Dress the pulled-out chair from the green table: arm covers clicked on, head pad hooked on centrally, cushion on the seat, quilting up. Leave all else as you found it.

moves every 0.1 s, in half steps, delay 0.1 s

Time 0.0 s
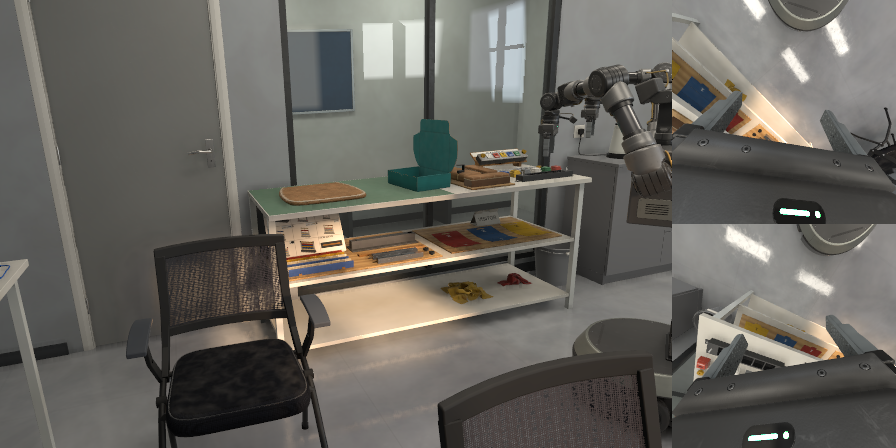C515 R801565842500600500446500416110e858501813 L726575776500600500446500416110e744501705

hold
R500494500 L500494500
R500480500e498480499 L500480500e500482500
R500462500e500464500 L500464500e500464500
R501454498e500454500 L501454498e500454500
R501458498e502458501 L501458498e500456500
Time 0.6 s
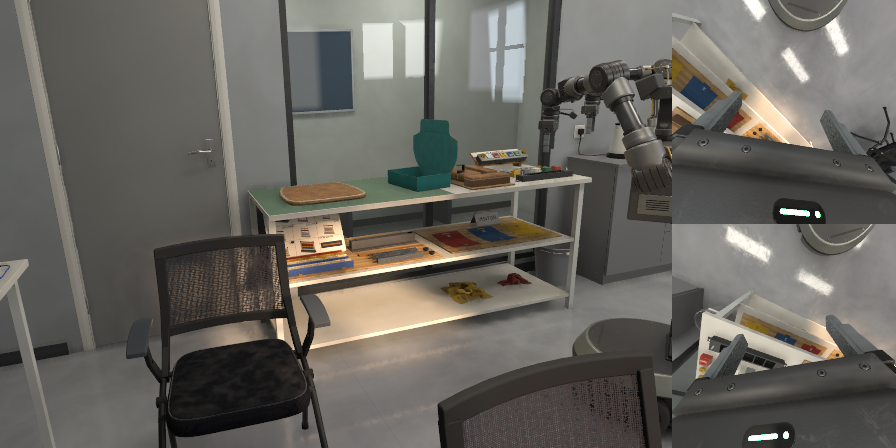C515 R801558842500600500446500416110e858495813 L726568776500600500446500416110e744495705

R500468500e502466504 L500468500e497462500
L497484500
hold
L500500500
hold
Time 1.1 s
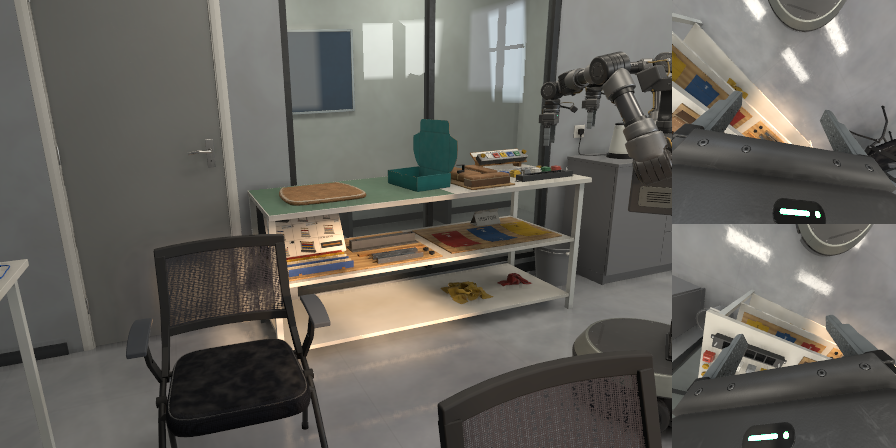C515 R801555843500600500446500416110e858490813 L726564777500600500446500416110e744490705

hold
B503500497
B511500487
R497500500 B523499473
R498502503 B536499459
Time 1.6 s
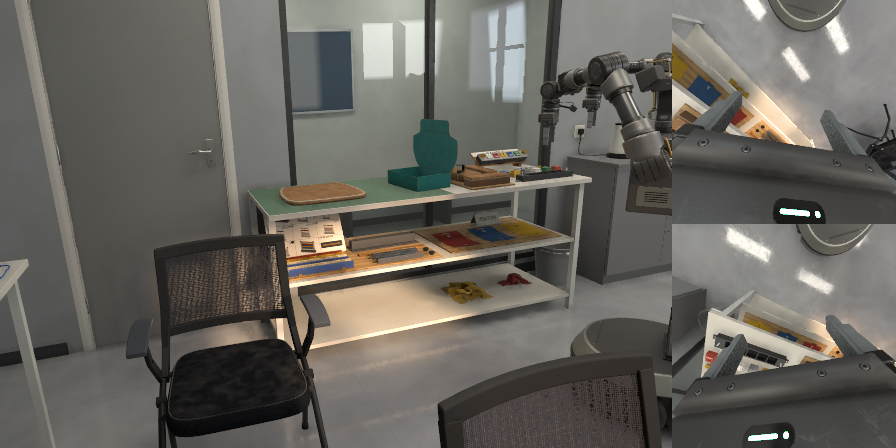C515 R803554845500600500443500418110e859490814 L726563782500600500443500418110e740490710

L498504506 B546498448
B554497438
R502500501 B561496430
B564496428
L500500503 B564496428
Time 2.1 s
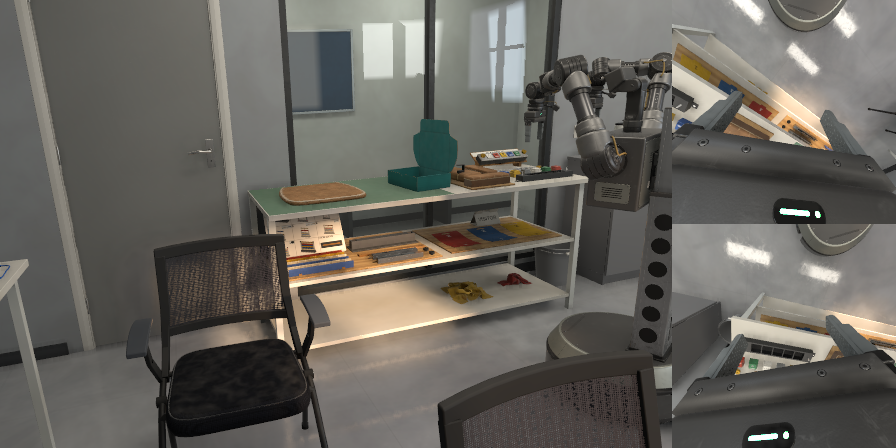C515 R813554863500600500425500433110e860490819 L723564820500600500425500434110e721490746

B562496429
B557496435
B551497442
R502498497 L502498497 B543498453
B531498466
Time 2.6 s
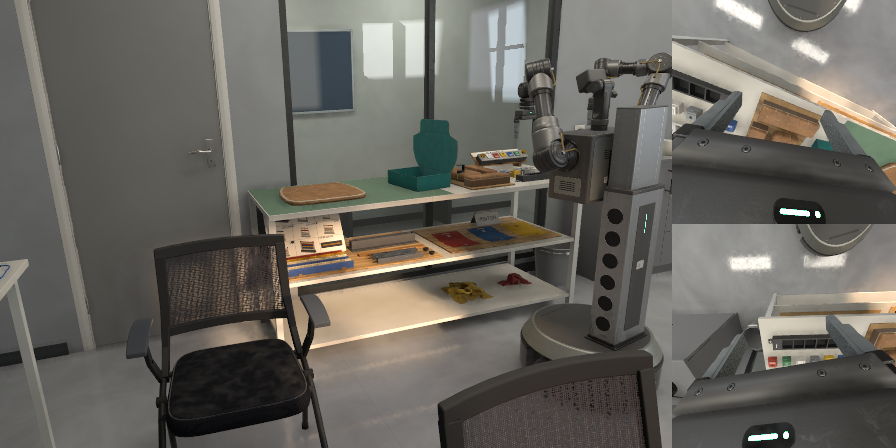C515 R827555878500600500412500453110e863490824 L730564857500600500412500453110e710491786

B519499478
R499496494 L500496493
L499496492
hold
hold
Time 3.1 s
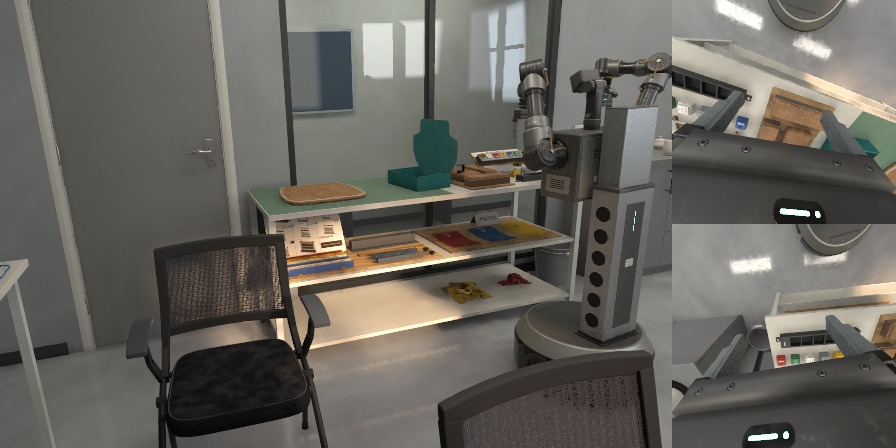C515 R830554879500600500410500456110e863490825 L731564862500600500410500456110e709490792

hold
hold
hold
hold
hold
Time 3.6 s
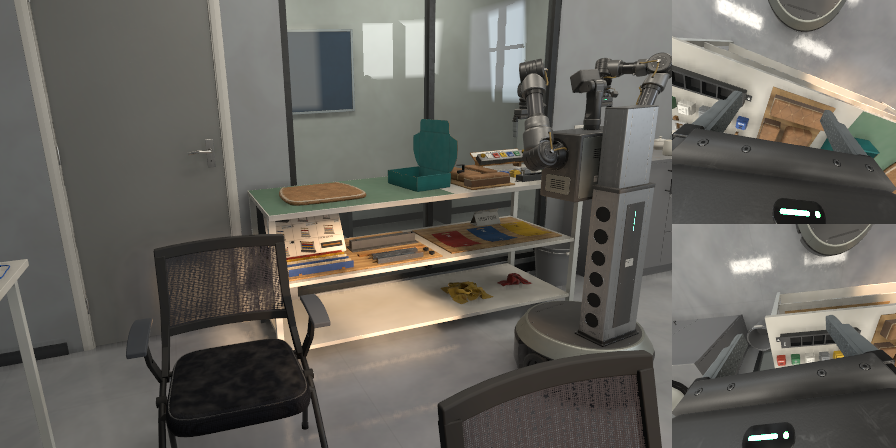C515 R830554880500600500410500456110e863490825 L731564862500600500410500456110e709490792

hold
L482516507500482500467
L462532515500462500500
L444548523500444500500
L433558528500434500500
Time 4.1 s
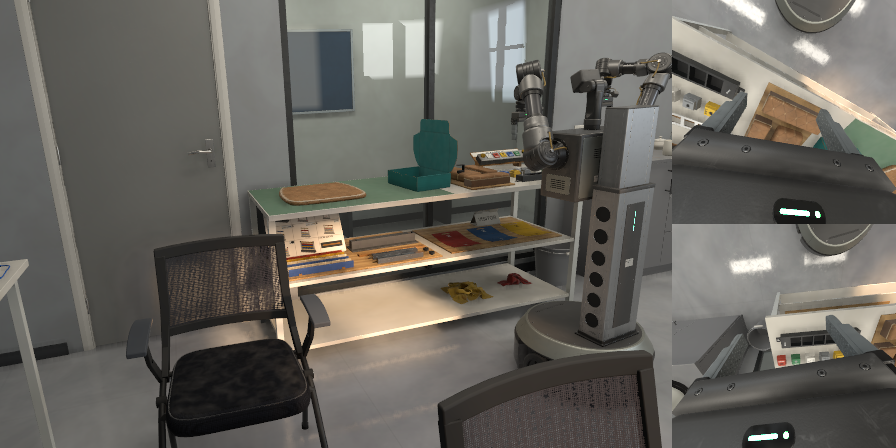C515 R830554880500600500410500456110e863490825 L725570865500600500423500436083e704493796

L429562530500428500500
L429562530500428500500e439542547
L429562530502428501500
L427562529502428501500
L430560528500428500500e443554540
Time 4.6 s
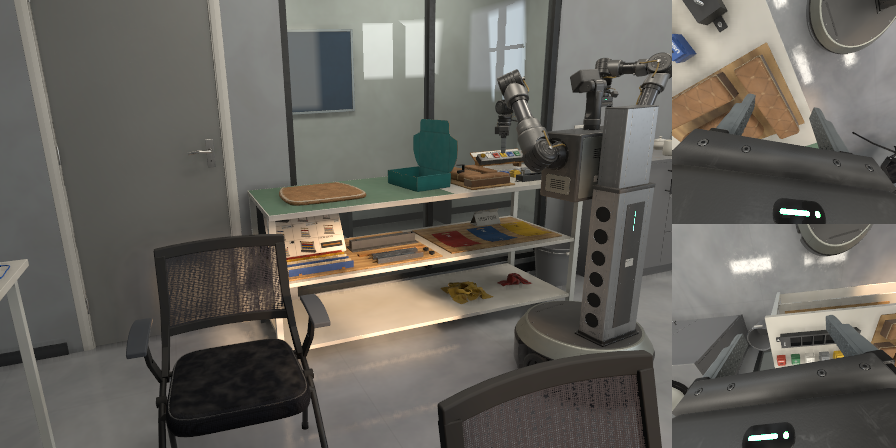C515 R830554880500600500410500456110e863490825 L706587873500600500479500402077e690503807

L431560527500430500500e445558542
L441552524500440500500
L451540519502452501500
L469526512502468501500
L481516509502480501500
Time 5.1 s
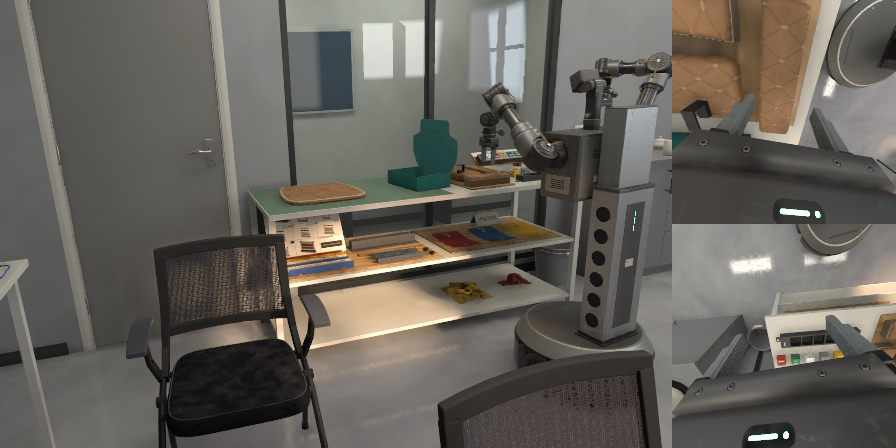C515 R830554880500600500410500456110e863490825 L692599879501600500529500404077e679515815

L489508505499490502500
L494504501499496502500
hold
hold
hold
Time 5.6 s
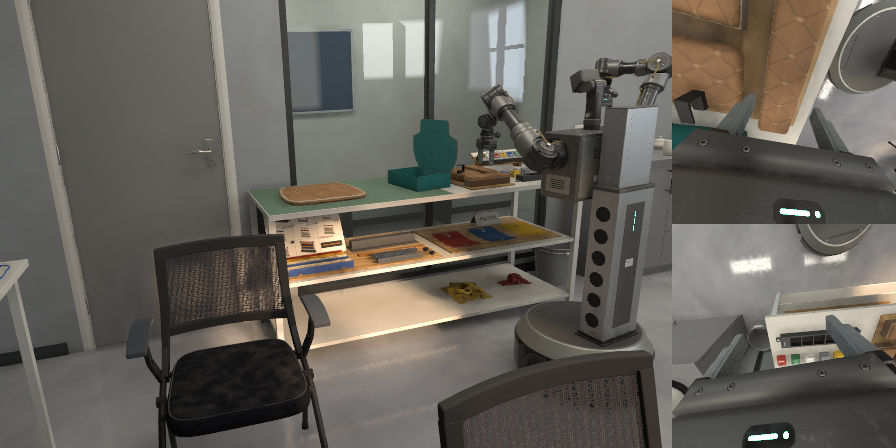C515 R830554880500600500410500456110e863490825 L690600880500600500533500406077e679516816

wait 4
L511522508501500498500
L522546514
L519558511
L510556507
L502554501
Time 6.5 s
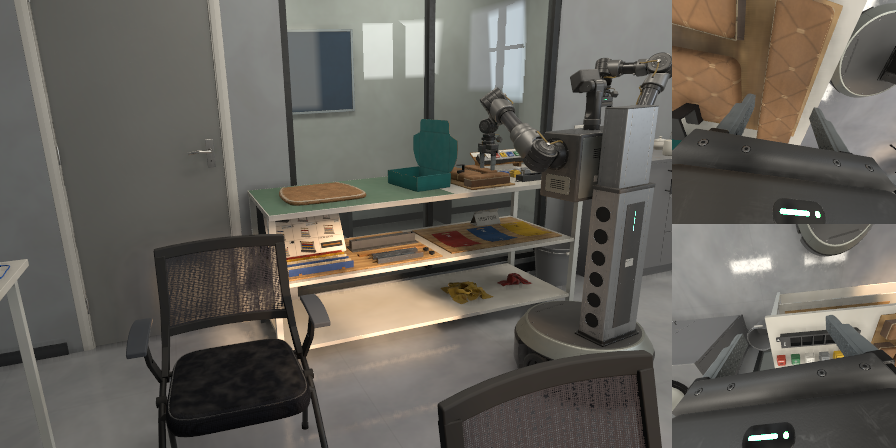C515 R830554880500600500410500456110e863490825 L694609882500600500533500406077e679523820

L500552497
L498542499
L502530501e489524509
L502516501
L500504500
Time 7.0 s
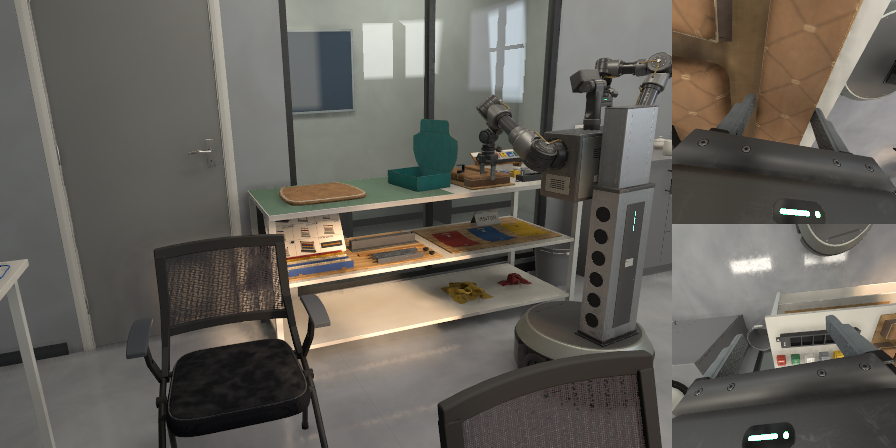C515 R830554880500600500410500456110e863490825 L694620882501600500533500406077e676529823

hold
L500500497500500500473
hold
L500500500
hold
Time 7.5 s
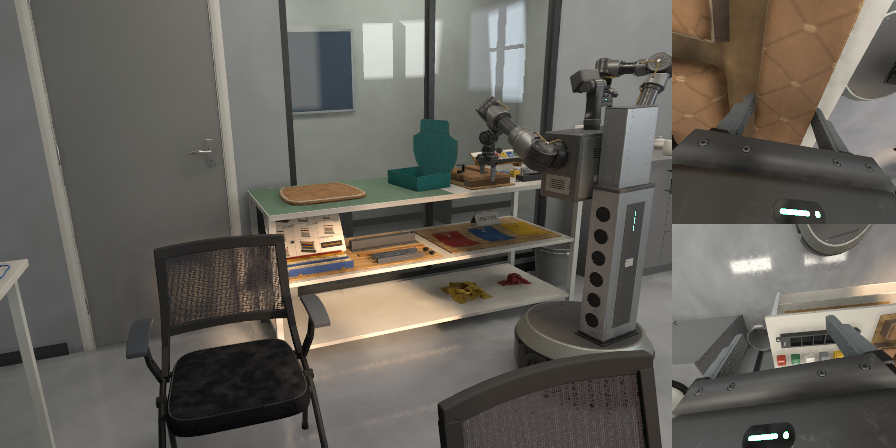C515 R830554880500600500410500456110e863490825 L694621882500600500534500406069e676529823

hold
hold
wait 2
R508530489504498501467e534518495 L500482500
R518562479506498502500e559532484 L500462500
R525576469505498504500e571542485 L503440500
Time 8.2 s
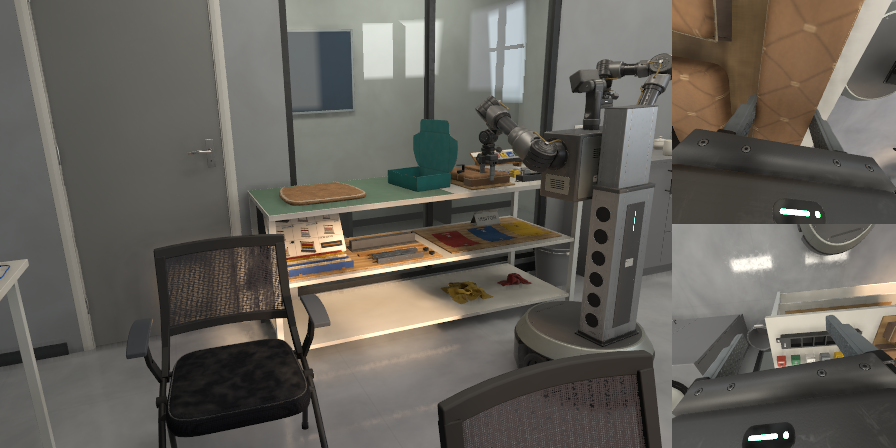C515 R831561878500600502411501455106e869494824 L693617882501600500534500406068e677527822

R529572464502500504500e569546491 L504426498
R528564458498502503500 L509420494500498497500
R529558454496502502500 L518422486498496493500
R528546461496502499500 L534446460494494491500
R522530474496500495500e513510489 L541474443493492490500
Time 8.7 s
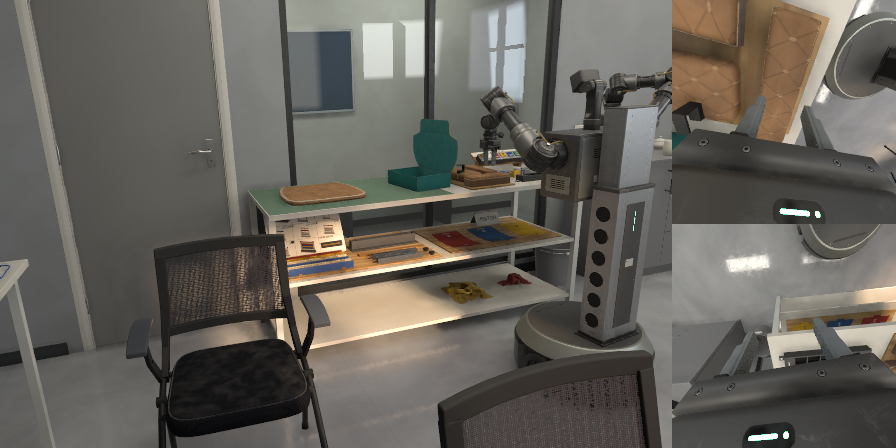C515 R839577867498600501410498456077e885505821 L698599878504600499536497407050e679516816

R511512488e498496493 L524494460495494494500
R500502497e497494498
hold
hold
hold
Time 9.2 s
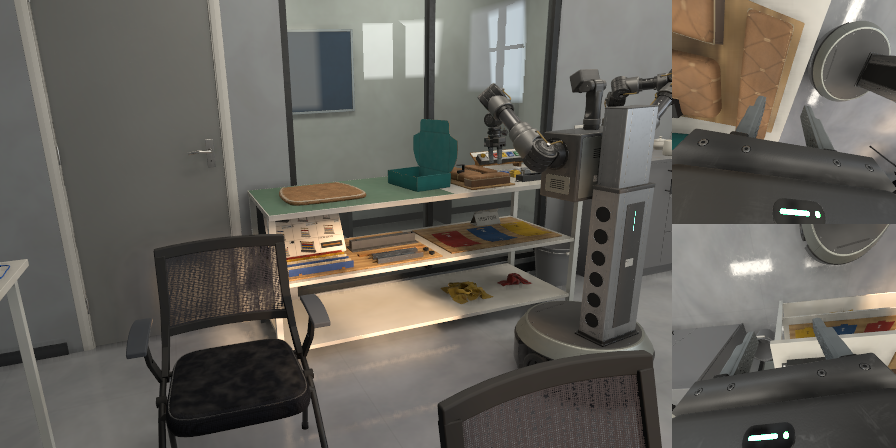C515 R840579866500600500410500456077e885505820 L701598873507600497538494408050e676515814

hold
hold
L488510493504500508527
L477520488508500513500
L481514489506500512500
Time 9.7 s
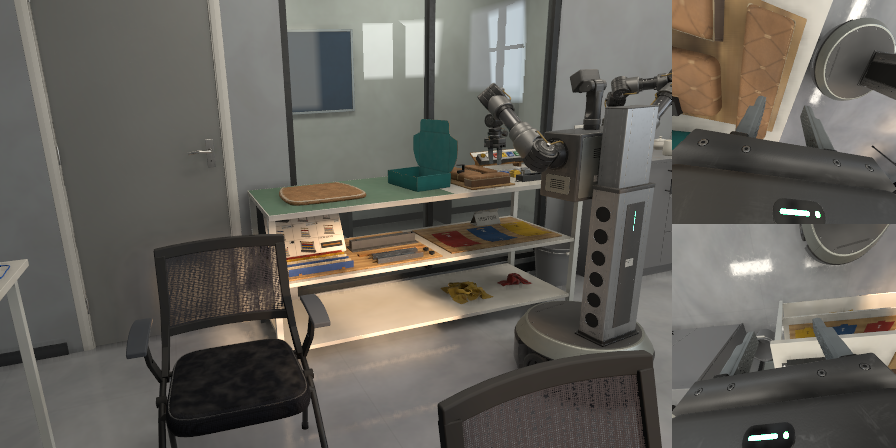C515 R840579866500600500410500456077e885505820 L699600872502600499538498408061e674515813

hold
hold
hold
hold
hold
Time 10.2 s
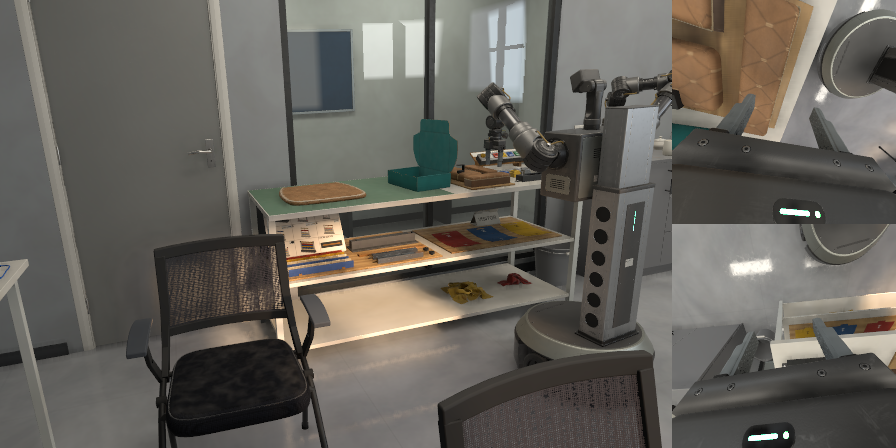C515 R840579866500600500410500456077e885505820 L698600871500600500539500408077e674514813

L472508534500506500500
L450516565500510500500
L460514552500508500500
L485506521
hold
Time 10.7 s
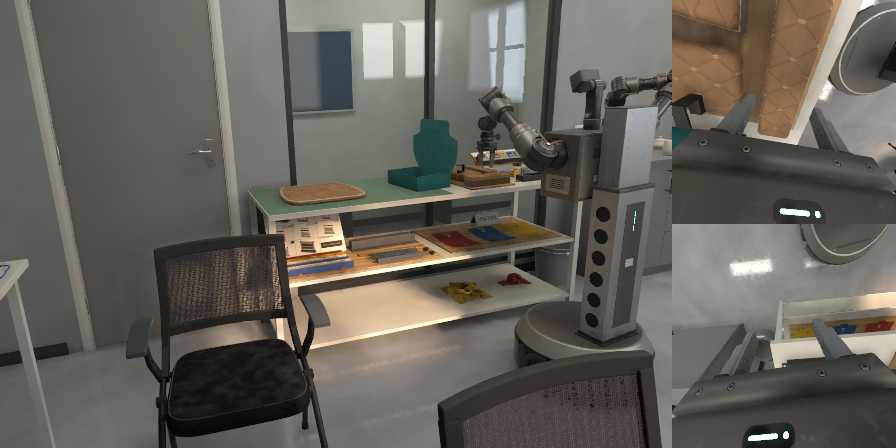C515 R840579867500600500410500456077e885505820 L691603881500600500534500406077e678519817

hold
hold
L499502502
hold
hold
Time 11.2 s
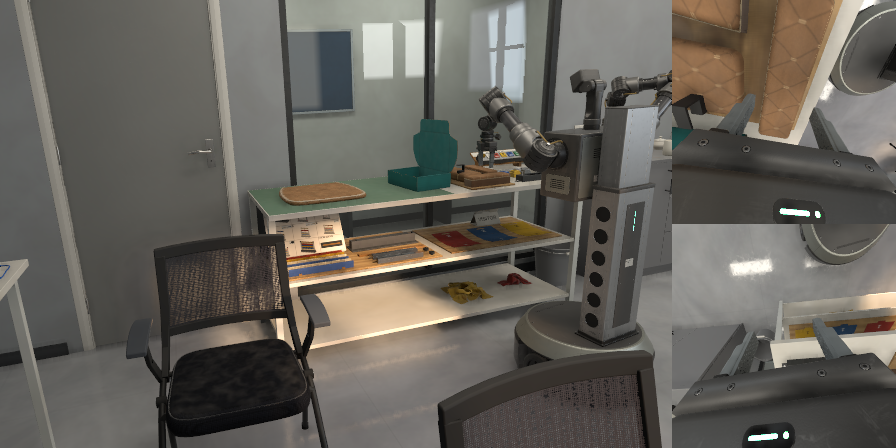C515 R840579866500600500410500456077e885505820 L691603880500600500534500406077e678519817

L511518505
L520540510
L519550509498500499500
L509548504
L502548501
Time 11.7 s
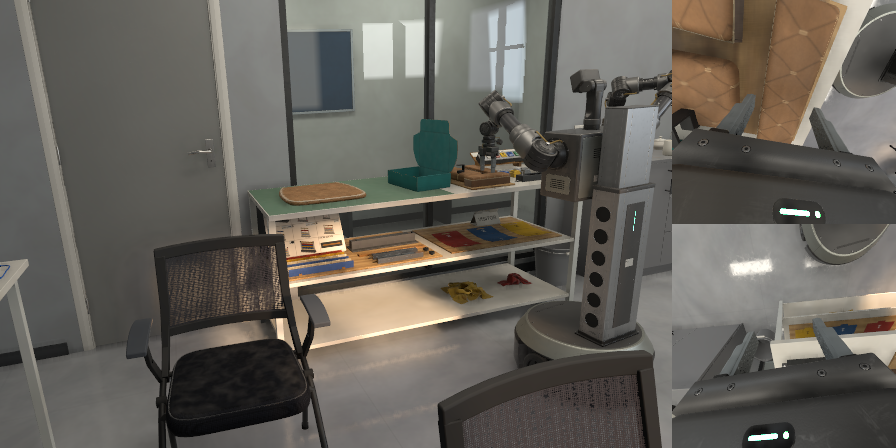C515 R840579866500600500410500456077e885505820 L694612882500600500534499406077e678524821

L498548499
L498538499
L500528500
hold
L501504498
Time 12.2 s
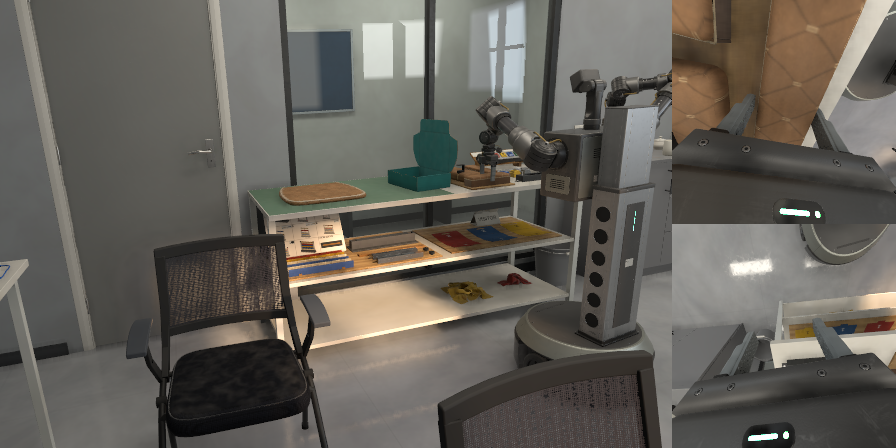C515 R840579866500600500410500456077e885505820 L694621882500600500534500406077e676530823

hold
L500500500500500500473
hold
hold
hold
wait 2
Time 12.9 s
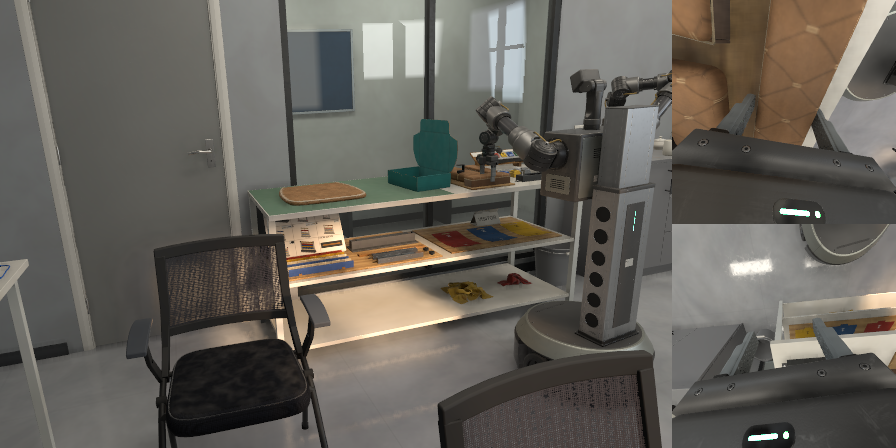C515 R840579866500600500410500456077e885505820 L694621882500600500534500406068e676530823

hold
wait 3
L498482499
L498460499
L500436500
L504422498
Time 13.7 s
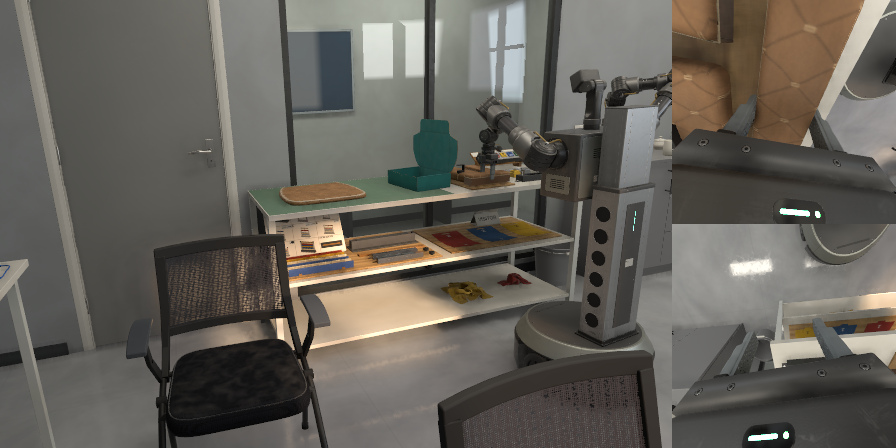C515 R840579866500600500410500456077e885505820 L694616882500600500534500406068e678525821

L514416488502500497500
L526420474504500495500
L540444448502500494500
L547470433
L531496451497500500500
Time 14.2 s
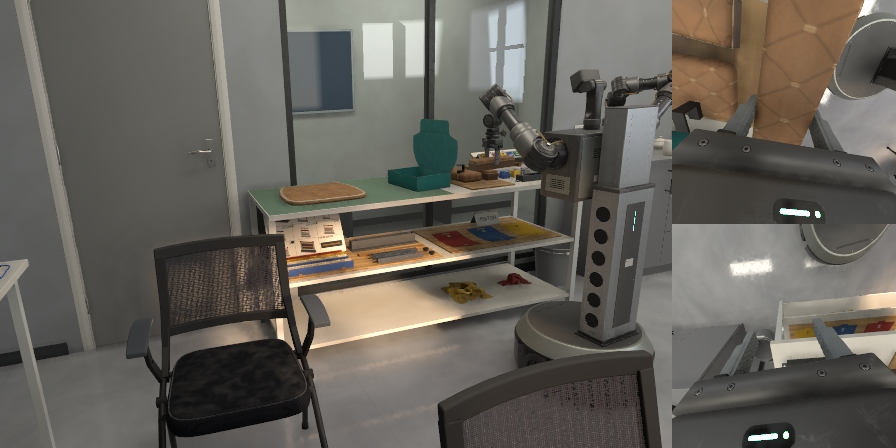C515 R840579866500600500410500456077e885505820 L701598874503600502534501406068e675514812

L511510481496500505500
L501512498496500505500
hold
hold
hold
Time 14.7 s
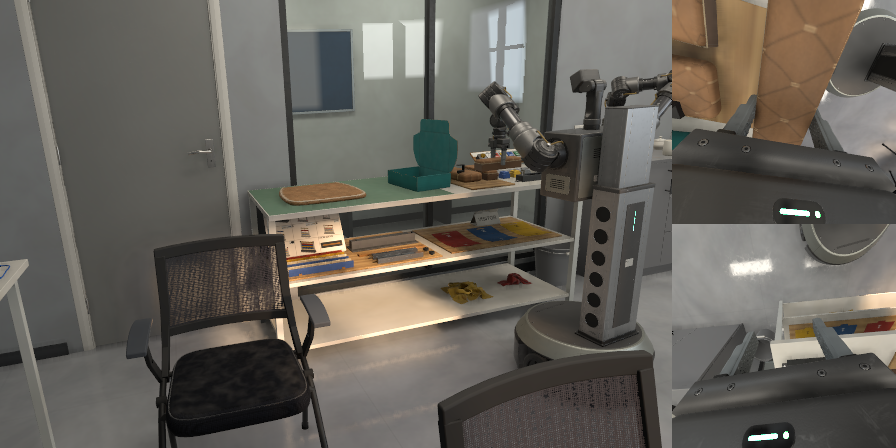C515 R840579866500600500410500456077e885505820 L703599870501600500534500406068e676513813

hold
hold
B500500504
B500500511
B499500520
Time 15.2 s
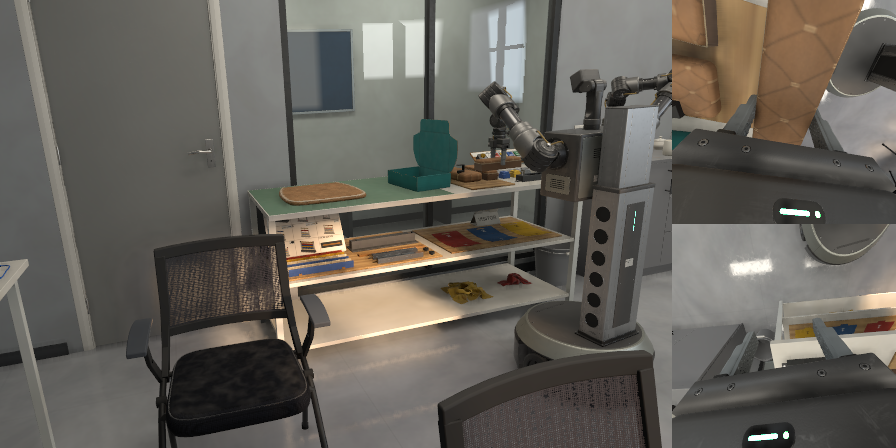C515 R840579867500600500411500455077e884505821 L702599870501600500535500406068e675513811

L498500499 B499500528
R497500500 B499500535
L498500499 B499500542
B499500549
B499500557
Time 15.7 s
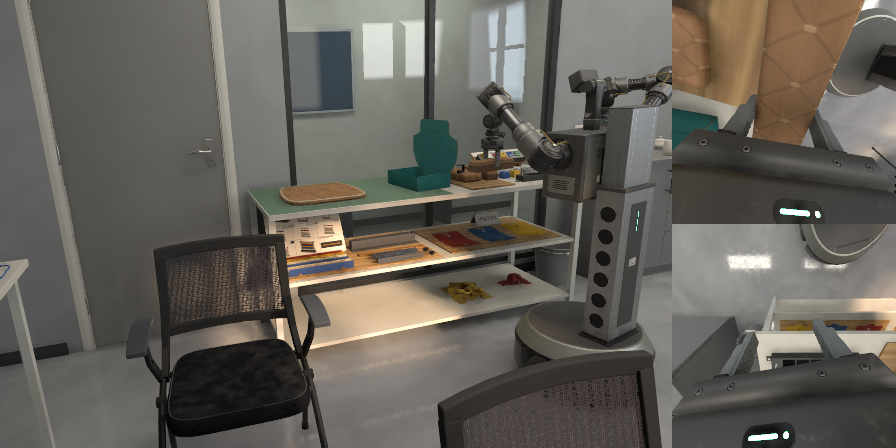C515 R825579874500600500417500444077e874505837 L689599859501600500546500411068e669513797

B499500562
R498498499 B499500567
L500498497 B499500571
R498500499 L500498497 B498500576
B498500578
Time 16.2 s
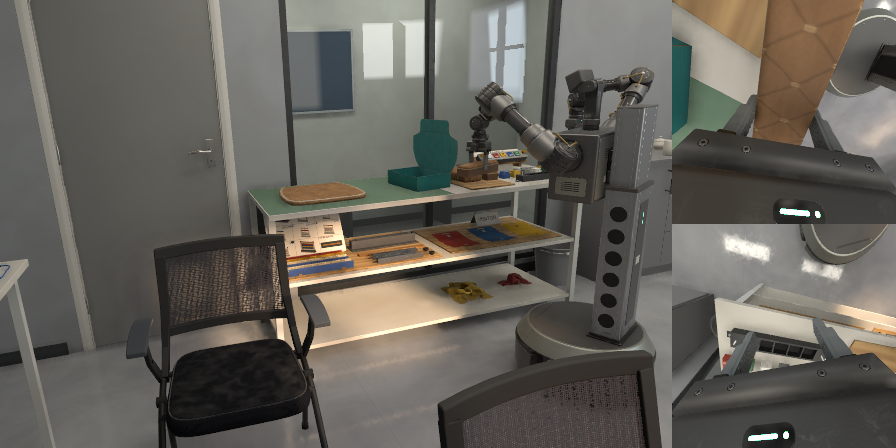C515 R794579883500600500433500426077e850505860 L666599835501600500567500425068e662513769

B499500581
B499500583
B499500583
B498499584
B498499583
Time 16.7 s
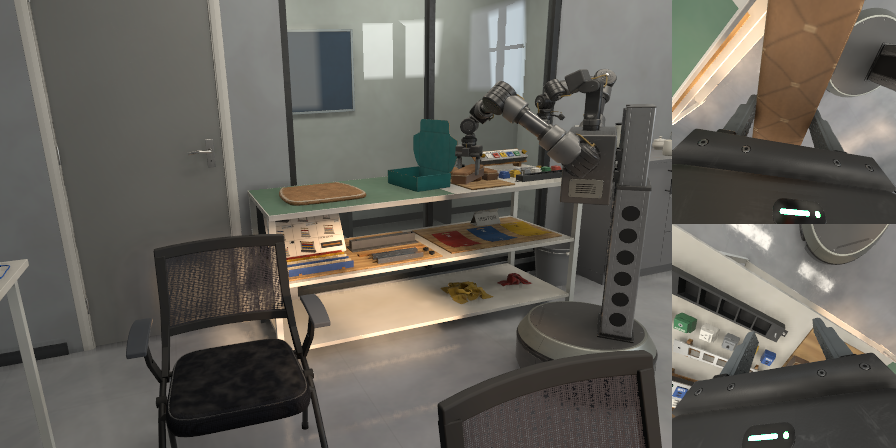C515 R755579884500600500459500409077e815504878 L647599799501600500586500449068e663513734

B498499581
B499499577
B499499575
B499499571
B499499567
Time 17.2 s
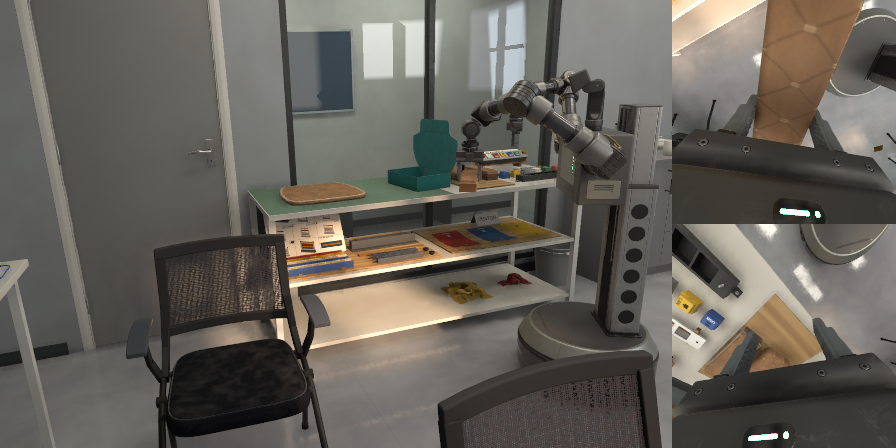C515 R718579873500600500487500401077e778504885 L640599760500600501597500477068e674513703

B499499561
B500499555
R502500501 B500499548
L500500503 B500499542
R502500501 B499499535
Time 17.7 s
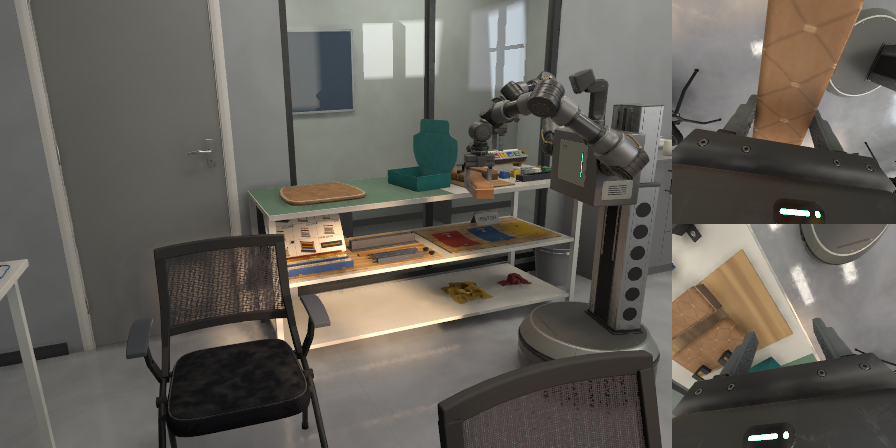C515 R695579858500600500509500400077e752505884 L642599732500600501600500498068e687513685

B500499527
B500499519
R502500501 L499498502 B500499511
hold
L500498503
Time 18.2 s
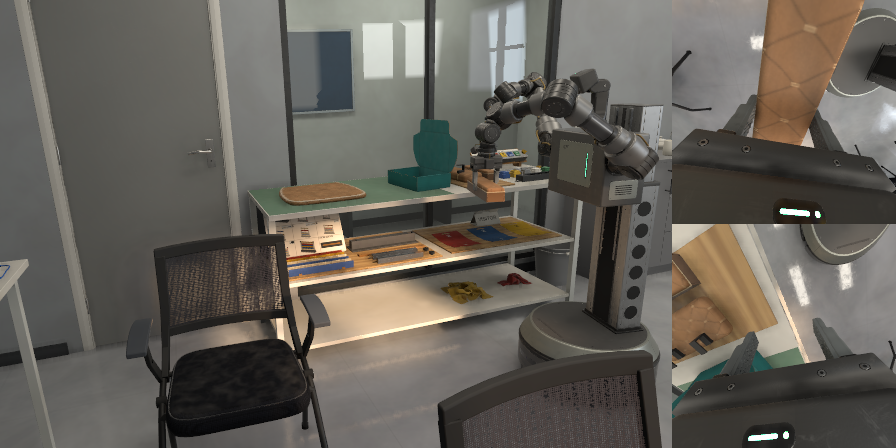C515 R687579852500600500516500401077e745505882 L644599722500600501600500505068e692513680

hold
hold
L501500498
hold
hold
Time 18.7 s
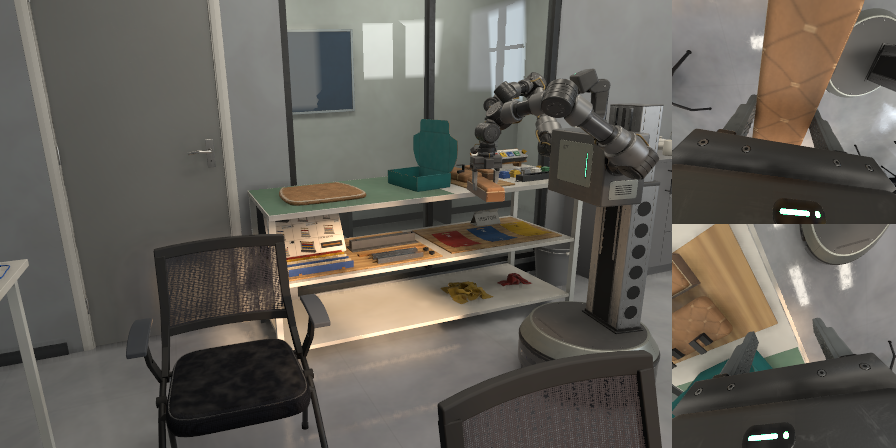C515 R688579852500600500516500401077e745505882 L644599722500600501600500505068e691513680

hold
R504506525500484500500e511506505 B500500500
R509514551500468500500e526504504
R513520577500452500500e536510509
R514524592500442500500e538506503
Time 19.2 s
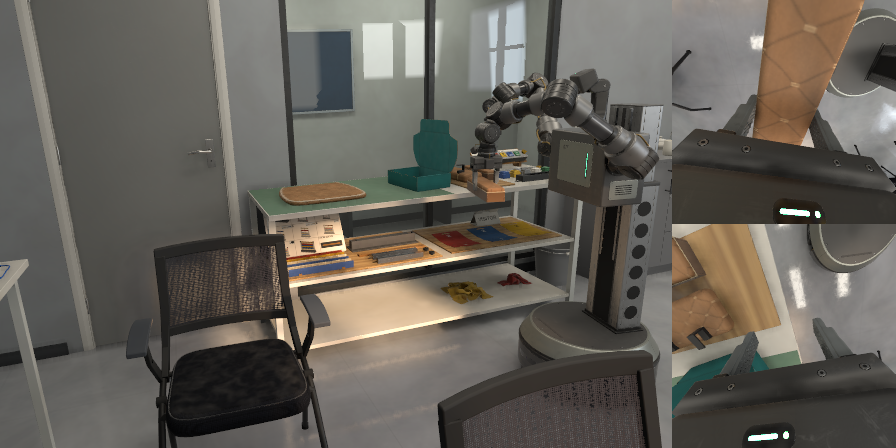C515 R689582862500600499536499407077e749506883 L644599722500600501600500505068e691513680

R516526601502436501500e532510506
R517526599502436501500e528516513
R517526599502438501500e518516513
R517528602503436500500e512508504
R517526602503436500500e505506504
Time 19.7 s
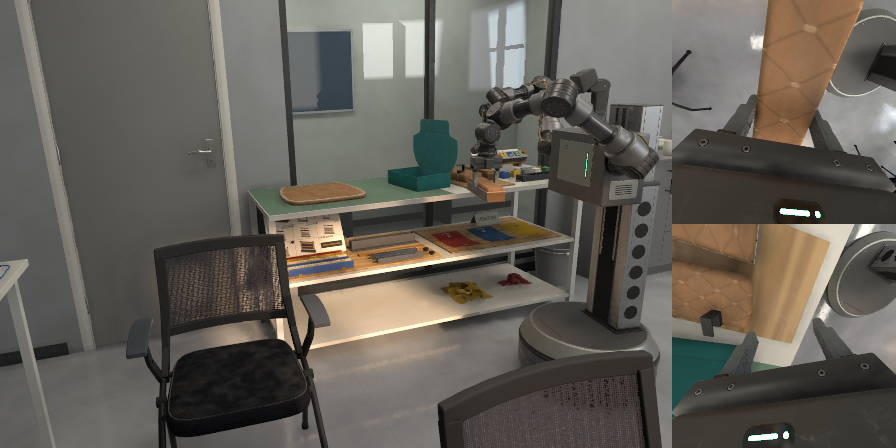C515 R693589888500600499581500442077e756509886 L644599722500600501600500505068e691513680

R517526602503436500500e500508507
R516526601502436501500e493510510
R515528602502436501500e486510509
R516528601503438500500
R515526598503438500500
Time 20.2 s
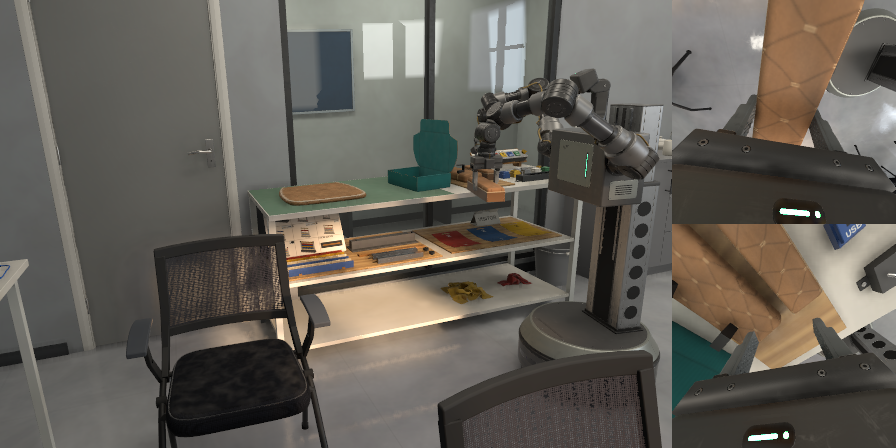C515 R698596915500600499600500497077e753512888 L644599722500600501600500505068e691513680

R513520584503446500500
R511516567502458501500
R506512546502472501500
R504506528502482501500
R502502514502490501500
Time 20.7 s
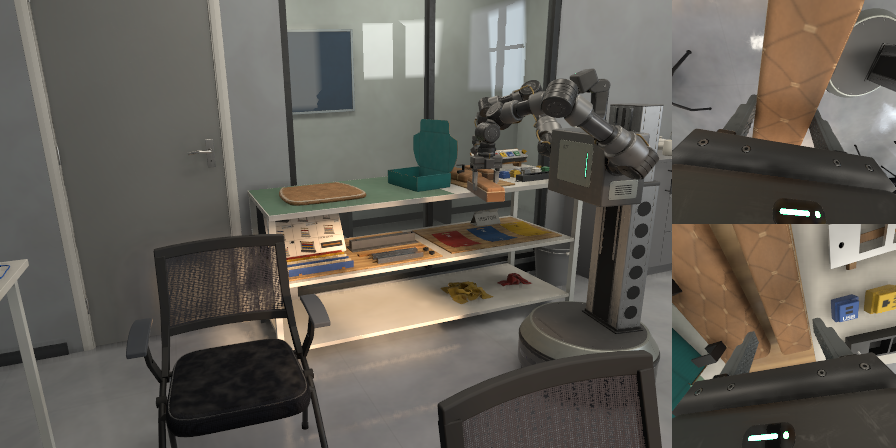C515 R700600931500600499595500531077e748514890 L644599722500600501600500505068e691513680

R501500506
R500500503501498498500
hold
hold
hold
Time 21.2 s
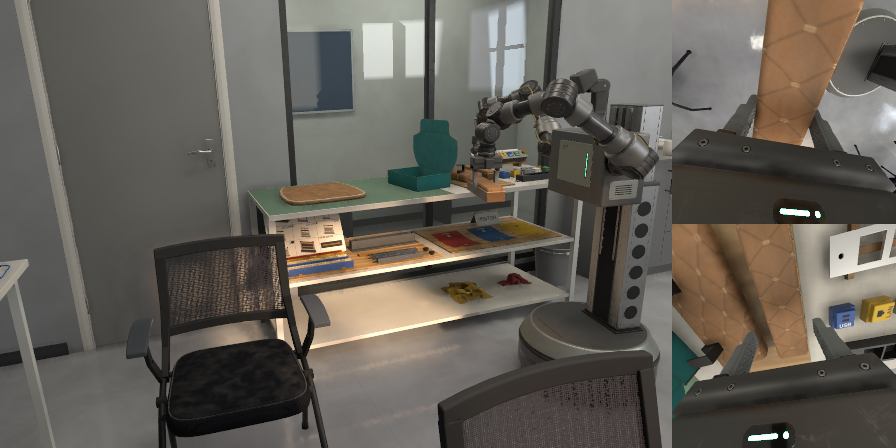C515 R700601931500600500594500533077e747514890 L644599722500600501600500505068e691513680

R501500498
hold
hold
hold
R495522514500502500500
R493544527
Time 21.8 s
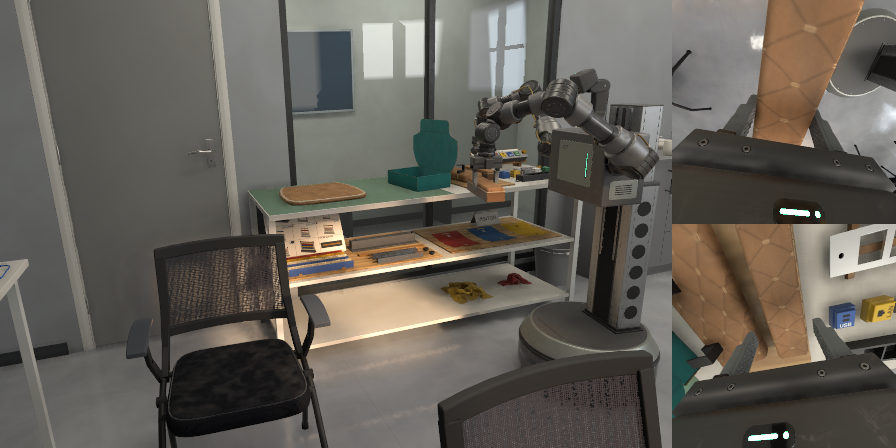C515 R700602932500600500594500533077e746515891 L645599722500600501600500505068e691513680

R494556522
R496554512
R499552502
R501548498
R501540498
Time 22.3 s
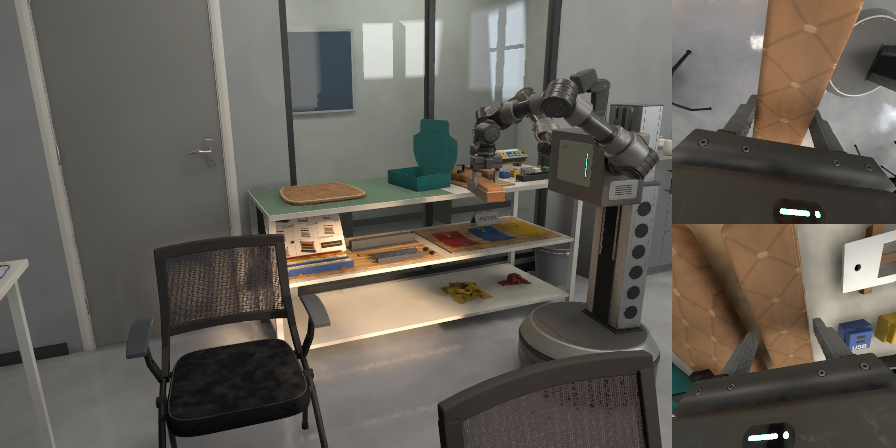C515 R699616935500600500595500533077e744524897 L644599722500600501600500505068e691513680

R500530500
R500516500
hold
hold
R500498500499500502473
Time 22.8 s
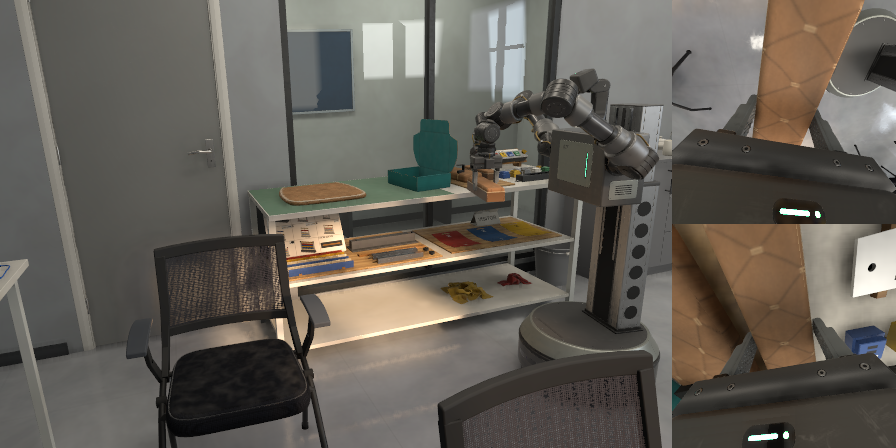C515 R699621935500600500595500533077e744526898 L644599722500600501600500505068e691513680

R500500500
hold
hold
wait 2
R501480498 L518520503
R500458500 L535544506500502500500
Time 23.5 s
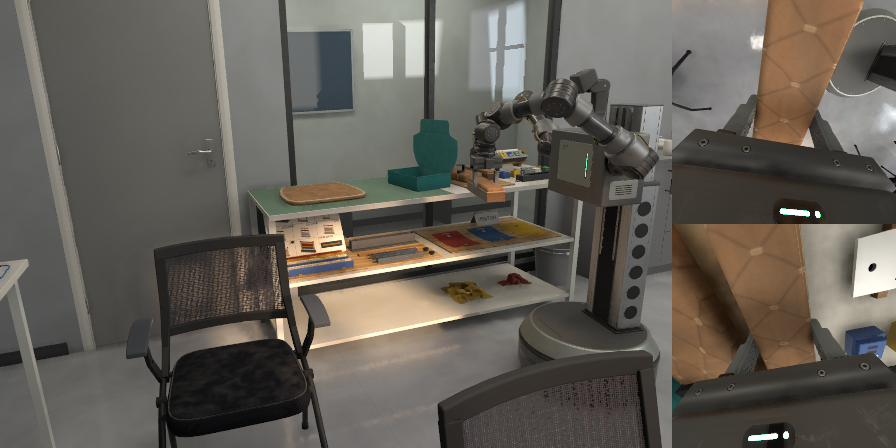C515 R699620935500600499595500533068e745526897 L645599722500600501600500505068e691514679

R500430500 L551566508500506500500
R500412497502500501500 L561578508500506500500
R490400493501500506500 L565582510500504500500
R478396486498498513500 L566584511500504500500
R462398477494496522500 L566582511500506500500
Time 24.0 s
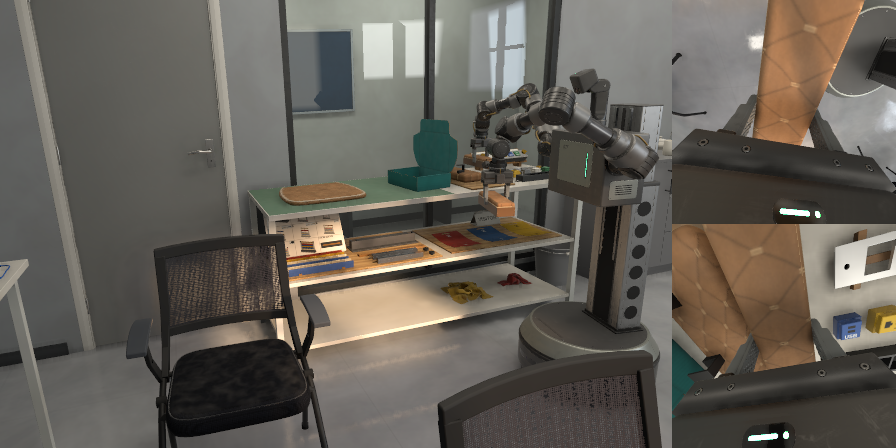C515 R698599935497600500594503533068e746514890 L660618725500600500600500502068e686523674

R450400471490496530500 L566580511500506500500
R444400469491494533500 L555566510
R444402469491492533500 L538546505500502500500e486524512
R445400467490490535500 L520524503e494510508
R445400467488490533500 Le499504504
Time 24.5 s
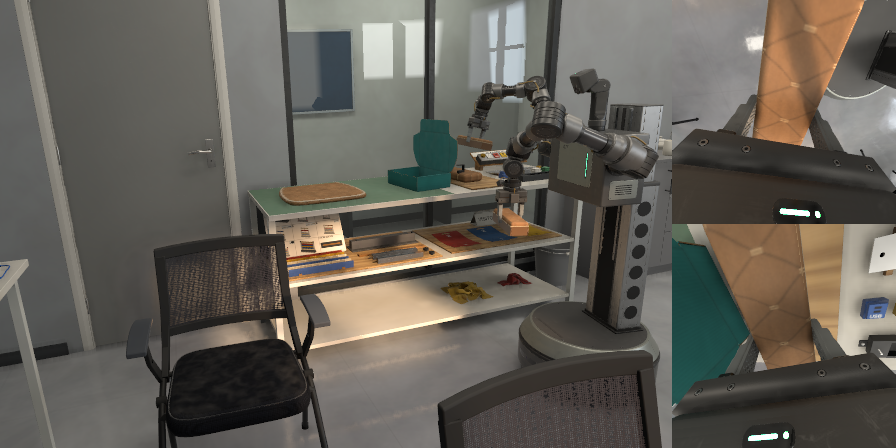C515 R684573927470595491588531537068e753508885 L673635727500600500600500498068e681531676

R446398466488490533500
R444398464488488533500
R446398466490486535500
R446398466491486533500
R448398467489486532500
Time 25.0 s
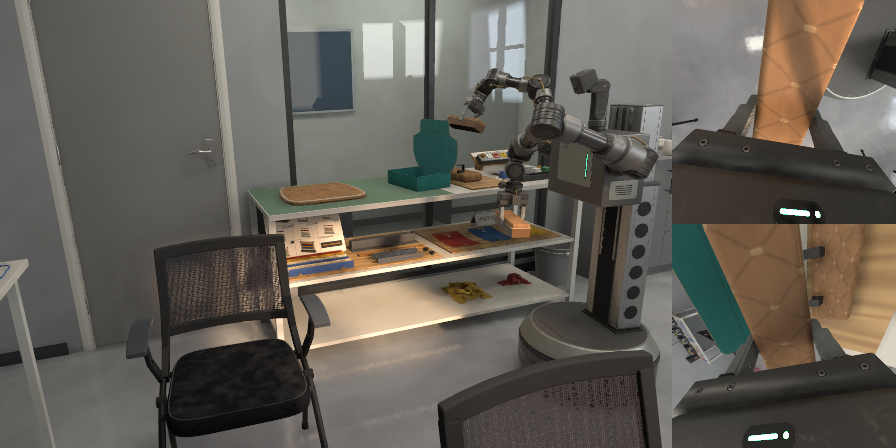C515 R670546918445580478569559541068e753507884 L674636727500600500600500498068e681531676

R448398467489486532500
R448398467489484532500
R450398466489482532500 L500500500
R460416471490486527500
R471440479493490520500
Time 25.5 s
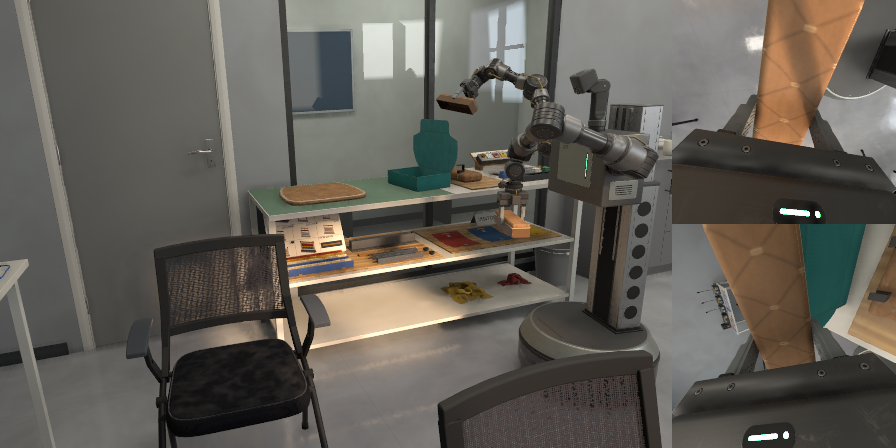C515 R656519909430560462544579543068e747507885 L673636727500600500600500498068e681531676

R485468489
R497488498499498504500
hold
hold
hold
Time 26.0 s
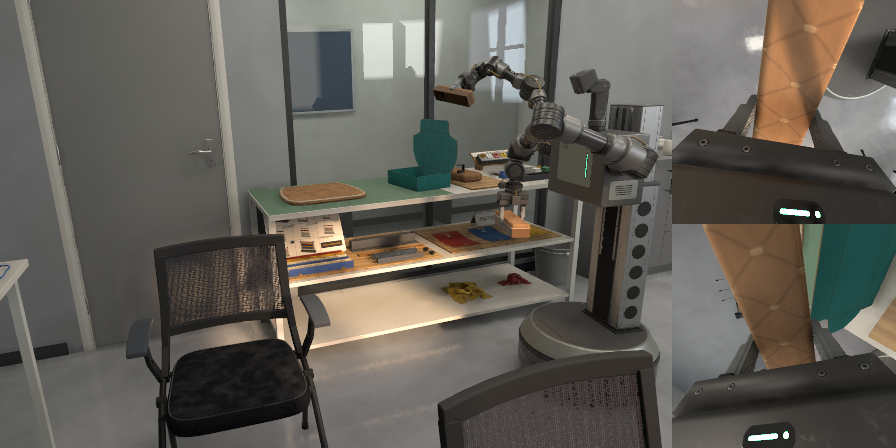C515 R653513907427554458537583542068e745508885 L673636727500600500600500498068e681532676

B503500501
B508500502
B515500504
B521500506
B527500508
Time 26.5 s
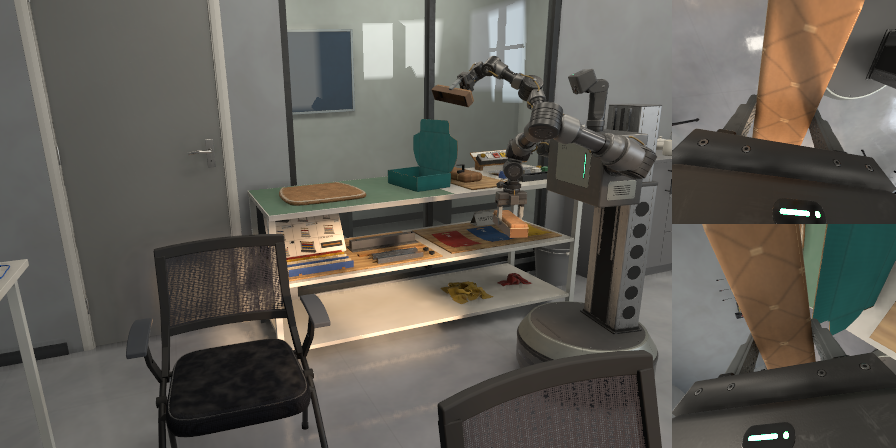C515 R649513906427554458537583543068e739508884 L669636726499600500600501498068e676531675

B532500510
B538501511
R497500498 B544501512
B548501512
B552501511
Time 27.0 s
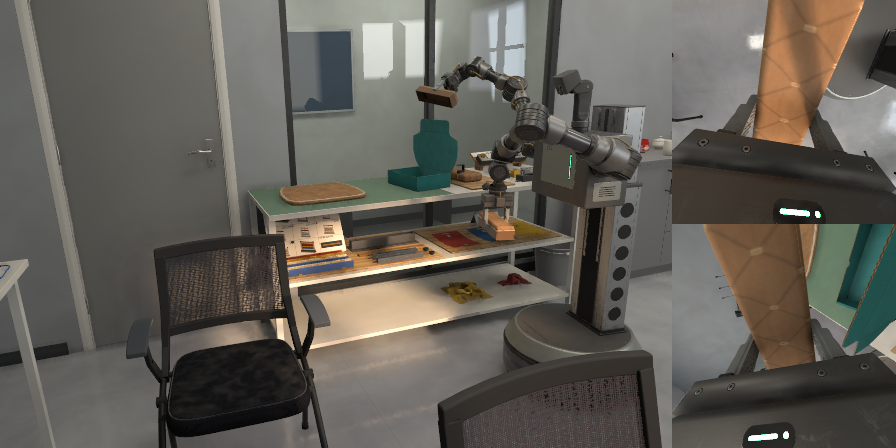C515 R623513898429554455535583544068e712508879 L651636719500600500600500502068e658531667

B556501513
B560501513
B564501515
B568501515
B570501516
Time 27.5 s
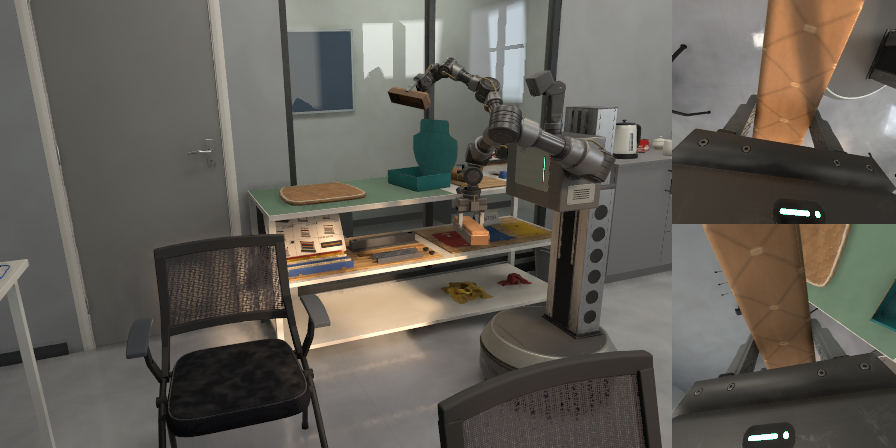C515 R584513884431554452533583546068e673508869 L621636707500600500600500507068e630531655

B572501517
B572501517
B573501517
B575501517
B573501518
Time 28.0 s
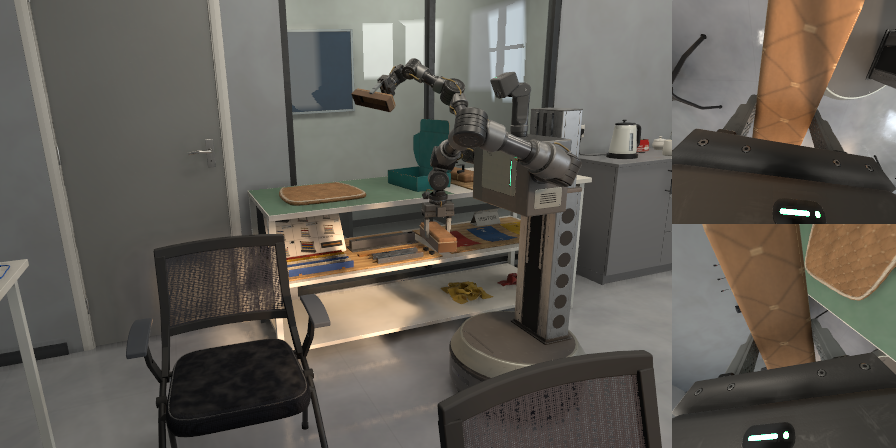C515 R538513864435554447530583548068e627508855 L586636689500600500599500514068e598532638

B574502518
B572502517
B571501515
B569501514
B566501515
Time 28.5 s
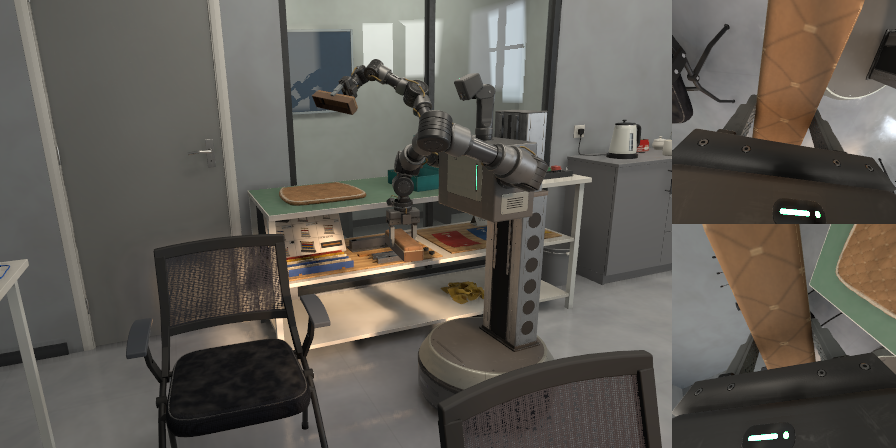C515 R492513840438554443527582550068e583508837 L552636670500600500598500520068e567531620

B563501515
B559501514
B555501513
B551501511
B546501510
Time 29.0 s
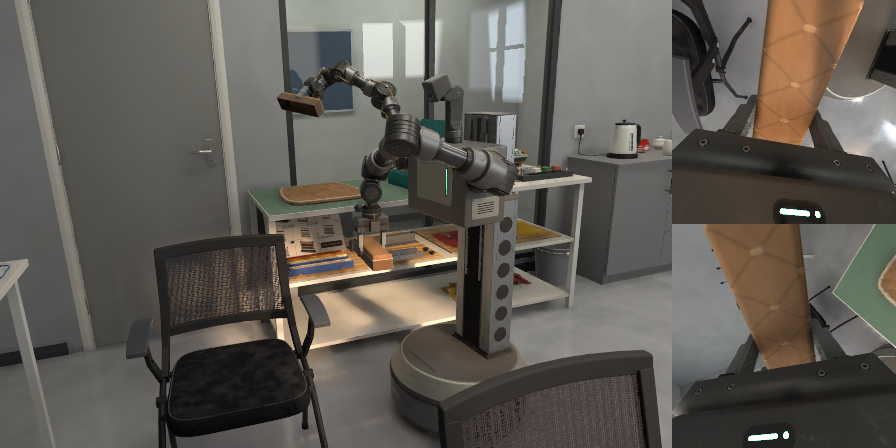C515 R455514819442555440524582551068e548508822 L524636651500600500597500525068e544532603

B542501510
B536501508
B531500506
B525500504
B519500504
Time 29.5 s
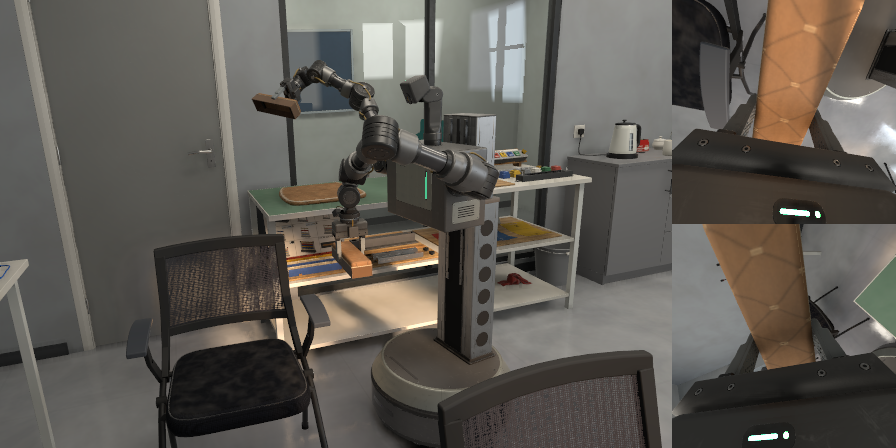C515 R434514805443555438523582552068e527508811 L508636640500600500596500528068e530532593

B513500504
B507500502
hold
hold
hold
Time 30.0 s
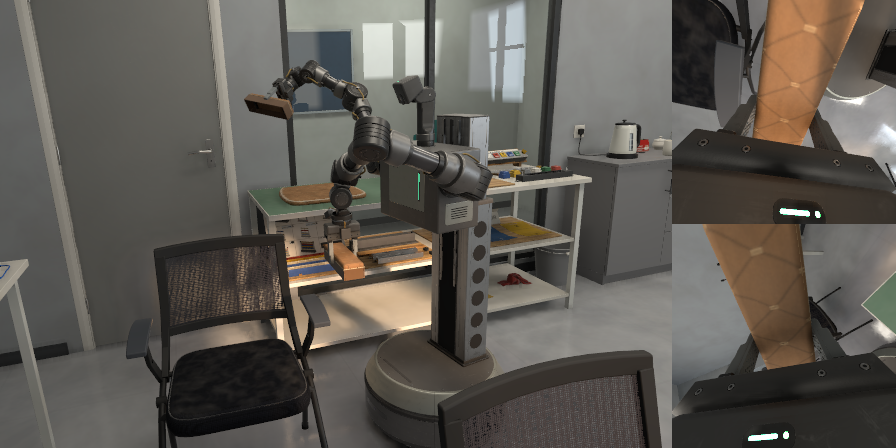C515 R429514801444554438522582552068e523508809 L504636637500600500596500529068e527532591

hold
hold
L507512525500502500500
L513522549500504500500
L511518540
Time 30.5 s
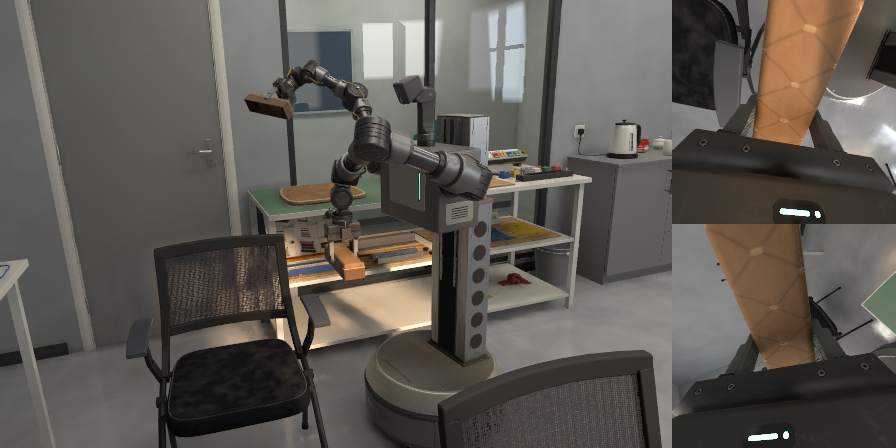C515 R429513801444554438522582552068e523508809 L505638640500600500596500528068e525533595

L504506515
hold
hold
hold
hold
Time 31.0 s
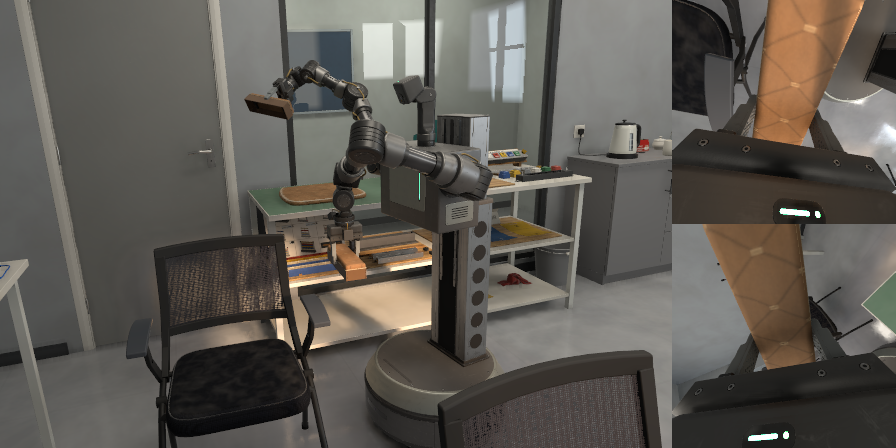C515 R429513801444554438522582552068e523508809 L506639644500600500596500527068e524534596

L484504481498500503500
L466508458495500506500
L452512437493500510500
L443516426491500513500
L438516422489500515500
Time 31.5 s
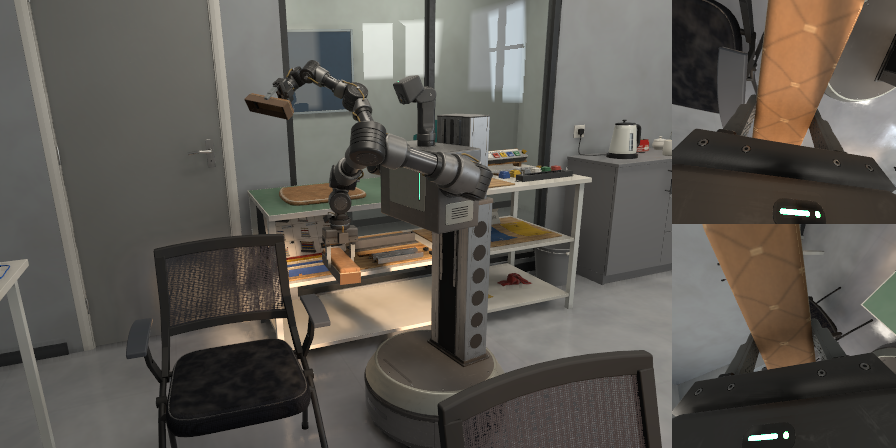C515 R429513801444554438522583552068e523508809 L498641634495600496596506527068e525536592

L439518424489500515500e505510479
L443526429491500513500e500518483
L452534443493500512500
L467542464496500509500e492544484
L480544483497500508500e490556483
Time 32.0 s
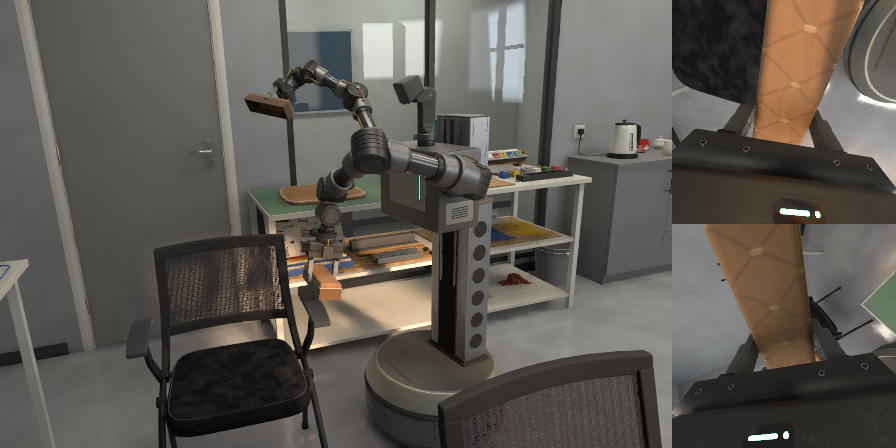C515 R429513801444554438522582552068e523508809 L484649617483598489595519526068e525543587

L491540496
L496532499
L490518497501500498500
L484508495501500496500
L486514495505500484500
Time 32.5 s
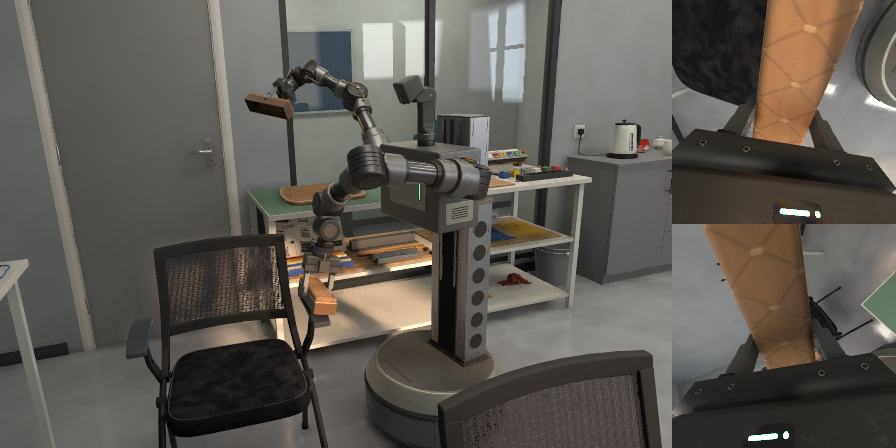C515 R429513801444554438522583552068e523508809 L480657615482598488594521526068e523551586

L495524496507500473500
L500520490506498475500
L503512485507498480500
L504510491511500491500
L504514495514500501500
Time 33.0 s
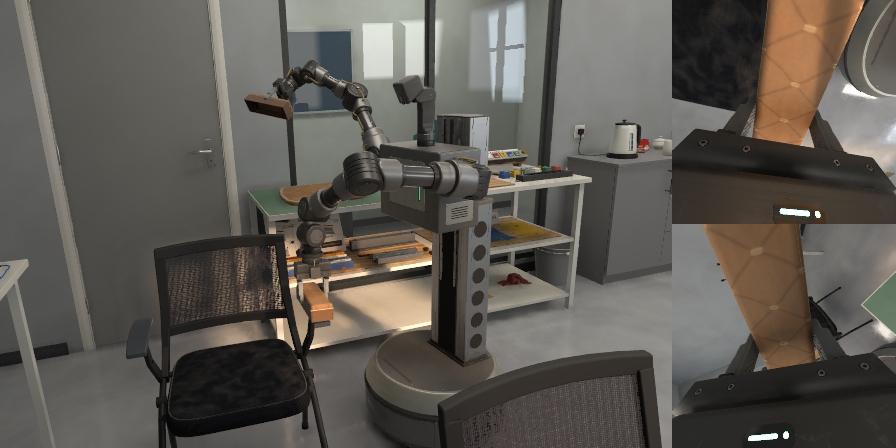C515 R429514802444554438522583552068e523508809 L479661613501600495596500527068e521556587

hold
hold
hold
L501500498
L501502498500500500500
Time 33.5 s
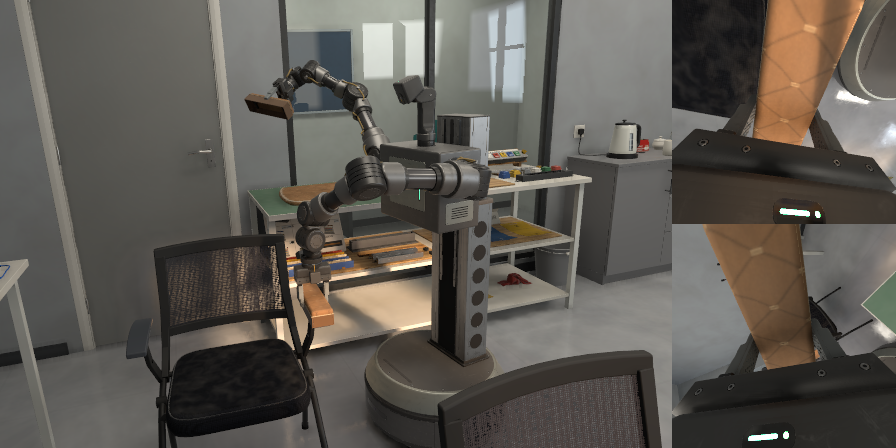C515 R429514802444554438522583552068e523508809 L480663613500600500596500527068e522558584

L501510498
L500520500
L500524500
L500530500
L501530498e496528502
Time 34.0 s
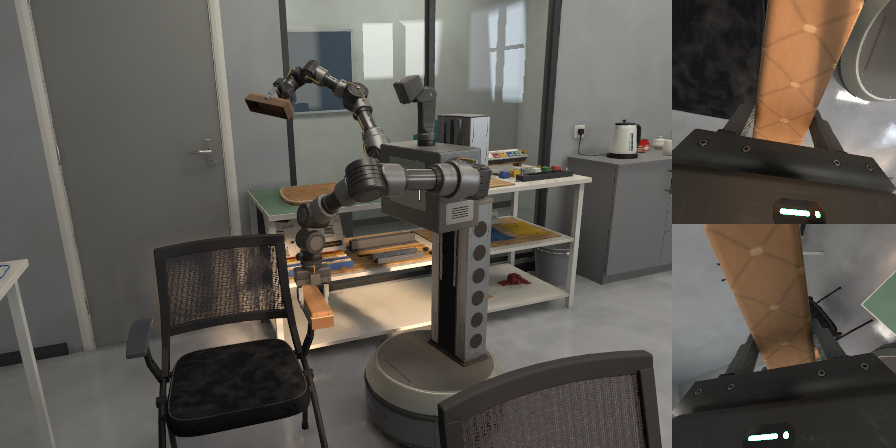C515 R429513802444554438522583552068e523508809 L479665613500600500596500527068e522559585

hold
R494500495
hold
L501530498
hold
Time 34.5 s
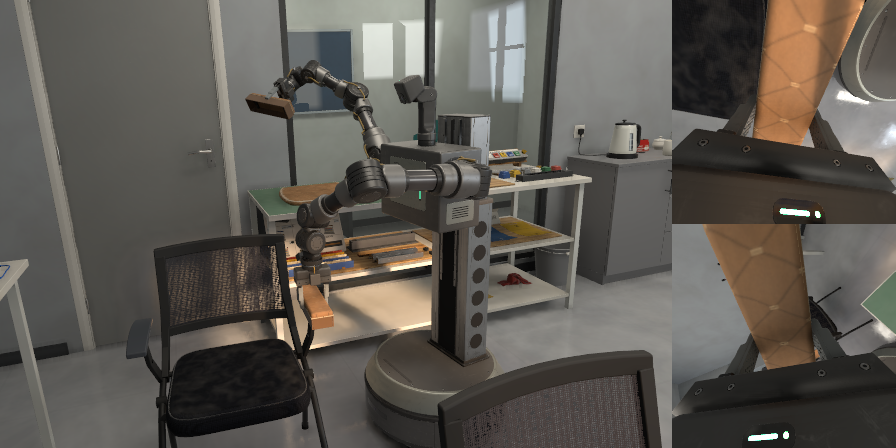C515 R430513802444554437522583552068e523508809 L479665613500600500596500527068e522560584

L501528498
L501512498
L501496498
L501492498
R501498498
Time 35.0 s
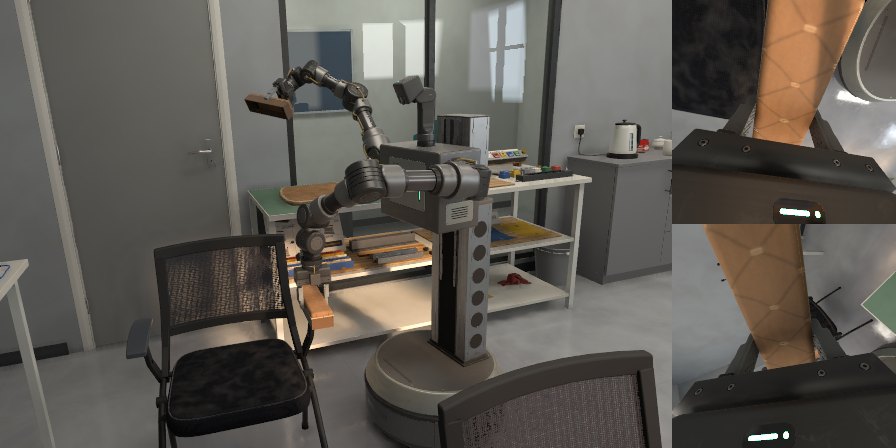C515 R429514801444555438522582552068e523508809 L479665613500600500596500527068e522560584

L501492498
hold
hold
R511524505509496501500 L501496498501500498523
R519550511519490501500 L501498498
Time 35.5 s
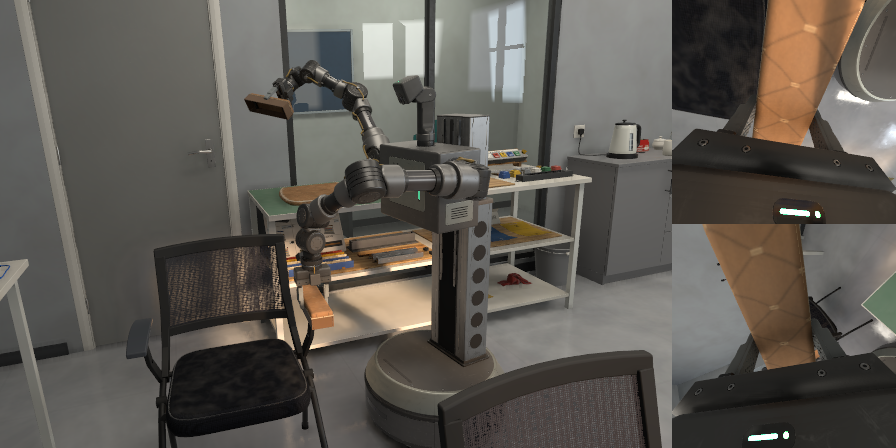C515 R429515802444556438521581554068e524508810 L479665613500600500596500527068e522560584

R527572517527486500500
R530590520533482499500 L502496501
R533596519534480498500 L502464501
R535596520534480498500 L500428500
R537596524534480498500 L499406502
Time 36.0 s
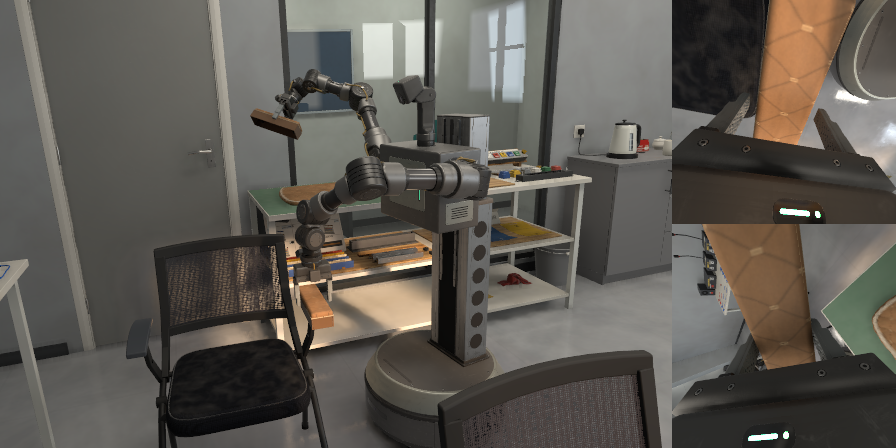C515 R437538806454572448511563577068e532508812 L479657613500600501596500527091e523554583

R537594524534478498500 L500410500500500500469
R535596523534476495500 L495428494
R532590521531476495500 L489454487
R525574516524480495500 L491476491
R519552511518486496500 L498492496
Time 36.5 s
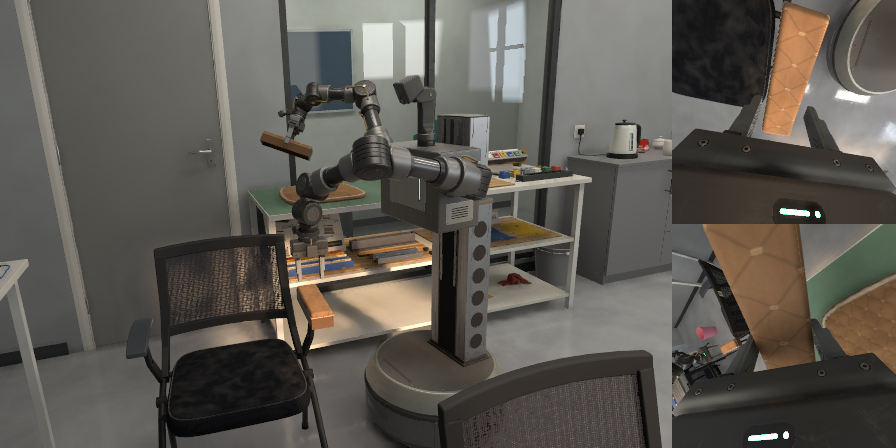C515 R446562812466586462495539592068e535506810 L478640612500600501596500527060e526543583

R511528505510492497500
hold
hold
R500498500
hold
B502500504
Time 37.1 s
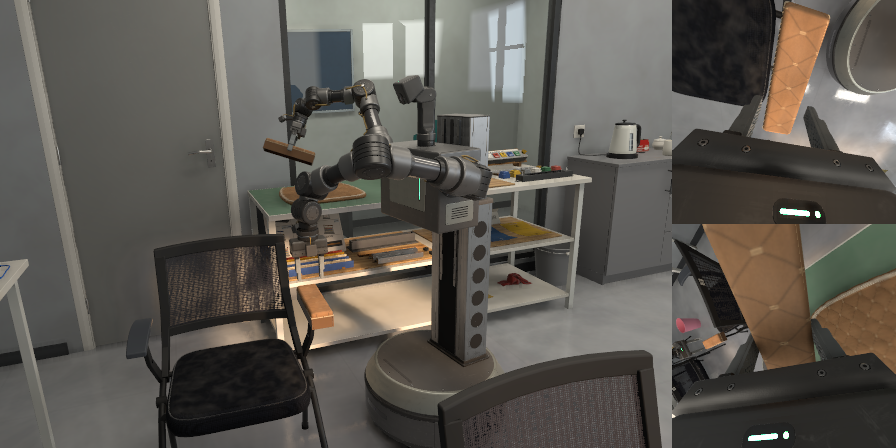C515 R447566813468588464492535593068e534505810 L478640611500600501596500527060e526543583

B505500511
B509500520
B512500528
R498498496 L501502496 B516500535
B519501543
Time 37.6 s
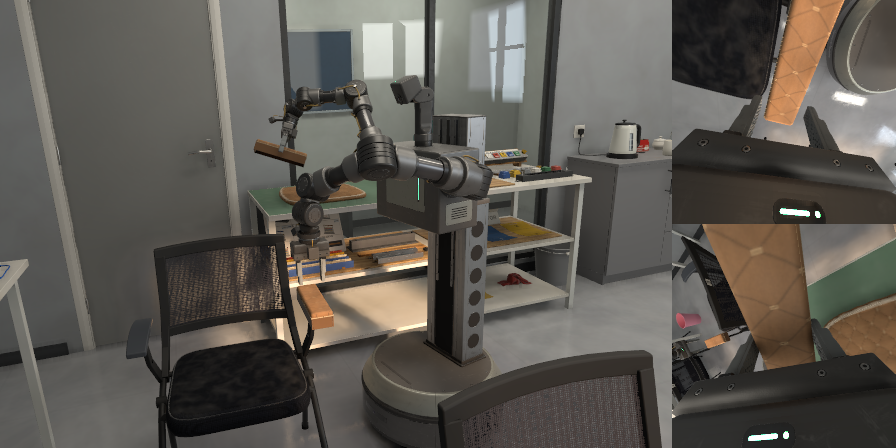C515 R433566799471588462484535592068e520505802 L480640600500600500594500535060e531543575

R498498496 B522501550
B525501556
B528501560
L501500498 B530502567
B532502572
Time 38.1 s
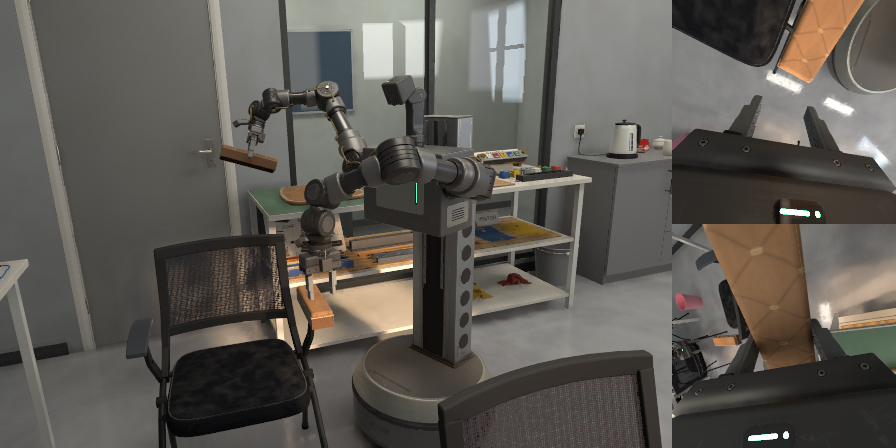C515 R402566754480588456465535587068e486505776 L491640570500600500584500554060e546543557

R501498496 B534502575
B535503577
L503500500 B536503581
B537503581
B538503581
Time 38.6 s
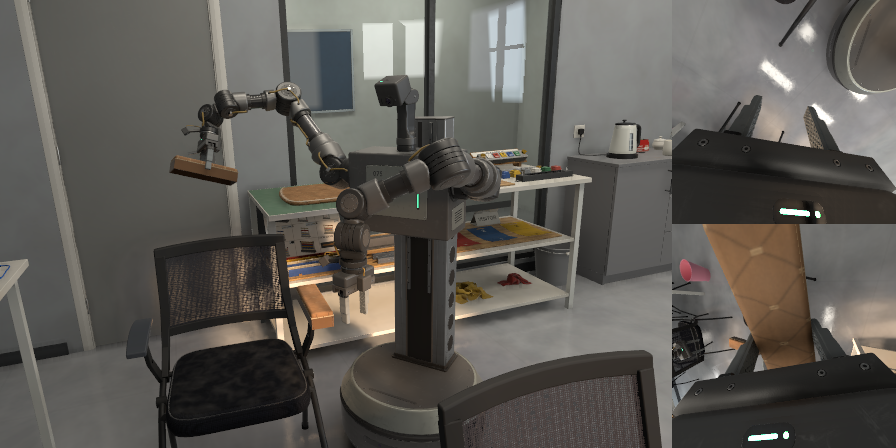C515 R376566683494588453441535572068e450505730 L517640535500600501564500577060e573543538

B537503583
B537503582
B537503581
B536503577
B534503574
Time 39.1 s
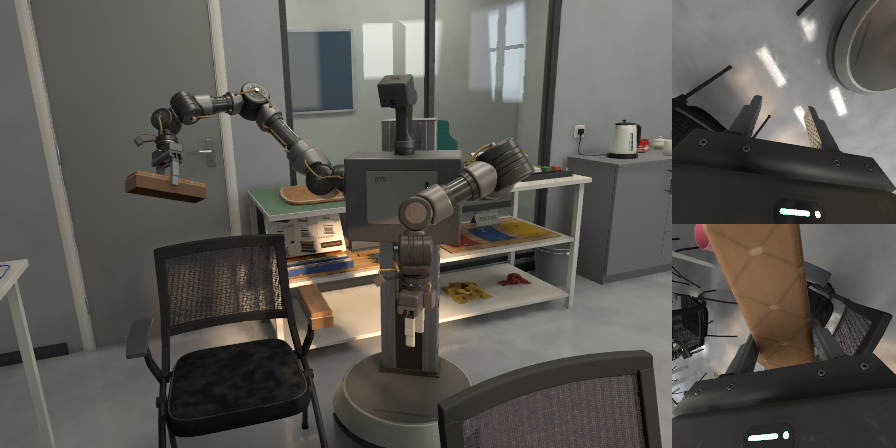C515 R373566606509588453422535551068e430505673 L552641507500600501538500593060e604543528

B532503571
B530503566
B527502560
R500498503 L500500500 B525502553
B522502548
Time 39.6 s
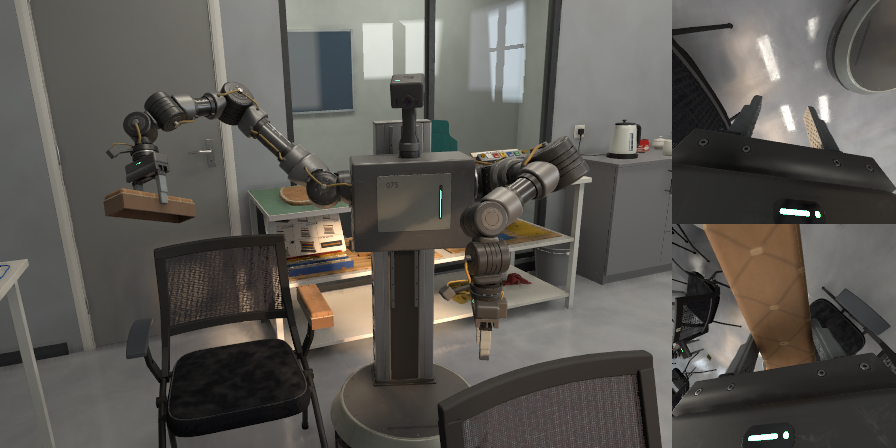C515 R388566547520588457411535531068e426505626 L585641494499600501514500599060e631543527

L499498502 B519502542
R500498503 B515501533
L499498502 B512501527
R498498506 B509501521
B505501513
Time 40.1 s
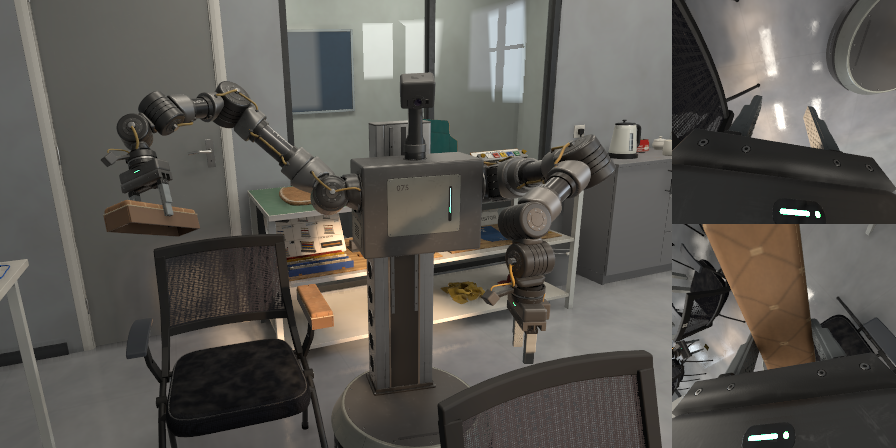C515 R400566520525588459408535520068e429505602 L602640491499600500502500600060e643543529

R499500504 L498500499
L497498500
hold
R500498500
hold
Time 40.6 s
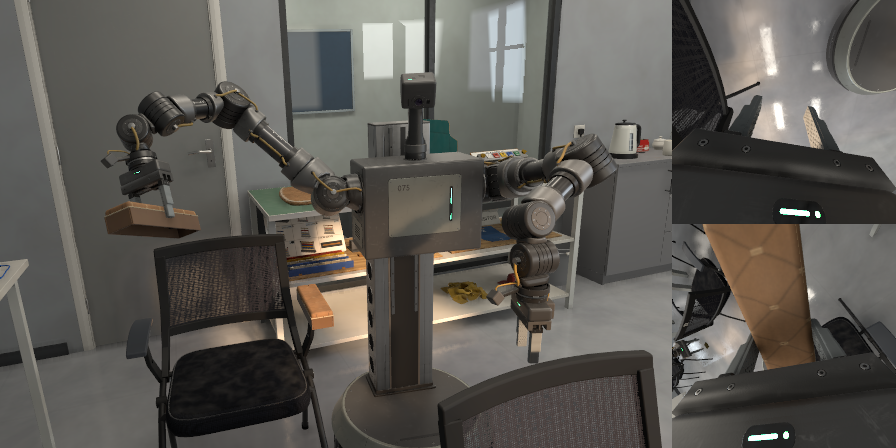C515 R400566519525588459408535519068e429505601 L602640491500600500501500600060e644543529

hold
hold
hold
R498522513502496504500 B500500500
R497548528506490509500
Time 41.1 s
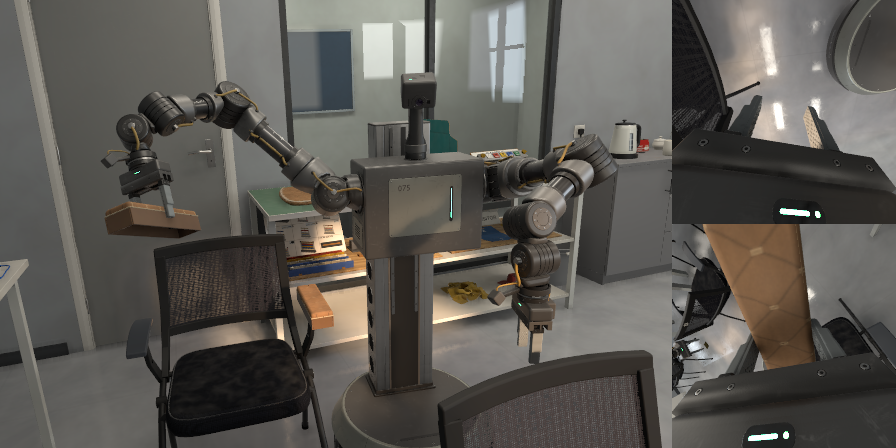C515 R400568519525588460408534518068e429505601 L603640491500600500501500600060e644543529

R494570542508486513500
R492584551511484515500
R492590556511482515500
R492592556513480517500
R493590554511480515500
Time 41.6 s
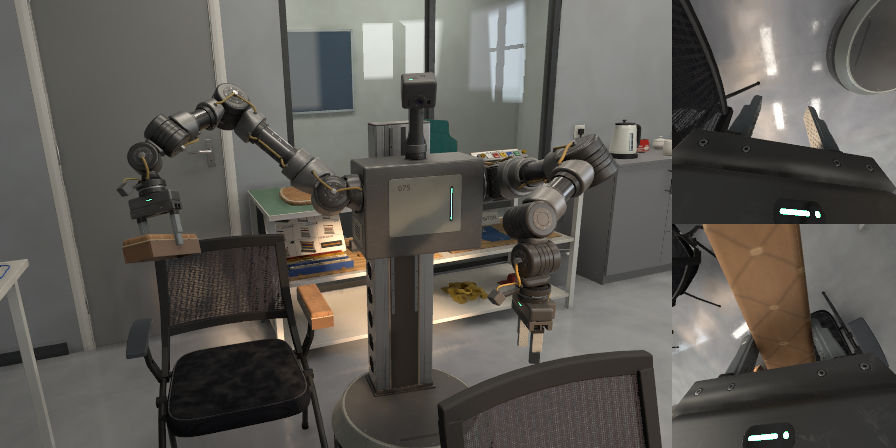C515 R398590532518594472402520505068e428507604 L603640491500600500501500600060e644543529

R492590556512482514500
R492592556514480515500
R490590555514480515500
R493590554515480513500
R493588554513480512500
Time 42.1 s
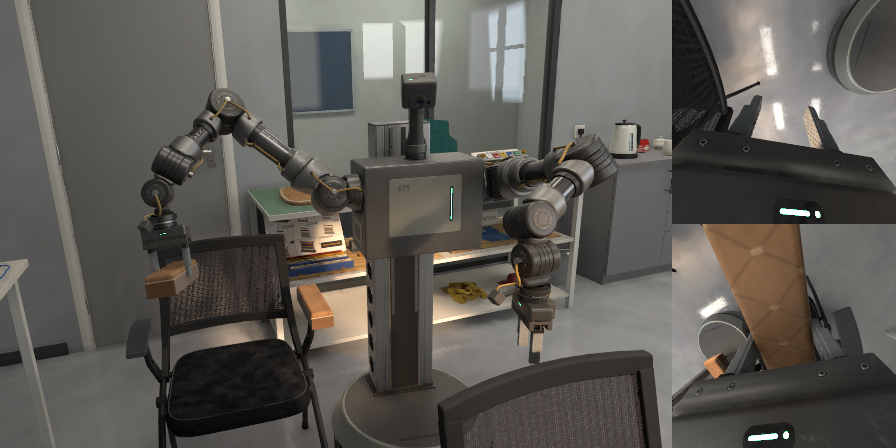C515 R396614547509599486401508489068e424511601 L603640491500600500501500600060e644543529

R492590556513480512500
R491588553513482512500
R493574547513484509500
R496558536510486507500
R497538525506490505500
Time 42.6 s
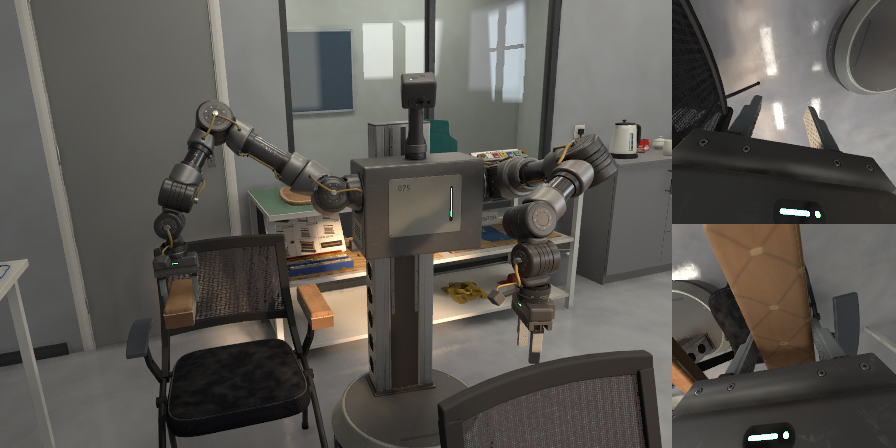C515 R394635559502600498404501474068e418518596 L603640491500600500501500600060e644543529

R498524516505494504500
R499512509
R500504503
R500500500
hold
hold
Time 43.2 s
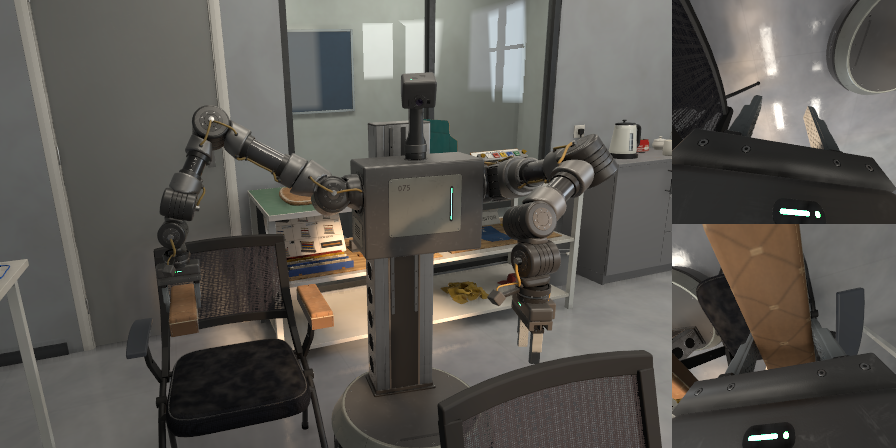C515 R393639561500600500404500471068e417520595 L603640491500600500501500600060e644543529

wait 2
R477502511501500506500
R449508522500500510500
R424514533501502513500
R409516540501502516500
R403516541501502518500
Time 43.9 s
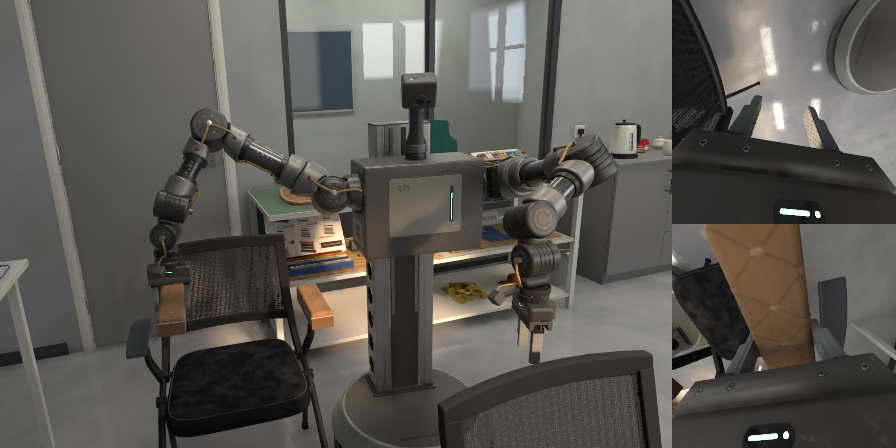C515 R379642568492600501404492472068e415523595 L603640491500600500501500600060e644543529

R403516541501502518500
R411524537500502517500
R420532531499502514500
R447542518499500512500
R471546506500500507500
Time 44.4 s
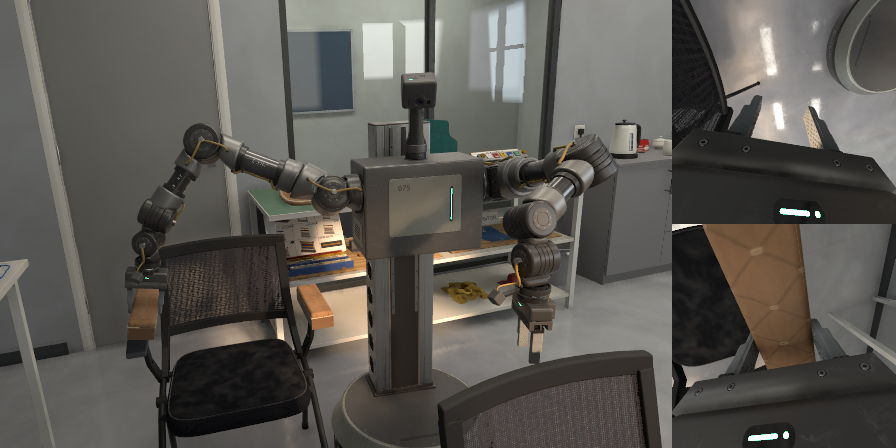C515 R357650576479598501406480473068e410533594 L603640491500600500501500600060e644543529

R488542499
R496532499
R492518497
R486508495501500496500
R486514495505500484500
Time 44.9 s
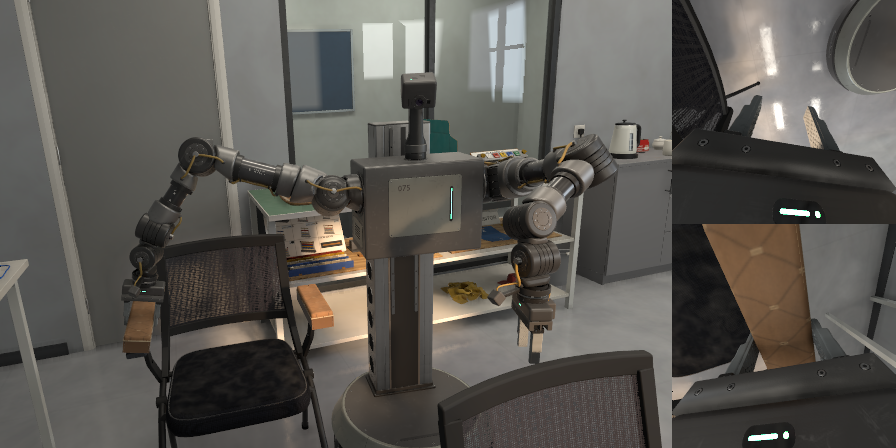C515 R354657576479598501406480473068e407540591 L603640491500600500501500600060e644543529

R491522499509500474500
R494522508509500474500
R494512515504502481500
R499510512495500486500
R502512504488500493500
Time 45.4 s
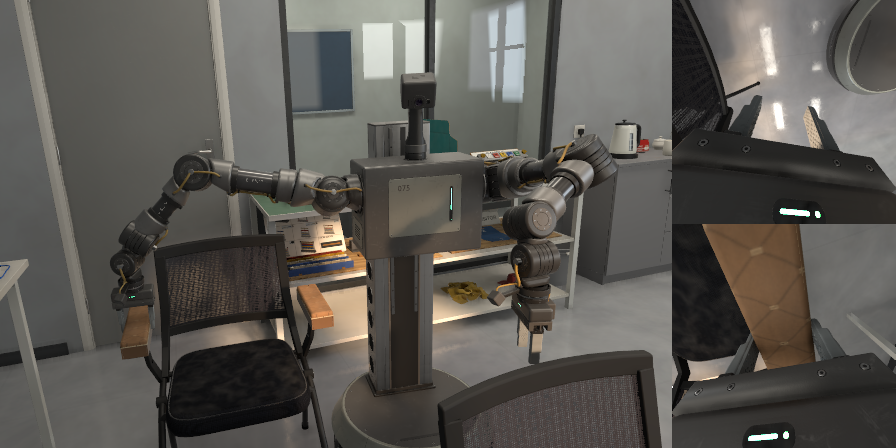C515 R353662578498600505404500473068e405550587 L603640491500600500501500600060e644543529

R502508501490500497500
hold
hold
hold
hold
R500500500
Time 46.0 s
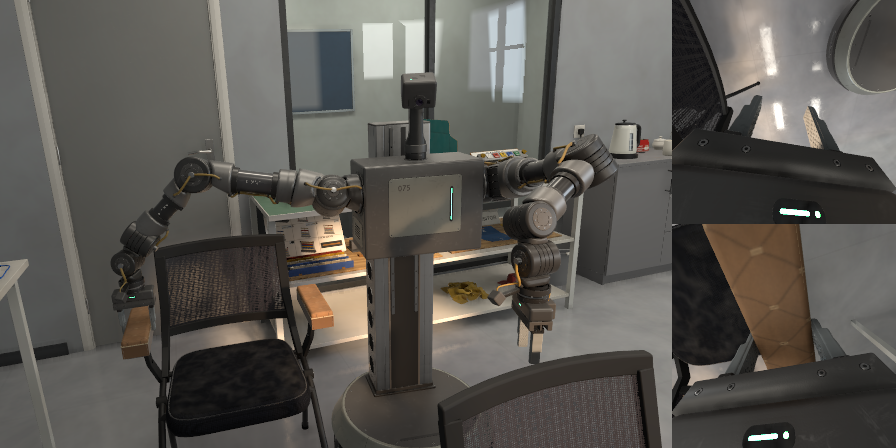C515 R353663578500600500404500473068e404551589 L603640491500600500501500600060e644543529

hold
R500498500
hold
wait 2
R502510501
R502520501
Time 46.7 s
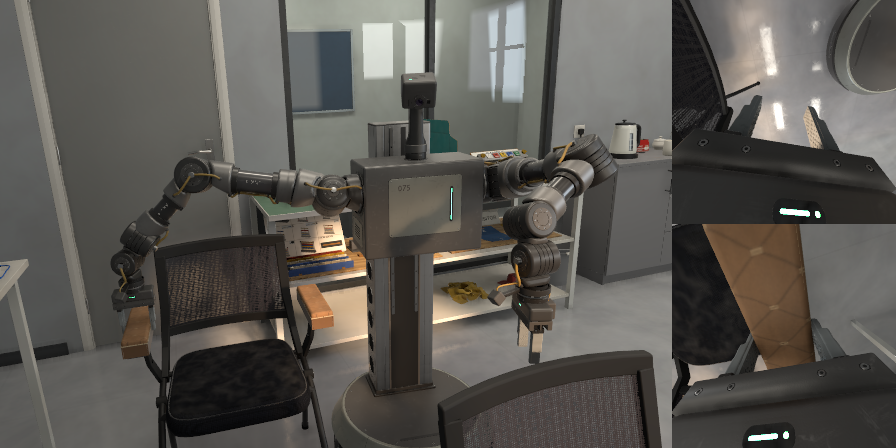C515 R353664578500600500404500473068e404552588 L603640491500600500501500600060e644543529

R500524500
R502528501
R502530501
hold
hold
R502512501
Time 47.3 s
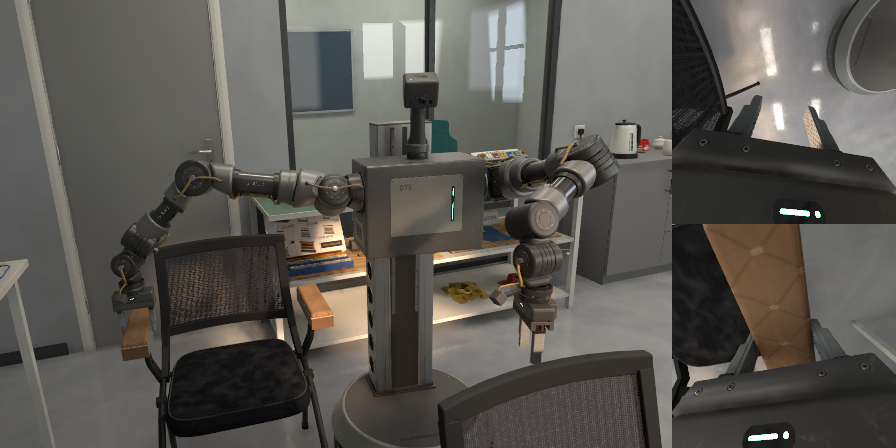C515 R353664578500600500404500473068e404554588 L604641491499600500501500600060e644543529

R502496501
R502492501
hold
hold
hold
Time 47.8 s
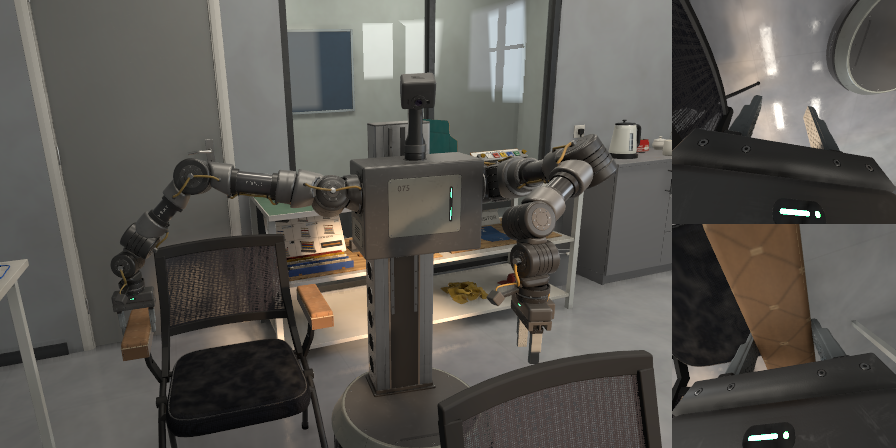C515 R353664578500600500404500473068e404552588 L603640491500600500501500600060e644543529

hold
R500494503500500500523 L491480489495486504500
R500496503 L479456475490468507500
R500498503 L470432463487454511500
R502494501e500498510 L462420457487444515500
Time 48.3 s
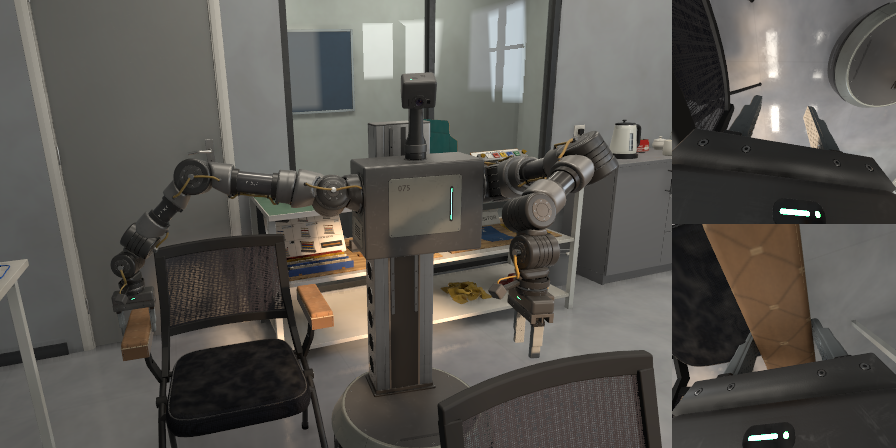C515 R353664578500600500404500473085e404552588 L599632486496600494481505598060e644540530

R503472500 L457414451484438518500
R501444498500500500460 L457414451485438521500
R505414496500504500460 L458416452486438522500
R514398488497508500460 L459420451487438525500
R535406469494522501462 L457426451489438529500
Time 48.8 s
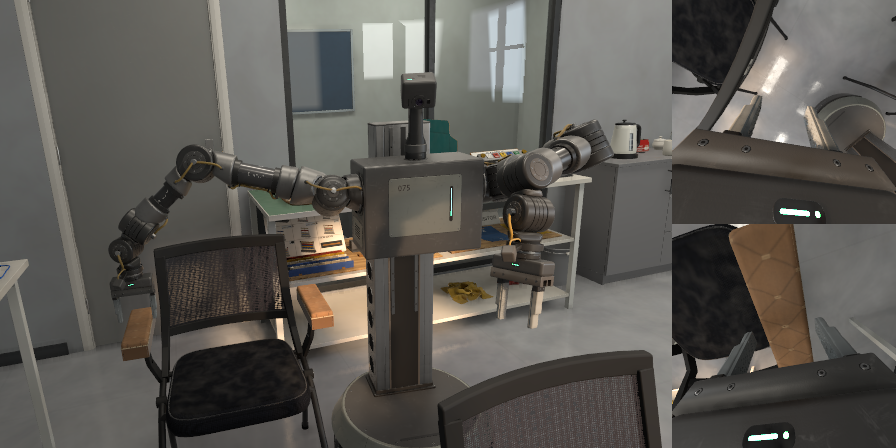C515 R354647577499600499403499476068e408539592 L587609473485596476430507571060e642534532

R558428448494534501500 L459432451490440530500
R572440436493542500500 L459438451491440533500
R576444434491544499500 L460446453492440534500
R577444435491546499500 L460456456493442537500
R578442438491546499500 L462462457493444540500
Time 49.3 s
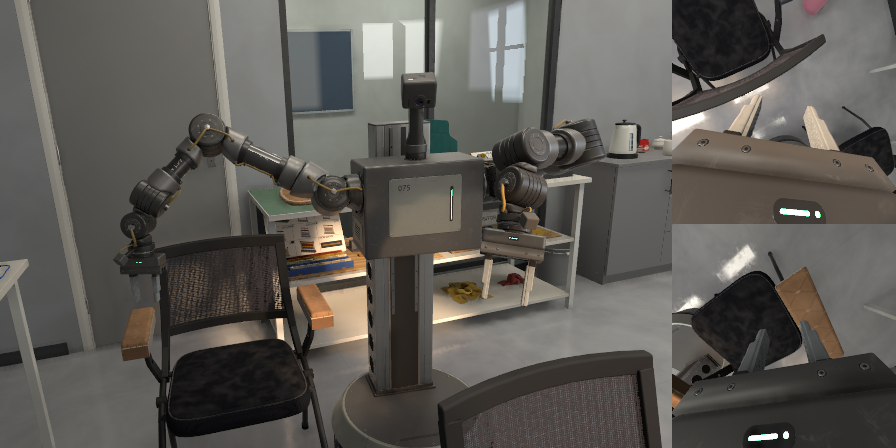C515 R372631561497600493401498513044e415523598 L576594460476587458404484523060e638534531

R579440439491544499500 L465472457497446542500
R577438442490542497500 L466478458497446545500
R579438446490544497500 L465486460499448546500
R579438449491544496500 L467492461500450547500
R581438450489544495500 L468498462499452549500
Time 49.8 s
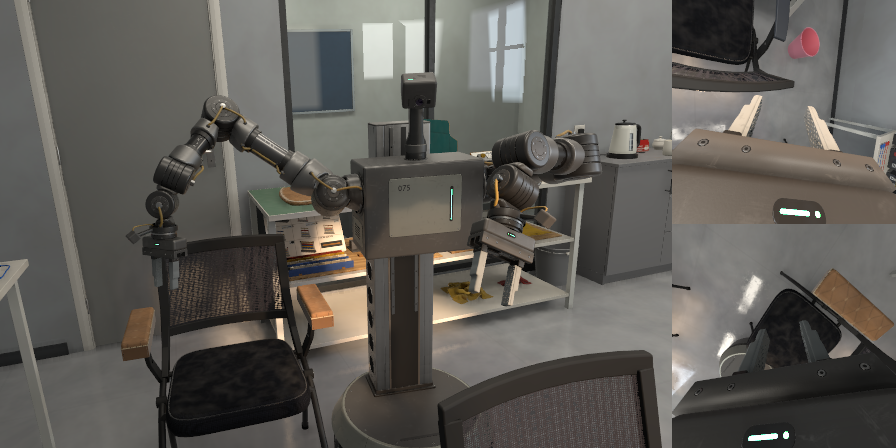C515 R393614546494599486414502551044e423513604 L567589449467575443418447478060e637542528

R584436452489544495500e521478518 L473504463499454552500
R586434456490544493500e508496526 L476508465503456554500
R584434460489544492500e491516526 L476510468504460552500
R585436461489544492500e480528517 L479510475503468544500
R586436464489544492500e480526503 L486506482501478533500
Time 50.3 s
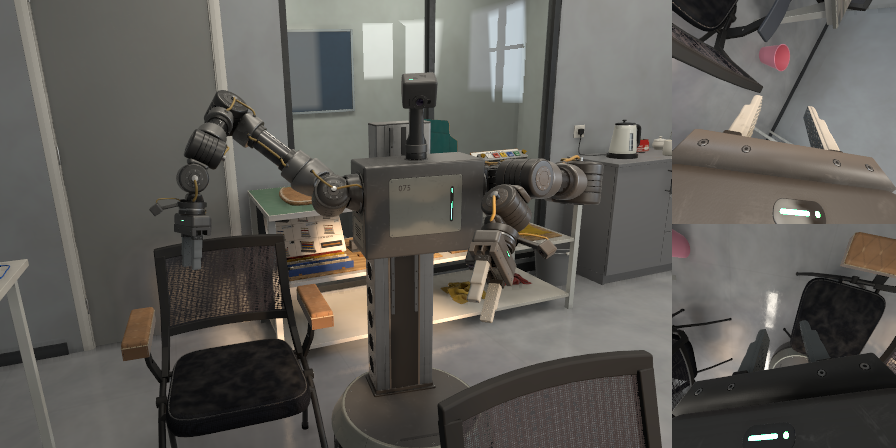C515 R415597534492597479441513580044e424513610 L560591441460560430463420453060e638556525

R586434466487546491500e496504492 L494502491500488517500
R590432469488546489500e506488485 L500502497
R592432473488548489500e511480478 L500498500499500502500
R590436474487548488500
R590436474486548485500e528464478 L500500500
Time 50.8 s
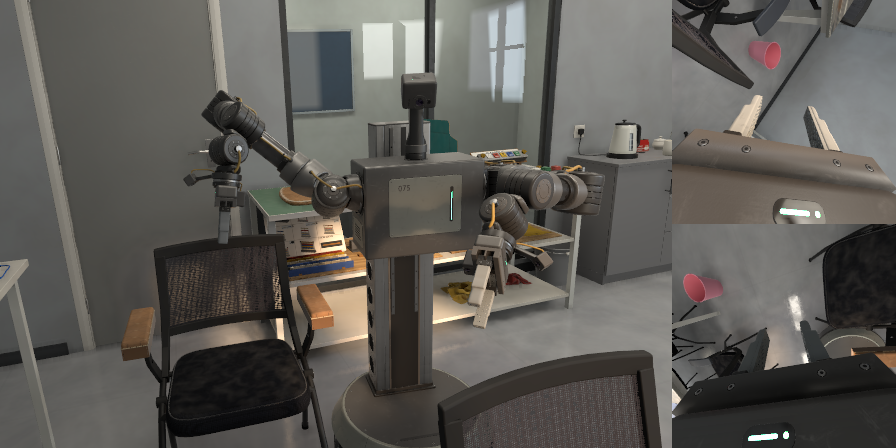C515 R438579526489595471481527594044e426509606 L559591439459556428472417451060e638559525

R592434476486548485500e529464477
R593434478485548484500e530464472
R594434480483550483500e533464472
R593434481484552481500e535464469
R589438483485550479500e538466465
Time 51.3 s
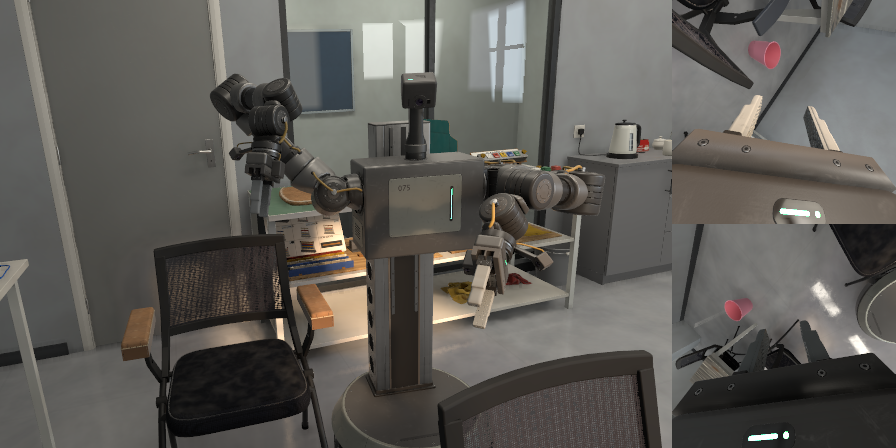C515 R462561521486592463528540587044e436499599 L559591439459556428472417451060e638560525

R575448485486542482500e531472471
R555462488488530486500e529478481
R529480494494516491500
R510492497
hold
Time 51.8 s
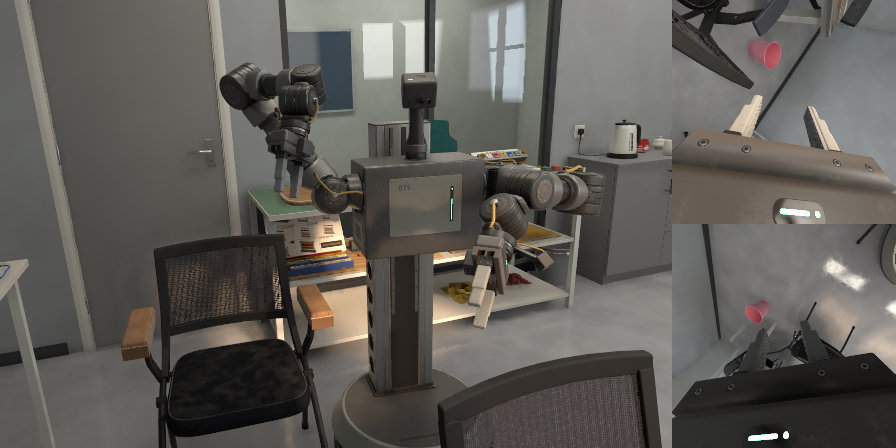C515 R475553519486590459551542575044e442493595 L559591439459556428472417451060e638559525

hold
hold
hold
B499500498
B496500494
B490500487
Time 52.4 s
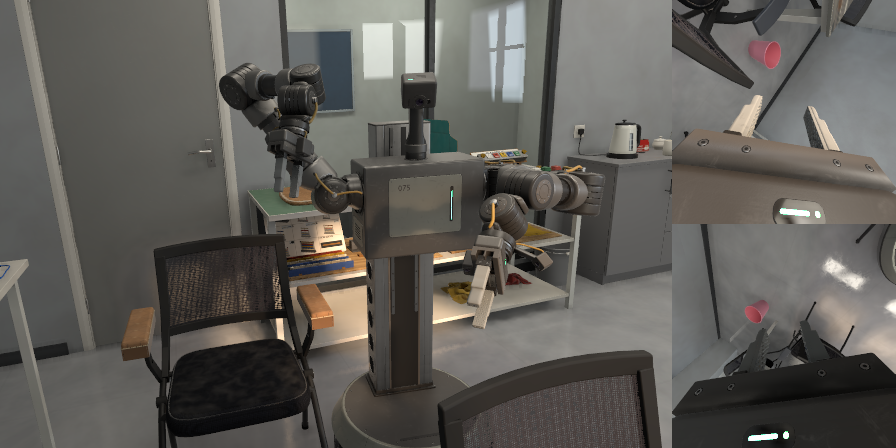C515 R474553520486590459552542575044e442494596 L558591440458556429472417451060e638559525

B485500480
B480500474
L498496503 B475501468
R499500502 B470501461
L498498503 B466501455
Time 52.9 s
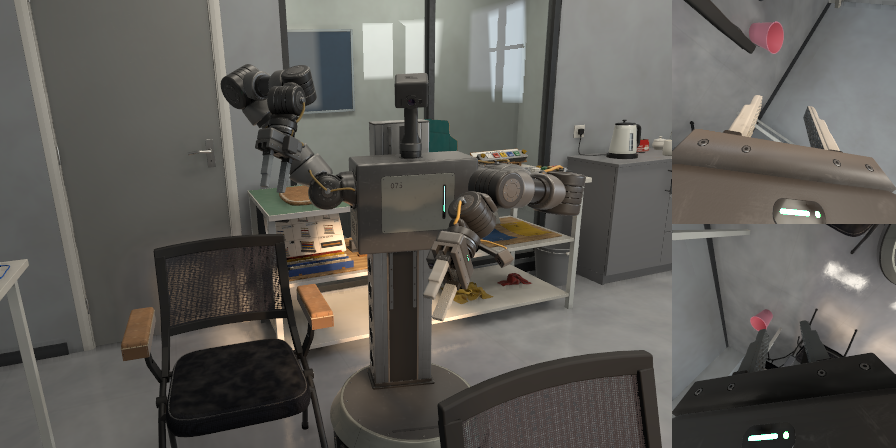C515 R461553541482590461559542569044e438494621 L536591452451556434467417454060e625559528

R498498506 B463502451
L499500502 B457502444
B454502440
B451503436
R500498503 B448503430
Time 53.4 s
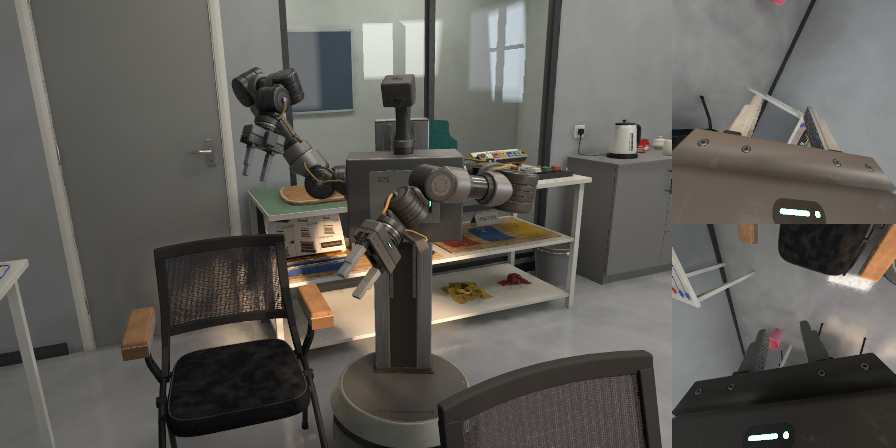C515 R444553587474590465573542554044e438494670 L498591485438556446458417463060e601559539

R500500503500502500500 L499498502 B444504428
B442504425
B440505421
B438505420
B437505419
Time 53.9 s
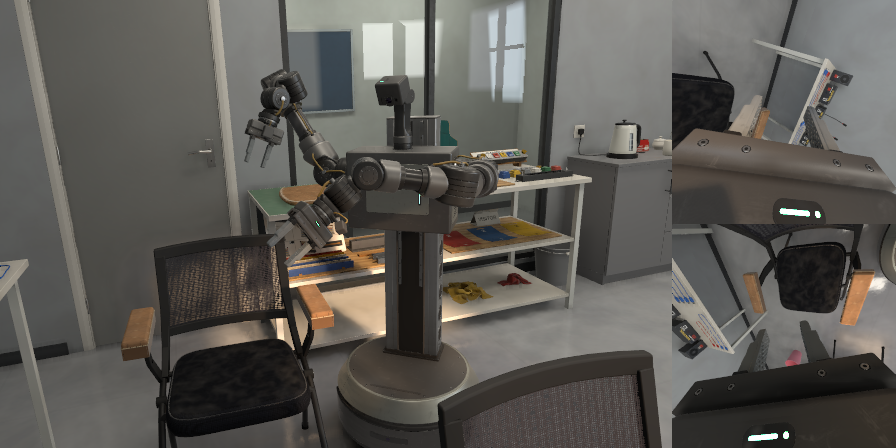C515 R437553654465590475586542530044e455494735 L459591540425556466449417477060e573559563

B437505419
B436505417
B435505416
B436506416
B437506417
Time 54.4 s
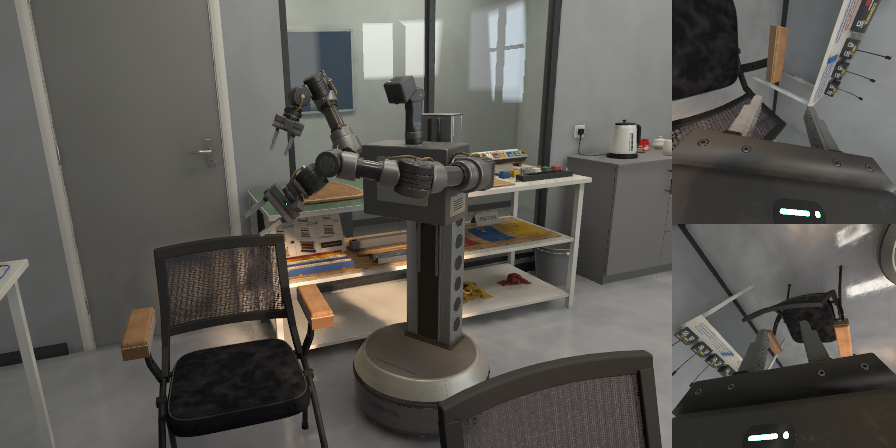C515 R452553726459590487591542501044e495494796 L436591611418556491444417494060e552559596

R501498498 B438505421
B439505424
B442505425
B444505427
B446504431
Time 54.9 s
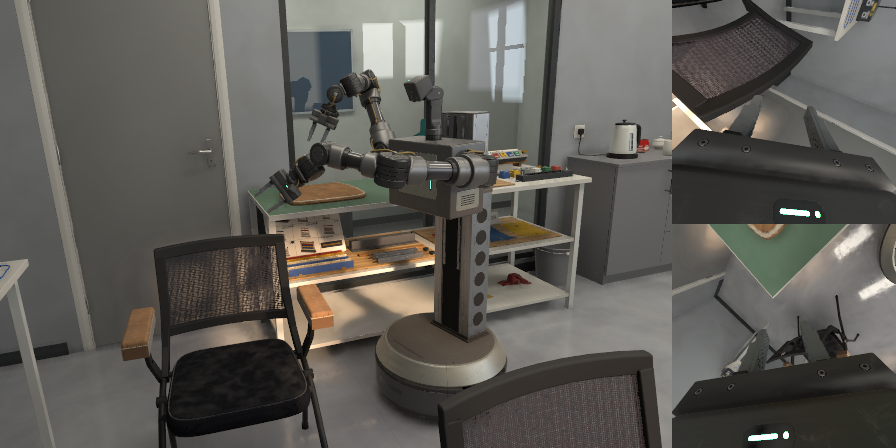C515 R485553785457590500587542475044e547494839 L437591679419556516445417511060e543559631

B449504436
B453504440
B457503445
R498500496 L498502496 B460503451
B465502457
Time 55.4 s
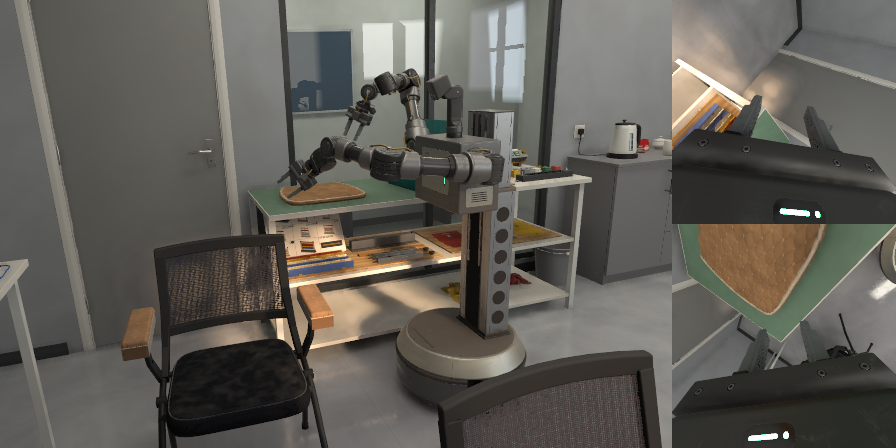C515 R523553822458590510579542455044e595494861 L451591731425556534449417523060e543559659

B469502463
L500500497 B474502470
R495500496 L498504496 B478501476
L500502497 B483501484
R496500495500498500500 L499500494 B488501489
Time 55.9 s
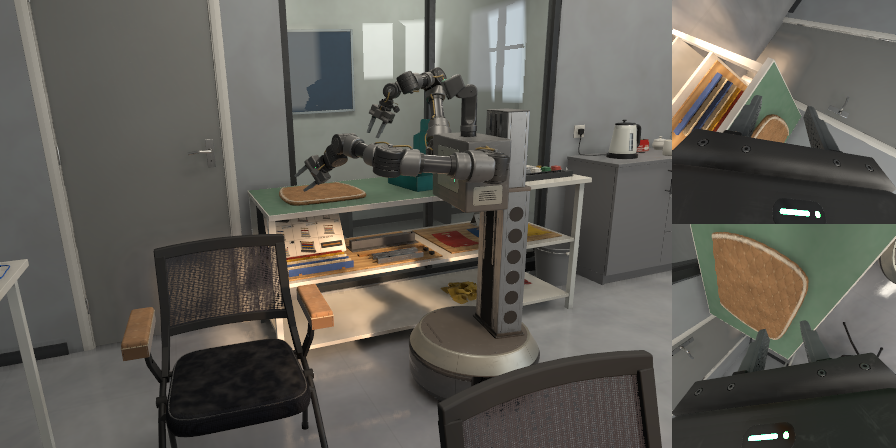C515 R546553838459590515573542446044e623493868 L464591755429556543452417529060e547559674

L498502496 B494501493
hold
hold
hold
R502500501
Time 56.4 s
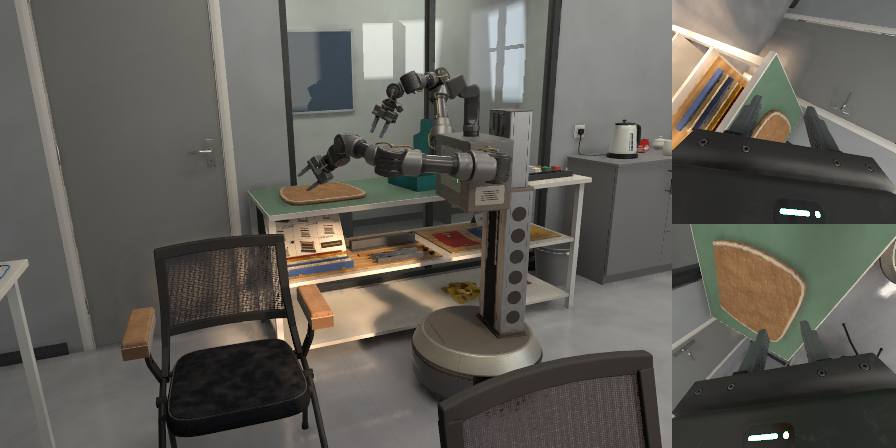C515 R547553838459590515573542446044e625494868 L465591756430556544452417530060e548560674

hold
hold
hold
hold
hold
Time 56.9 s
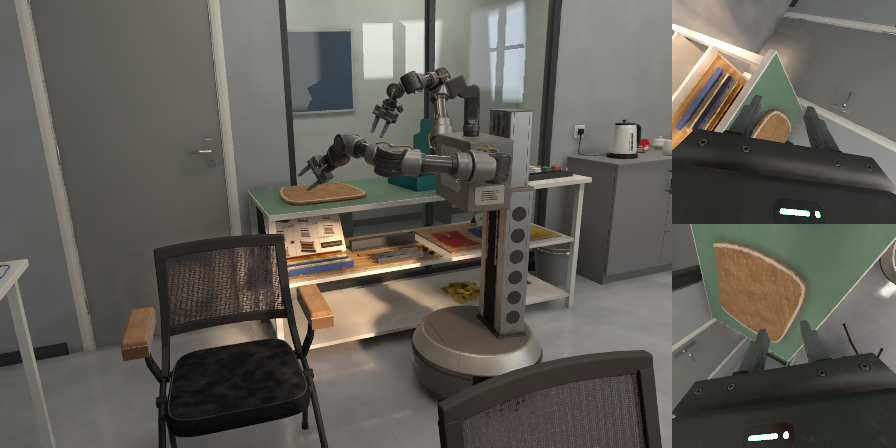C515 R548553839459590515573542446044e626494869 L465591757430556544452417530060e547560675

B500500500
B499500494
B498500482
B497500467
R504500505 L504498505 B495500454
L502498507 B494500443
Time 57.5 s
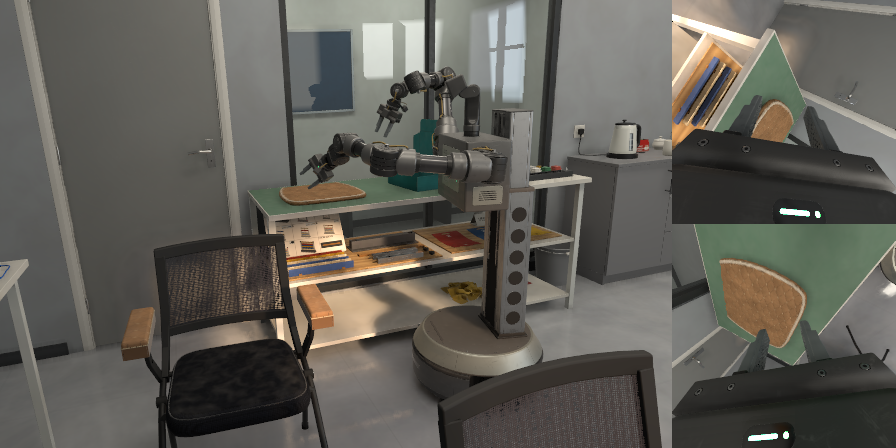C515 R558553848461590519568542439044e638494870 L468591774434556550455417534060e542560685

B493500435
R503498500 B493500431
L500500500 B493500430
R501500498 B493501430
B494500436
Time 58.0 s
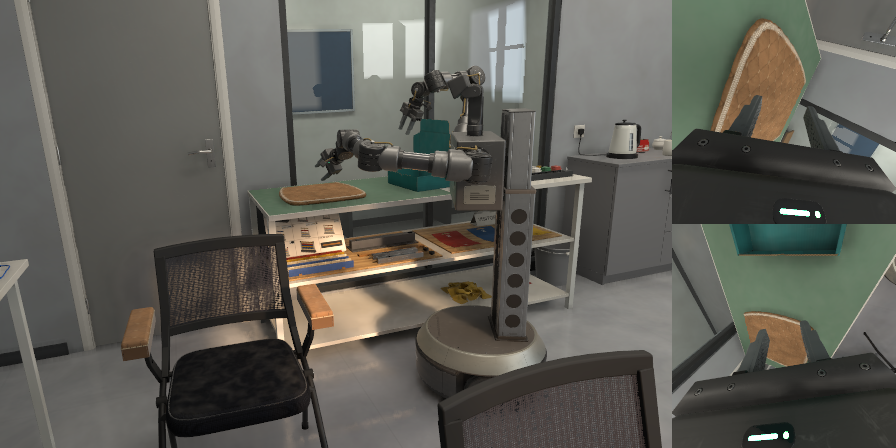C515 R591553868467590528549542424044e674494869 L484591821450556565465417545060e533560715

B495500444
L498500496 B496500455
R497498498 B497500467
R497498498 L498500496 B498500481
R497500498 L498500496
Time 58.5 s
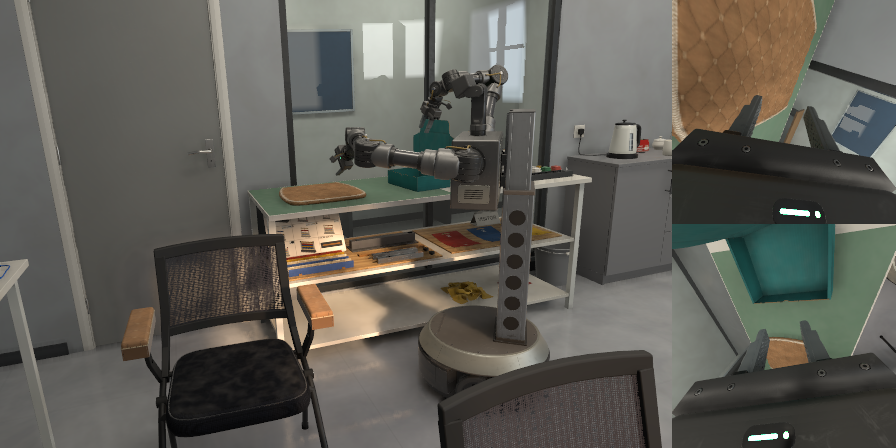C515 R611553876471590533538542417044e693494864 L499591845460556572473417549060e531560733

hold
hold
hold
hold
hold
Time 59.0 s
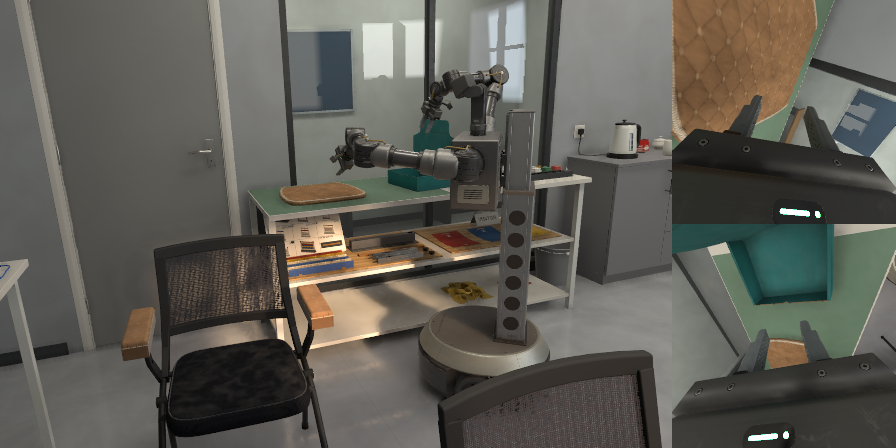C515 R611553876472590533538542417044e693494864 L499591844460556572473417549060e531560733

hold
hold
R487486521497500508500 L469494519
R474468543492500514500 L440494535500498500500
R467454570490502520500 L431522534
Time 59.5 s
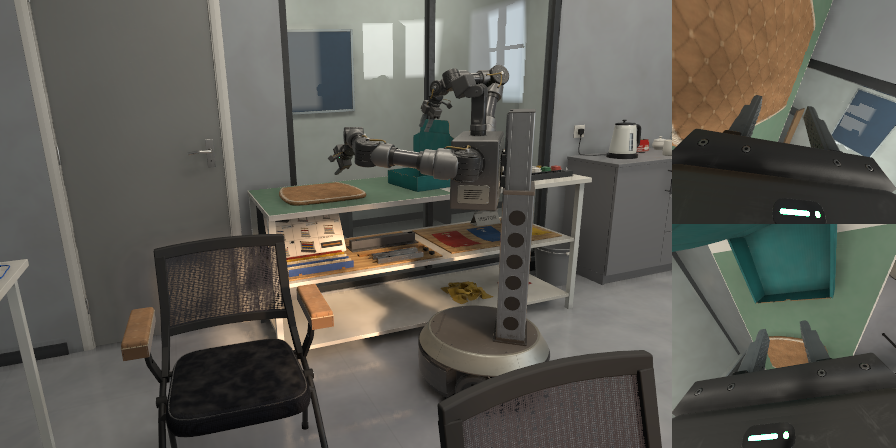C515 R608549880467589531535542416044e693495867 L493590848460556572472417549060e533559738

R470444585490502525500 L439554522500498500500
R484434590492500529500 L450564508
R500430589494500528500 L465554504502498501500
R514432592498500526500 L479538502
R526436593500500524500 L486524502
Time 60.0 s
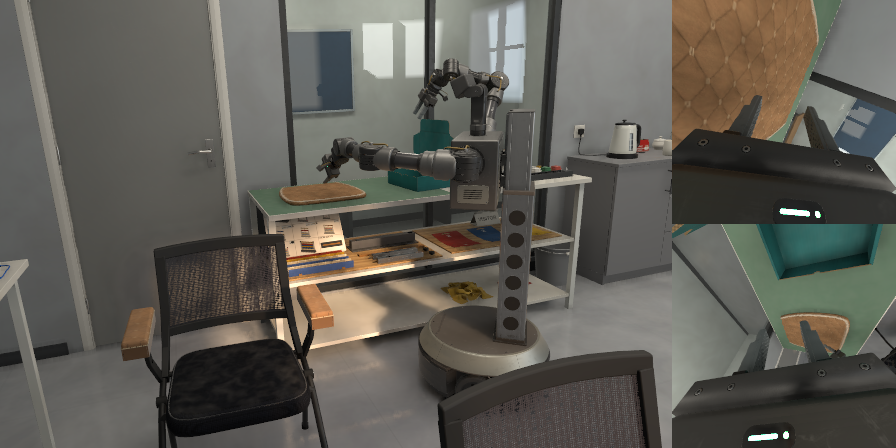C515 R605533903447581524526542413044e698503874 L481603851459556572472417548060e536566745

R534442592500500524500 L493514500
R540446591501500523500e525518503 L497506500
R550454591500500520500e522508494
R558460590501500516500
R565472587501500513500
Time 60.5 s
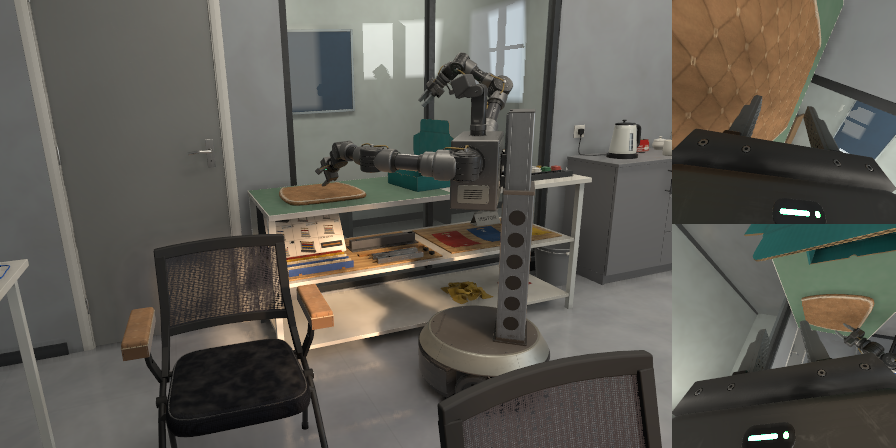C515 R617520927433570523518546413044e703507875 L480605852459556572472417548060e537568746

R570486583500500510500
R577506578
R583524573500500497500
R582548560497500490500
R577566547497500483500
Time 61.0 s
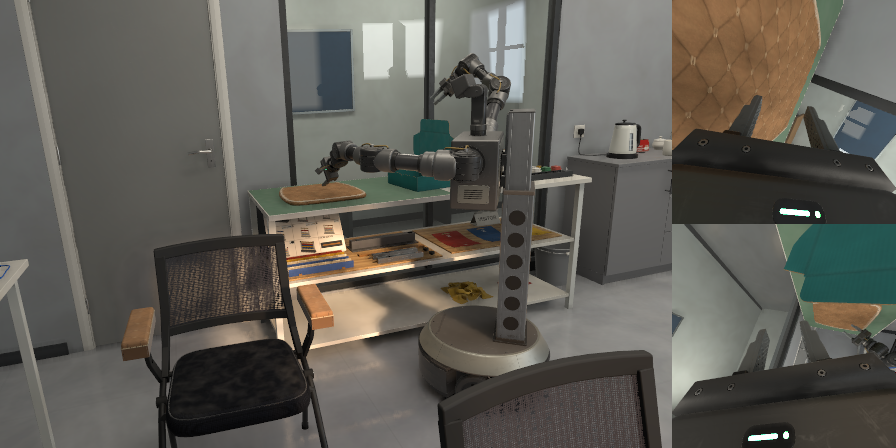C515 R638524947431569522518545412044e701507877 L480605852459556572472417548060e537567746

R572584533495500476500
R565596520493500472500
R557606507491500471500
R547608497492500470500
R540610489492500467500
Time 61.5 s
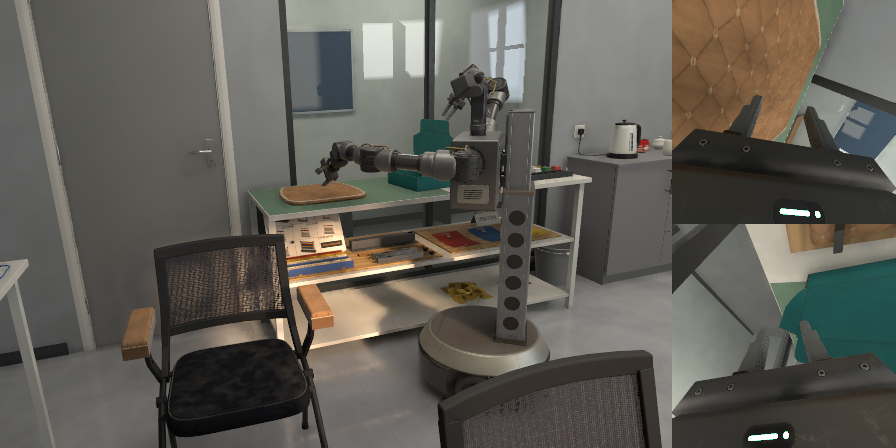C515 R654549952449584517528534410044e702510879 L480605852459556572472417548060e537567746

R533614482490498466500e508508503
R525614476490498466500e501506506
R520612473490500463500e493510512
R512612469490500463500e484514523
R506608468489500465500
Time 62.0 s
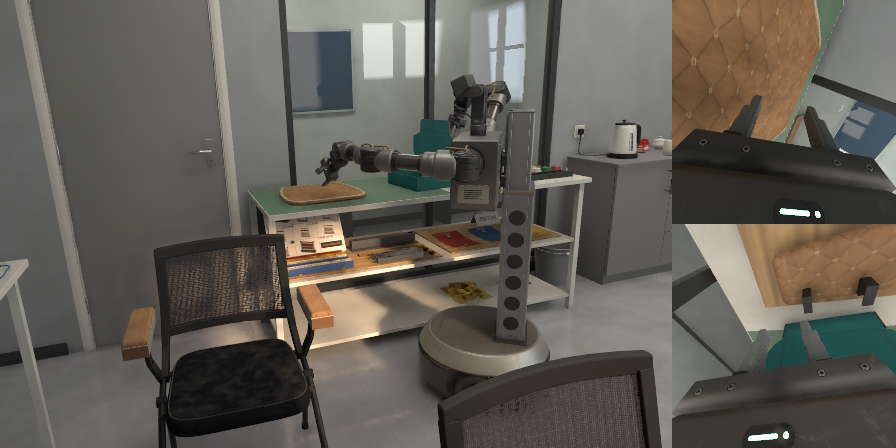C515 R660580946479597508536515408044e702513882 L480605852459556572472417548060e537567746

R498590469490500470500
R493568475492500474500
R493548480493498482500
R495528486495498489500e476496510
R498514493e482488501
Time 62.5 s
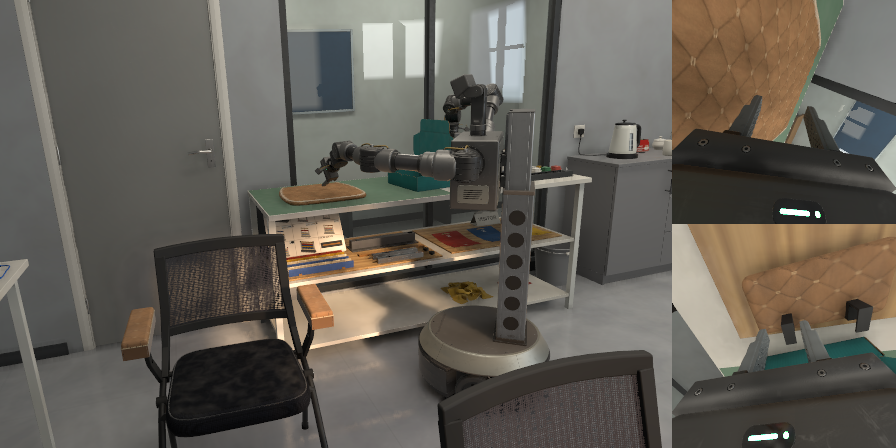C515 R659597940499600500539501408044e695516888 L480605852459556572472417548060e537567746

R500504497500500497500e487488498
Re494494498
R500500500
hold
hold
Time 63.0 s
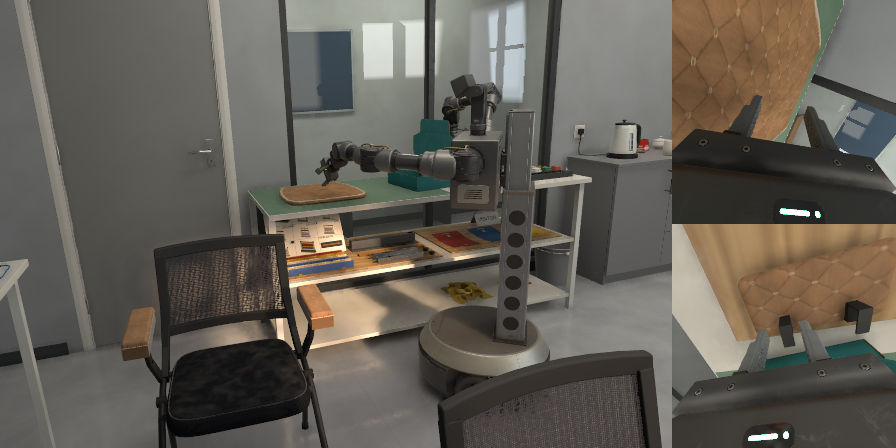C515 R659598940500600500539500408044e693514888 L480605852459556572472417548060e537567746

hold
hold
hold
R498500499
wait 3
R501524498
R504548498
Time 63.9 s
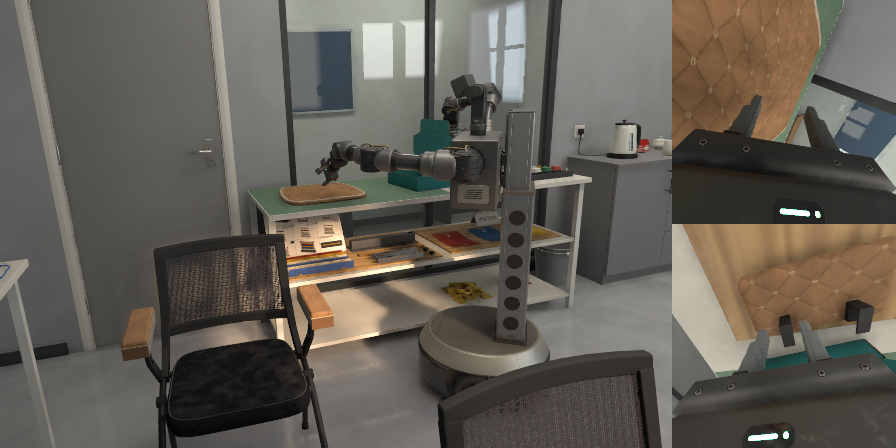C515 R659598940500600500539500408044e694515888 L480605852459556572472417548060e537567746

R503558500
R500556500
R498544499500502500500
R501530498
R501516498
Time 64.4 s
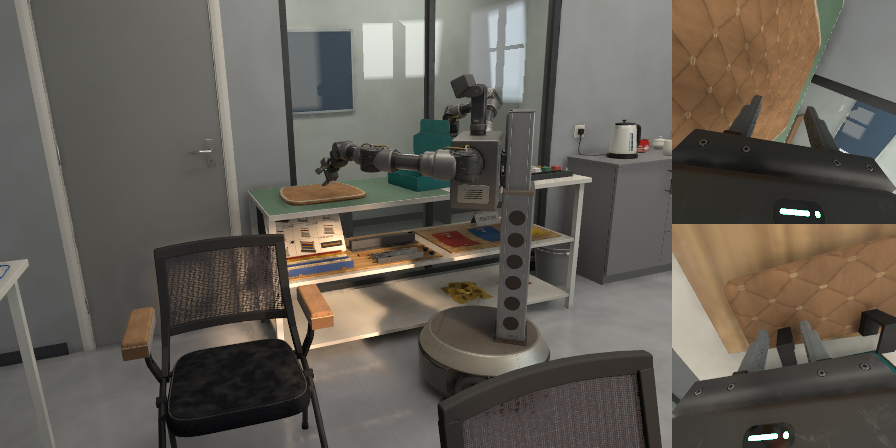C515 R659612940500600500538500408044e696523892 L480605852459556572472417548060e537567746

hold
hold
R500498500500500500463
hold
hold
hold
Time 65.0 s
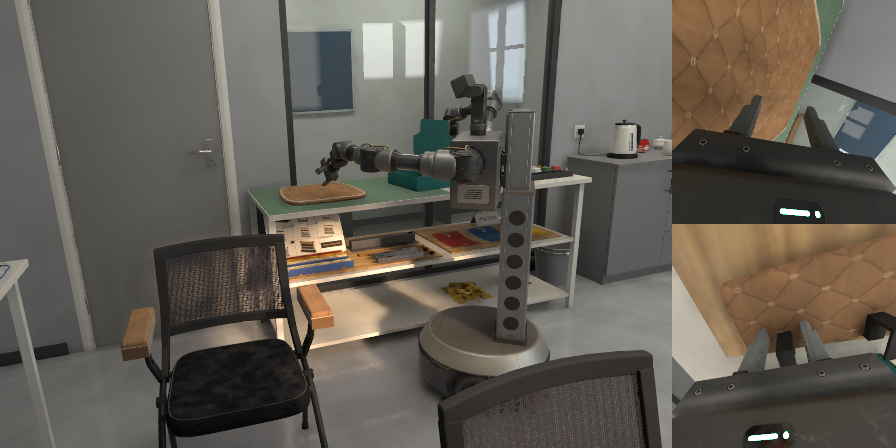C515 R659613940500600500538500408030e696523893 L480605852459556572472417548060e537567746

hold
hold
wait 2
R500468500 L505528496
R500438500 L509554494497498500500
R500422497 L508558493
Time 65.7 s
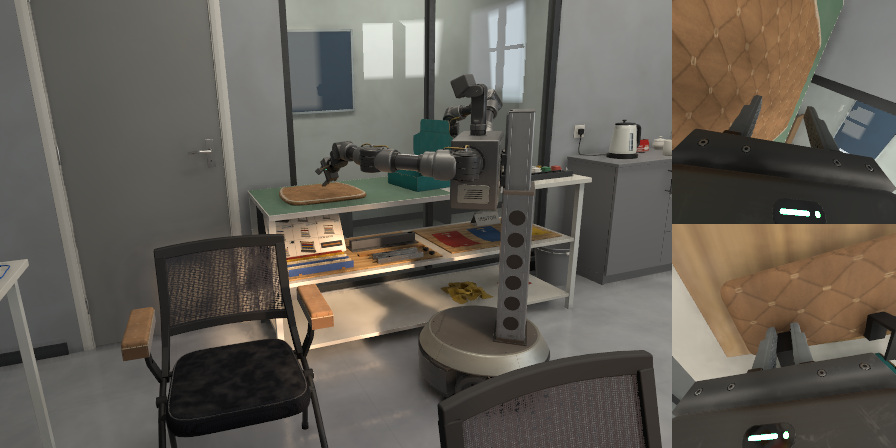C515 R660609940500600500538500408020e696520891 L481609851459556571472417549060e536571745

R500422497 L504540495500500500500
R501424498 L501522498
R500428500 L501506498
R500442500 L506502482
R498458499 L513502462
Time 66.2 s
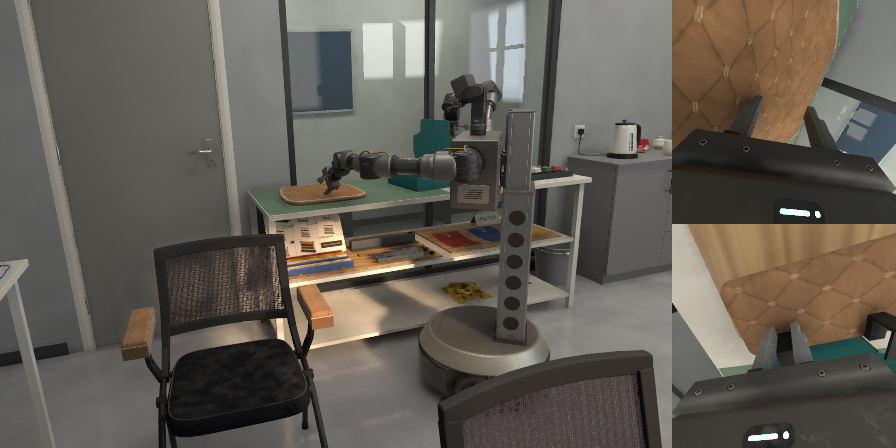C515 R660590940500600500538500408020e691509885 L482616850458557571472418549059e535575742

R500476497 L518502441
R500490497 L523500428e462500410
L527502423
L527502423
L527502423
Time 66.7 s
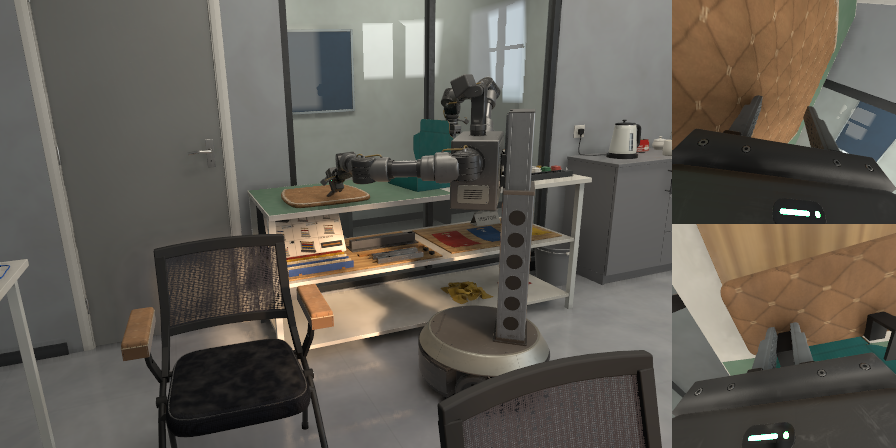C515 R659586940500600500538500408020e690508883 L487616834458556571472417549059e526576720

L525500422
L525500424
L523502428
L521502441
L515502456
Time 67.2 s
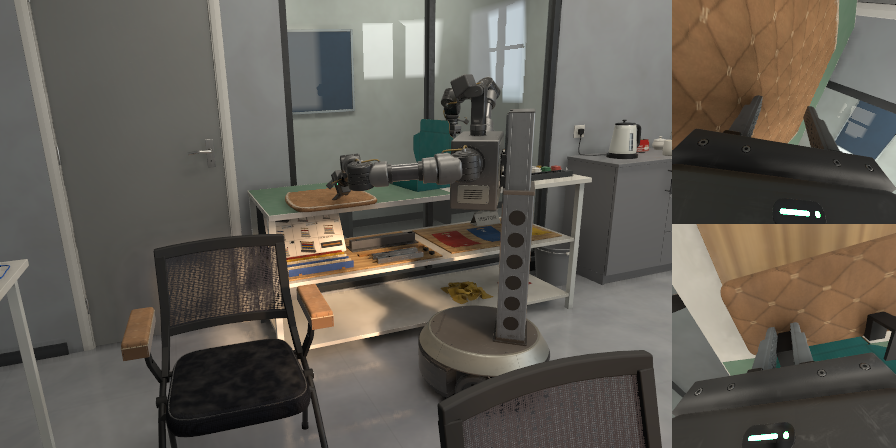C515 R659586940500600500538500408020e690508883 L494616814458556571472417549059e523577700

L508502479
L501498491
L503480492500500500500
L507464483502498501500
L522472457503492502500
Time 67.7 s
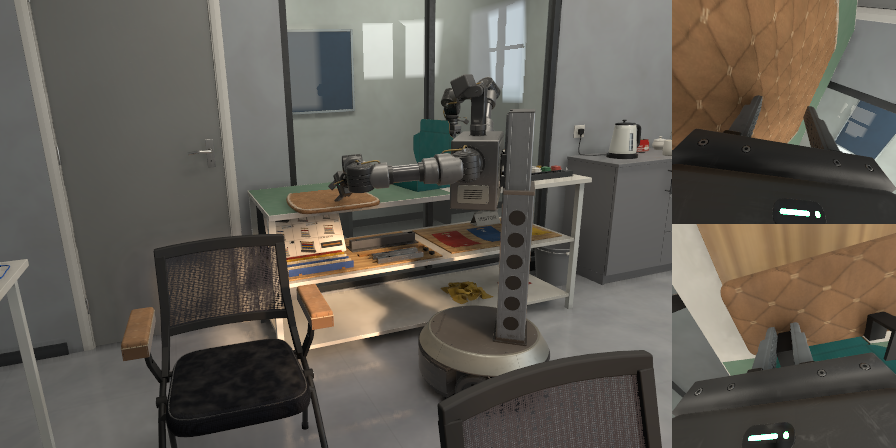C515 R659586940500600500538500408020e690508883 L496614809458556571472417549060e523576696

L535496429506488505500e503502435
L542512415508488506500
L542516412508488506500
L544516413508488506500
L544514416508488506500
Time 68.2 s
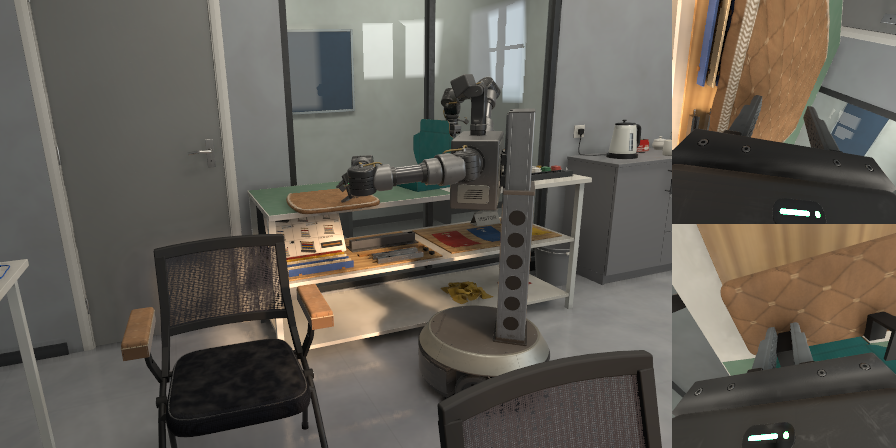C515 R659586940500600500538500408020e690508884 L505614789448550569471413540060e525579677

L537512428506488505500
L528510441505490504500
L519508460503494502500
L512504477503496502500
L505502486
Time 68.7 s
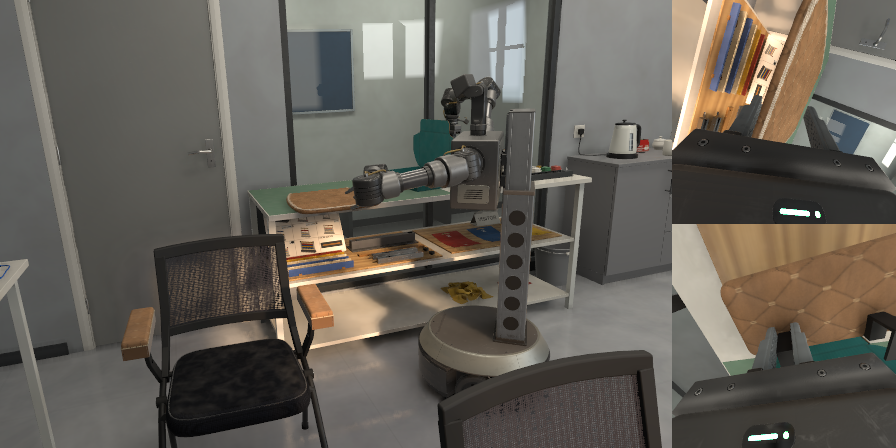C515 R659586940500600500538500408020e690508884 L513616774441544567471410534060e528584665

hold
hold
hold
L497514510508502506500e521560481
L493526520515502511500e544626467
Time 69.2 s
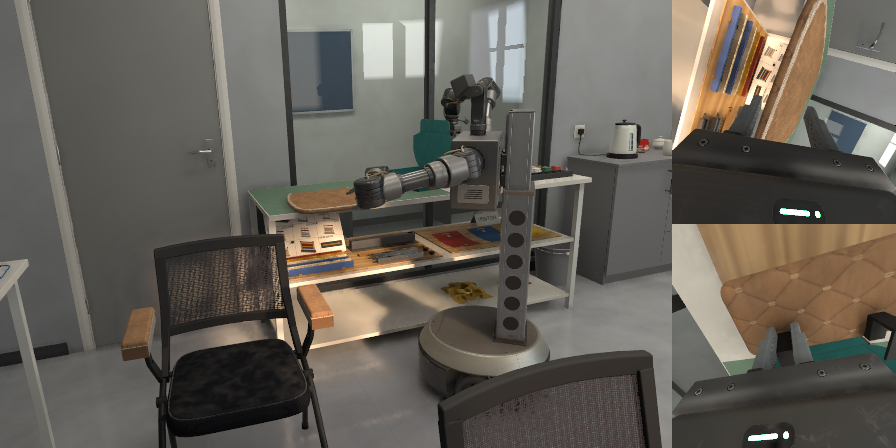C515 R659586940500600500538500408020e690508884 L514616773440543568472410532060e530589663

L485534514517500515500
L477532521521500518500
L469536529524500522500
L460526535520498520500
L456514540515498516500
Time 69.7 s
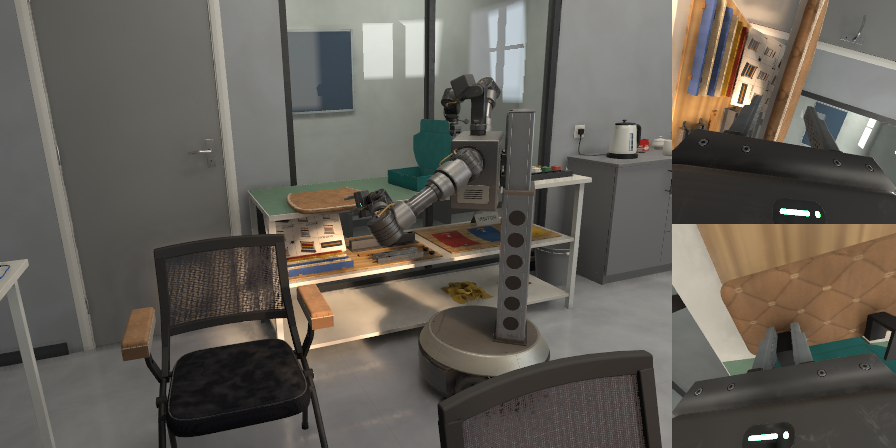C515 R659585940500600500538500408020e690508884 L508626780436522574485403517060e545623664

L463504537512498511500
L474502528508500506500
L487500518505500504500
hold
hold
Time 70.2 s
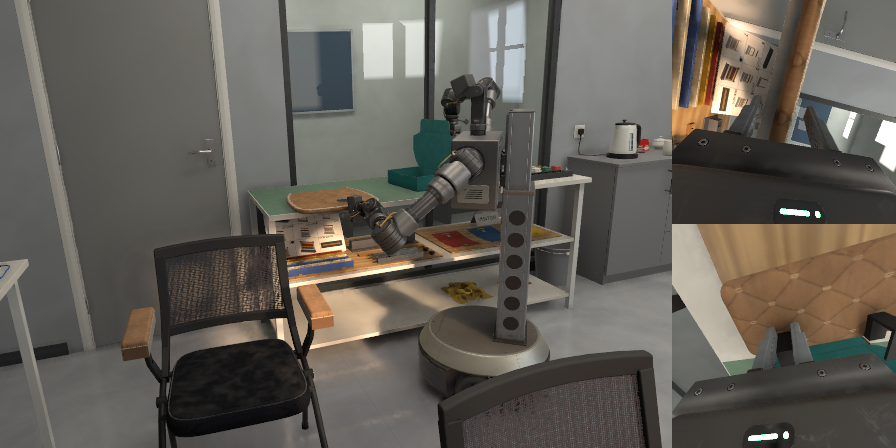C515 R659586940500600500538500408020e690508884 L501627788435512575492401509060e546627670

L498500499500500500460
L498500499500500500460
L500500500500500500460
hold
L501500498500500500460
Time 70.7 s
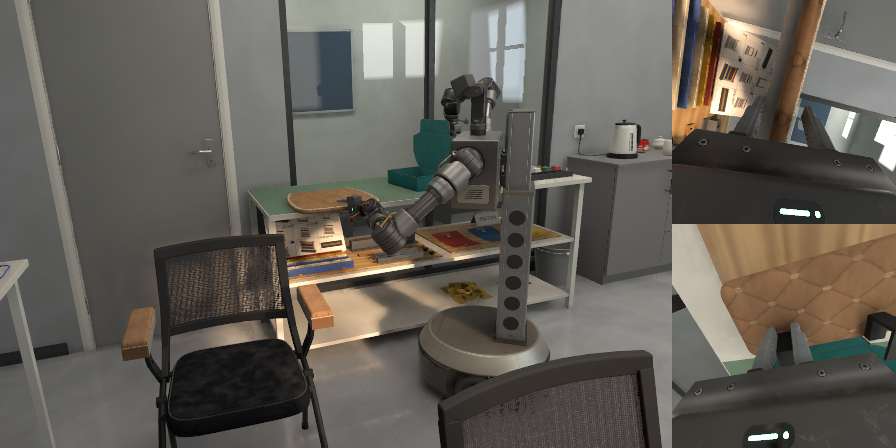C515 R659586940500600500538500408020e690508884 L501627788434512575492401509038e546627671

L501498498500500500469
hold
L498500499
hold
hold
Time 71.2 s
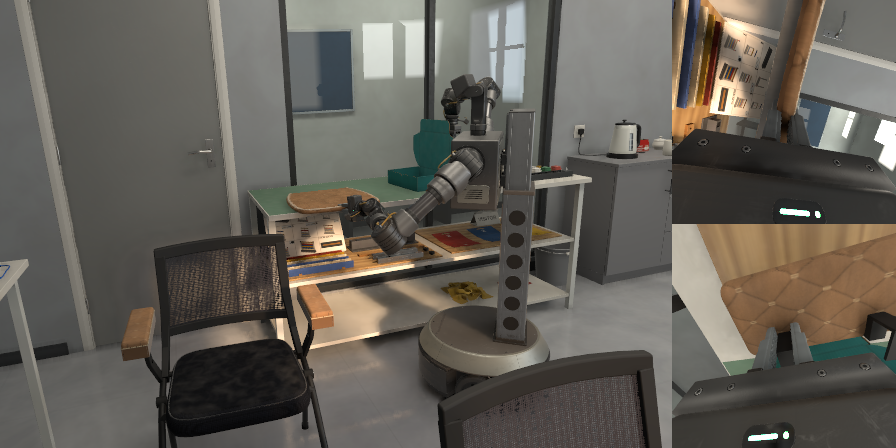C515 R659586940500600500538500408020e690508884 L501627788435512575492401509009e545627670

R506486519506490505500 L501474498502500501500
R511470540516478512500 L501446496503500502500
R513452557526470519500 L501416496505500504500e472462497
R514440565532464521500 L504396495506500505500e467452498
R510428561536462519500 L504388495506500505500e466446500
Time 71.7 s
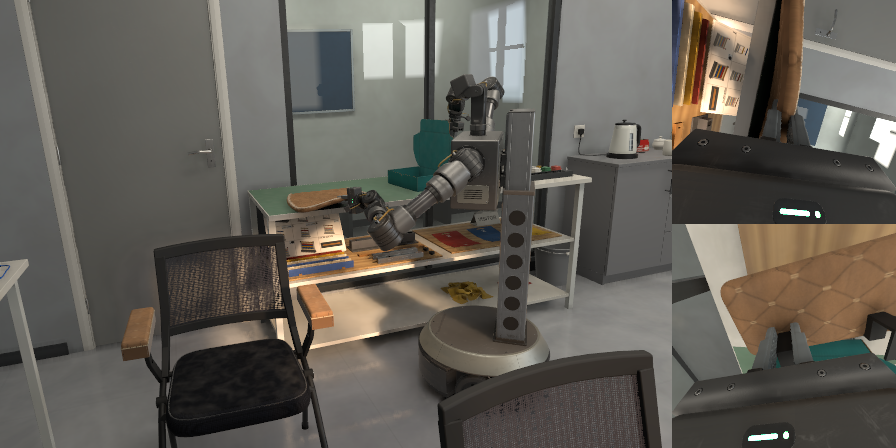C515 R662577951486598516555521419020e697508880 L501611787434509575495400507009e540620670

R504422555538462515500 L502390494508498506500e468444499
R497416545541464512500 L501390491508500506500e468436496
R493410537543464509500 L501390491508500506500e467426498
R483404530546464504500 L501390491506500505500e465412497
R475400521548464503500e536502474 L504390491505500504500e468398496
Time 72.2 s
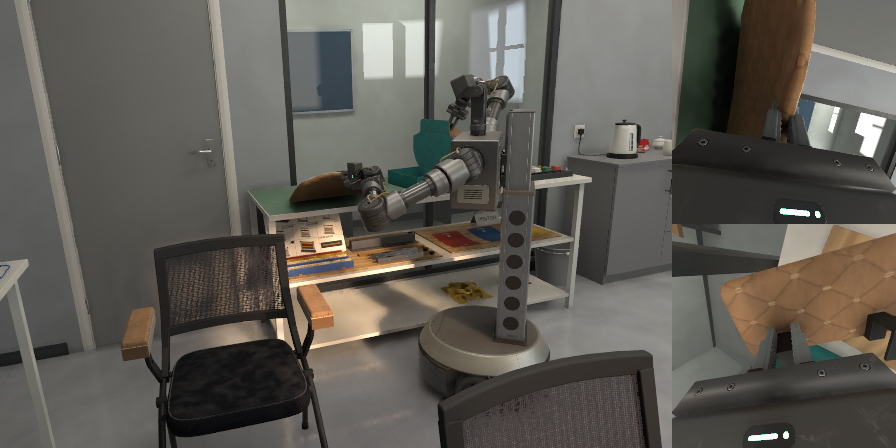C515 R661554963467584543574551457020e706506872 L502582785433502574499400502009e531600669

R465398514550464499500e539516487 L505390489
R458396507551462498500e535520493 L504388488503500502500
R449400495549462494500e522516496 L503392485
R437402484546464491500e512508497 L503394485
R428410473544466487500e503504502 L505392484
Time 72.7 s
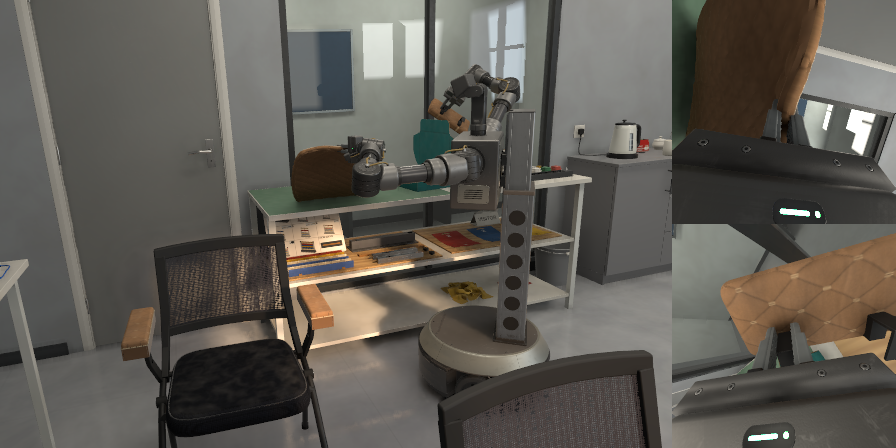C515 R648528963452562562583556509020e713509870 L503554782433501574500400501009e526567669

R425420467542466486500e494498501 L506396485
R419430461536466484500e488494503 L507414488
R414438455532468484500e478486504 L504436491
R409452448526470484500e472486507 L501466496
R407462444522470484500e468482504
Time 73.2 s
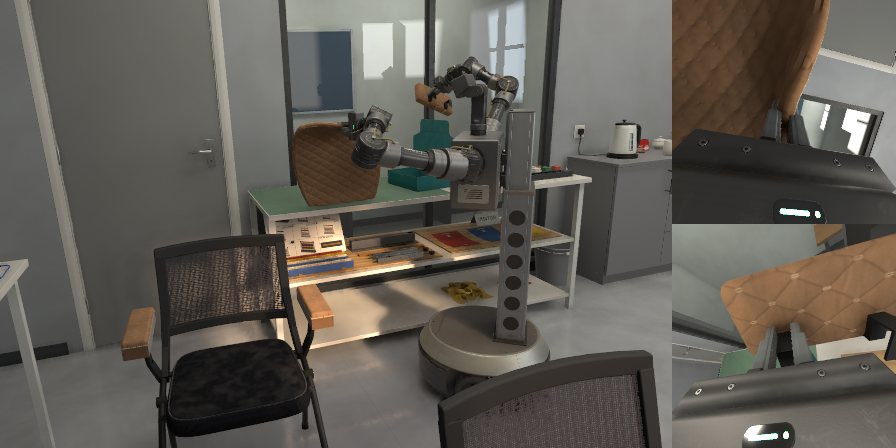C515 R626510952441549563580534549020e708507871 L504535779433501574500400502009e529548669

R408470443517470483500e462480505
R408478440516468482500e456478505
R407488437512468484500e454478506 L501498498503500502500
R407494434507468483500e449482509
R406502432505468484500e444482509
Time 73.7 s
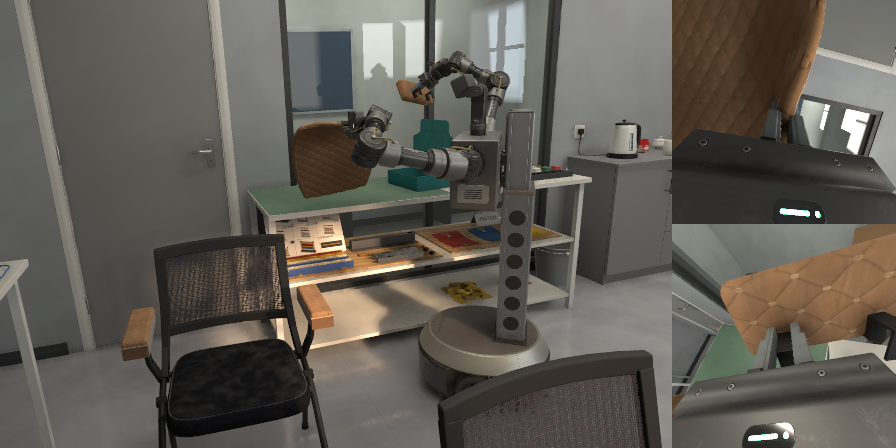C515 R601506936432553551567515573020e696501873 L504535779433501574500400501009e529549669

R408512433499466484500
R411522432496464485500
R415530433492462487500
R426536439485462489500
R439538448484466491500
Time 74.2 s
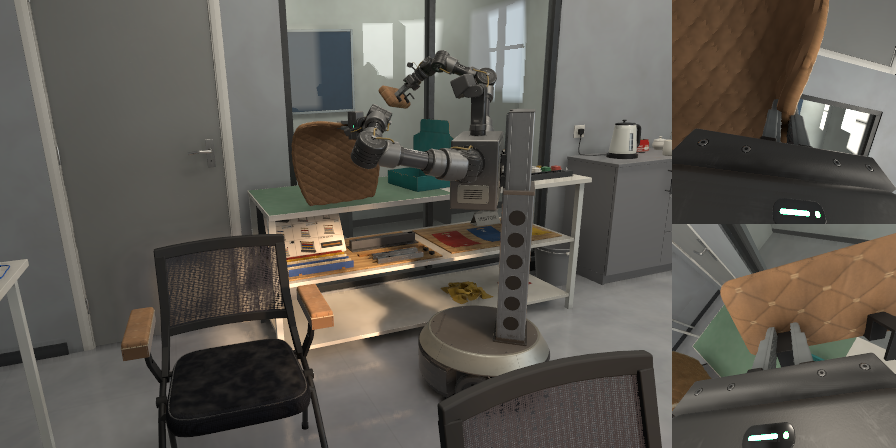C515 R578512919427564524540513591020e680497875 L504535779433501574500400501009e529549669

R455534463486472495500
R472526474488480496500
R489512487494490498500
hold
hold
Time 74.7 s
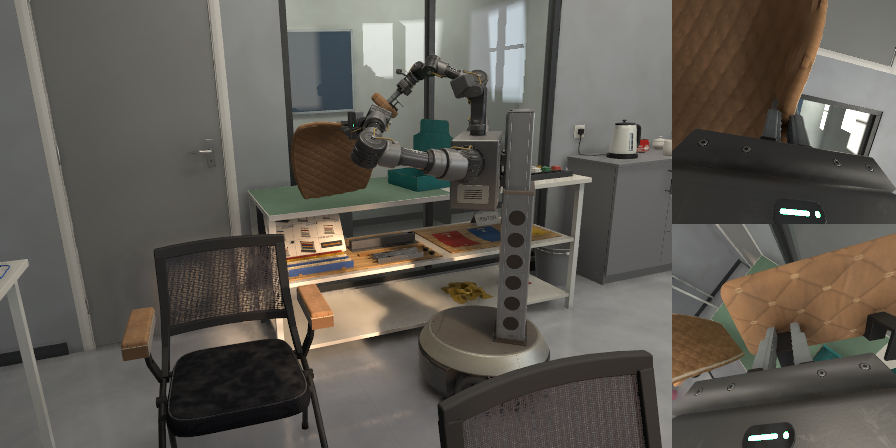C515 R570518913427568507527519594020e674499879 L504535779433501574500400501009e529549669

hold
hold
hold
R501498498
R501498498502500501500
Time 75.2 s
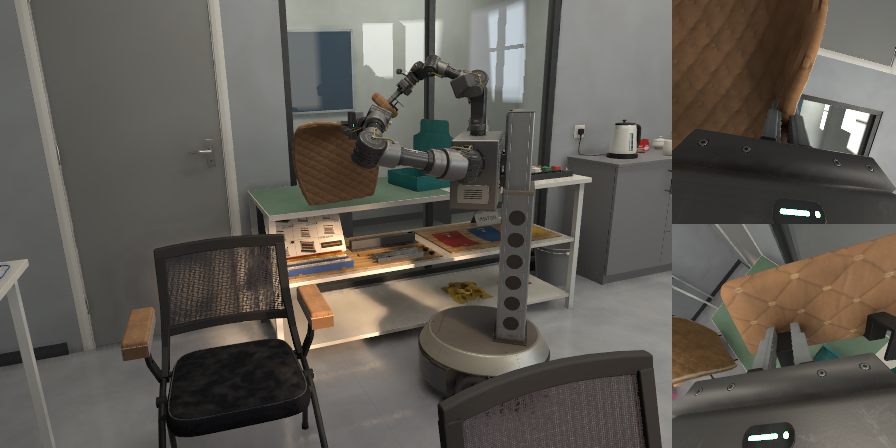C515 R571518913427568507527519594020e675499879 L504535779433501574500400501009e529549669

R502498497 L503496500
L503496500
hold
hold
hold
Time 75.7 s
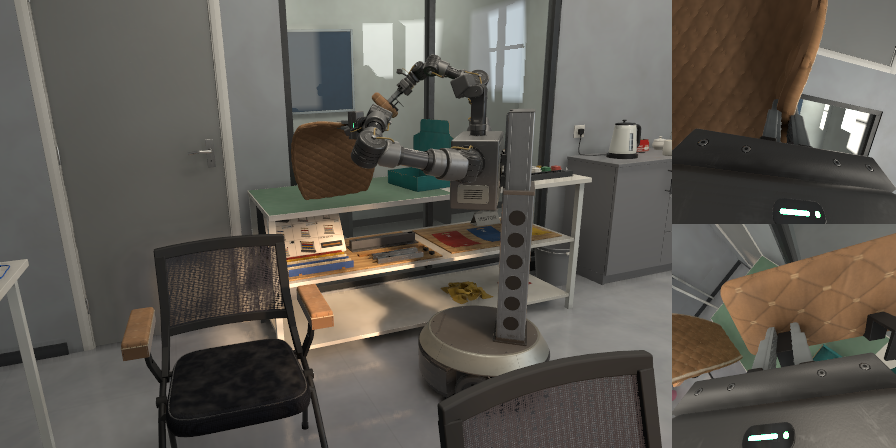C515 R571518913427568507527519595020e675499879 L504535779433501574500400501009e529549669

hold
hold
hold
L501496498
hold
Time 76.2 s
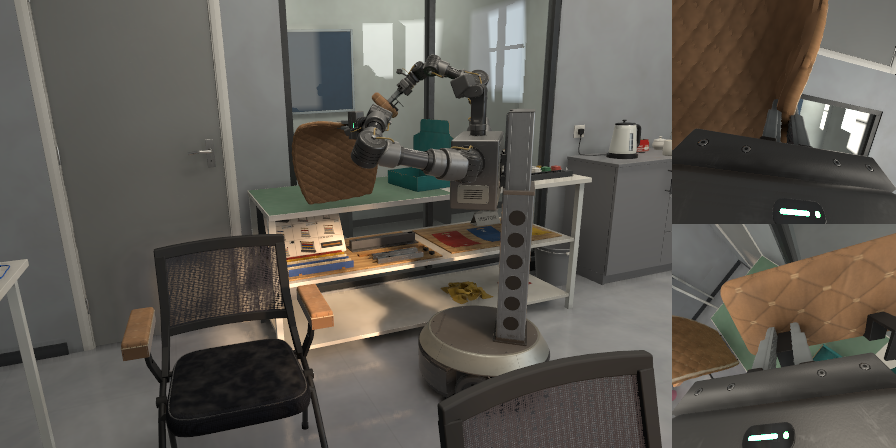C515 R571518913427568507527519595020e675499879 L504535779433501574500400501009e529548669

hold
hold
hold
hold
B500500501
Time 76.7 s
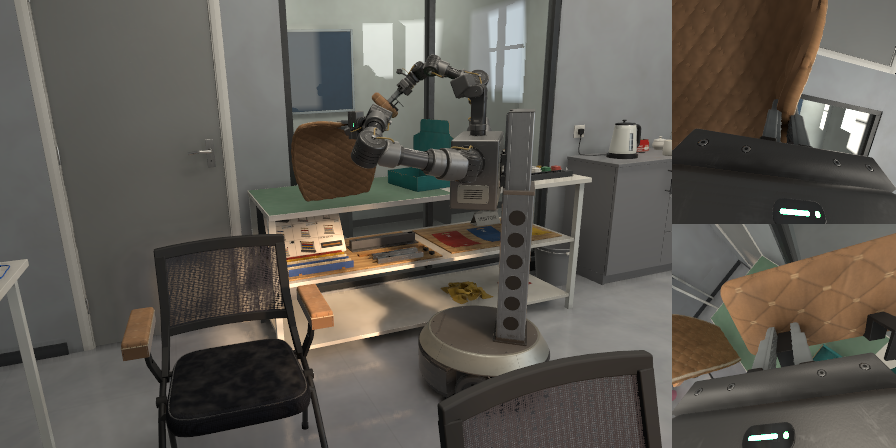C515 R571518913427568507527519595020e675499879 L504535779433501574500400501009e529548669

B499500507
B498500516
B498500526
R498496496 L501498496 B497500535
B496500543
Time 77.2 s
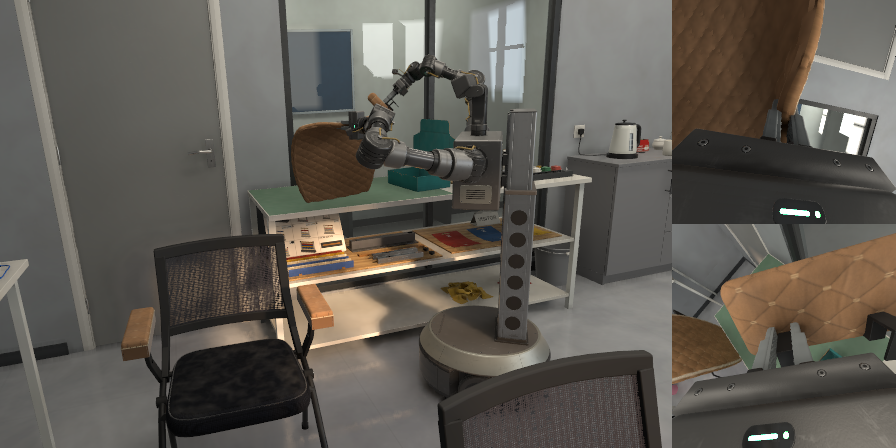C515 R560518906427568502520519596020e667499879 L503535768428501569500400501009e536549660

R498498496 L501498496 B495500550
B495500557
B494500564
L502498497 B494500569
R501498498 B493499575
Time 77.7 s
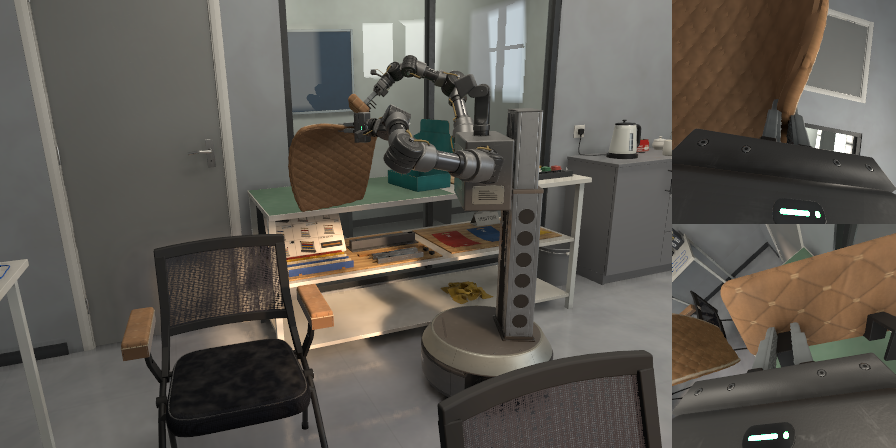C515 R531518880428568486498519598020e641499878 L506535733415500552500400501009e562549635

B493499578
B492499580
R501496498 B492499581
B492499582
L501498498503498500500 B493499582
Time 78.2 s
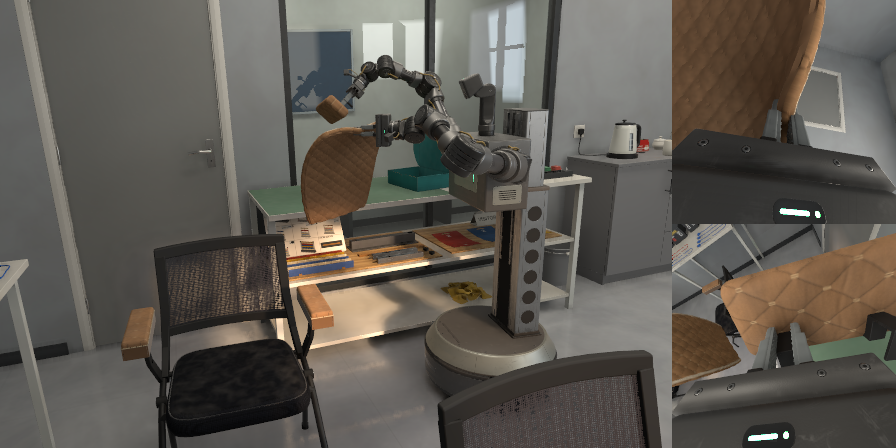C515 R502518836436568465469519593020e608499866 L522535688403500524500400501009e605549611

L501498498 B493499581
B493499577
B493499573
R503498502499498502500 B494499568
B494499563
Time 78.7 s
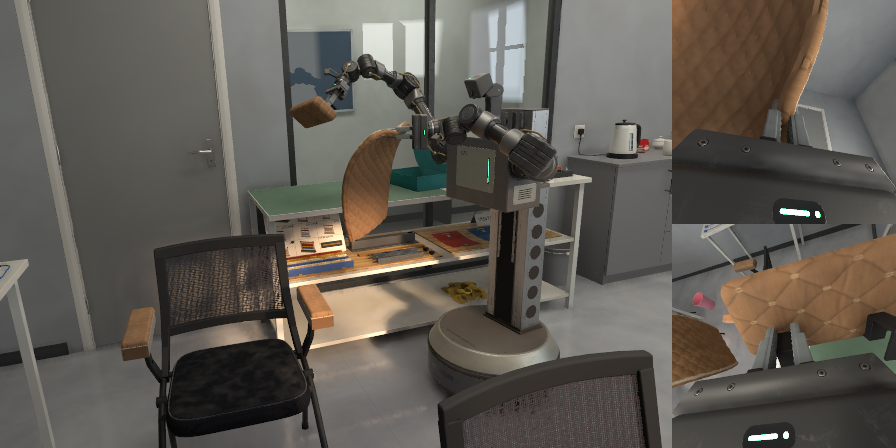C515 R488518788448568448444519580020e580499847 L549534652400501495499400500009e650549601

R500498503 B495500555
L499498502 B496500547
B496500541
R500500503 L499498502502500501500 B497500532
L500498503 B498500524
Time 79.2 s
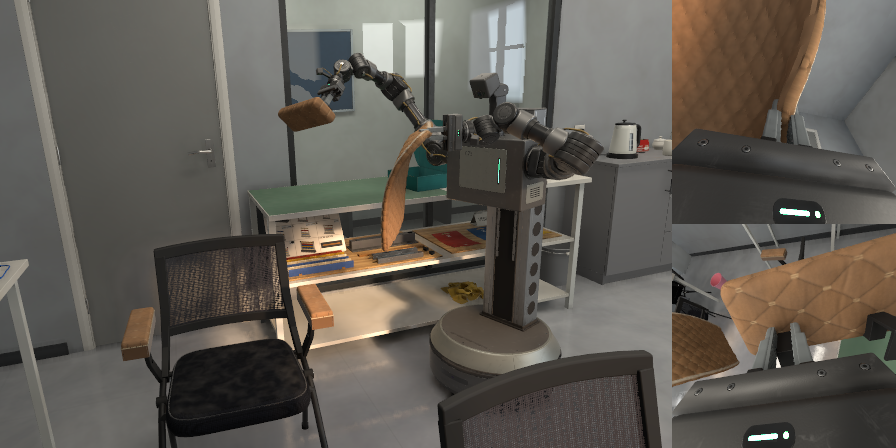C515 R487518758458568440431519569020e567499832 L570534634402501479499400500009e677549602

B499500515
R499500504 L498500503
hold
L499498502
R502498501
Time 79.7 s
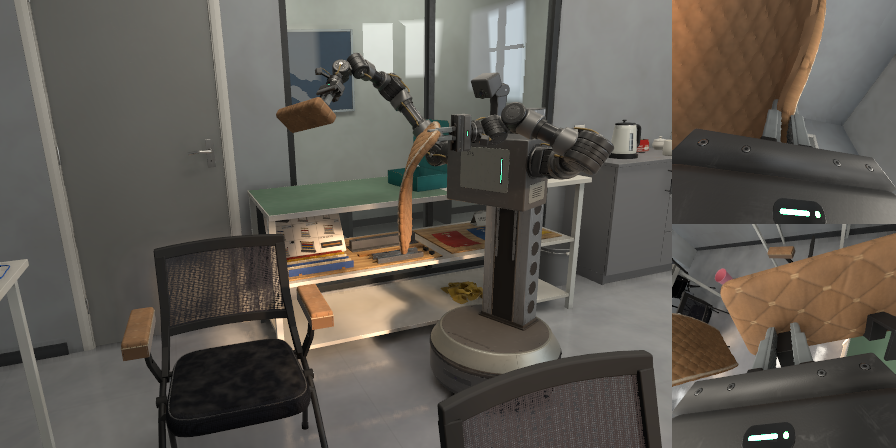C515 R486518754460568438429519567020e566499830 L573535633403501476499400500009e681549602

R503496500502502501500
hold
hold
hold
hold
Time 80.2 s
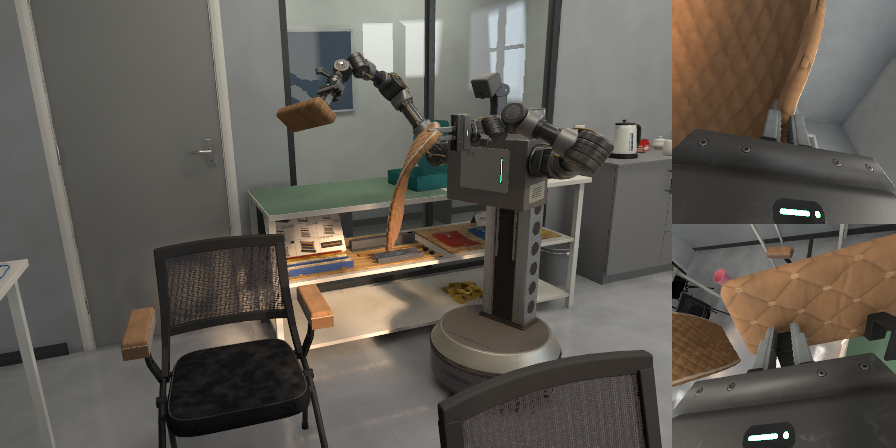C515 R487518754459568439429519568020e566499830 L573535632403501476499400500009e681549602

L502500501502500501500
B503500501
B509500502
B516500503
B523500505
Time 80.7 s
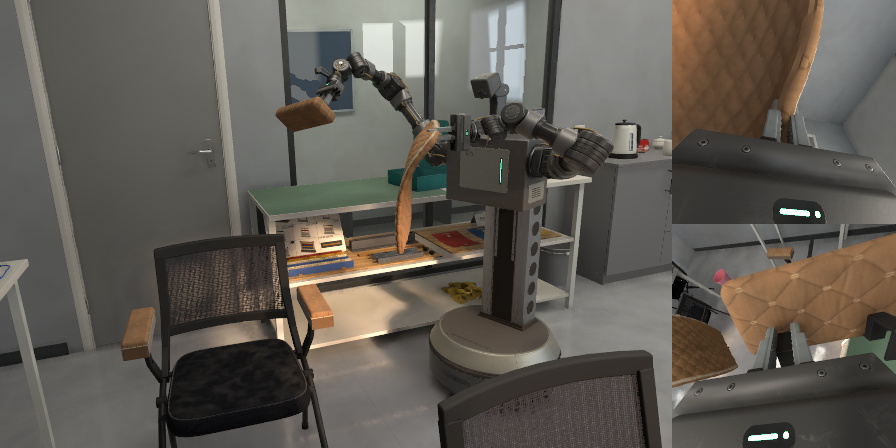C515 R485518752459568439429519568020e563499827 L571534630403501476500400500009e679549600

B530500507
B537500509
B543501510
B548501511
B553501510
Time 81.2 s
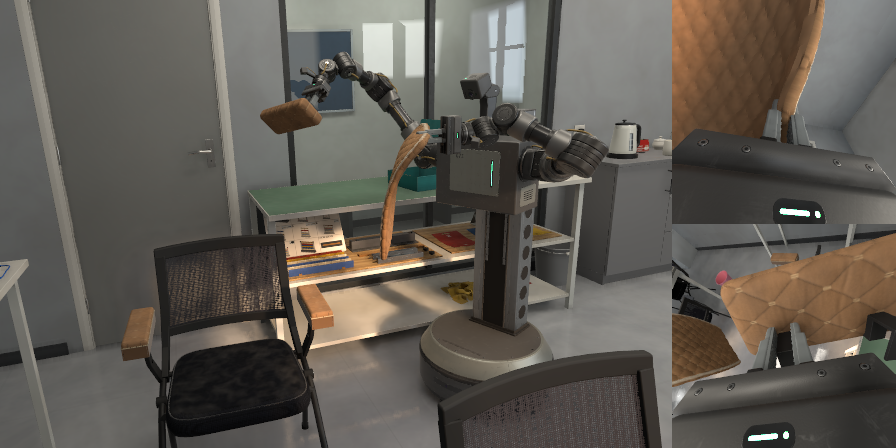C515 R469518732461568438427519566020e545499810 L559535613404501473500400500009e669549587

B558501509
L498498499 B562501511
B566501512
B568501512
B570501513
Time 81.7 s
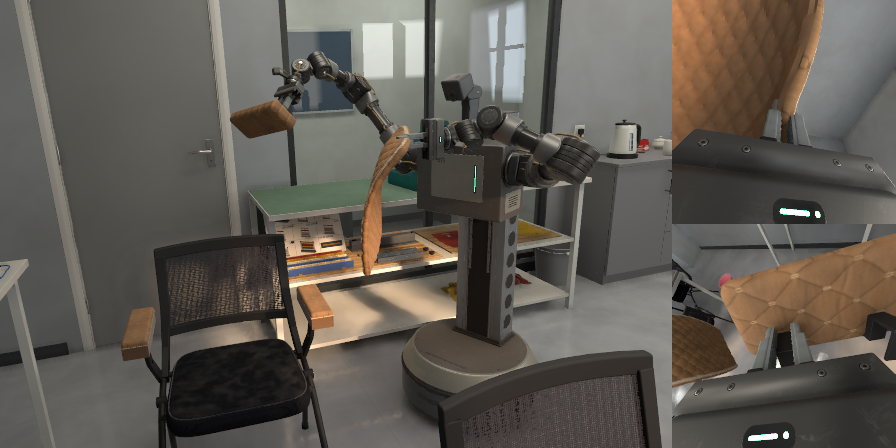C515 R445518700464568436424519562020e518499781 L540534585405501469500400499009e651549563

B571501513
B573501514
B573501513
B572501514
B570501513
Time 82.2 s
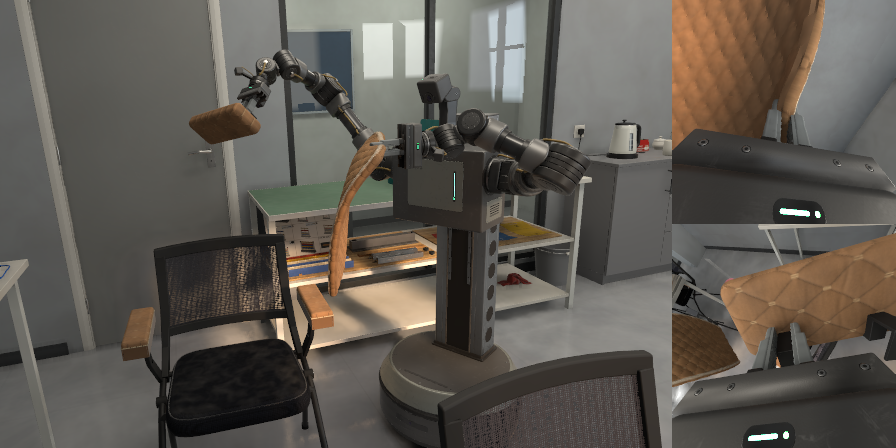C515 R419518661468568434421519558020e488499746 L520535552407501464499400499009e632549536

B568501513
B567501512
B563501512
B559501511
B554500510
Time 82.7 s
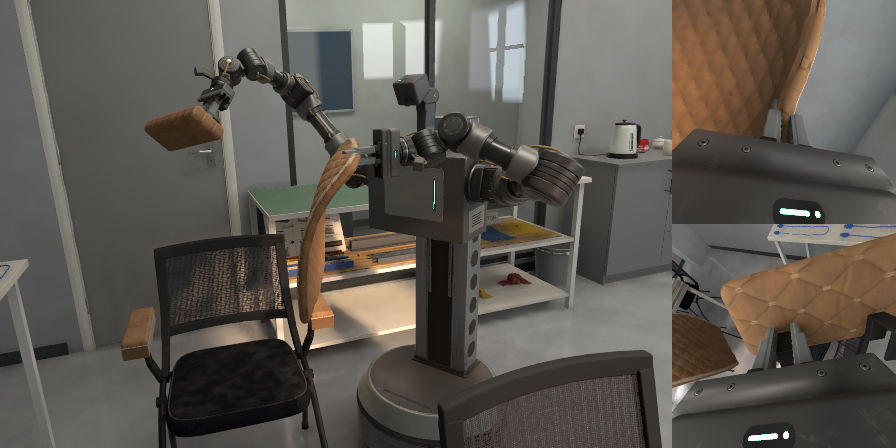C515 R398518625471568433418519555020e463499714 L504535521409501459499400499009e617549511

B550500508
B543500509
B538500509
B532500507
B526500505
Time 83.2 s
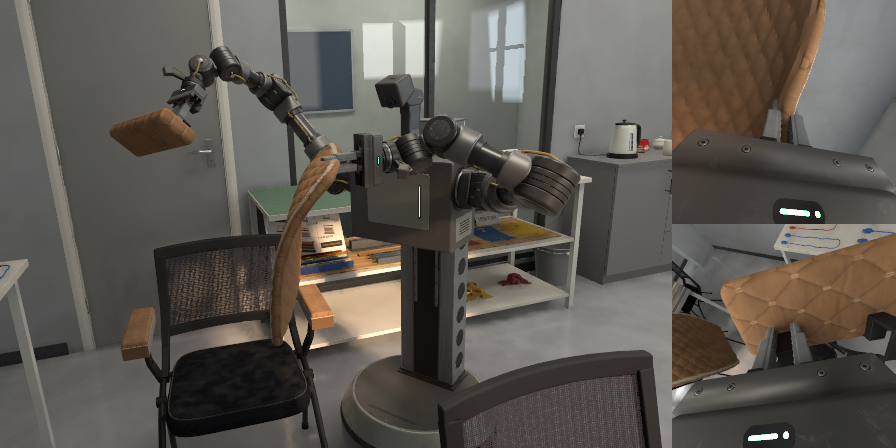C515 R385518602473568432417519552020e447499693 L494535501410501457500400499009e607549494

B519500504
B512500503
hold
hold
hold
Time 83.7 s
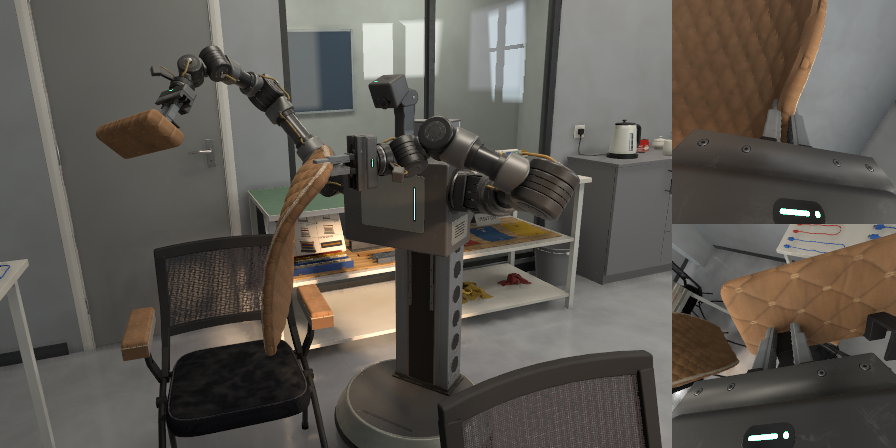C515 R382518596473568432416519551020e444499687 L493535496410501456500400499009e605549490

hold
hold
hold
hold
hold
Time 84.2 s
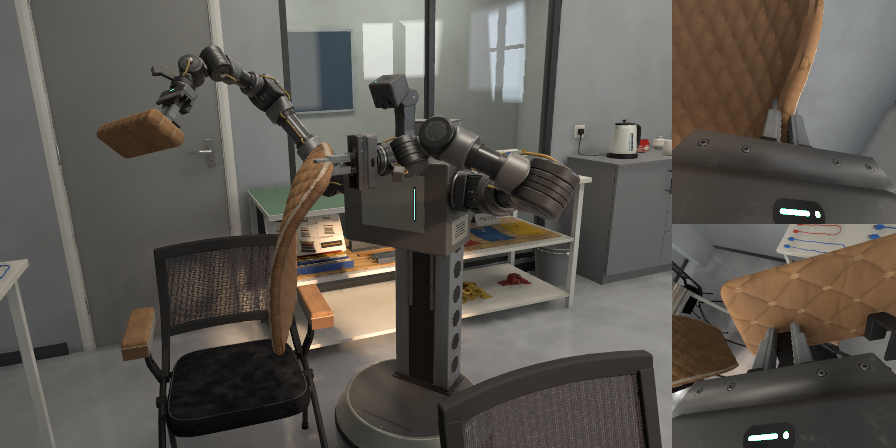C515 R382518596473568432416519551020e444499687 L493535496410501456500400499009e605549490

L502498501502500501500
hold
hold
hold
hold
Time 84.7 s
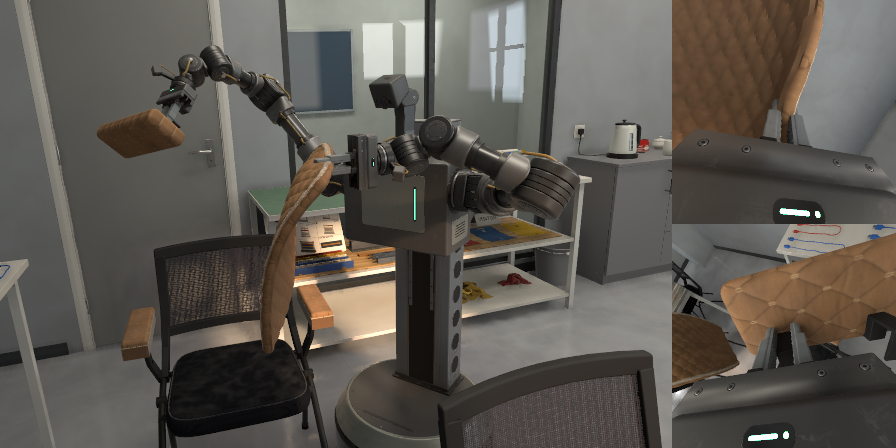C515 R383518596473568432416519551020e444499687 L493535496410501456500400499009e605549490

hold
hold
hold
hold
hold
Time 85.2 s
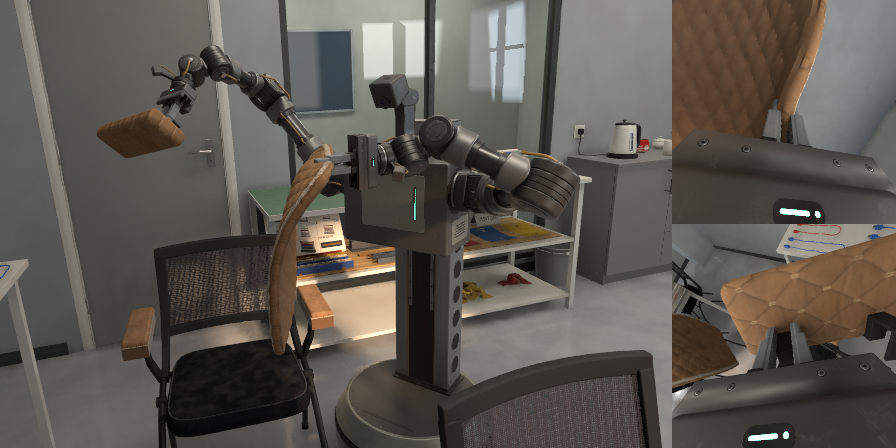C515 R383518596473568432416519551020e444499687 L493535496410501456500400499009e605549490

hold
hold
hold
hold
hold
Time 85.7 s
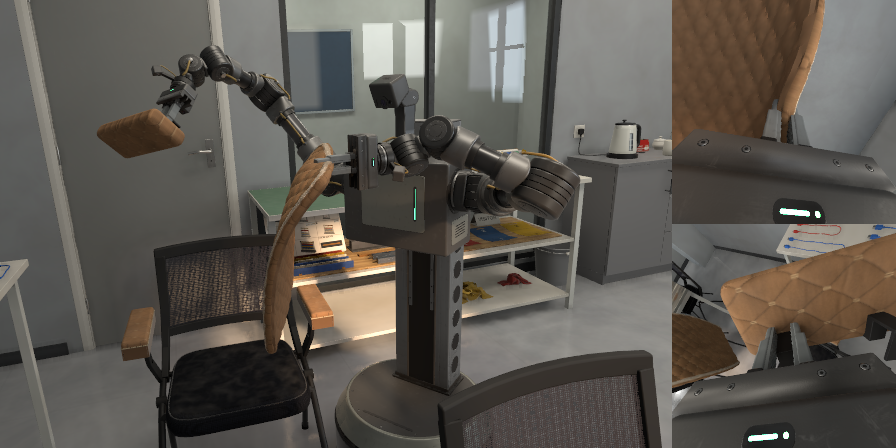C515 R383518596473568432416519551020e444499687 L493535496410501456500400499009e605549490

hold
hold
hold
hold
hold
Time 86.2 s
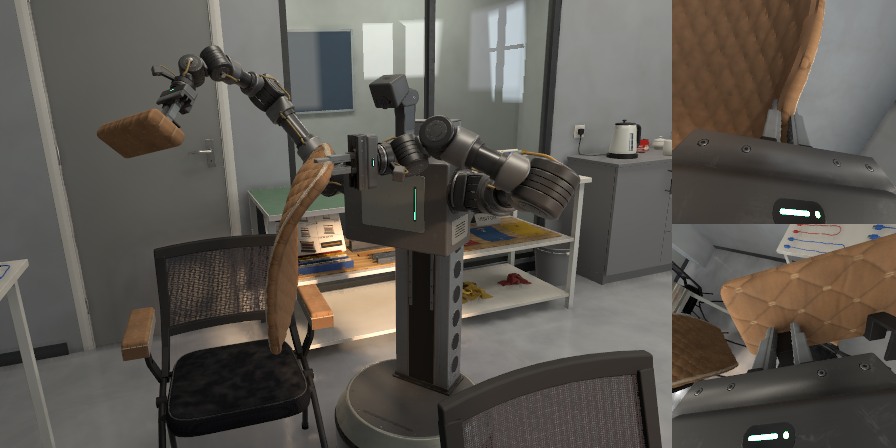C515 R383518596473568432416519551020e444499687 L493535496410501456500400499009e605549490

hold
hold
hold
hold
hold
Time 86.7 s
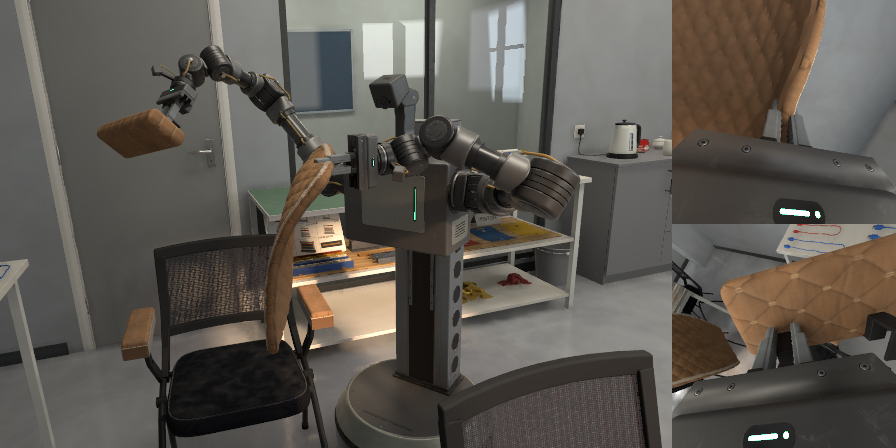C515 R383518596473568432416519551020e444499687 L493535496410501456500400499009e605549490

R506516519496494502500
R512536538490490503500
R514554559485484504500
R515566571483480503500
R519572573480480503500
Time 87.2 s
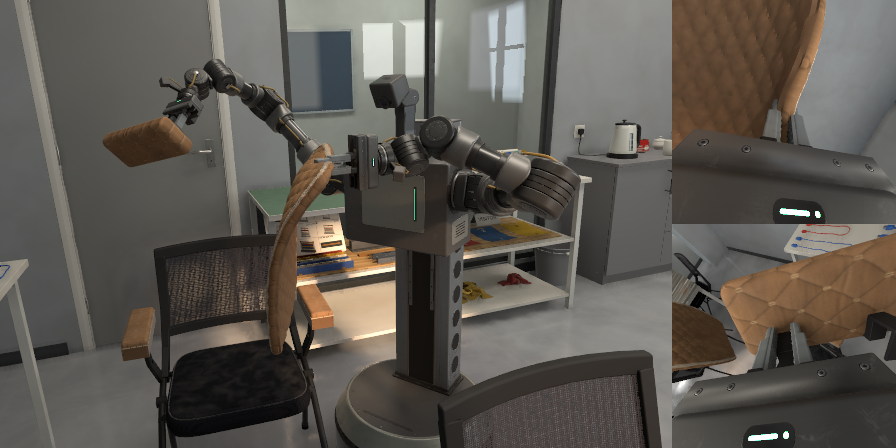C515 R385529607479561423411521540020e439514706 L493534496410501456500400499009e605549490

R521570567482480504500 L501500498
R517556555485484504500
R513544544489488502500e474606536
R512538538490490503500e478596524
R512536538492490504500e492580524
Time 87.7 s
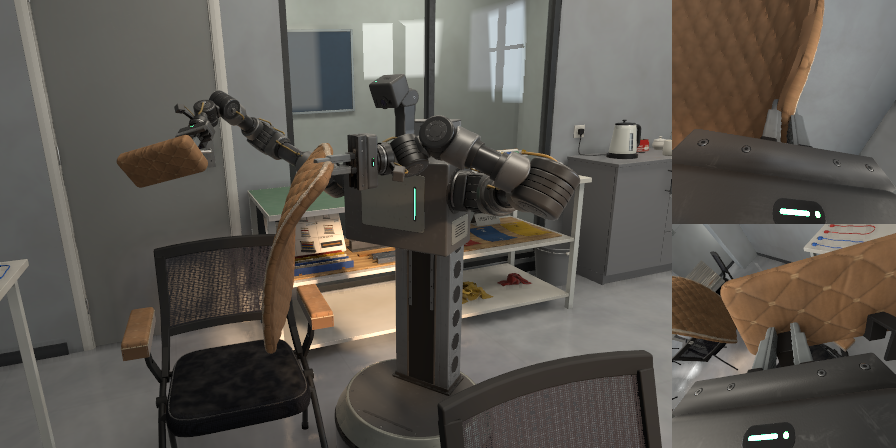C515 R389543621489549413406523525020e432545721 L493535496410501456500400499009e605549490

R512534538492490504500e511560533
R512536538490490503500e528542540
R511534540490490503500e540526544
R511542545488490503500e555520550
R515554558485488504500e566528558
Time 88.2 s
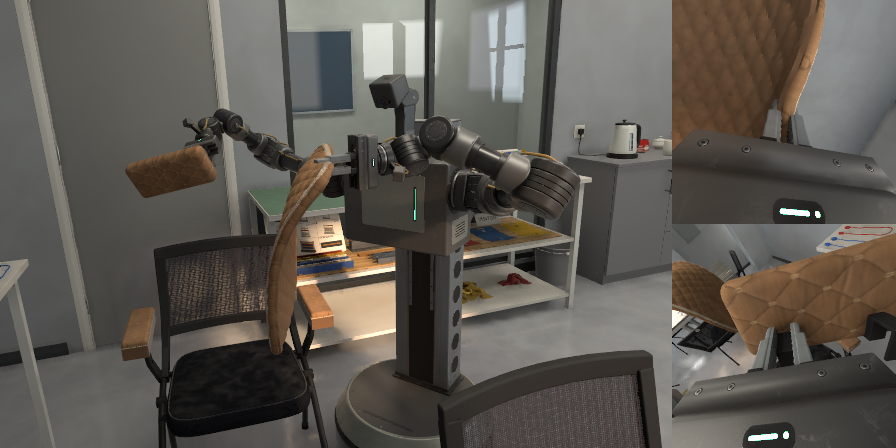C515 R392553631496540409403522513020e440556732 L493535496410501456500400499009e605549490

R518566570481484506500e571538559
R519572576478484506500
R519574576478484506500
R519572576479484505500
R520572574479484505500
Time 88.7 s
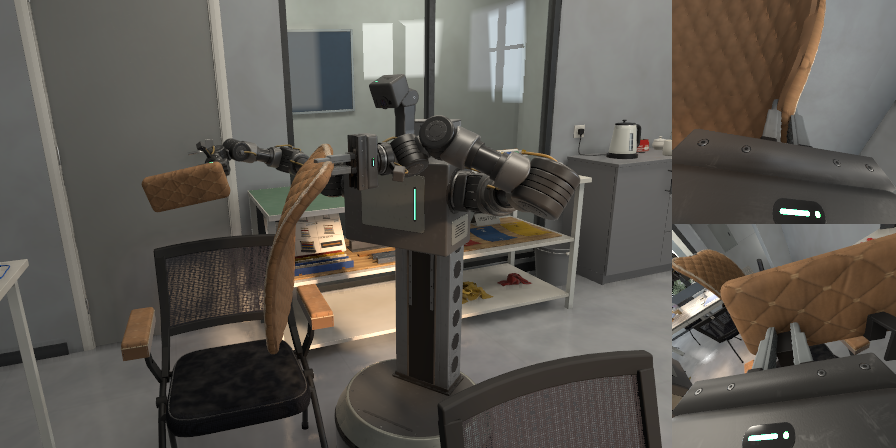C515 R397572650509522403402517495020e456567744 L493535496410501456500400499009e605549490

R520572574478484506500
R519572576478486506500
R517570575478486506500
R519570573478486506500
R520570574478486506500
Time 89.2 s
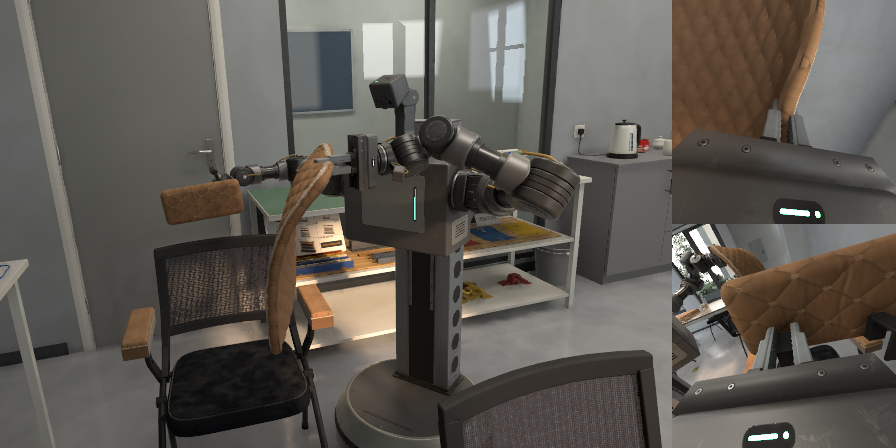C515 R402591670521502402403508479020e463576746 L493535496410501456500400499009e605549490

R518566570478488506500
R514554559482490504500
R510540544486492502500
R507526528490494503500
R505516516
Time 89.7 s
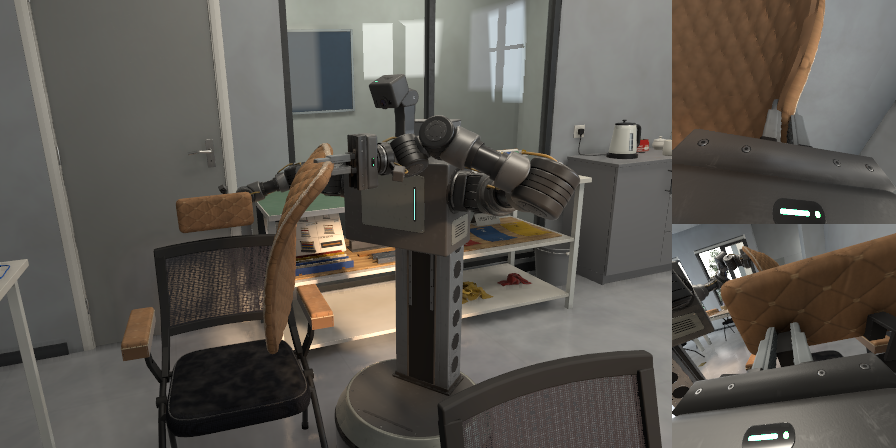C515 R406604684529488405404501470020e462583745 L493535496410501456500400499009e605549490

R502506507497498500500
R500500503
hold
hold
hold
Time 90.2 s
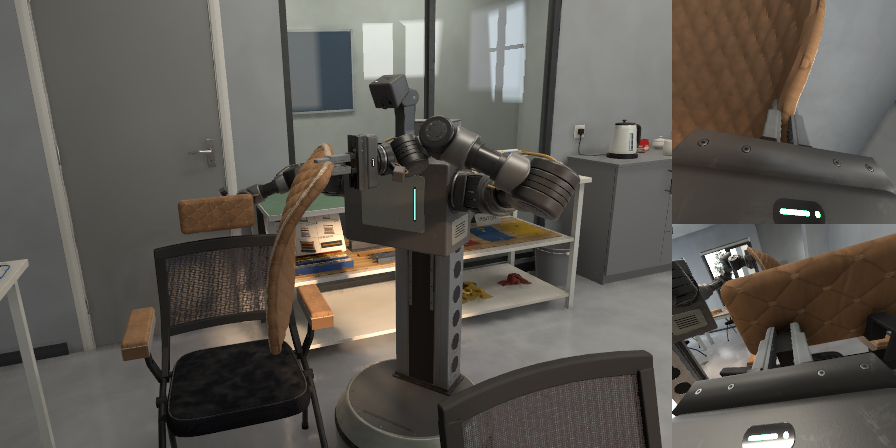C515 R406605685530487406405500470020e461583745 L493535496410501456500400499009e605549490

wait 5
R500500500
hold
hold
R504502498499504502500
R508508493499506502500
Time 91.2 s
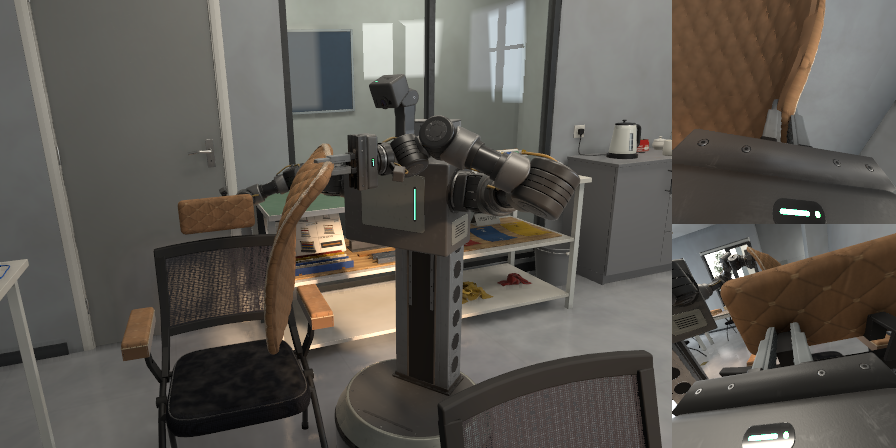C515 R406605685529487405404500471020e462584745 L493535496410501456500400499009e605549490

R509514484499506502500
R508518476
R507520473
R508520476
R506516485
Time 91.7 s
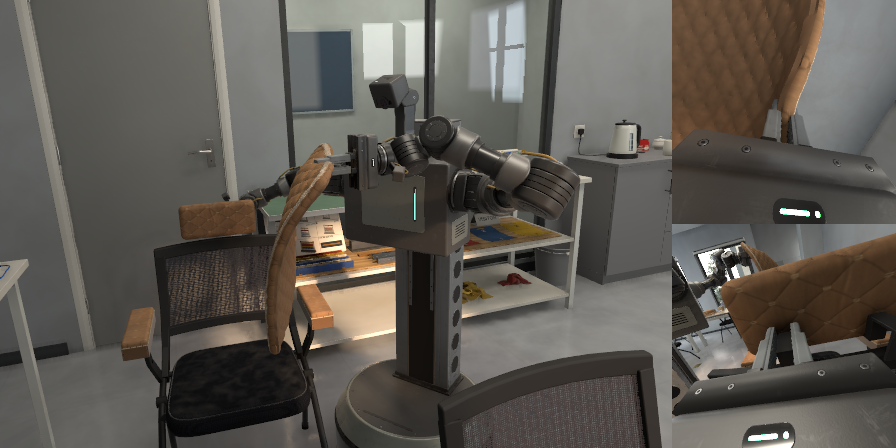C515 R408610679527487405404500473020e463586745 L493535496410501456499400499009e605549490

R504514491
R505508486
R506506482
R505508486
R503512492
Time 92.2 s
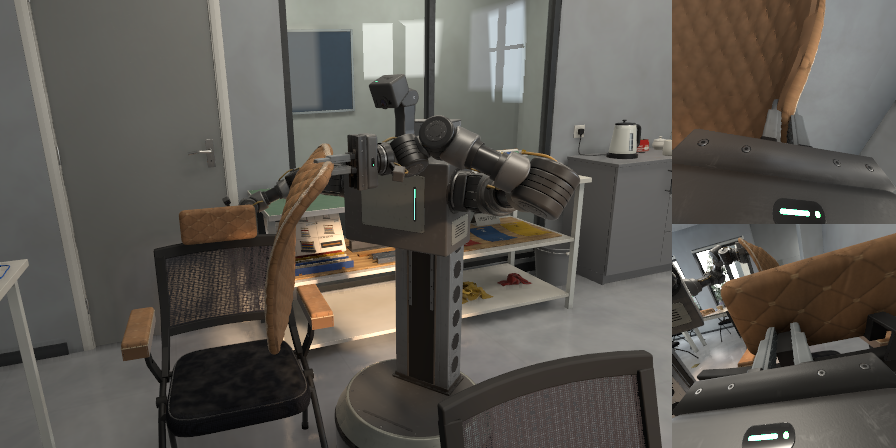C515 R409614676526488404404500473020e463587745 L493535496410501456500400499009e605549490

R503518492
R503522492
R502524494
R502520494
R501510496
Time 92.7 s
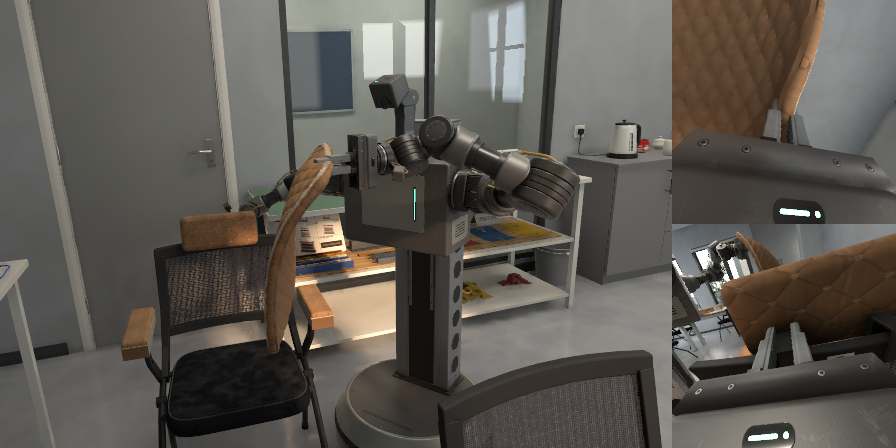C515 R409619676526487404404499473020e461589744 L493535496410501456500400499009e605549490

R502502497
hold
hold
R502498497500498500522
hold
hold
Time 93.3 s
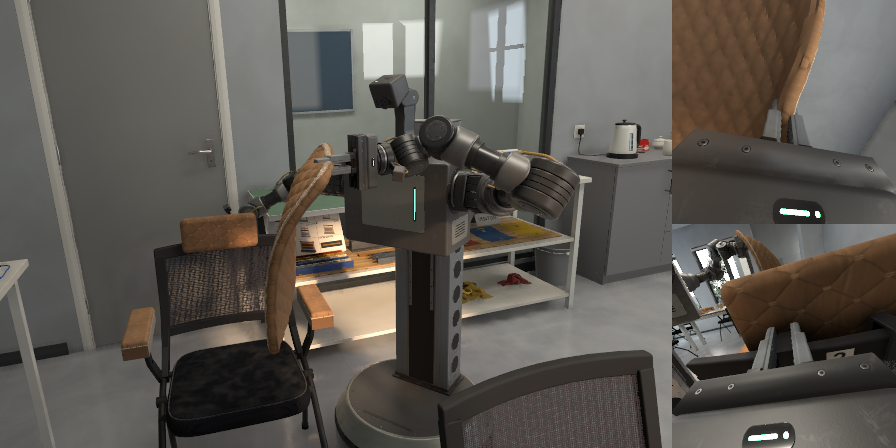C515 R409620676527488404404500473020e460589744 L493535496410501456500400499009e605549490

hold
hold
hold
hold
hold
hold
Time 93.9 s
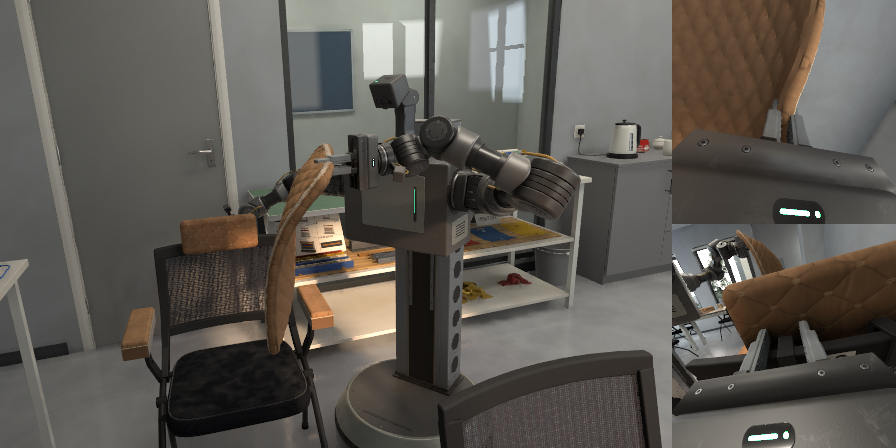C515 R409620675527487405404499473042e460589743 L493535496410501456500400499009e605549490

hold
R499498509
R494496522
R492492539
R489486552
R497472562498500499540
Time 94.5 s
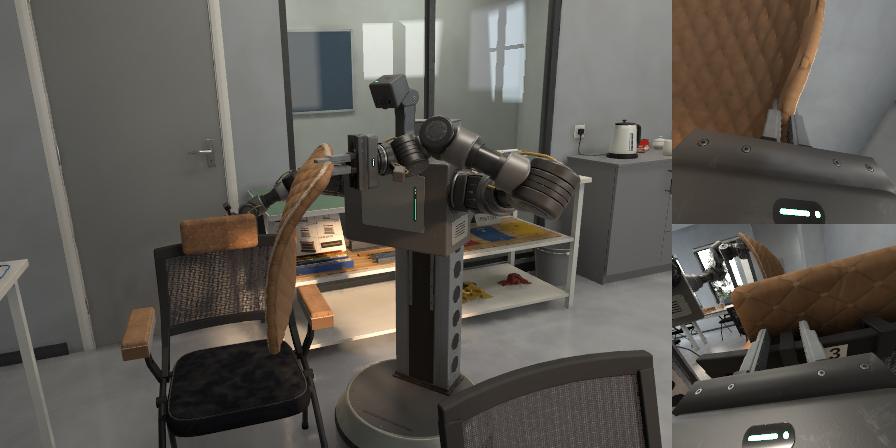C515 R407618683527487405404500473042e460588744 L493535496410501456500400499009e605549490

R508452570498500499540e518470513
R519436576500500500540
R524428572500500500540
R524420555500500500533
R518408523
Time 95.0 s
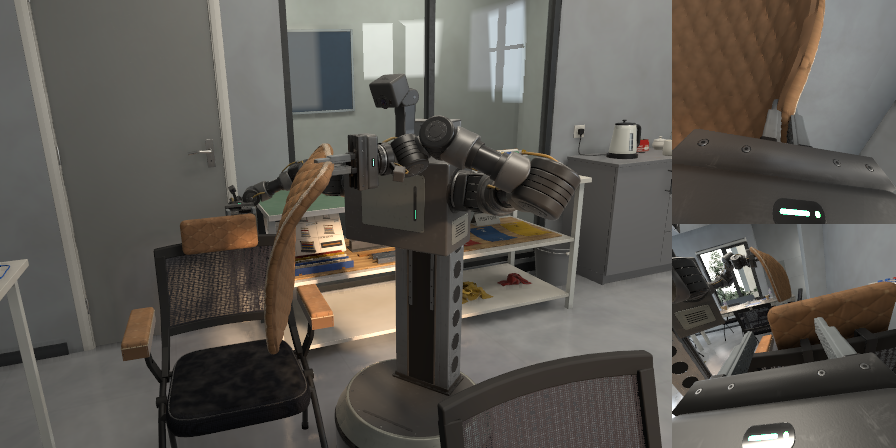C515 R412601701527488404404500473096e468578748 L493535496410501456500400499009e605549490

R518408493
R522420476
R520456475
R514504481
R508528489
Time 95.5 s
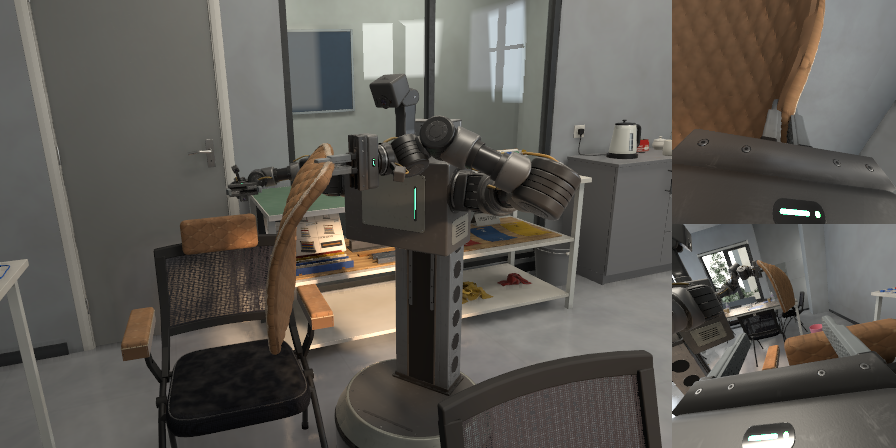C515 R416587697527488404404500473101e477577751 L493535496410501456500400499009e605549490

R504522495
hold
hold
hold
hold
hold
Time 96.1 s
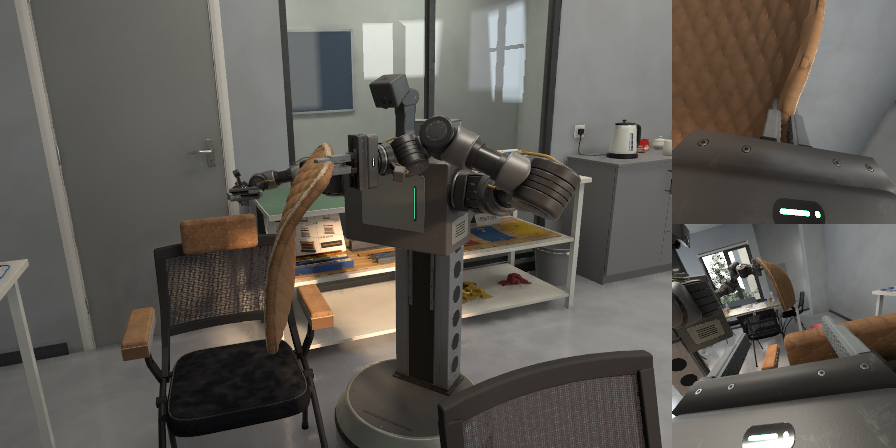C515 R417590696527487405404500473101e477577751 L493535496410501456500400499009e605549490

B500500496
B501500487
B502500475
R500500503 L496498502 B503500464
B503500455
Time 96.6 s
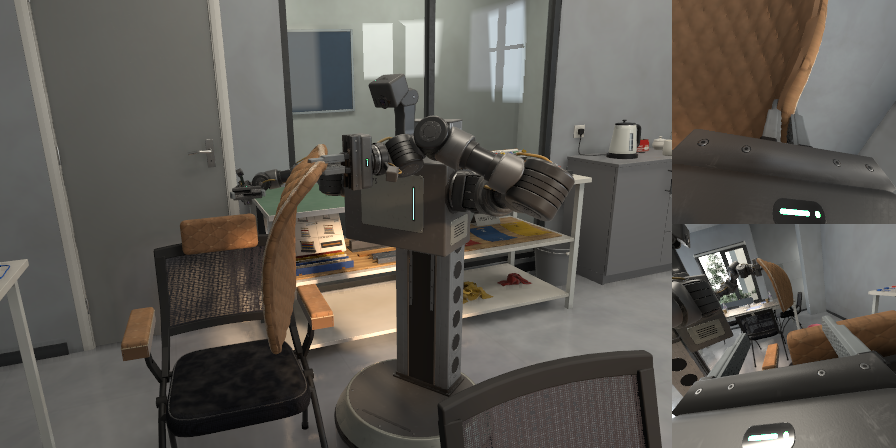C515 R420590703522487403403500478101e484577756 L486535499408501461499400499009e595549487

B503500447
R502500501 B504500440
R503500502 B505500433
L499500502 B505500427
B505500423
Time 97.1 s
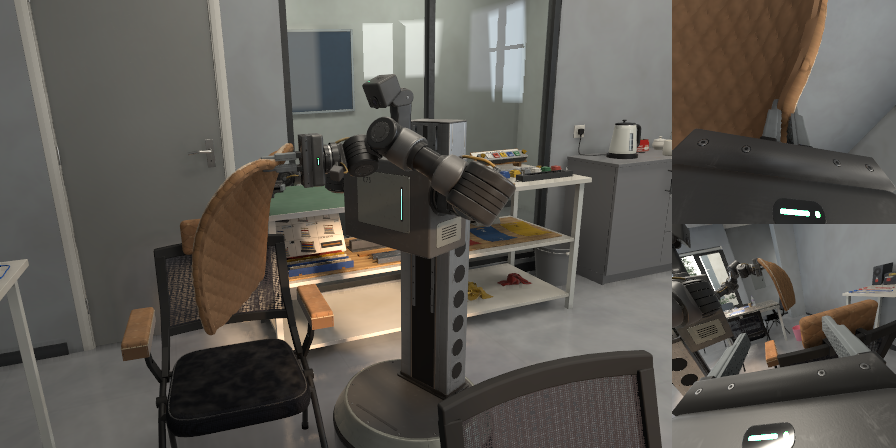C515 R437590731500487401400500500101e513577769 L456535517402501481499400499009e558548481

L500498503499502502500 B505500421
B506500419
B506500419
B505500422
B505500424
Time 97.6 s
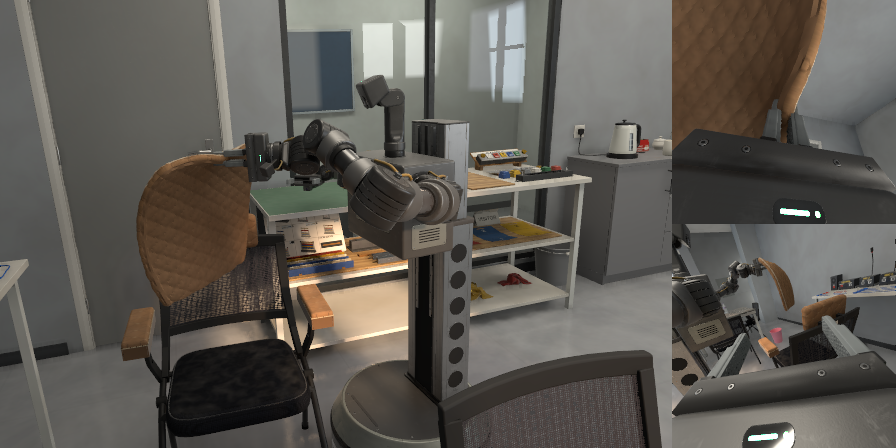C515 R469590761471487405404500529101e553577775 L424535552401501512499400500009e511549487

B505500429
B505500435
B504500443
B503500451
R500498500 B503500459
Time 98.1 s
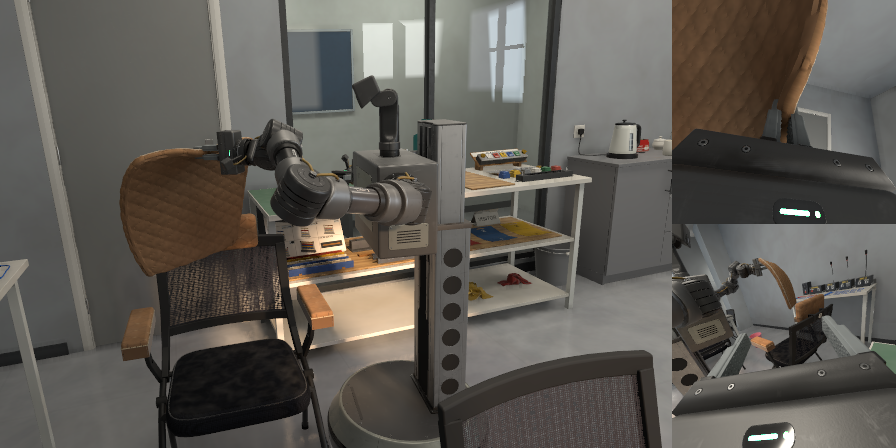C515 R501590778449487415414500552101e584577771 L406535586407501536499400500009e477549501

L504498498 B502500470
B502500480
R497500498 L501498496 B501500490
hold
hold
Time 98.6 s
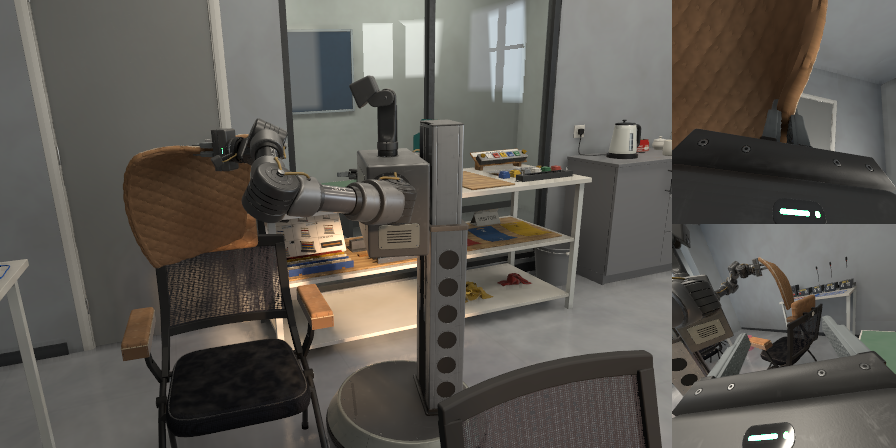C515 R513590782442487420419500559101e593577769 L402535599410501543499400500009e468549506

hold
hold
hold
hold
hold
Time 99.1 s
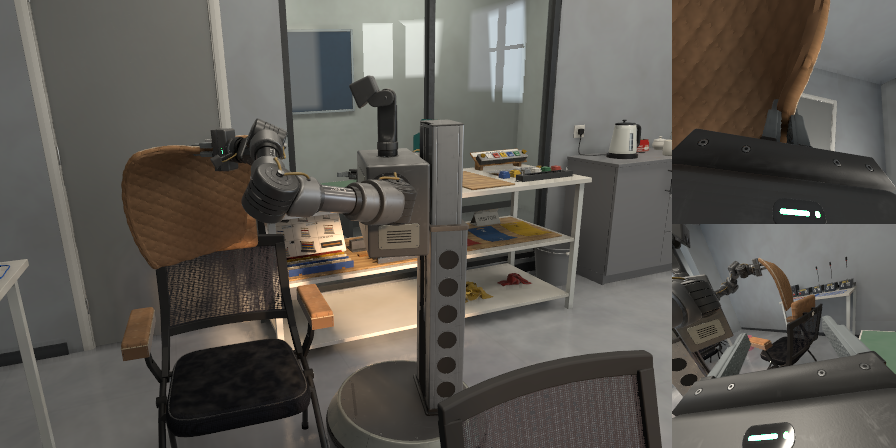C515 R512590782442487420419500559101e592577769 L402535598410501543499400500009e468549506

hold
hold
hold
hold
hold
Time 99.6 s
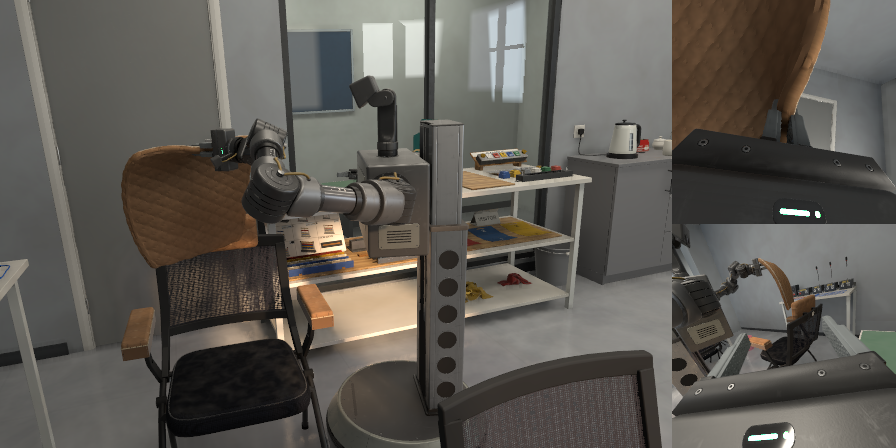C515 R512590782442487420419500559101e592577769 L402535598410501543499400500009e468549506

hold
hold
hold
hold
hold
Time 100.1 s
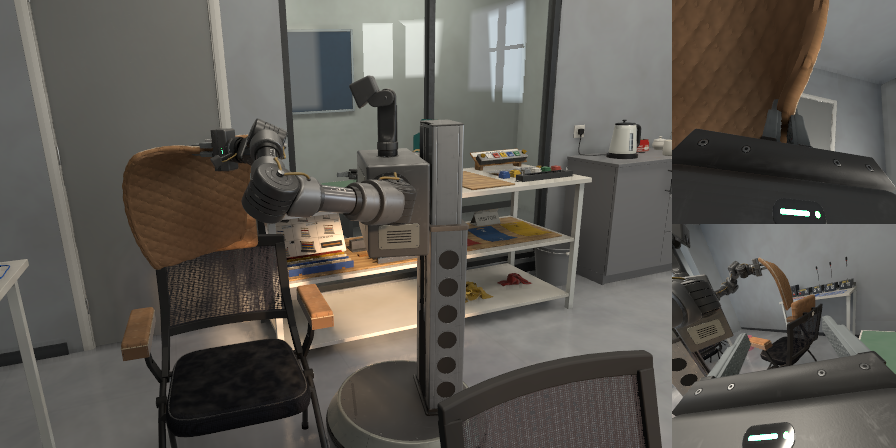C515 R512590782442487420419500559101e592577769 L403535598410501543499400500009e468549506

hold
hold
hold
hold
hold
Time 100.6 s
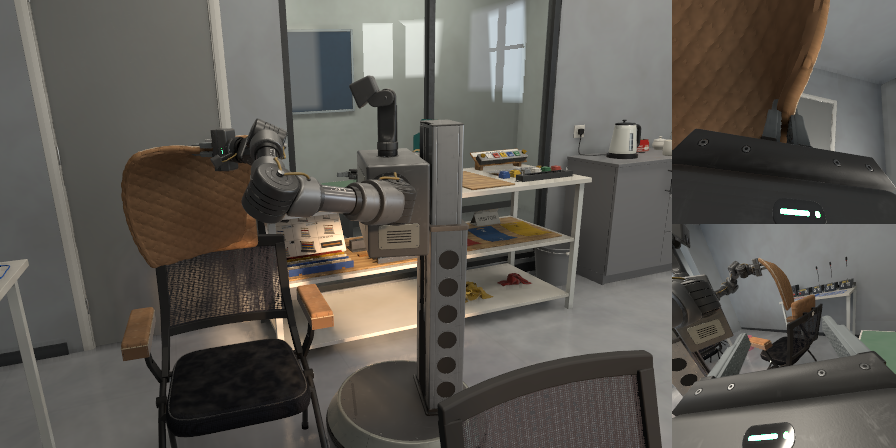C515 R512590782442487420419500559101e592577769 L402535598410501543499400500009e468549506

hold
hold
hold
hold
hold
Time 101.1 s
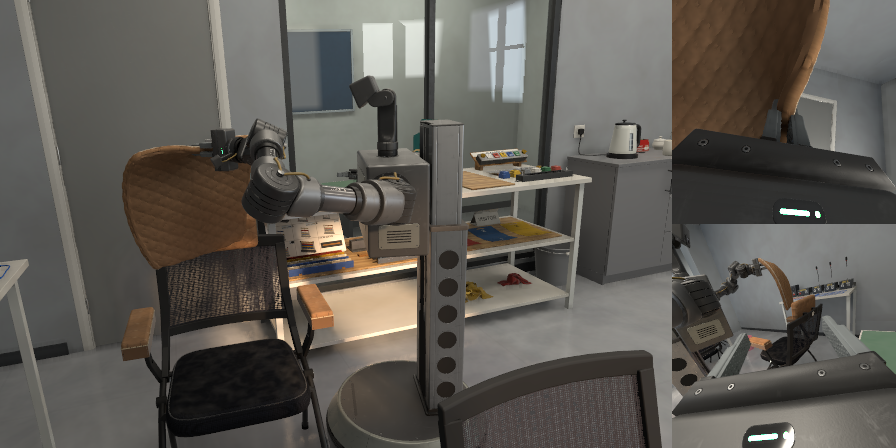C515 R512590782442487420419500559101e592577769 L402535598410501543499400500009e468549506

hold
L511518485502510501500
L524540468502520501500
L536562447502530501500
L546572437502538501500
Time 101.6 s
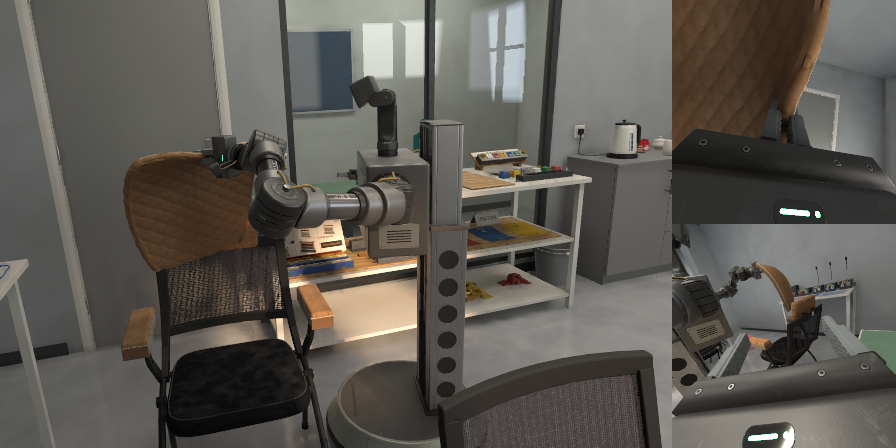C515 R512590782442487420419500559101e592577769 L406542593416501554499400500009e475561495

L550576435500540503500
R502500501 L550576442502540504500
L539580459502534504500
L526588482500526503500
L508594516502516501500e517544497
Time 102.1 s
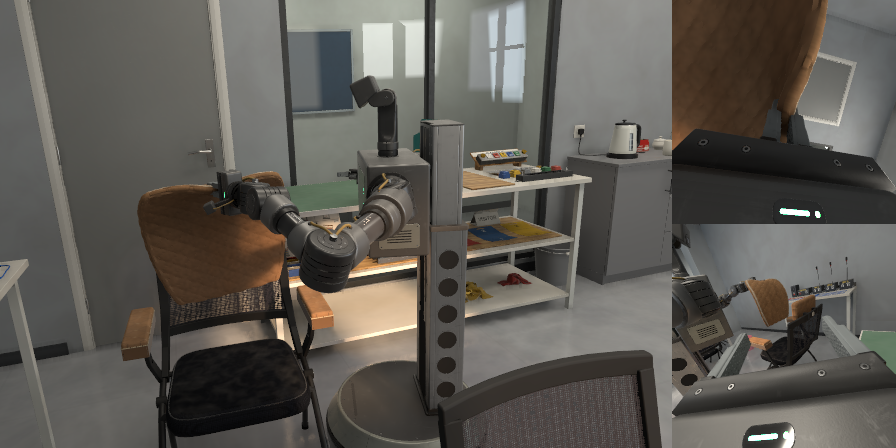C515 R513590782442487420419500559101e592577769 L417564580436500577500400500009e499581479

L493598544502506501500
L483596557
L483596557
L484598555
L486598554
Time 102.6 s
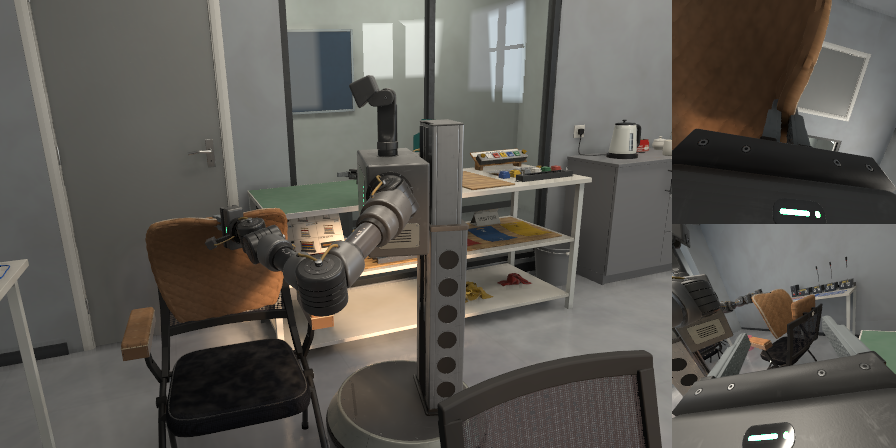C515 R512590782442487420419500559101e592577769 L414590593438500578500400500009e492597487

R500500500 L486598557
L486596557e476568550
L485596558
L486598554
L491600536500500500500
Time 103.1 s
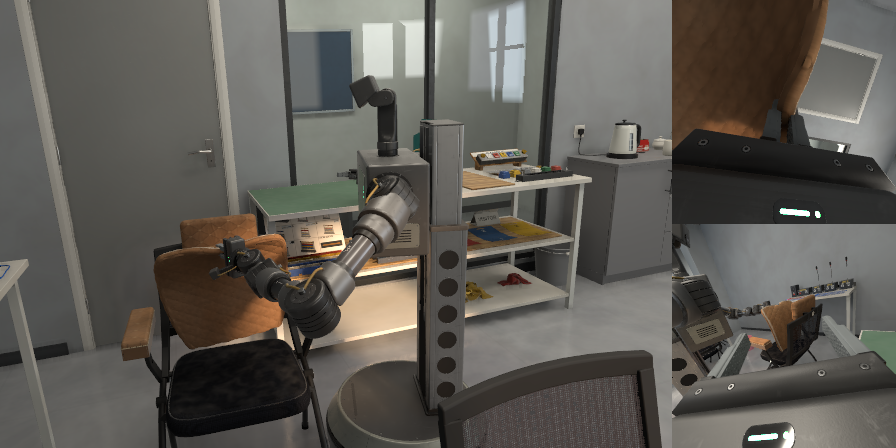C515 R512590782442487420419500559101e592577769 L409616608438500578500400500009e487616500

L497598508
L509592474496500499500
L517580446494500498500
L522572429491500499500
L521572427490500497500
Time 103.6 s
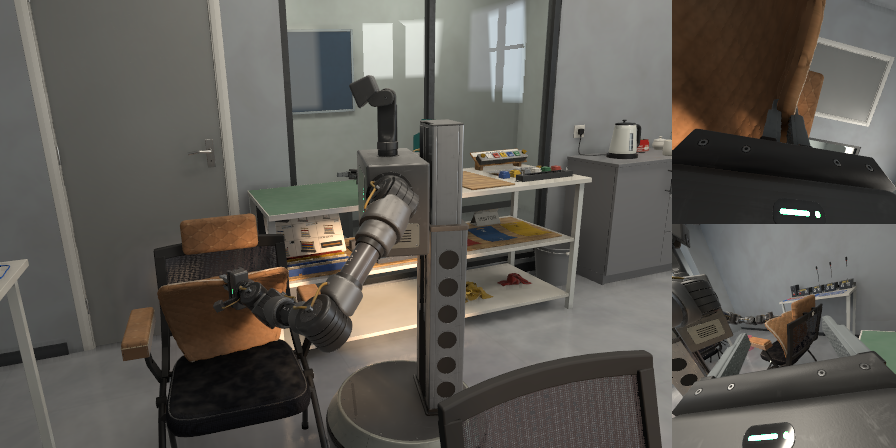C515 R512590782442487420419500559101e592577769 L412639601437504578499400504009e495623499

L520574428488500496500e535484466
L520574428488500496500
L520574428488500496500
L522574429488500496500
L519576433488500496500
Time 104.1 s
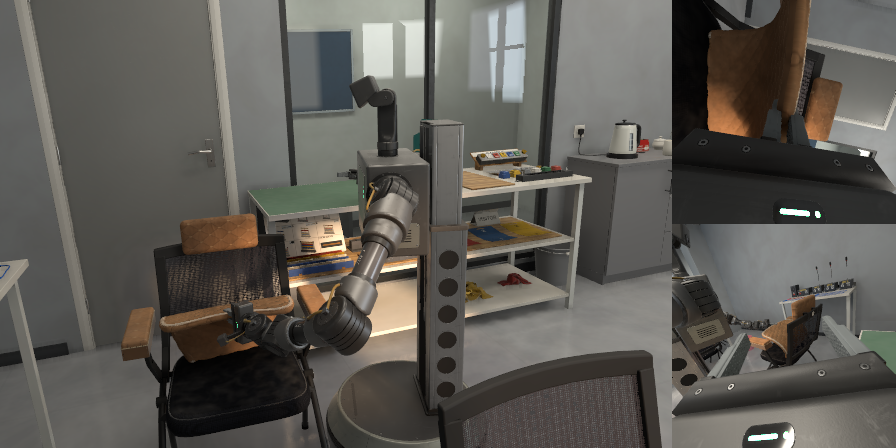C515 R512590782442487420419500559101e592577769 L417659582438513577496401514009e504620492

L519578433488500496500
L515576442488500496500
L513572452490500497500
L511574458491500496500
L511576461491500496500
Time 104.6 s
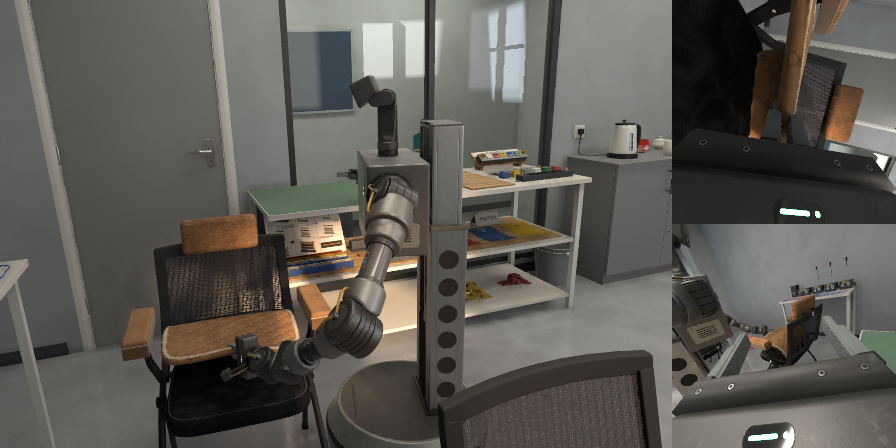C515 R512590782442487420419500559101e592577769 L421679567438521576494403522009e509622491

L511576461491500499500
L511574461491500499500
L510570465492500497500
L509566467492498497500
L507558470
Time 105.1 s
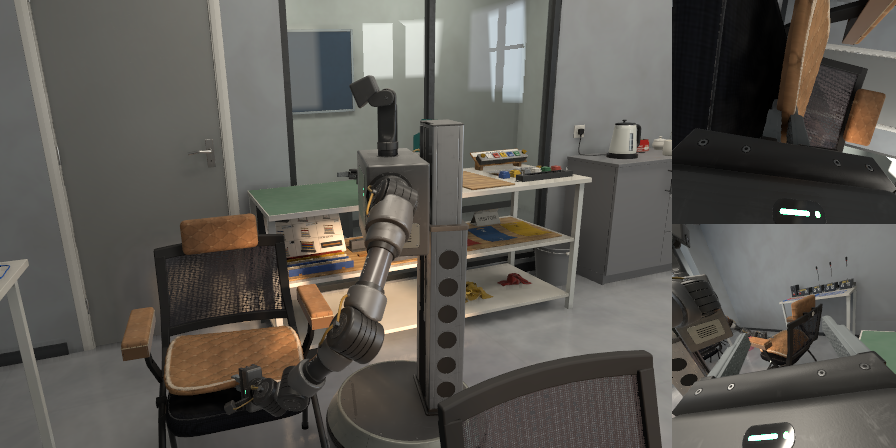C515 R512590782442487420419500559101e592577769 L424698557439526575493404527009e510629496

L507548470
L506536478
L505524484
L503514492
hold
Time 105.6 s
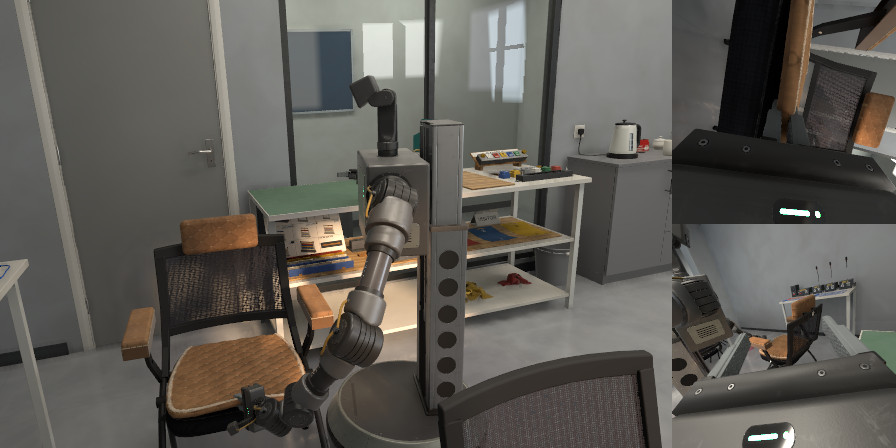C515 R512590782442487420419500559101e592577769 L426706552438526574492404528009e510634501

hold
hold
L500500497498500499522
hold
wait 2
R500500500
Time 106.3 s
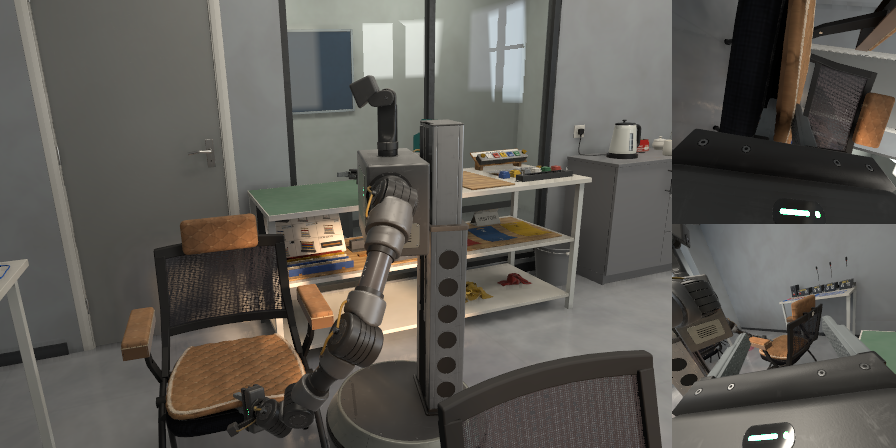C515 R513590782442487420419500559101e592577769 L425705552438526574493404528030e510633500

hold
L505506494
L516504482
L529498467
L541492451
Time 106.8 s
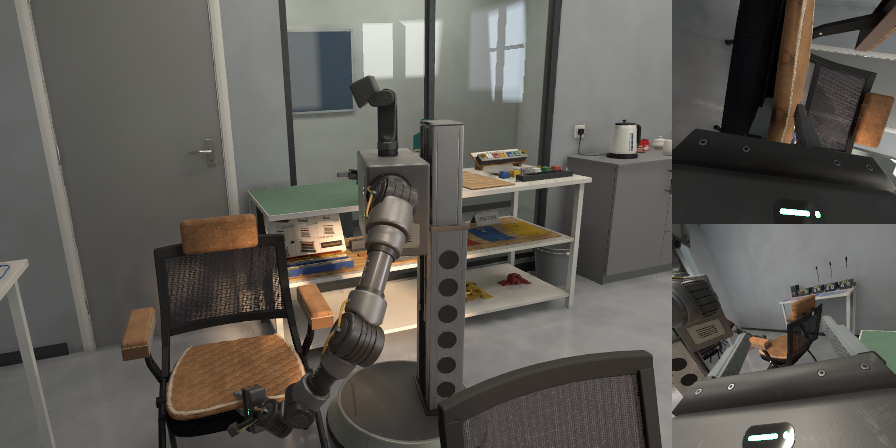C515 R512590782442487420419500559101e592577769 L427705550438526574492404528030e512632498

L552482436498500499540
L550466438500500500540
R498500499 L547446443500500500540
R500500500 L542422449500502500540e536424440
L534418460500502500538e529422447
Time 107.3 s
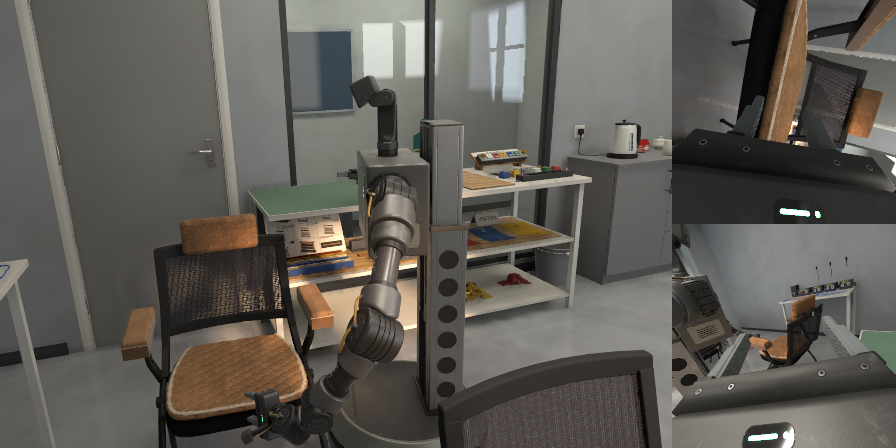C515 R512590782442487420419500558101e592577769 L440696535438528574491405529069e523619485

L524432470
L516458482
L507482490
hold
hold
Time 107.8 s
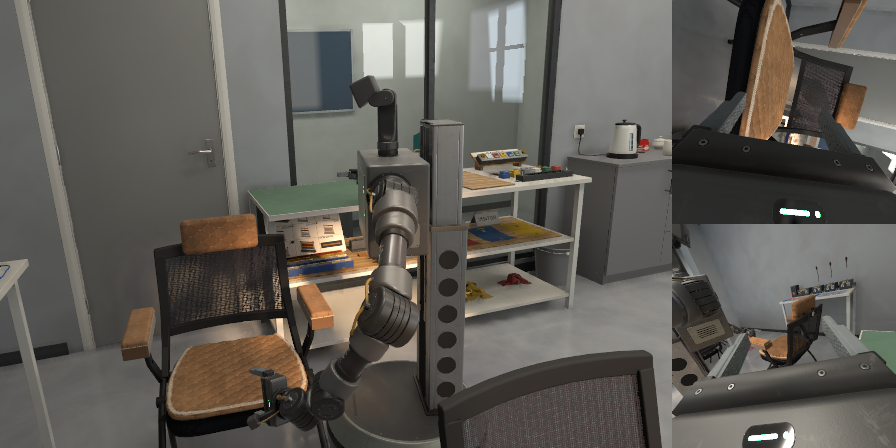C515 R513590782442487420419500559101e592577769 L444684529439528574492405529100e526609479

hold
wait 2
L499502502
hold
L498502499
hold
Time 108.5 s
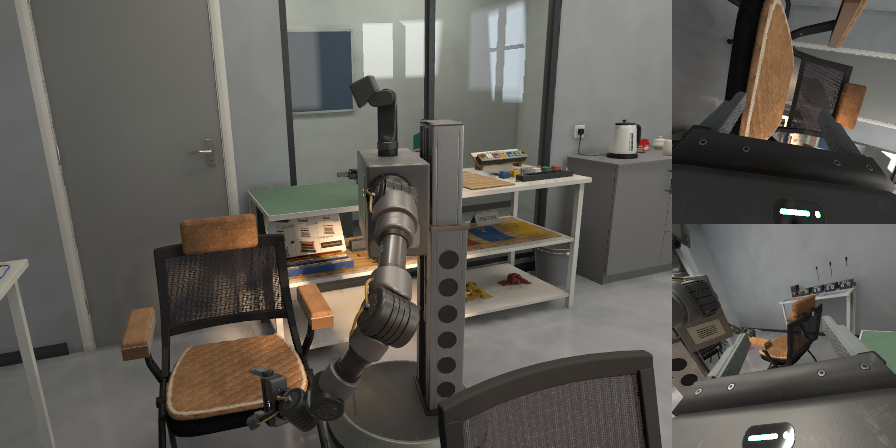C515 R513590782442487420419500559101e592577769 L444684529439528574492405529100e526610479

hold
hold
hold
hold
hold
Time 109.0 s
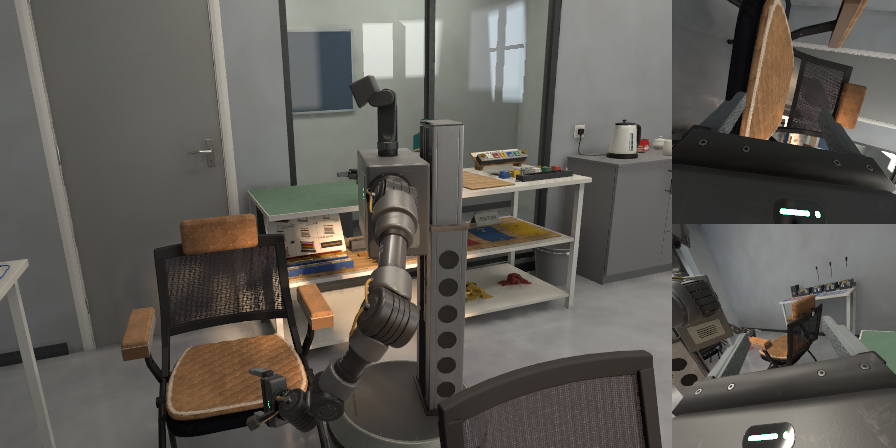C515 R513590782442487420419500559101e592577769 L444684529439527574492405529100e526610480

hold
hold
hold
hold
hold
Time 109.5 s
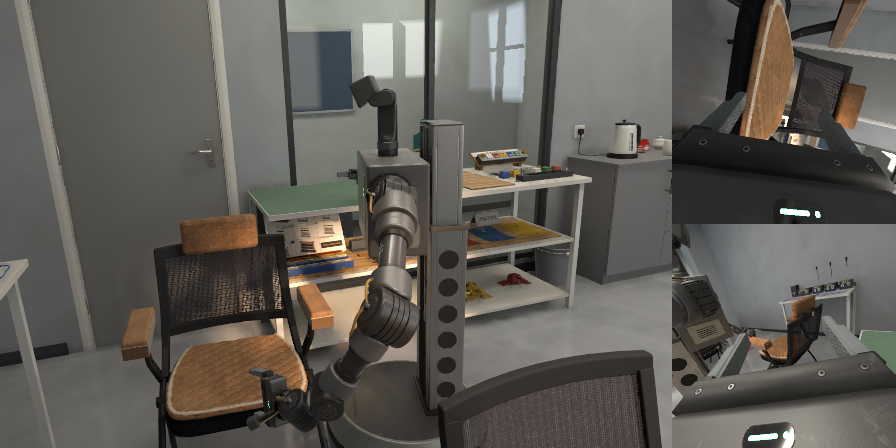C515 R513590782442487420419500559101e592577769 L444684529439527574492405529100e526610480

done
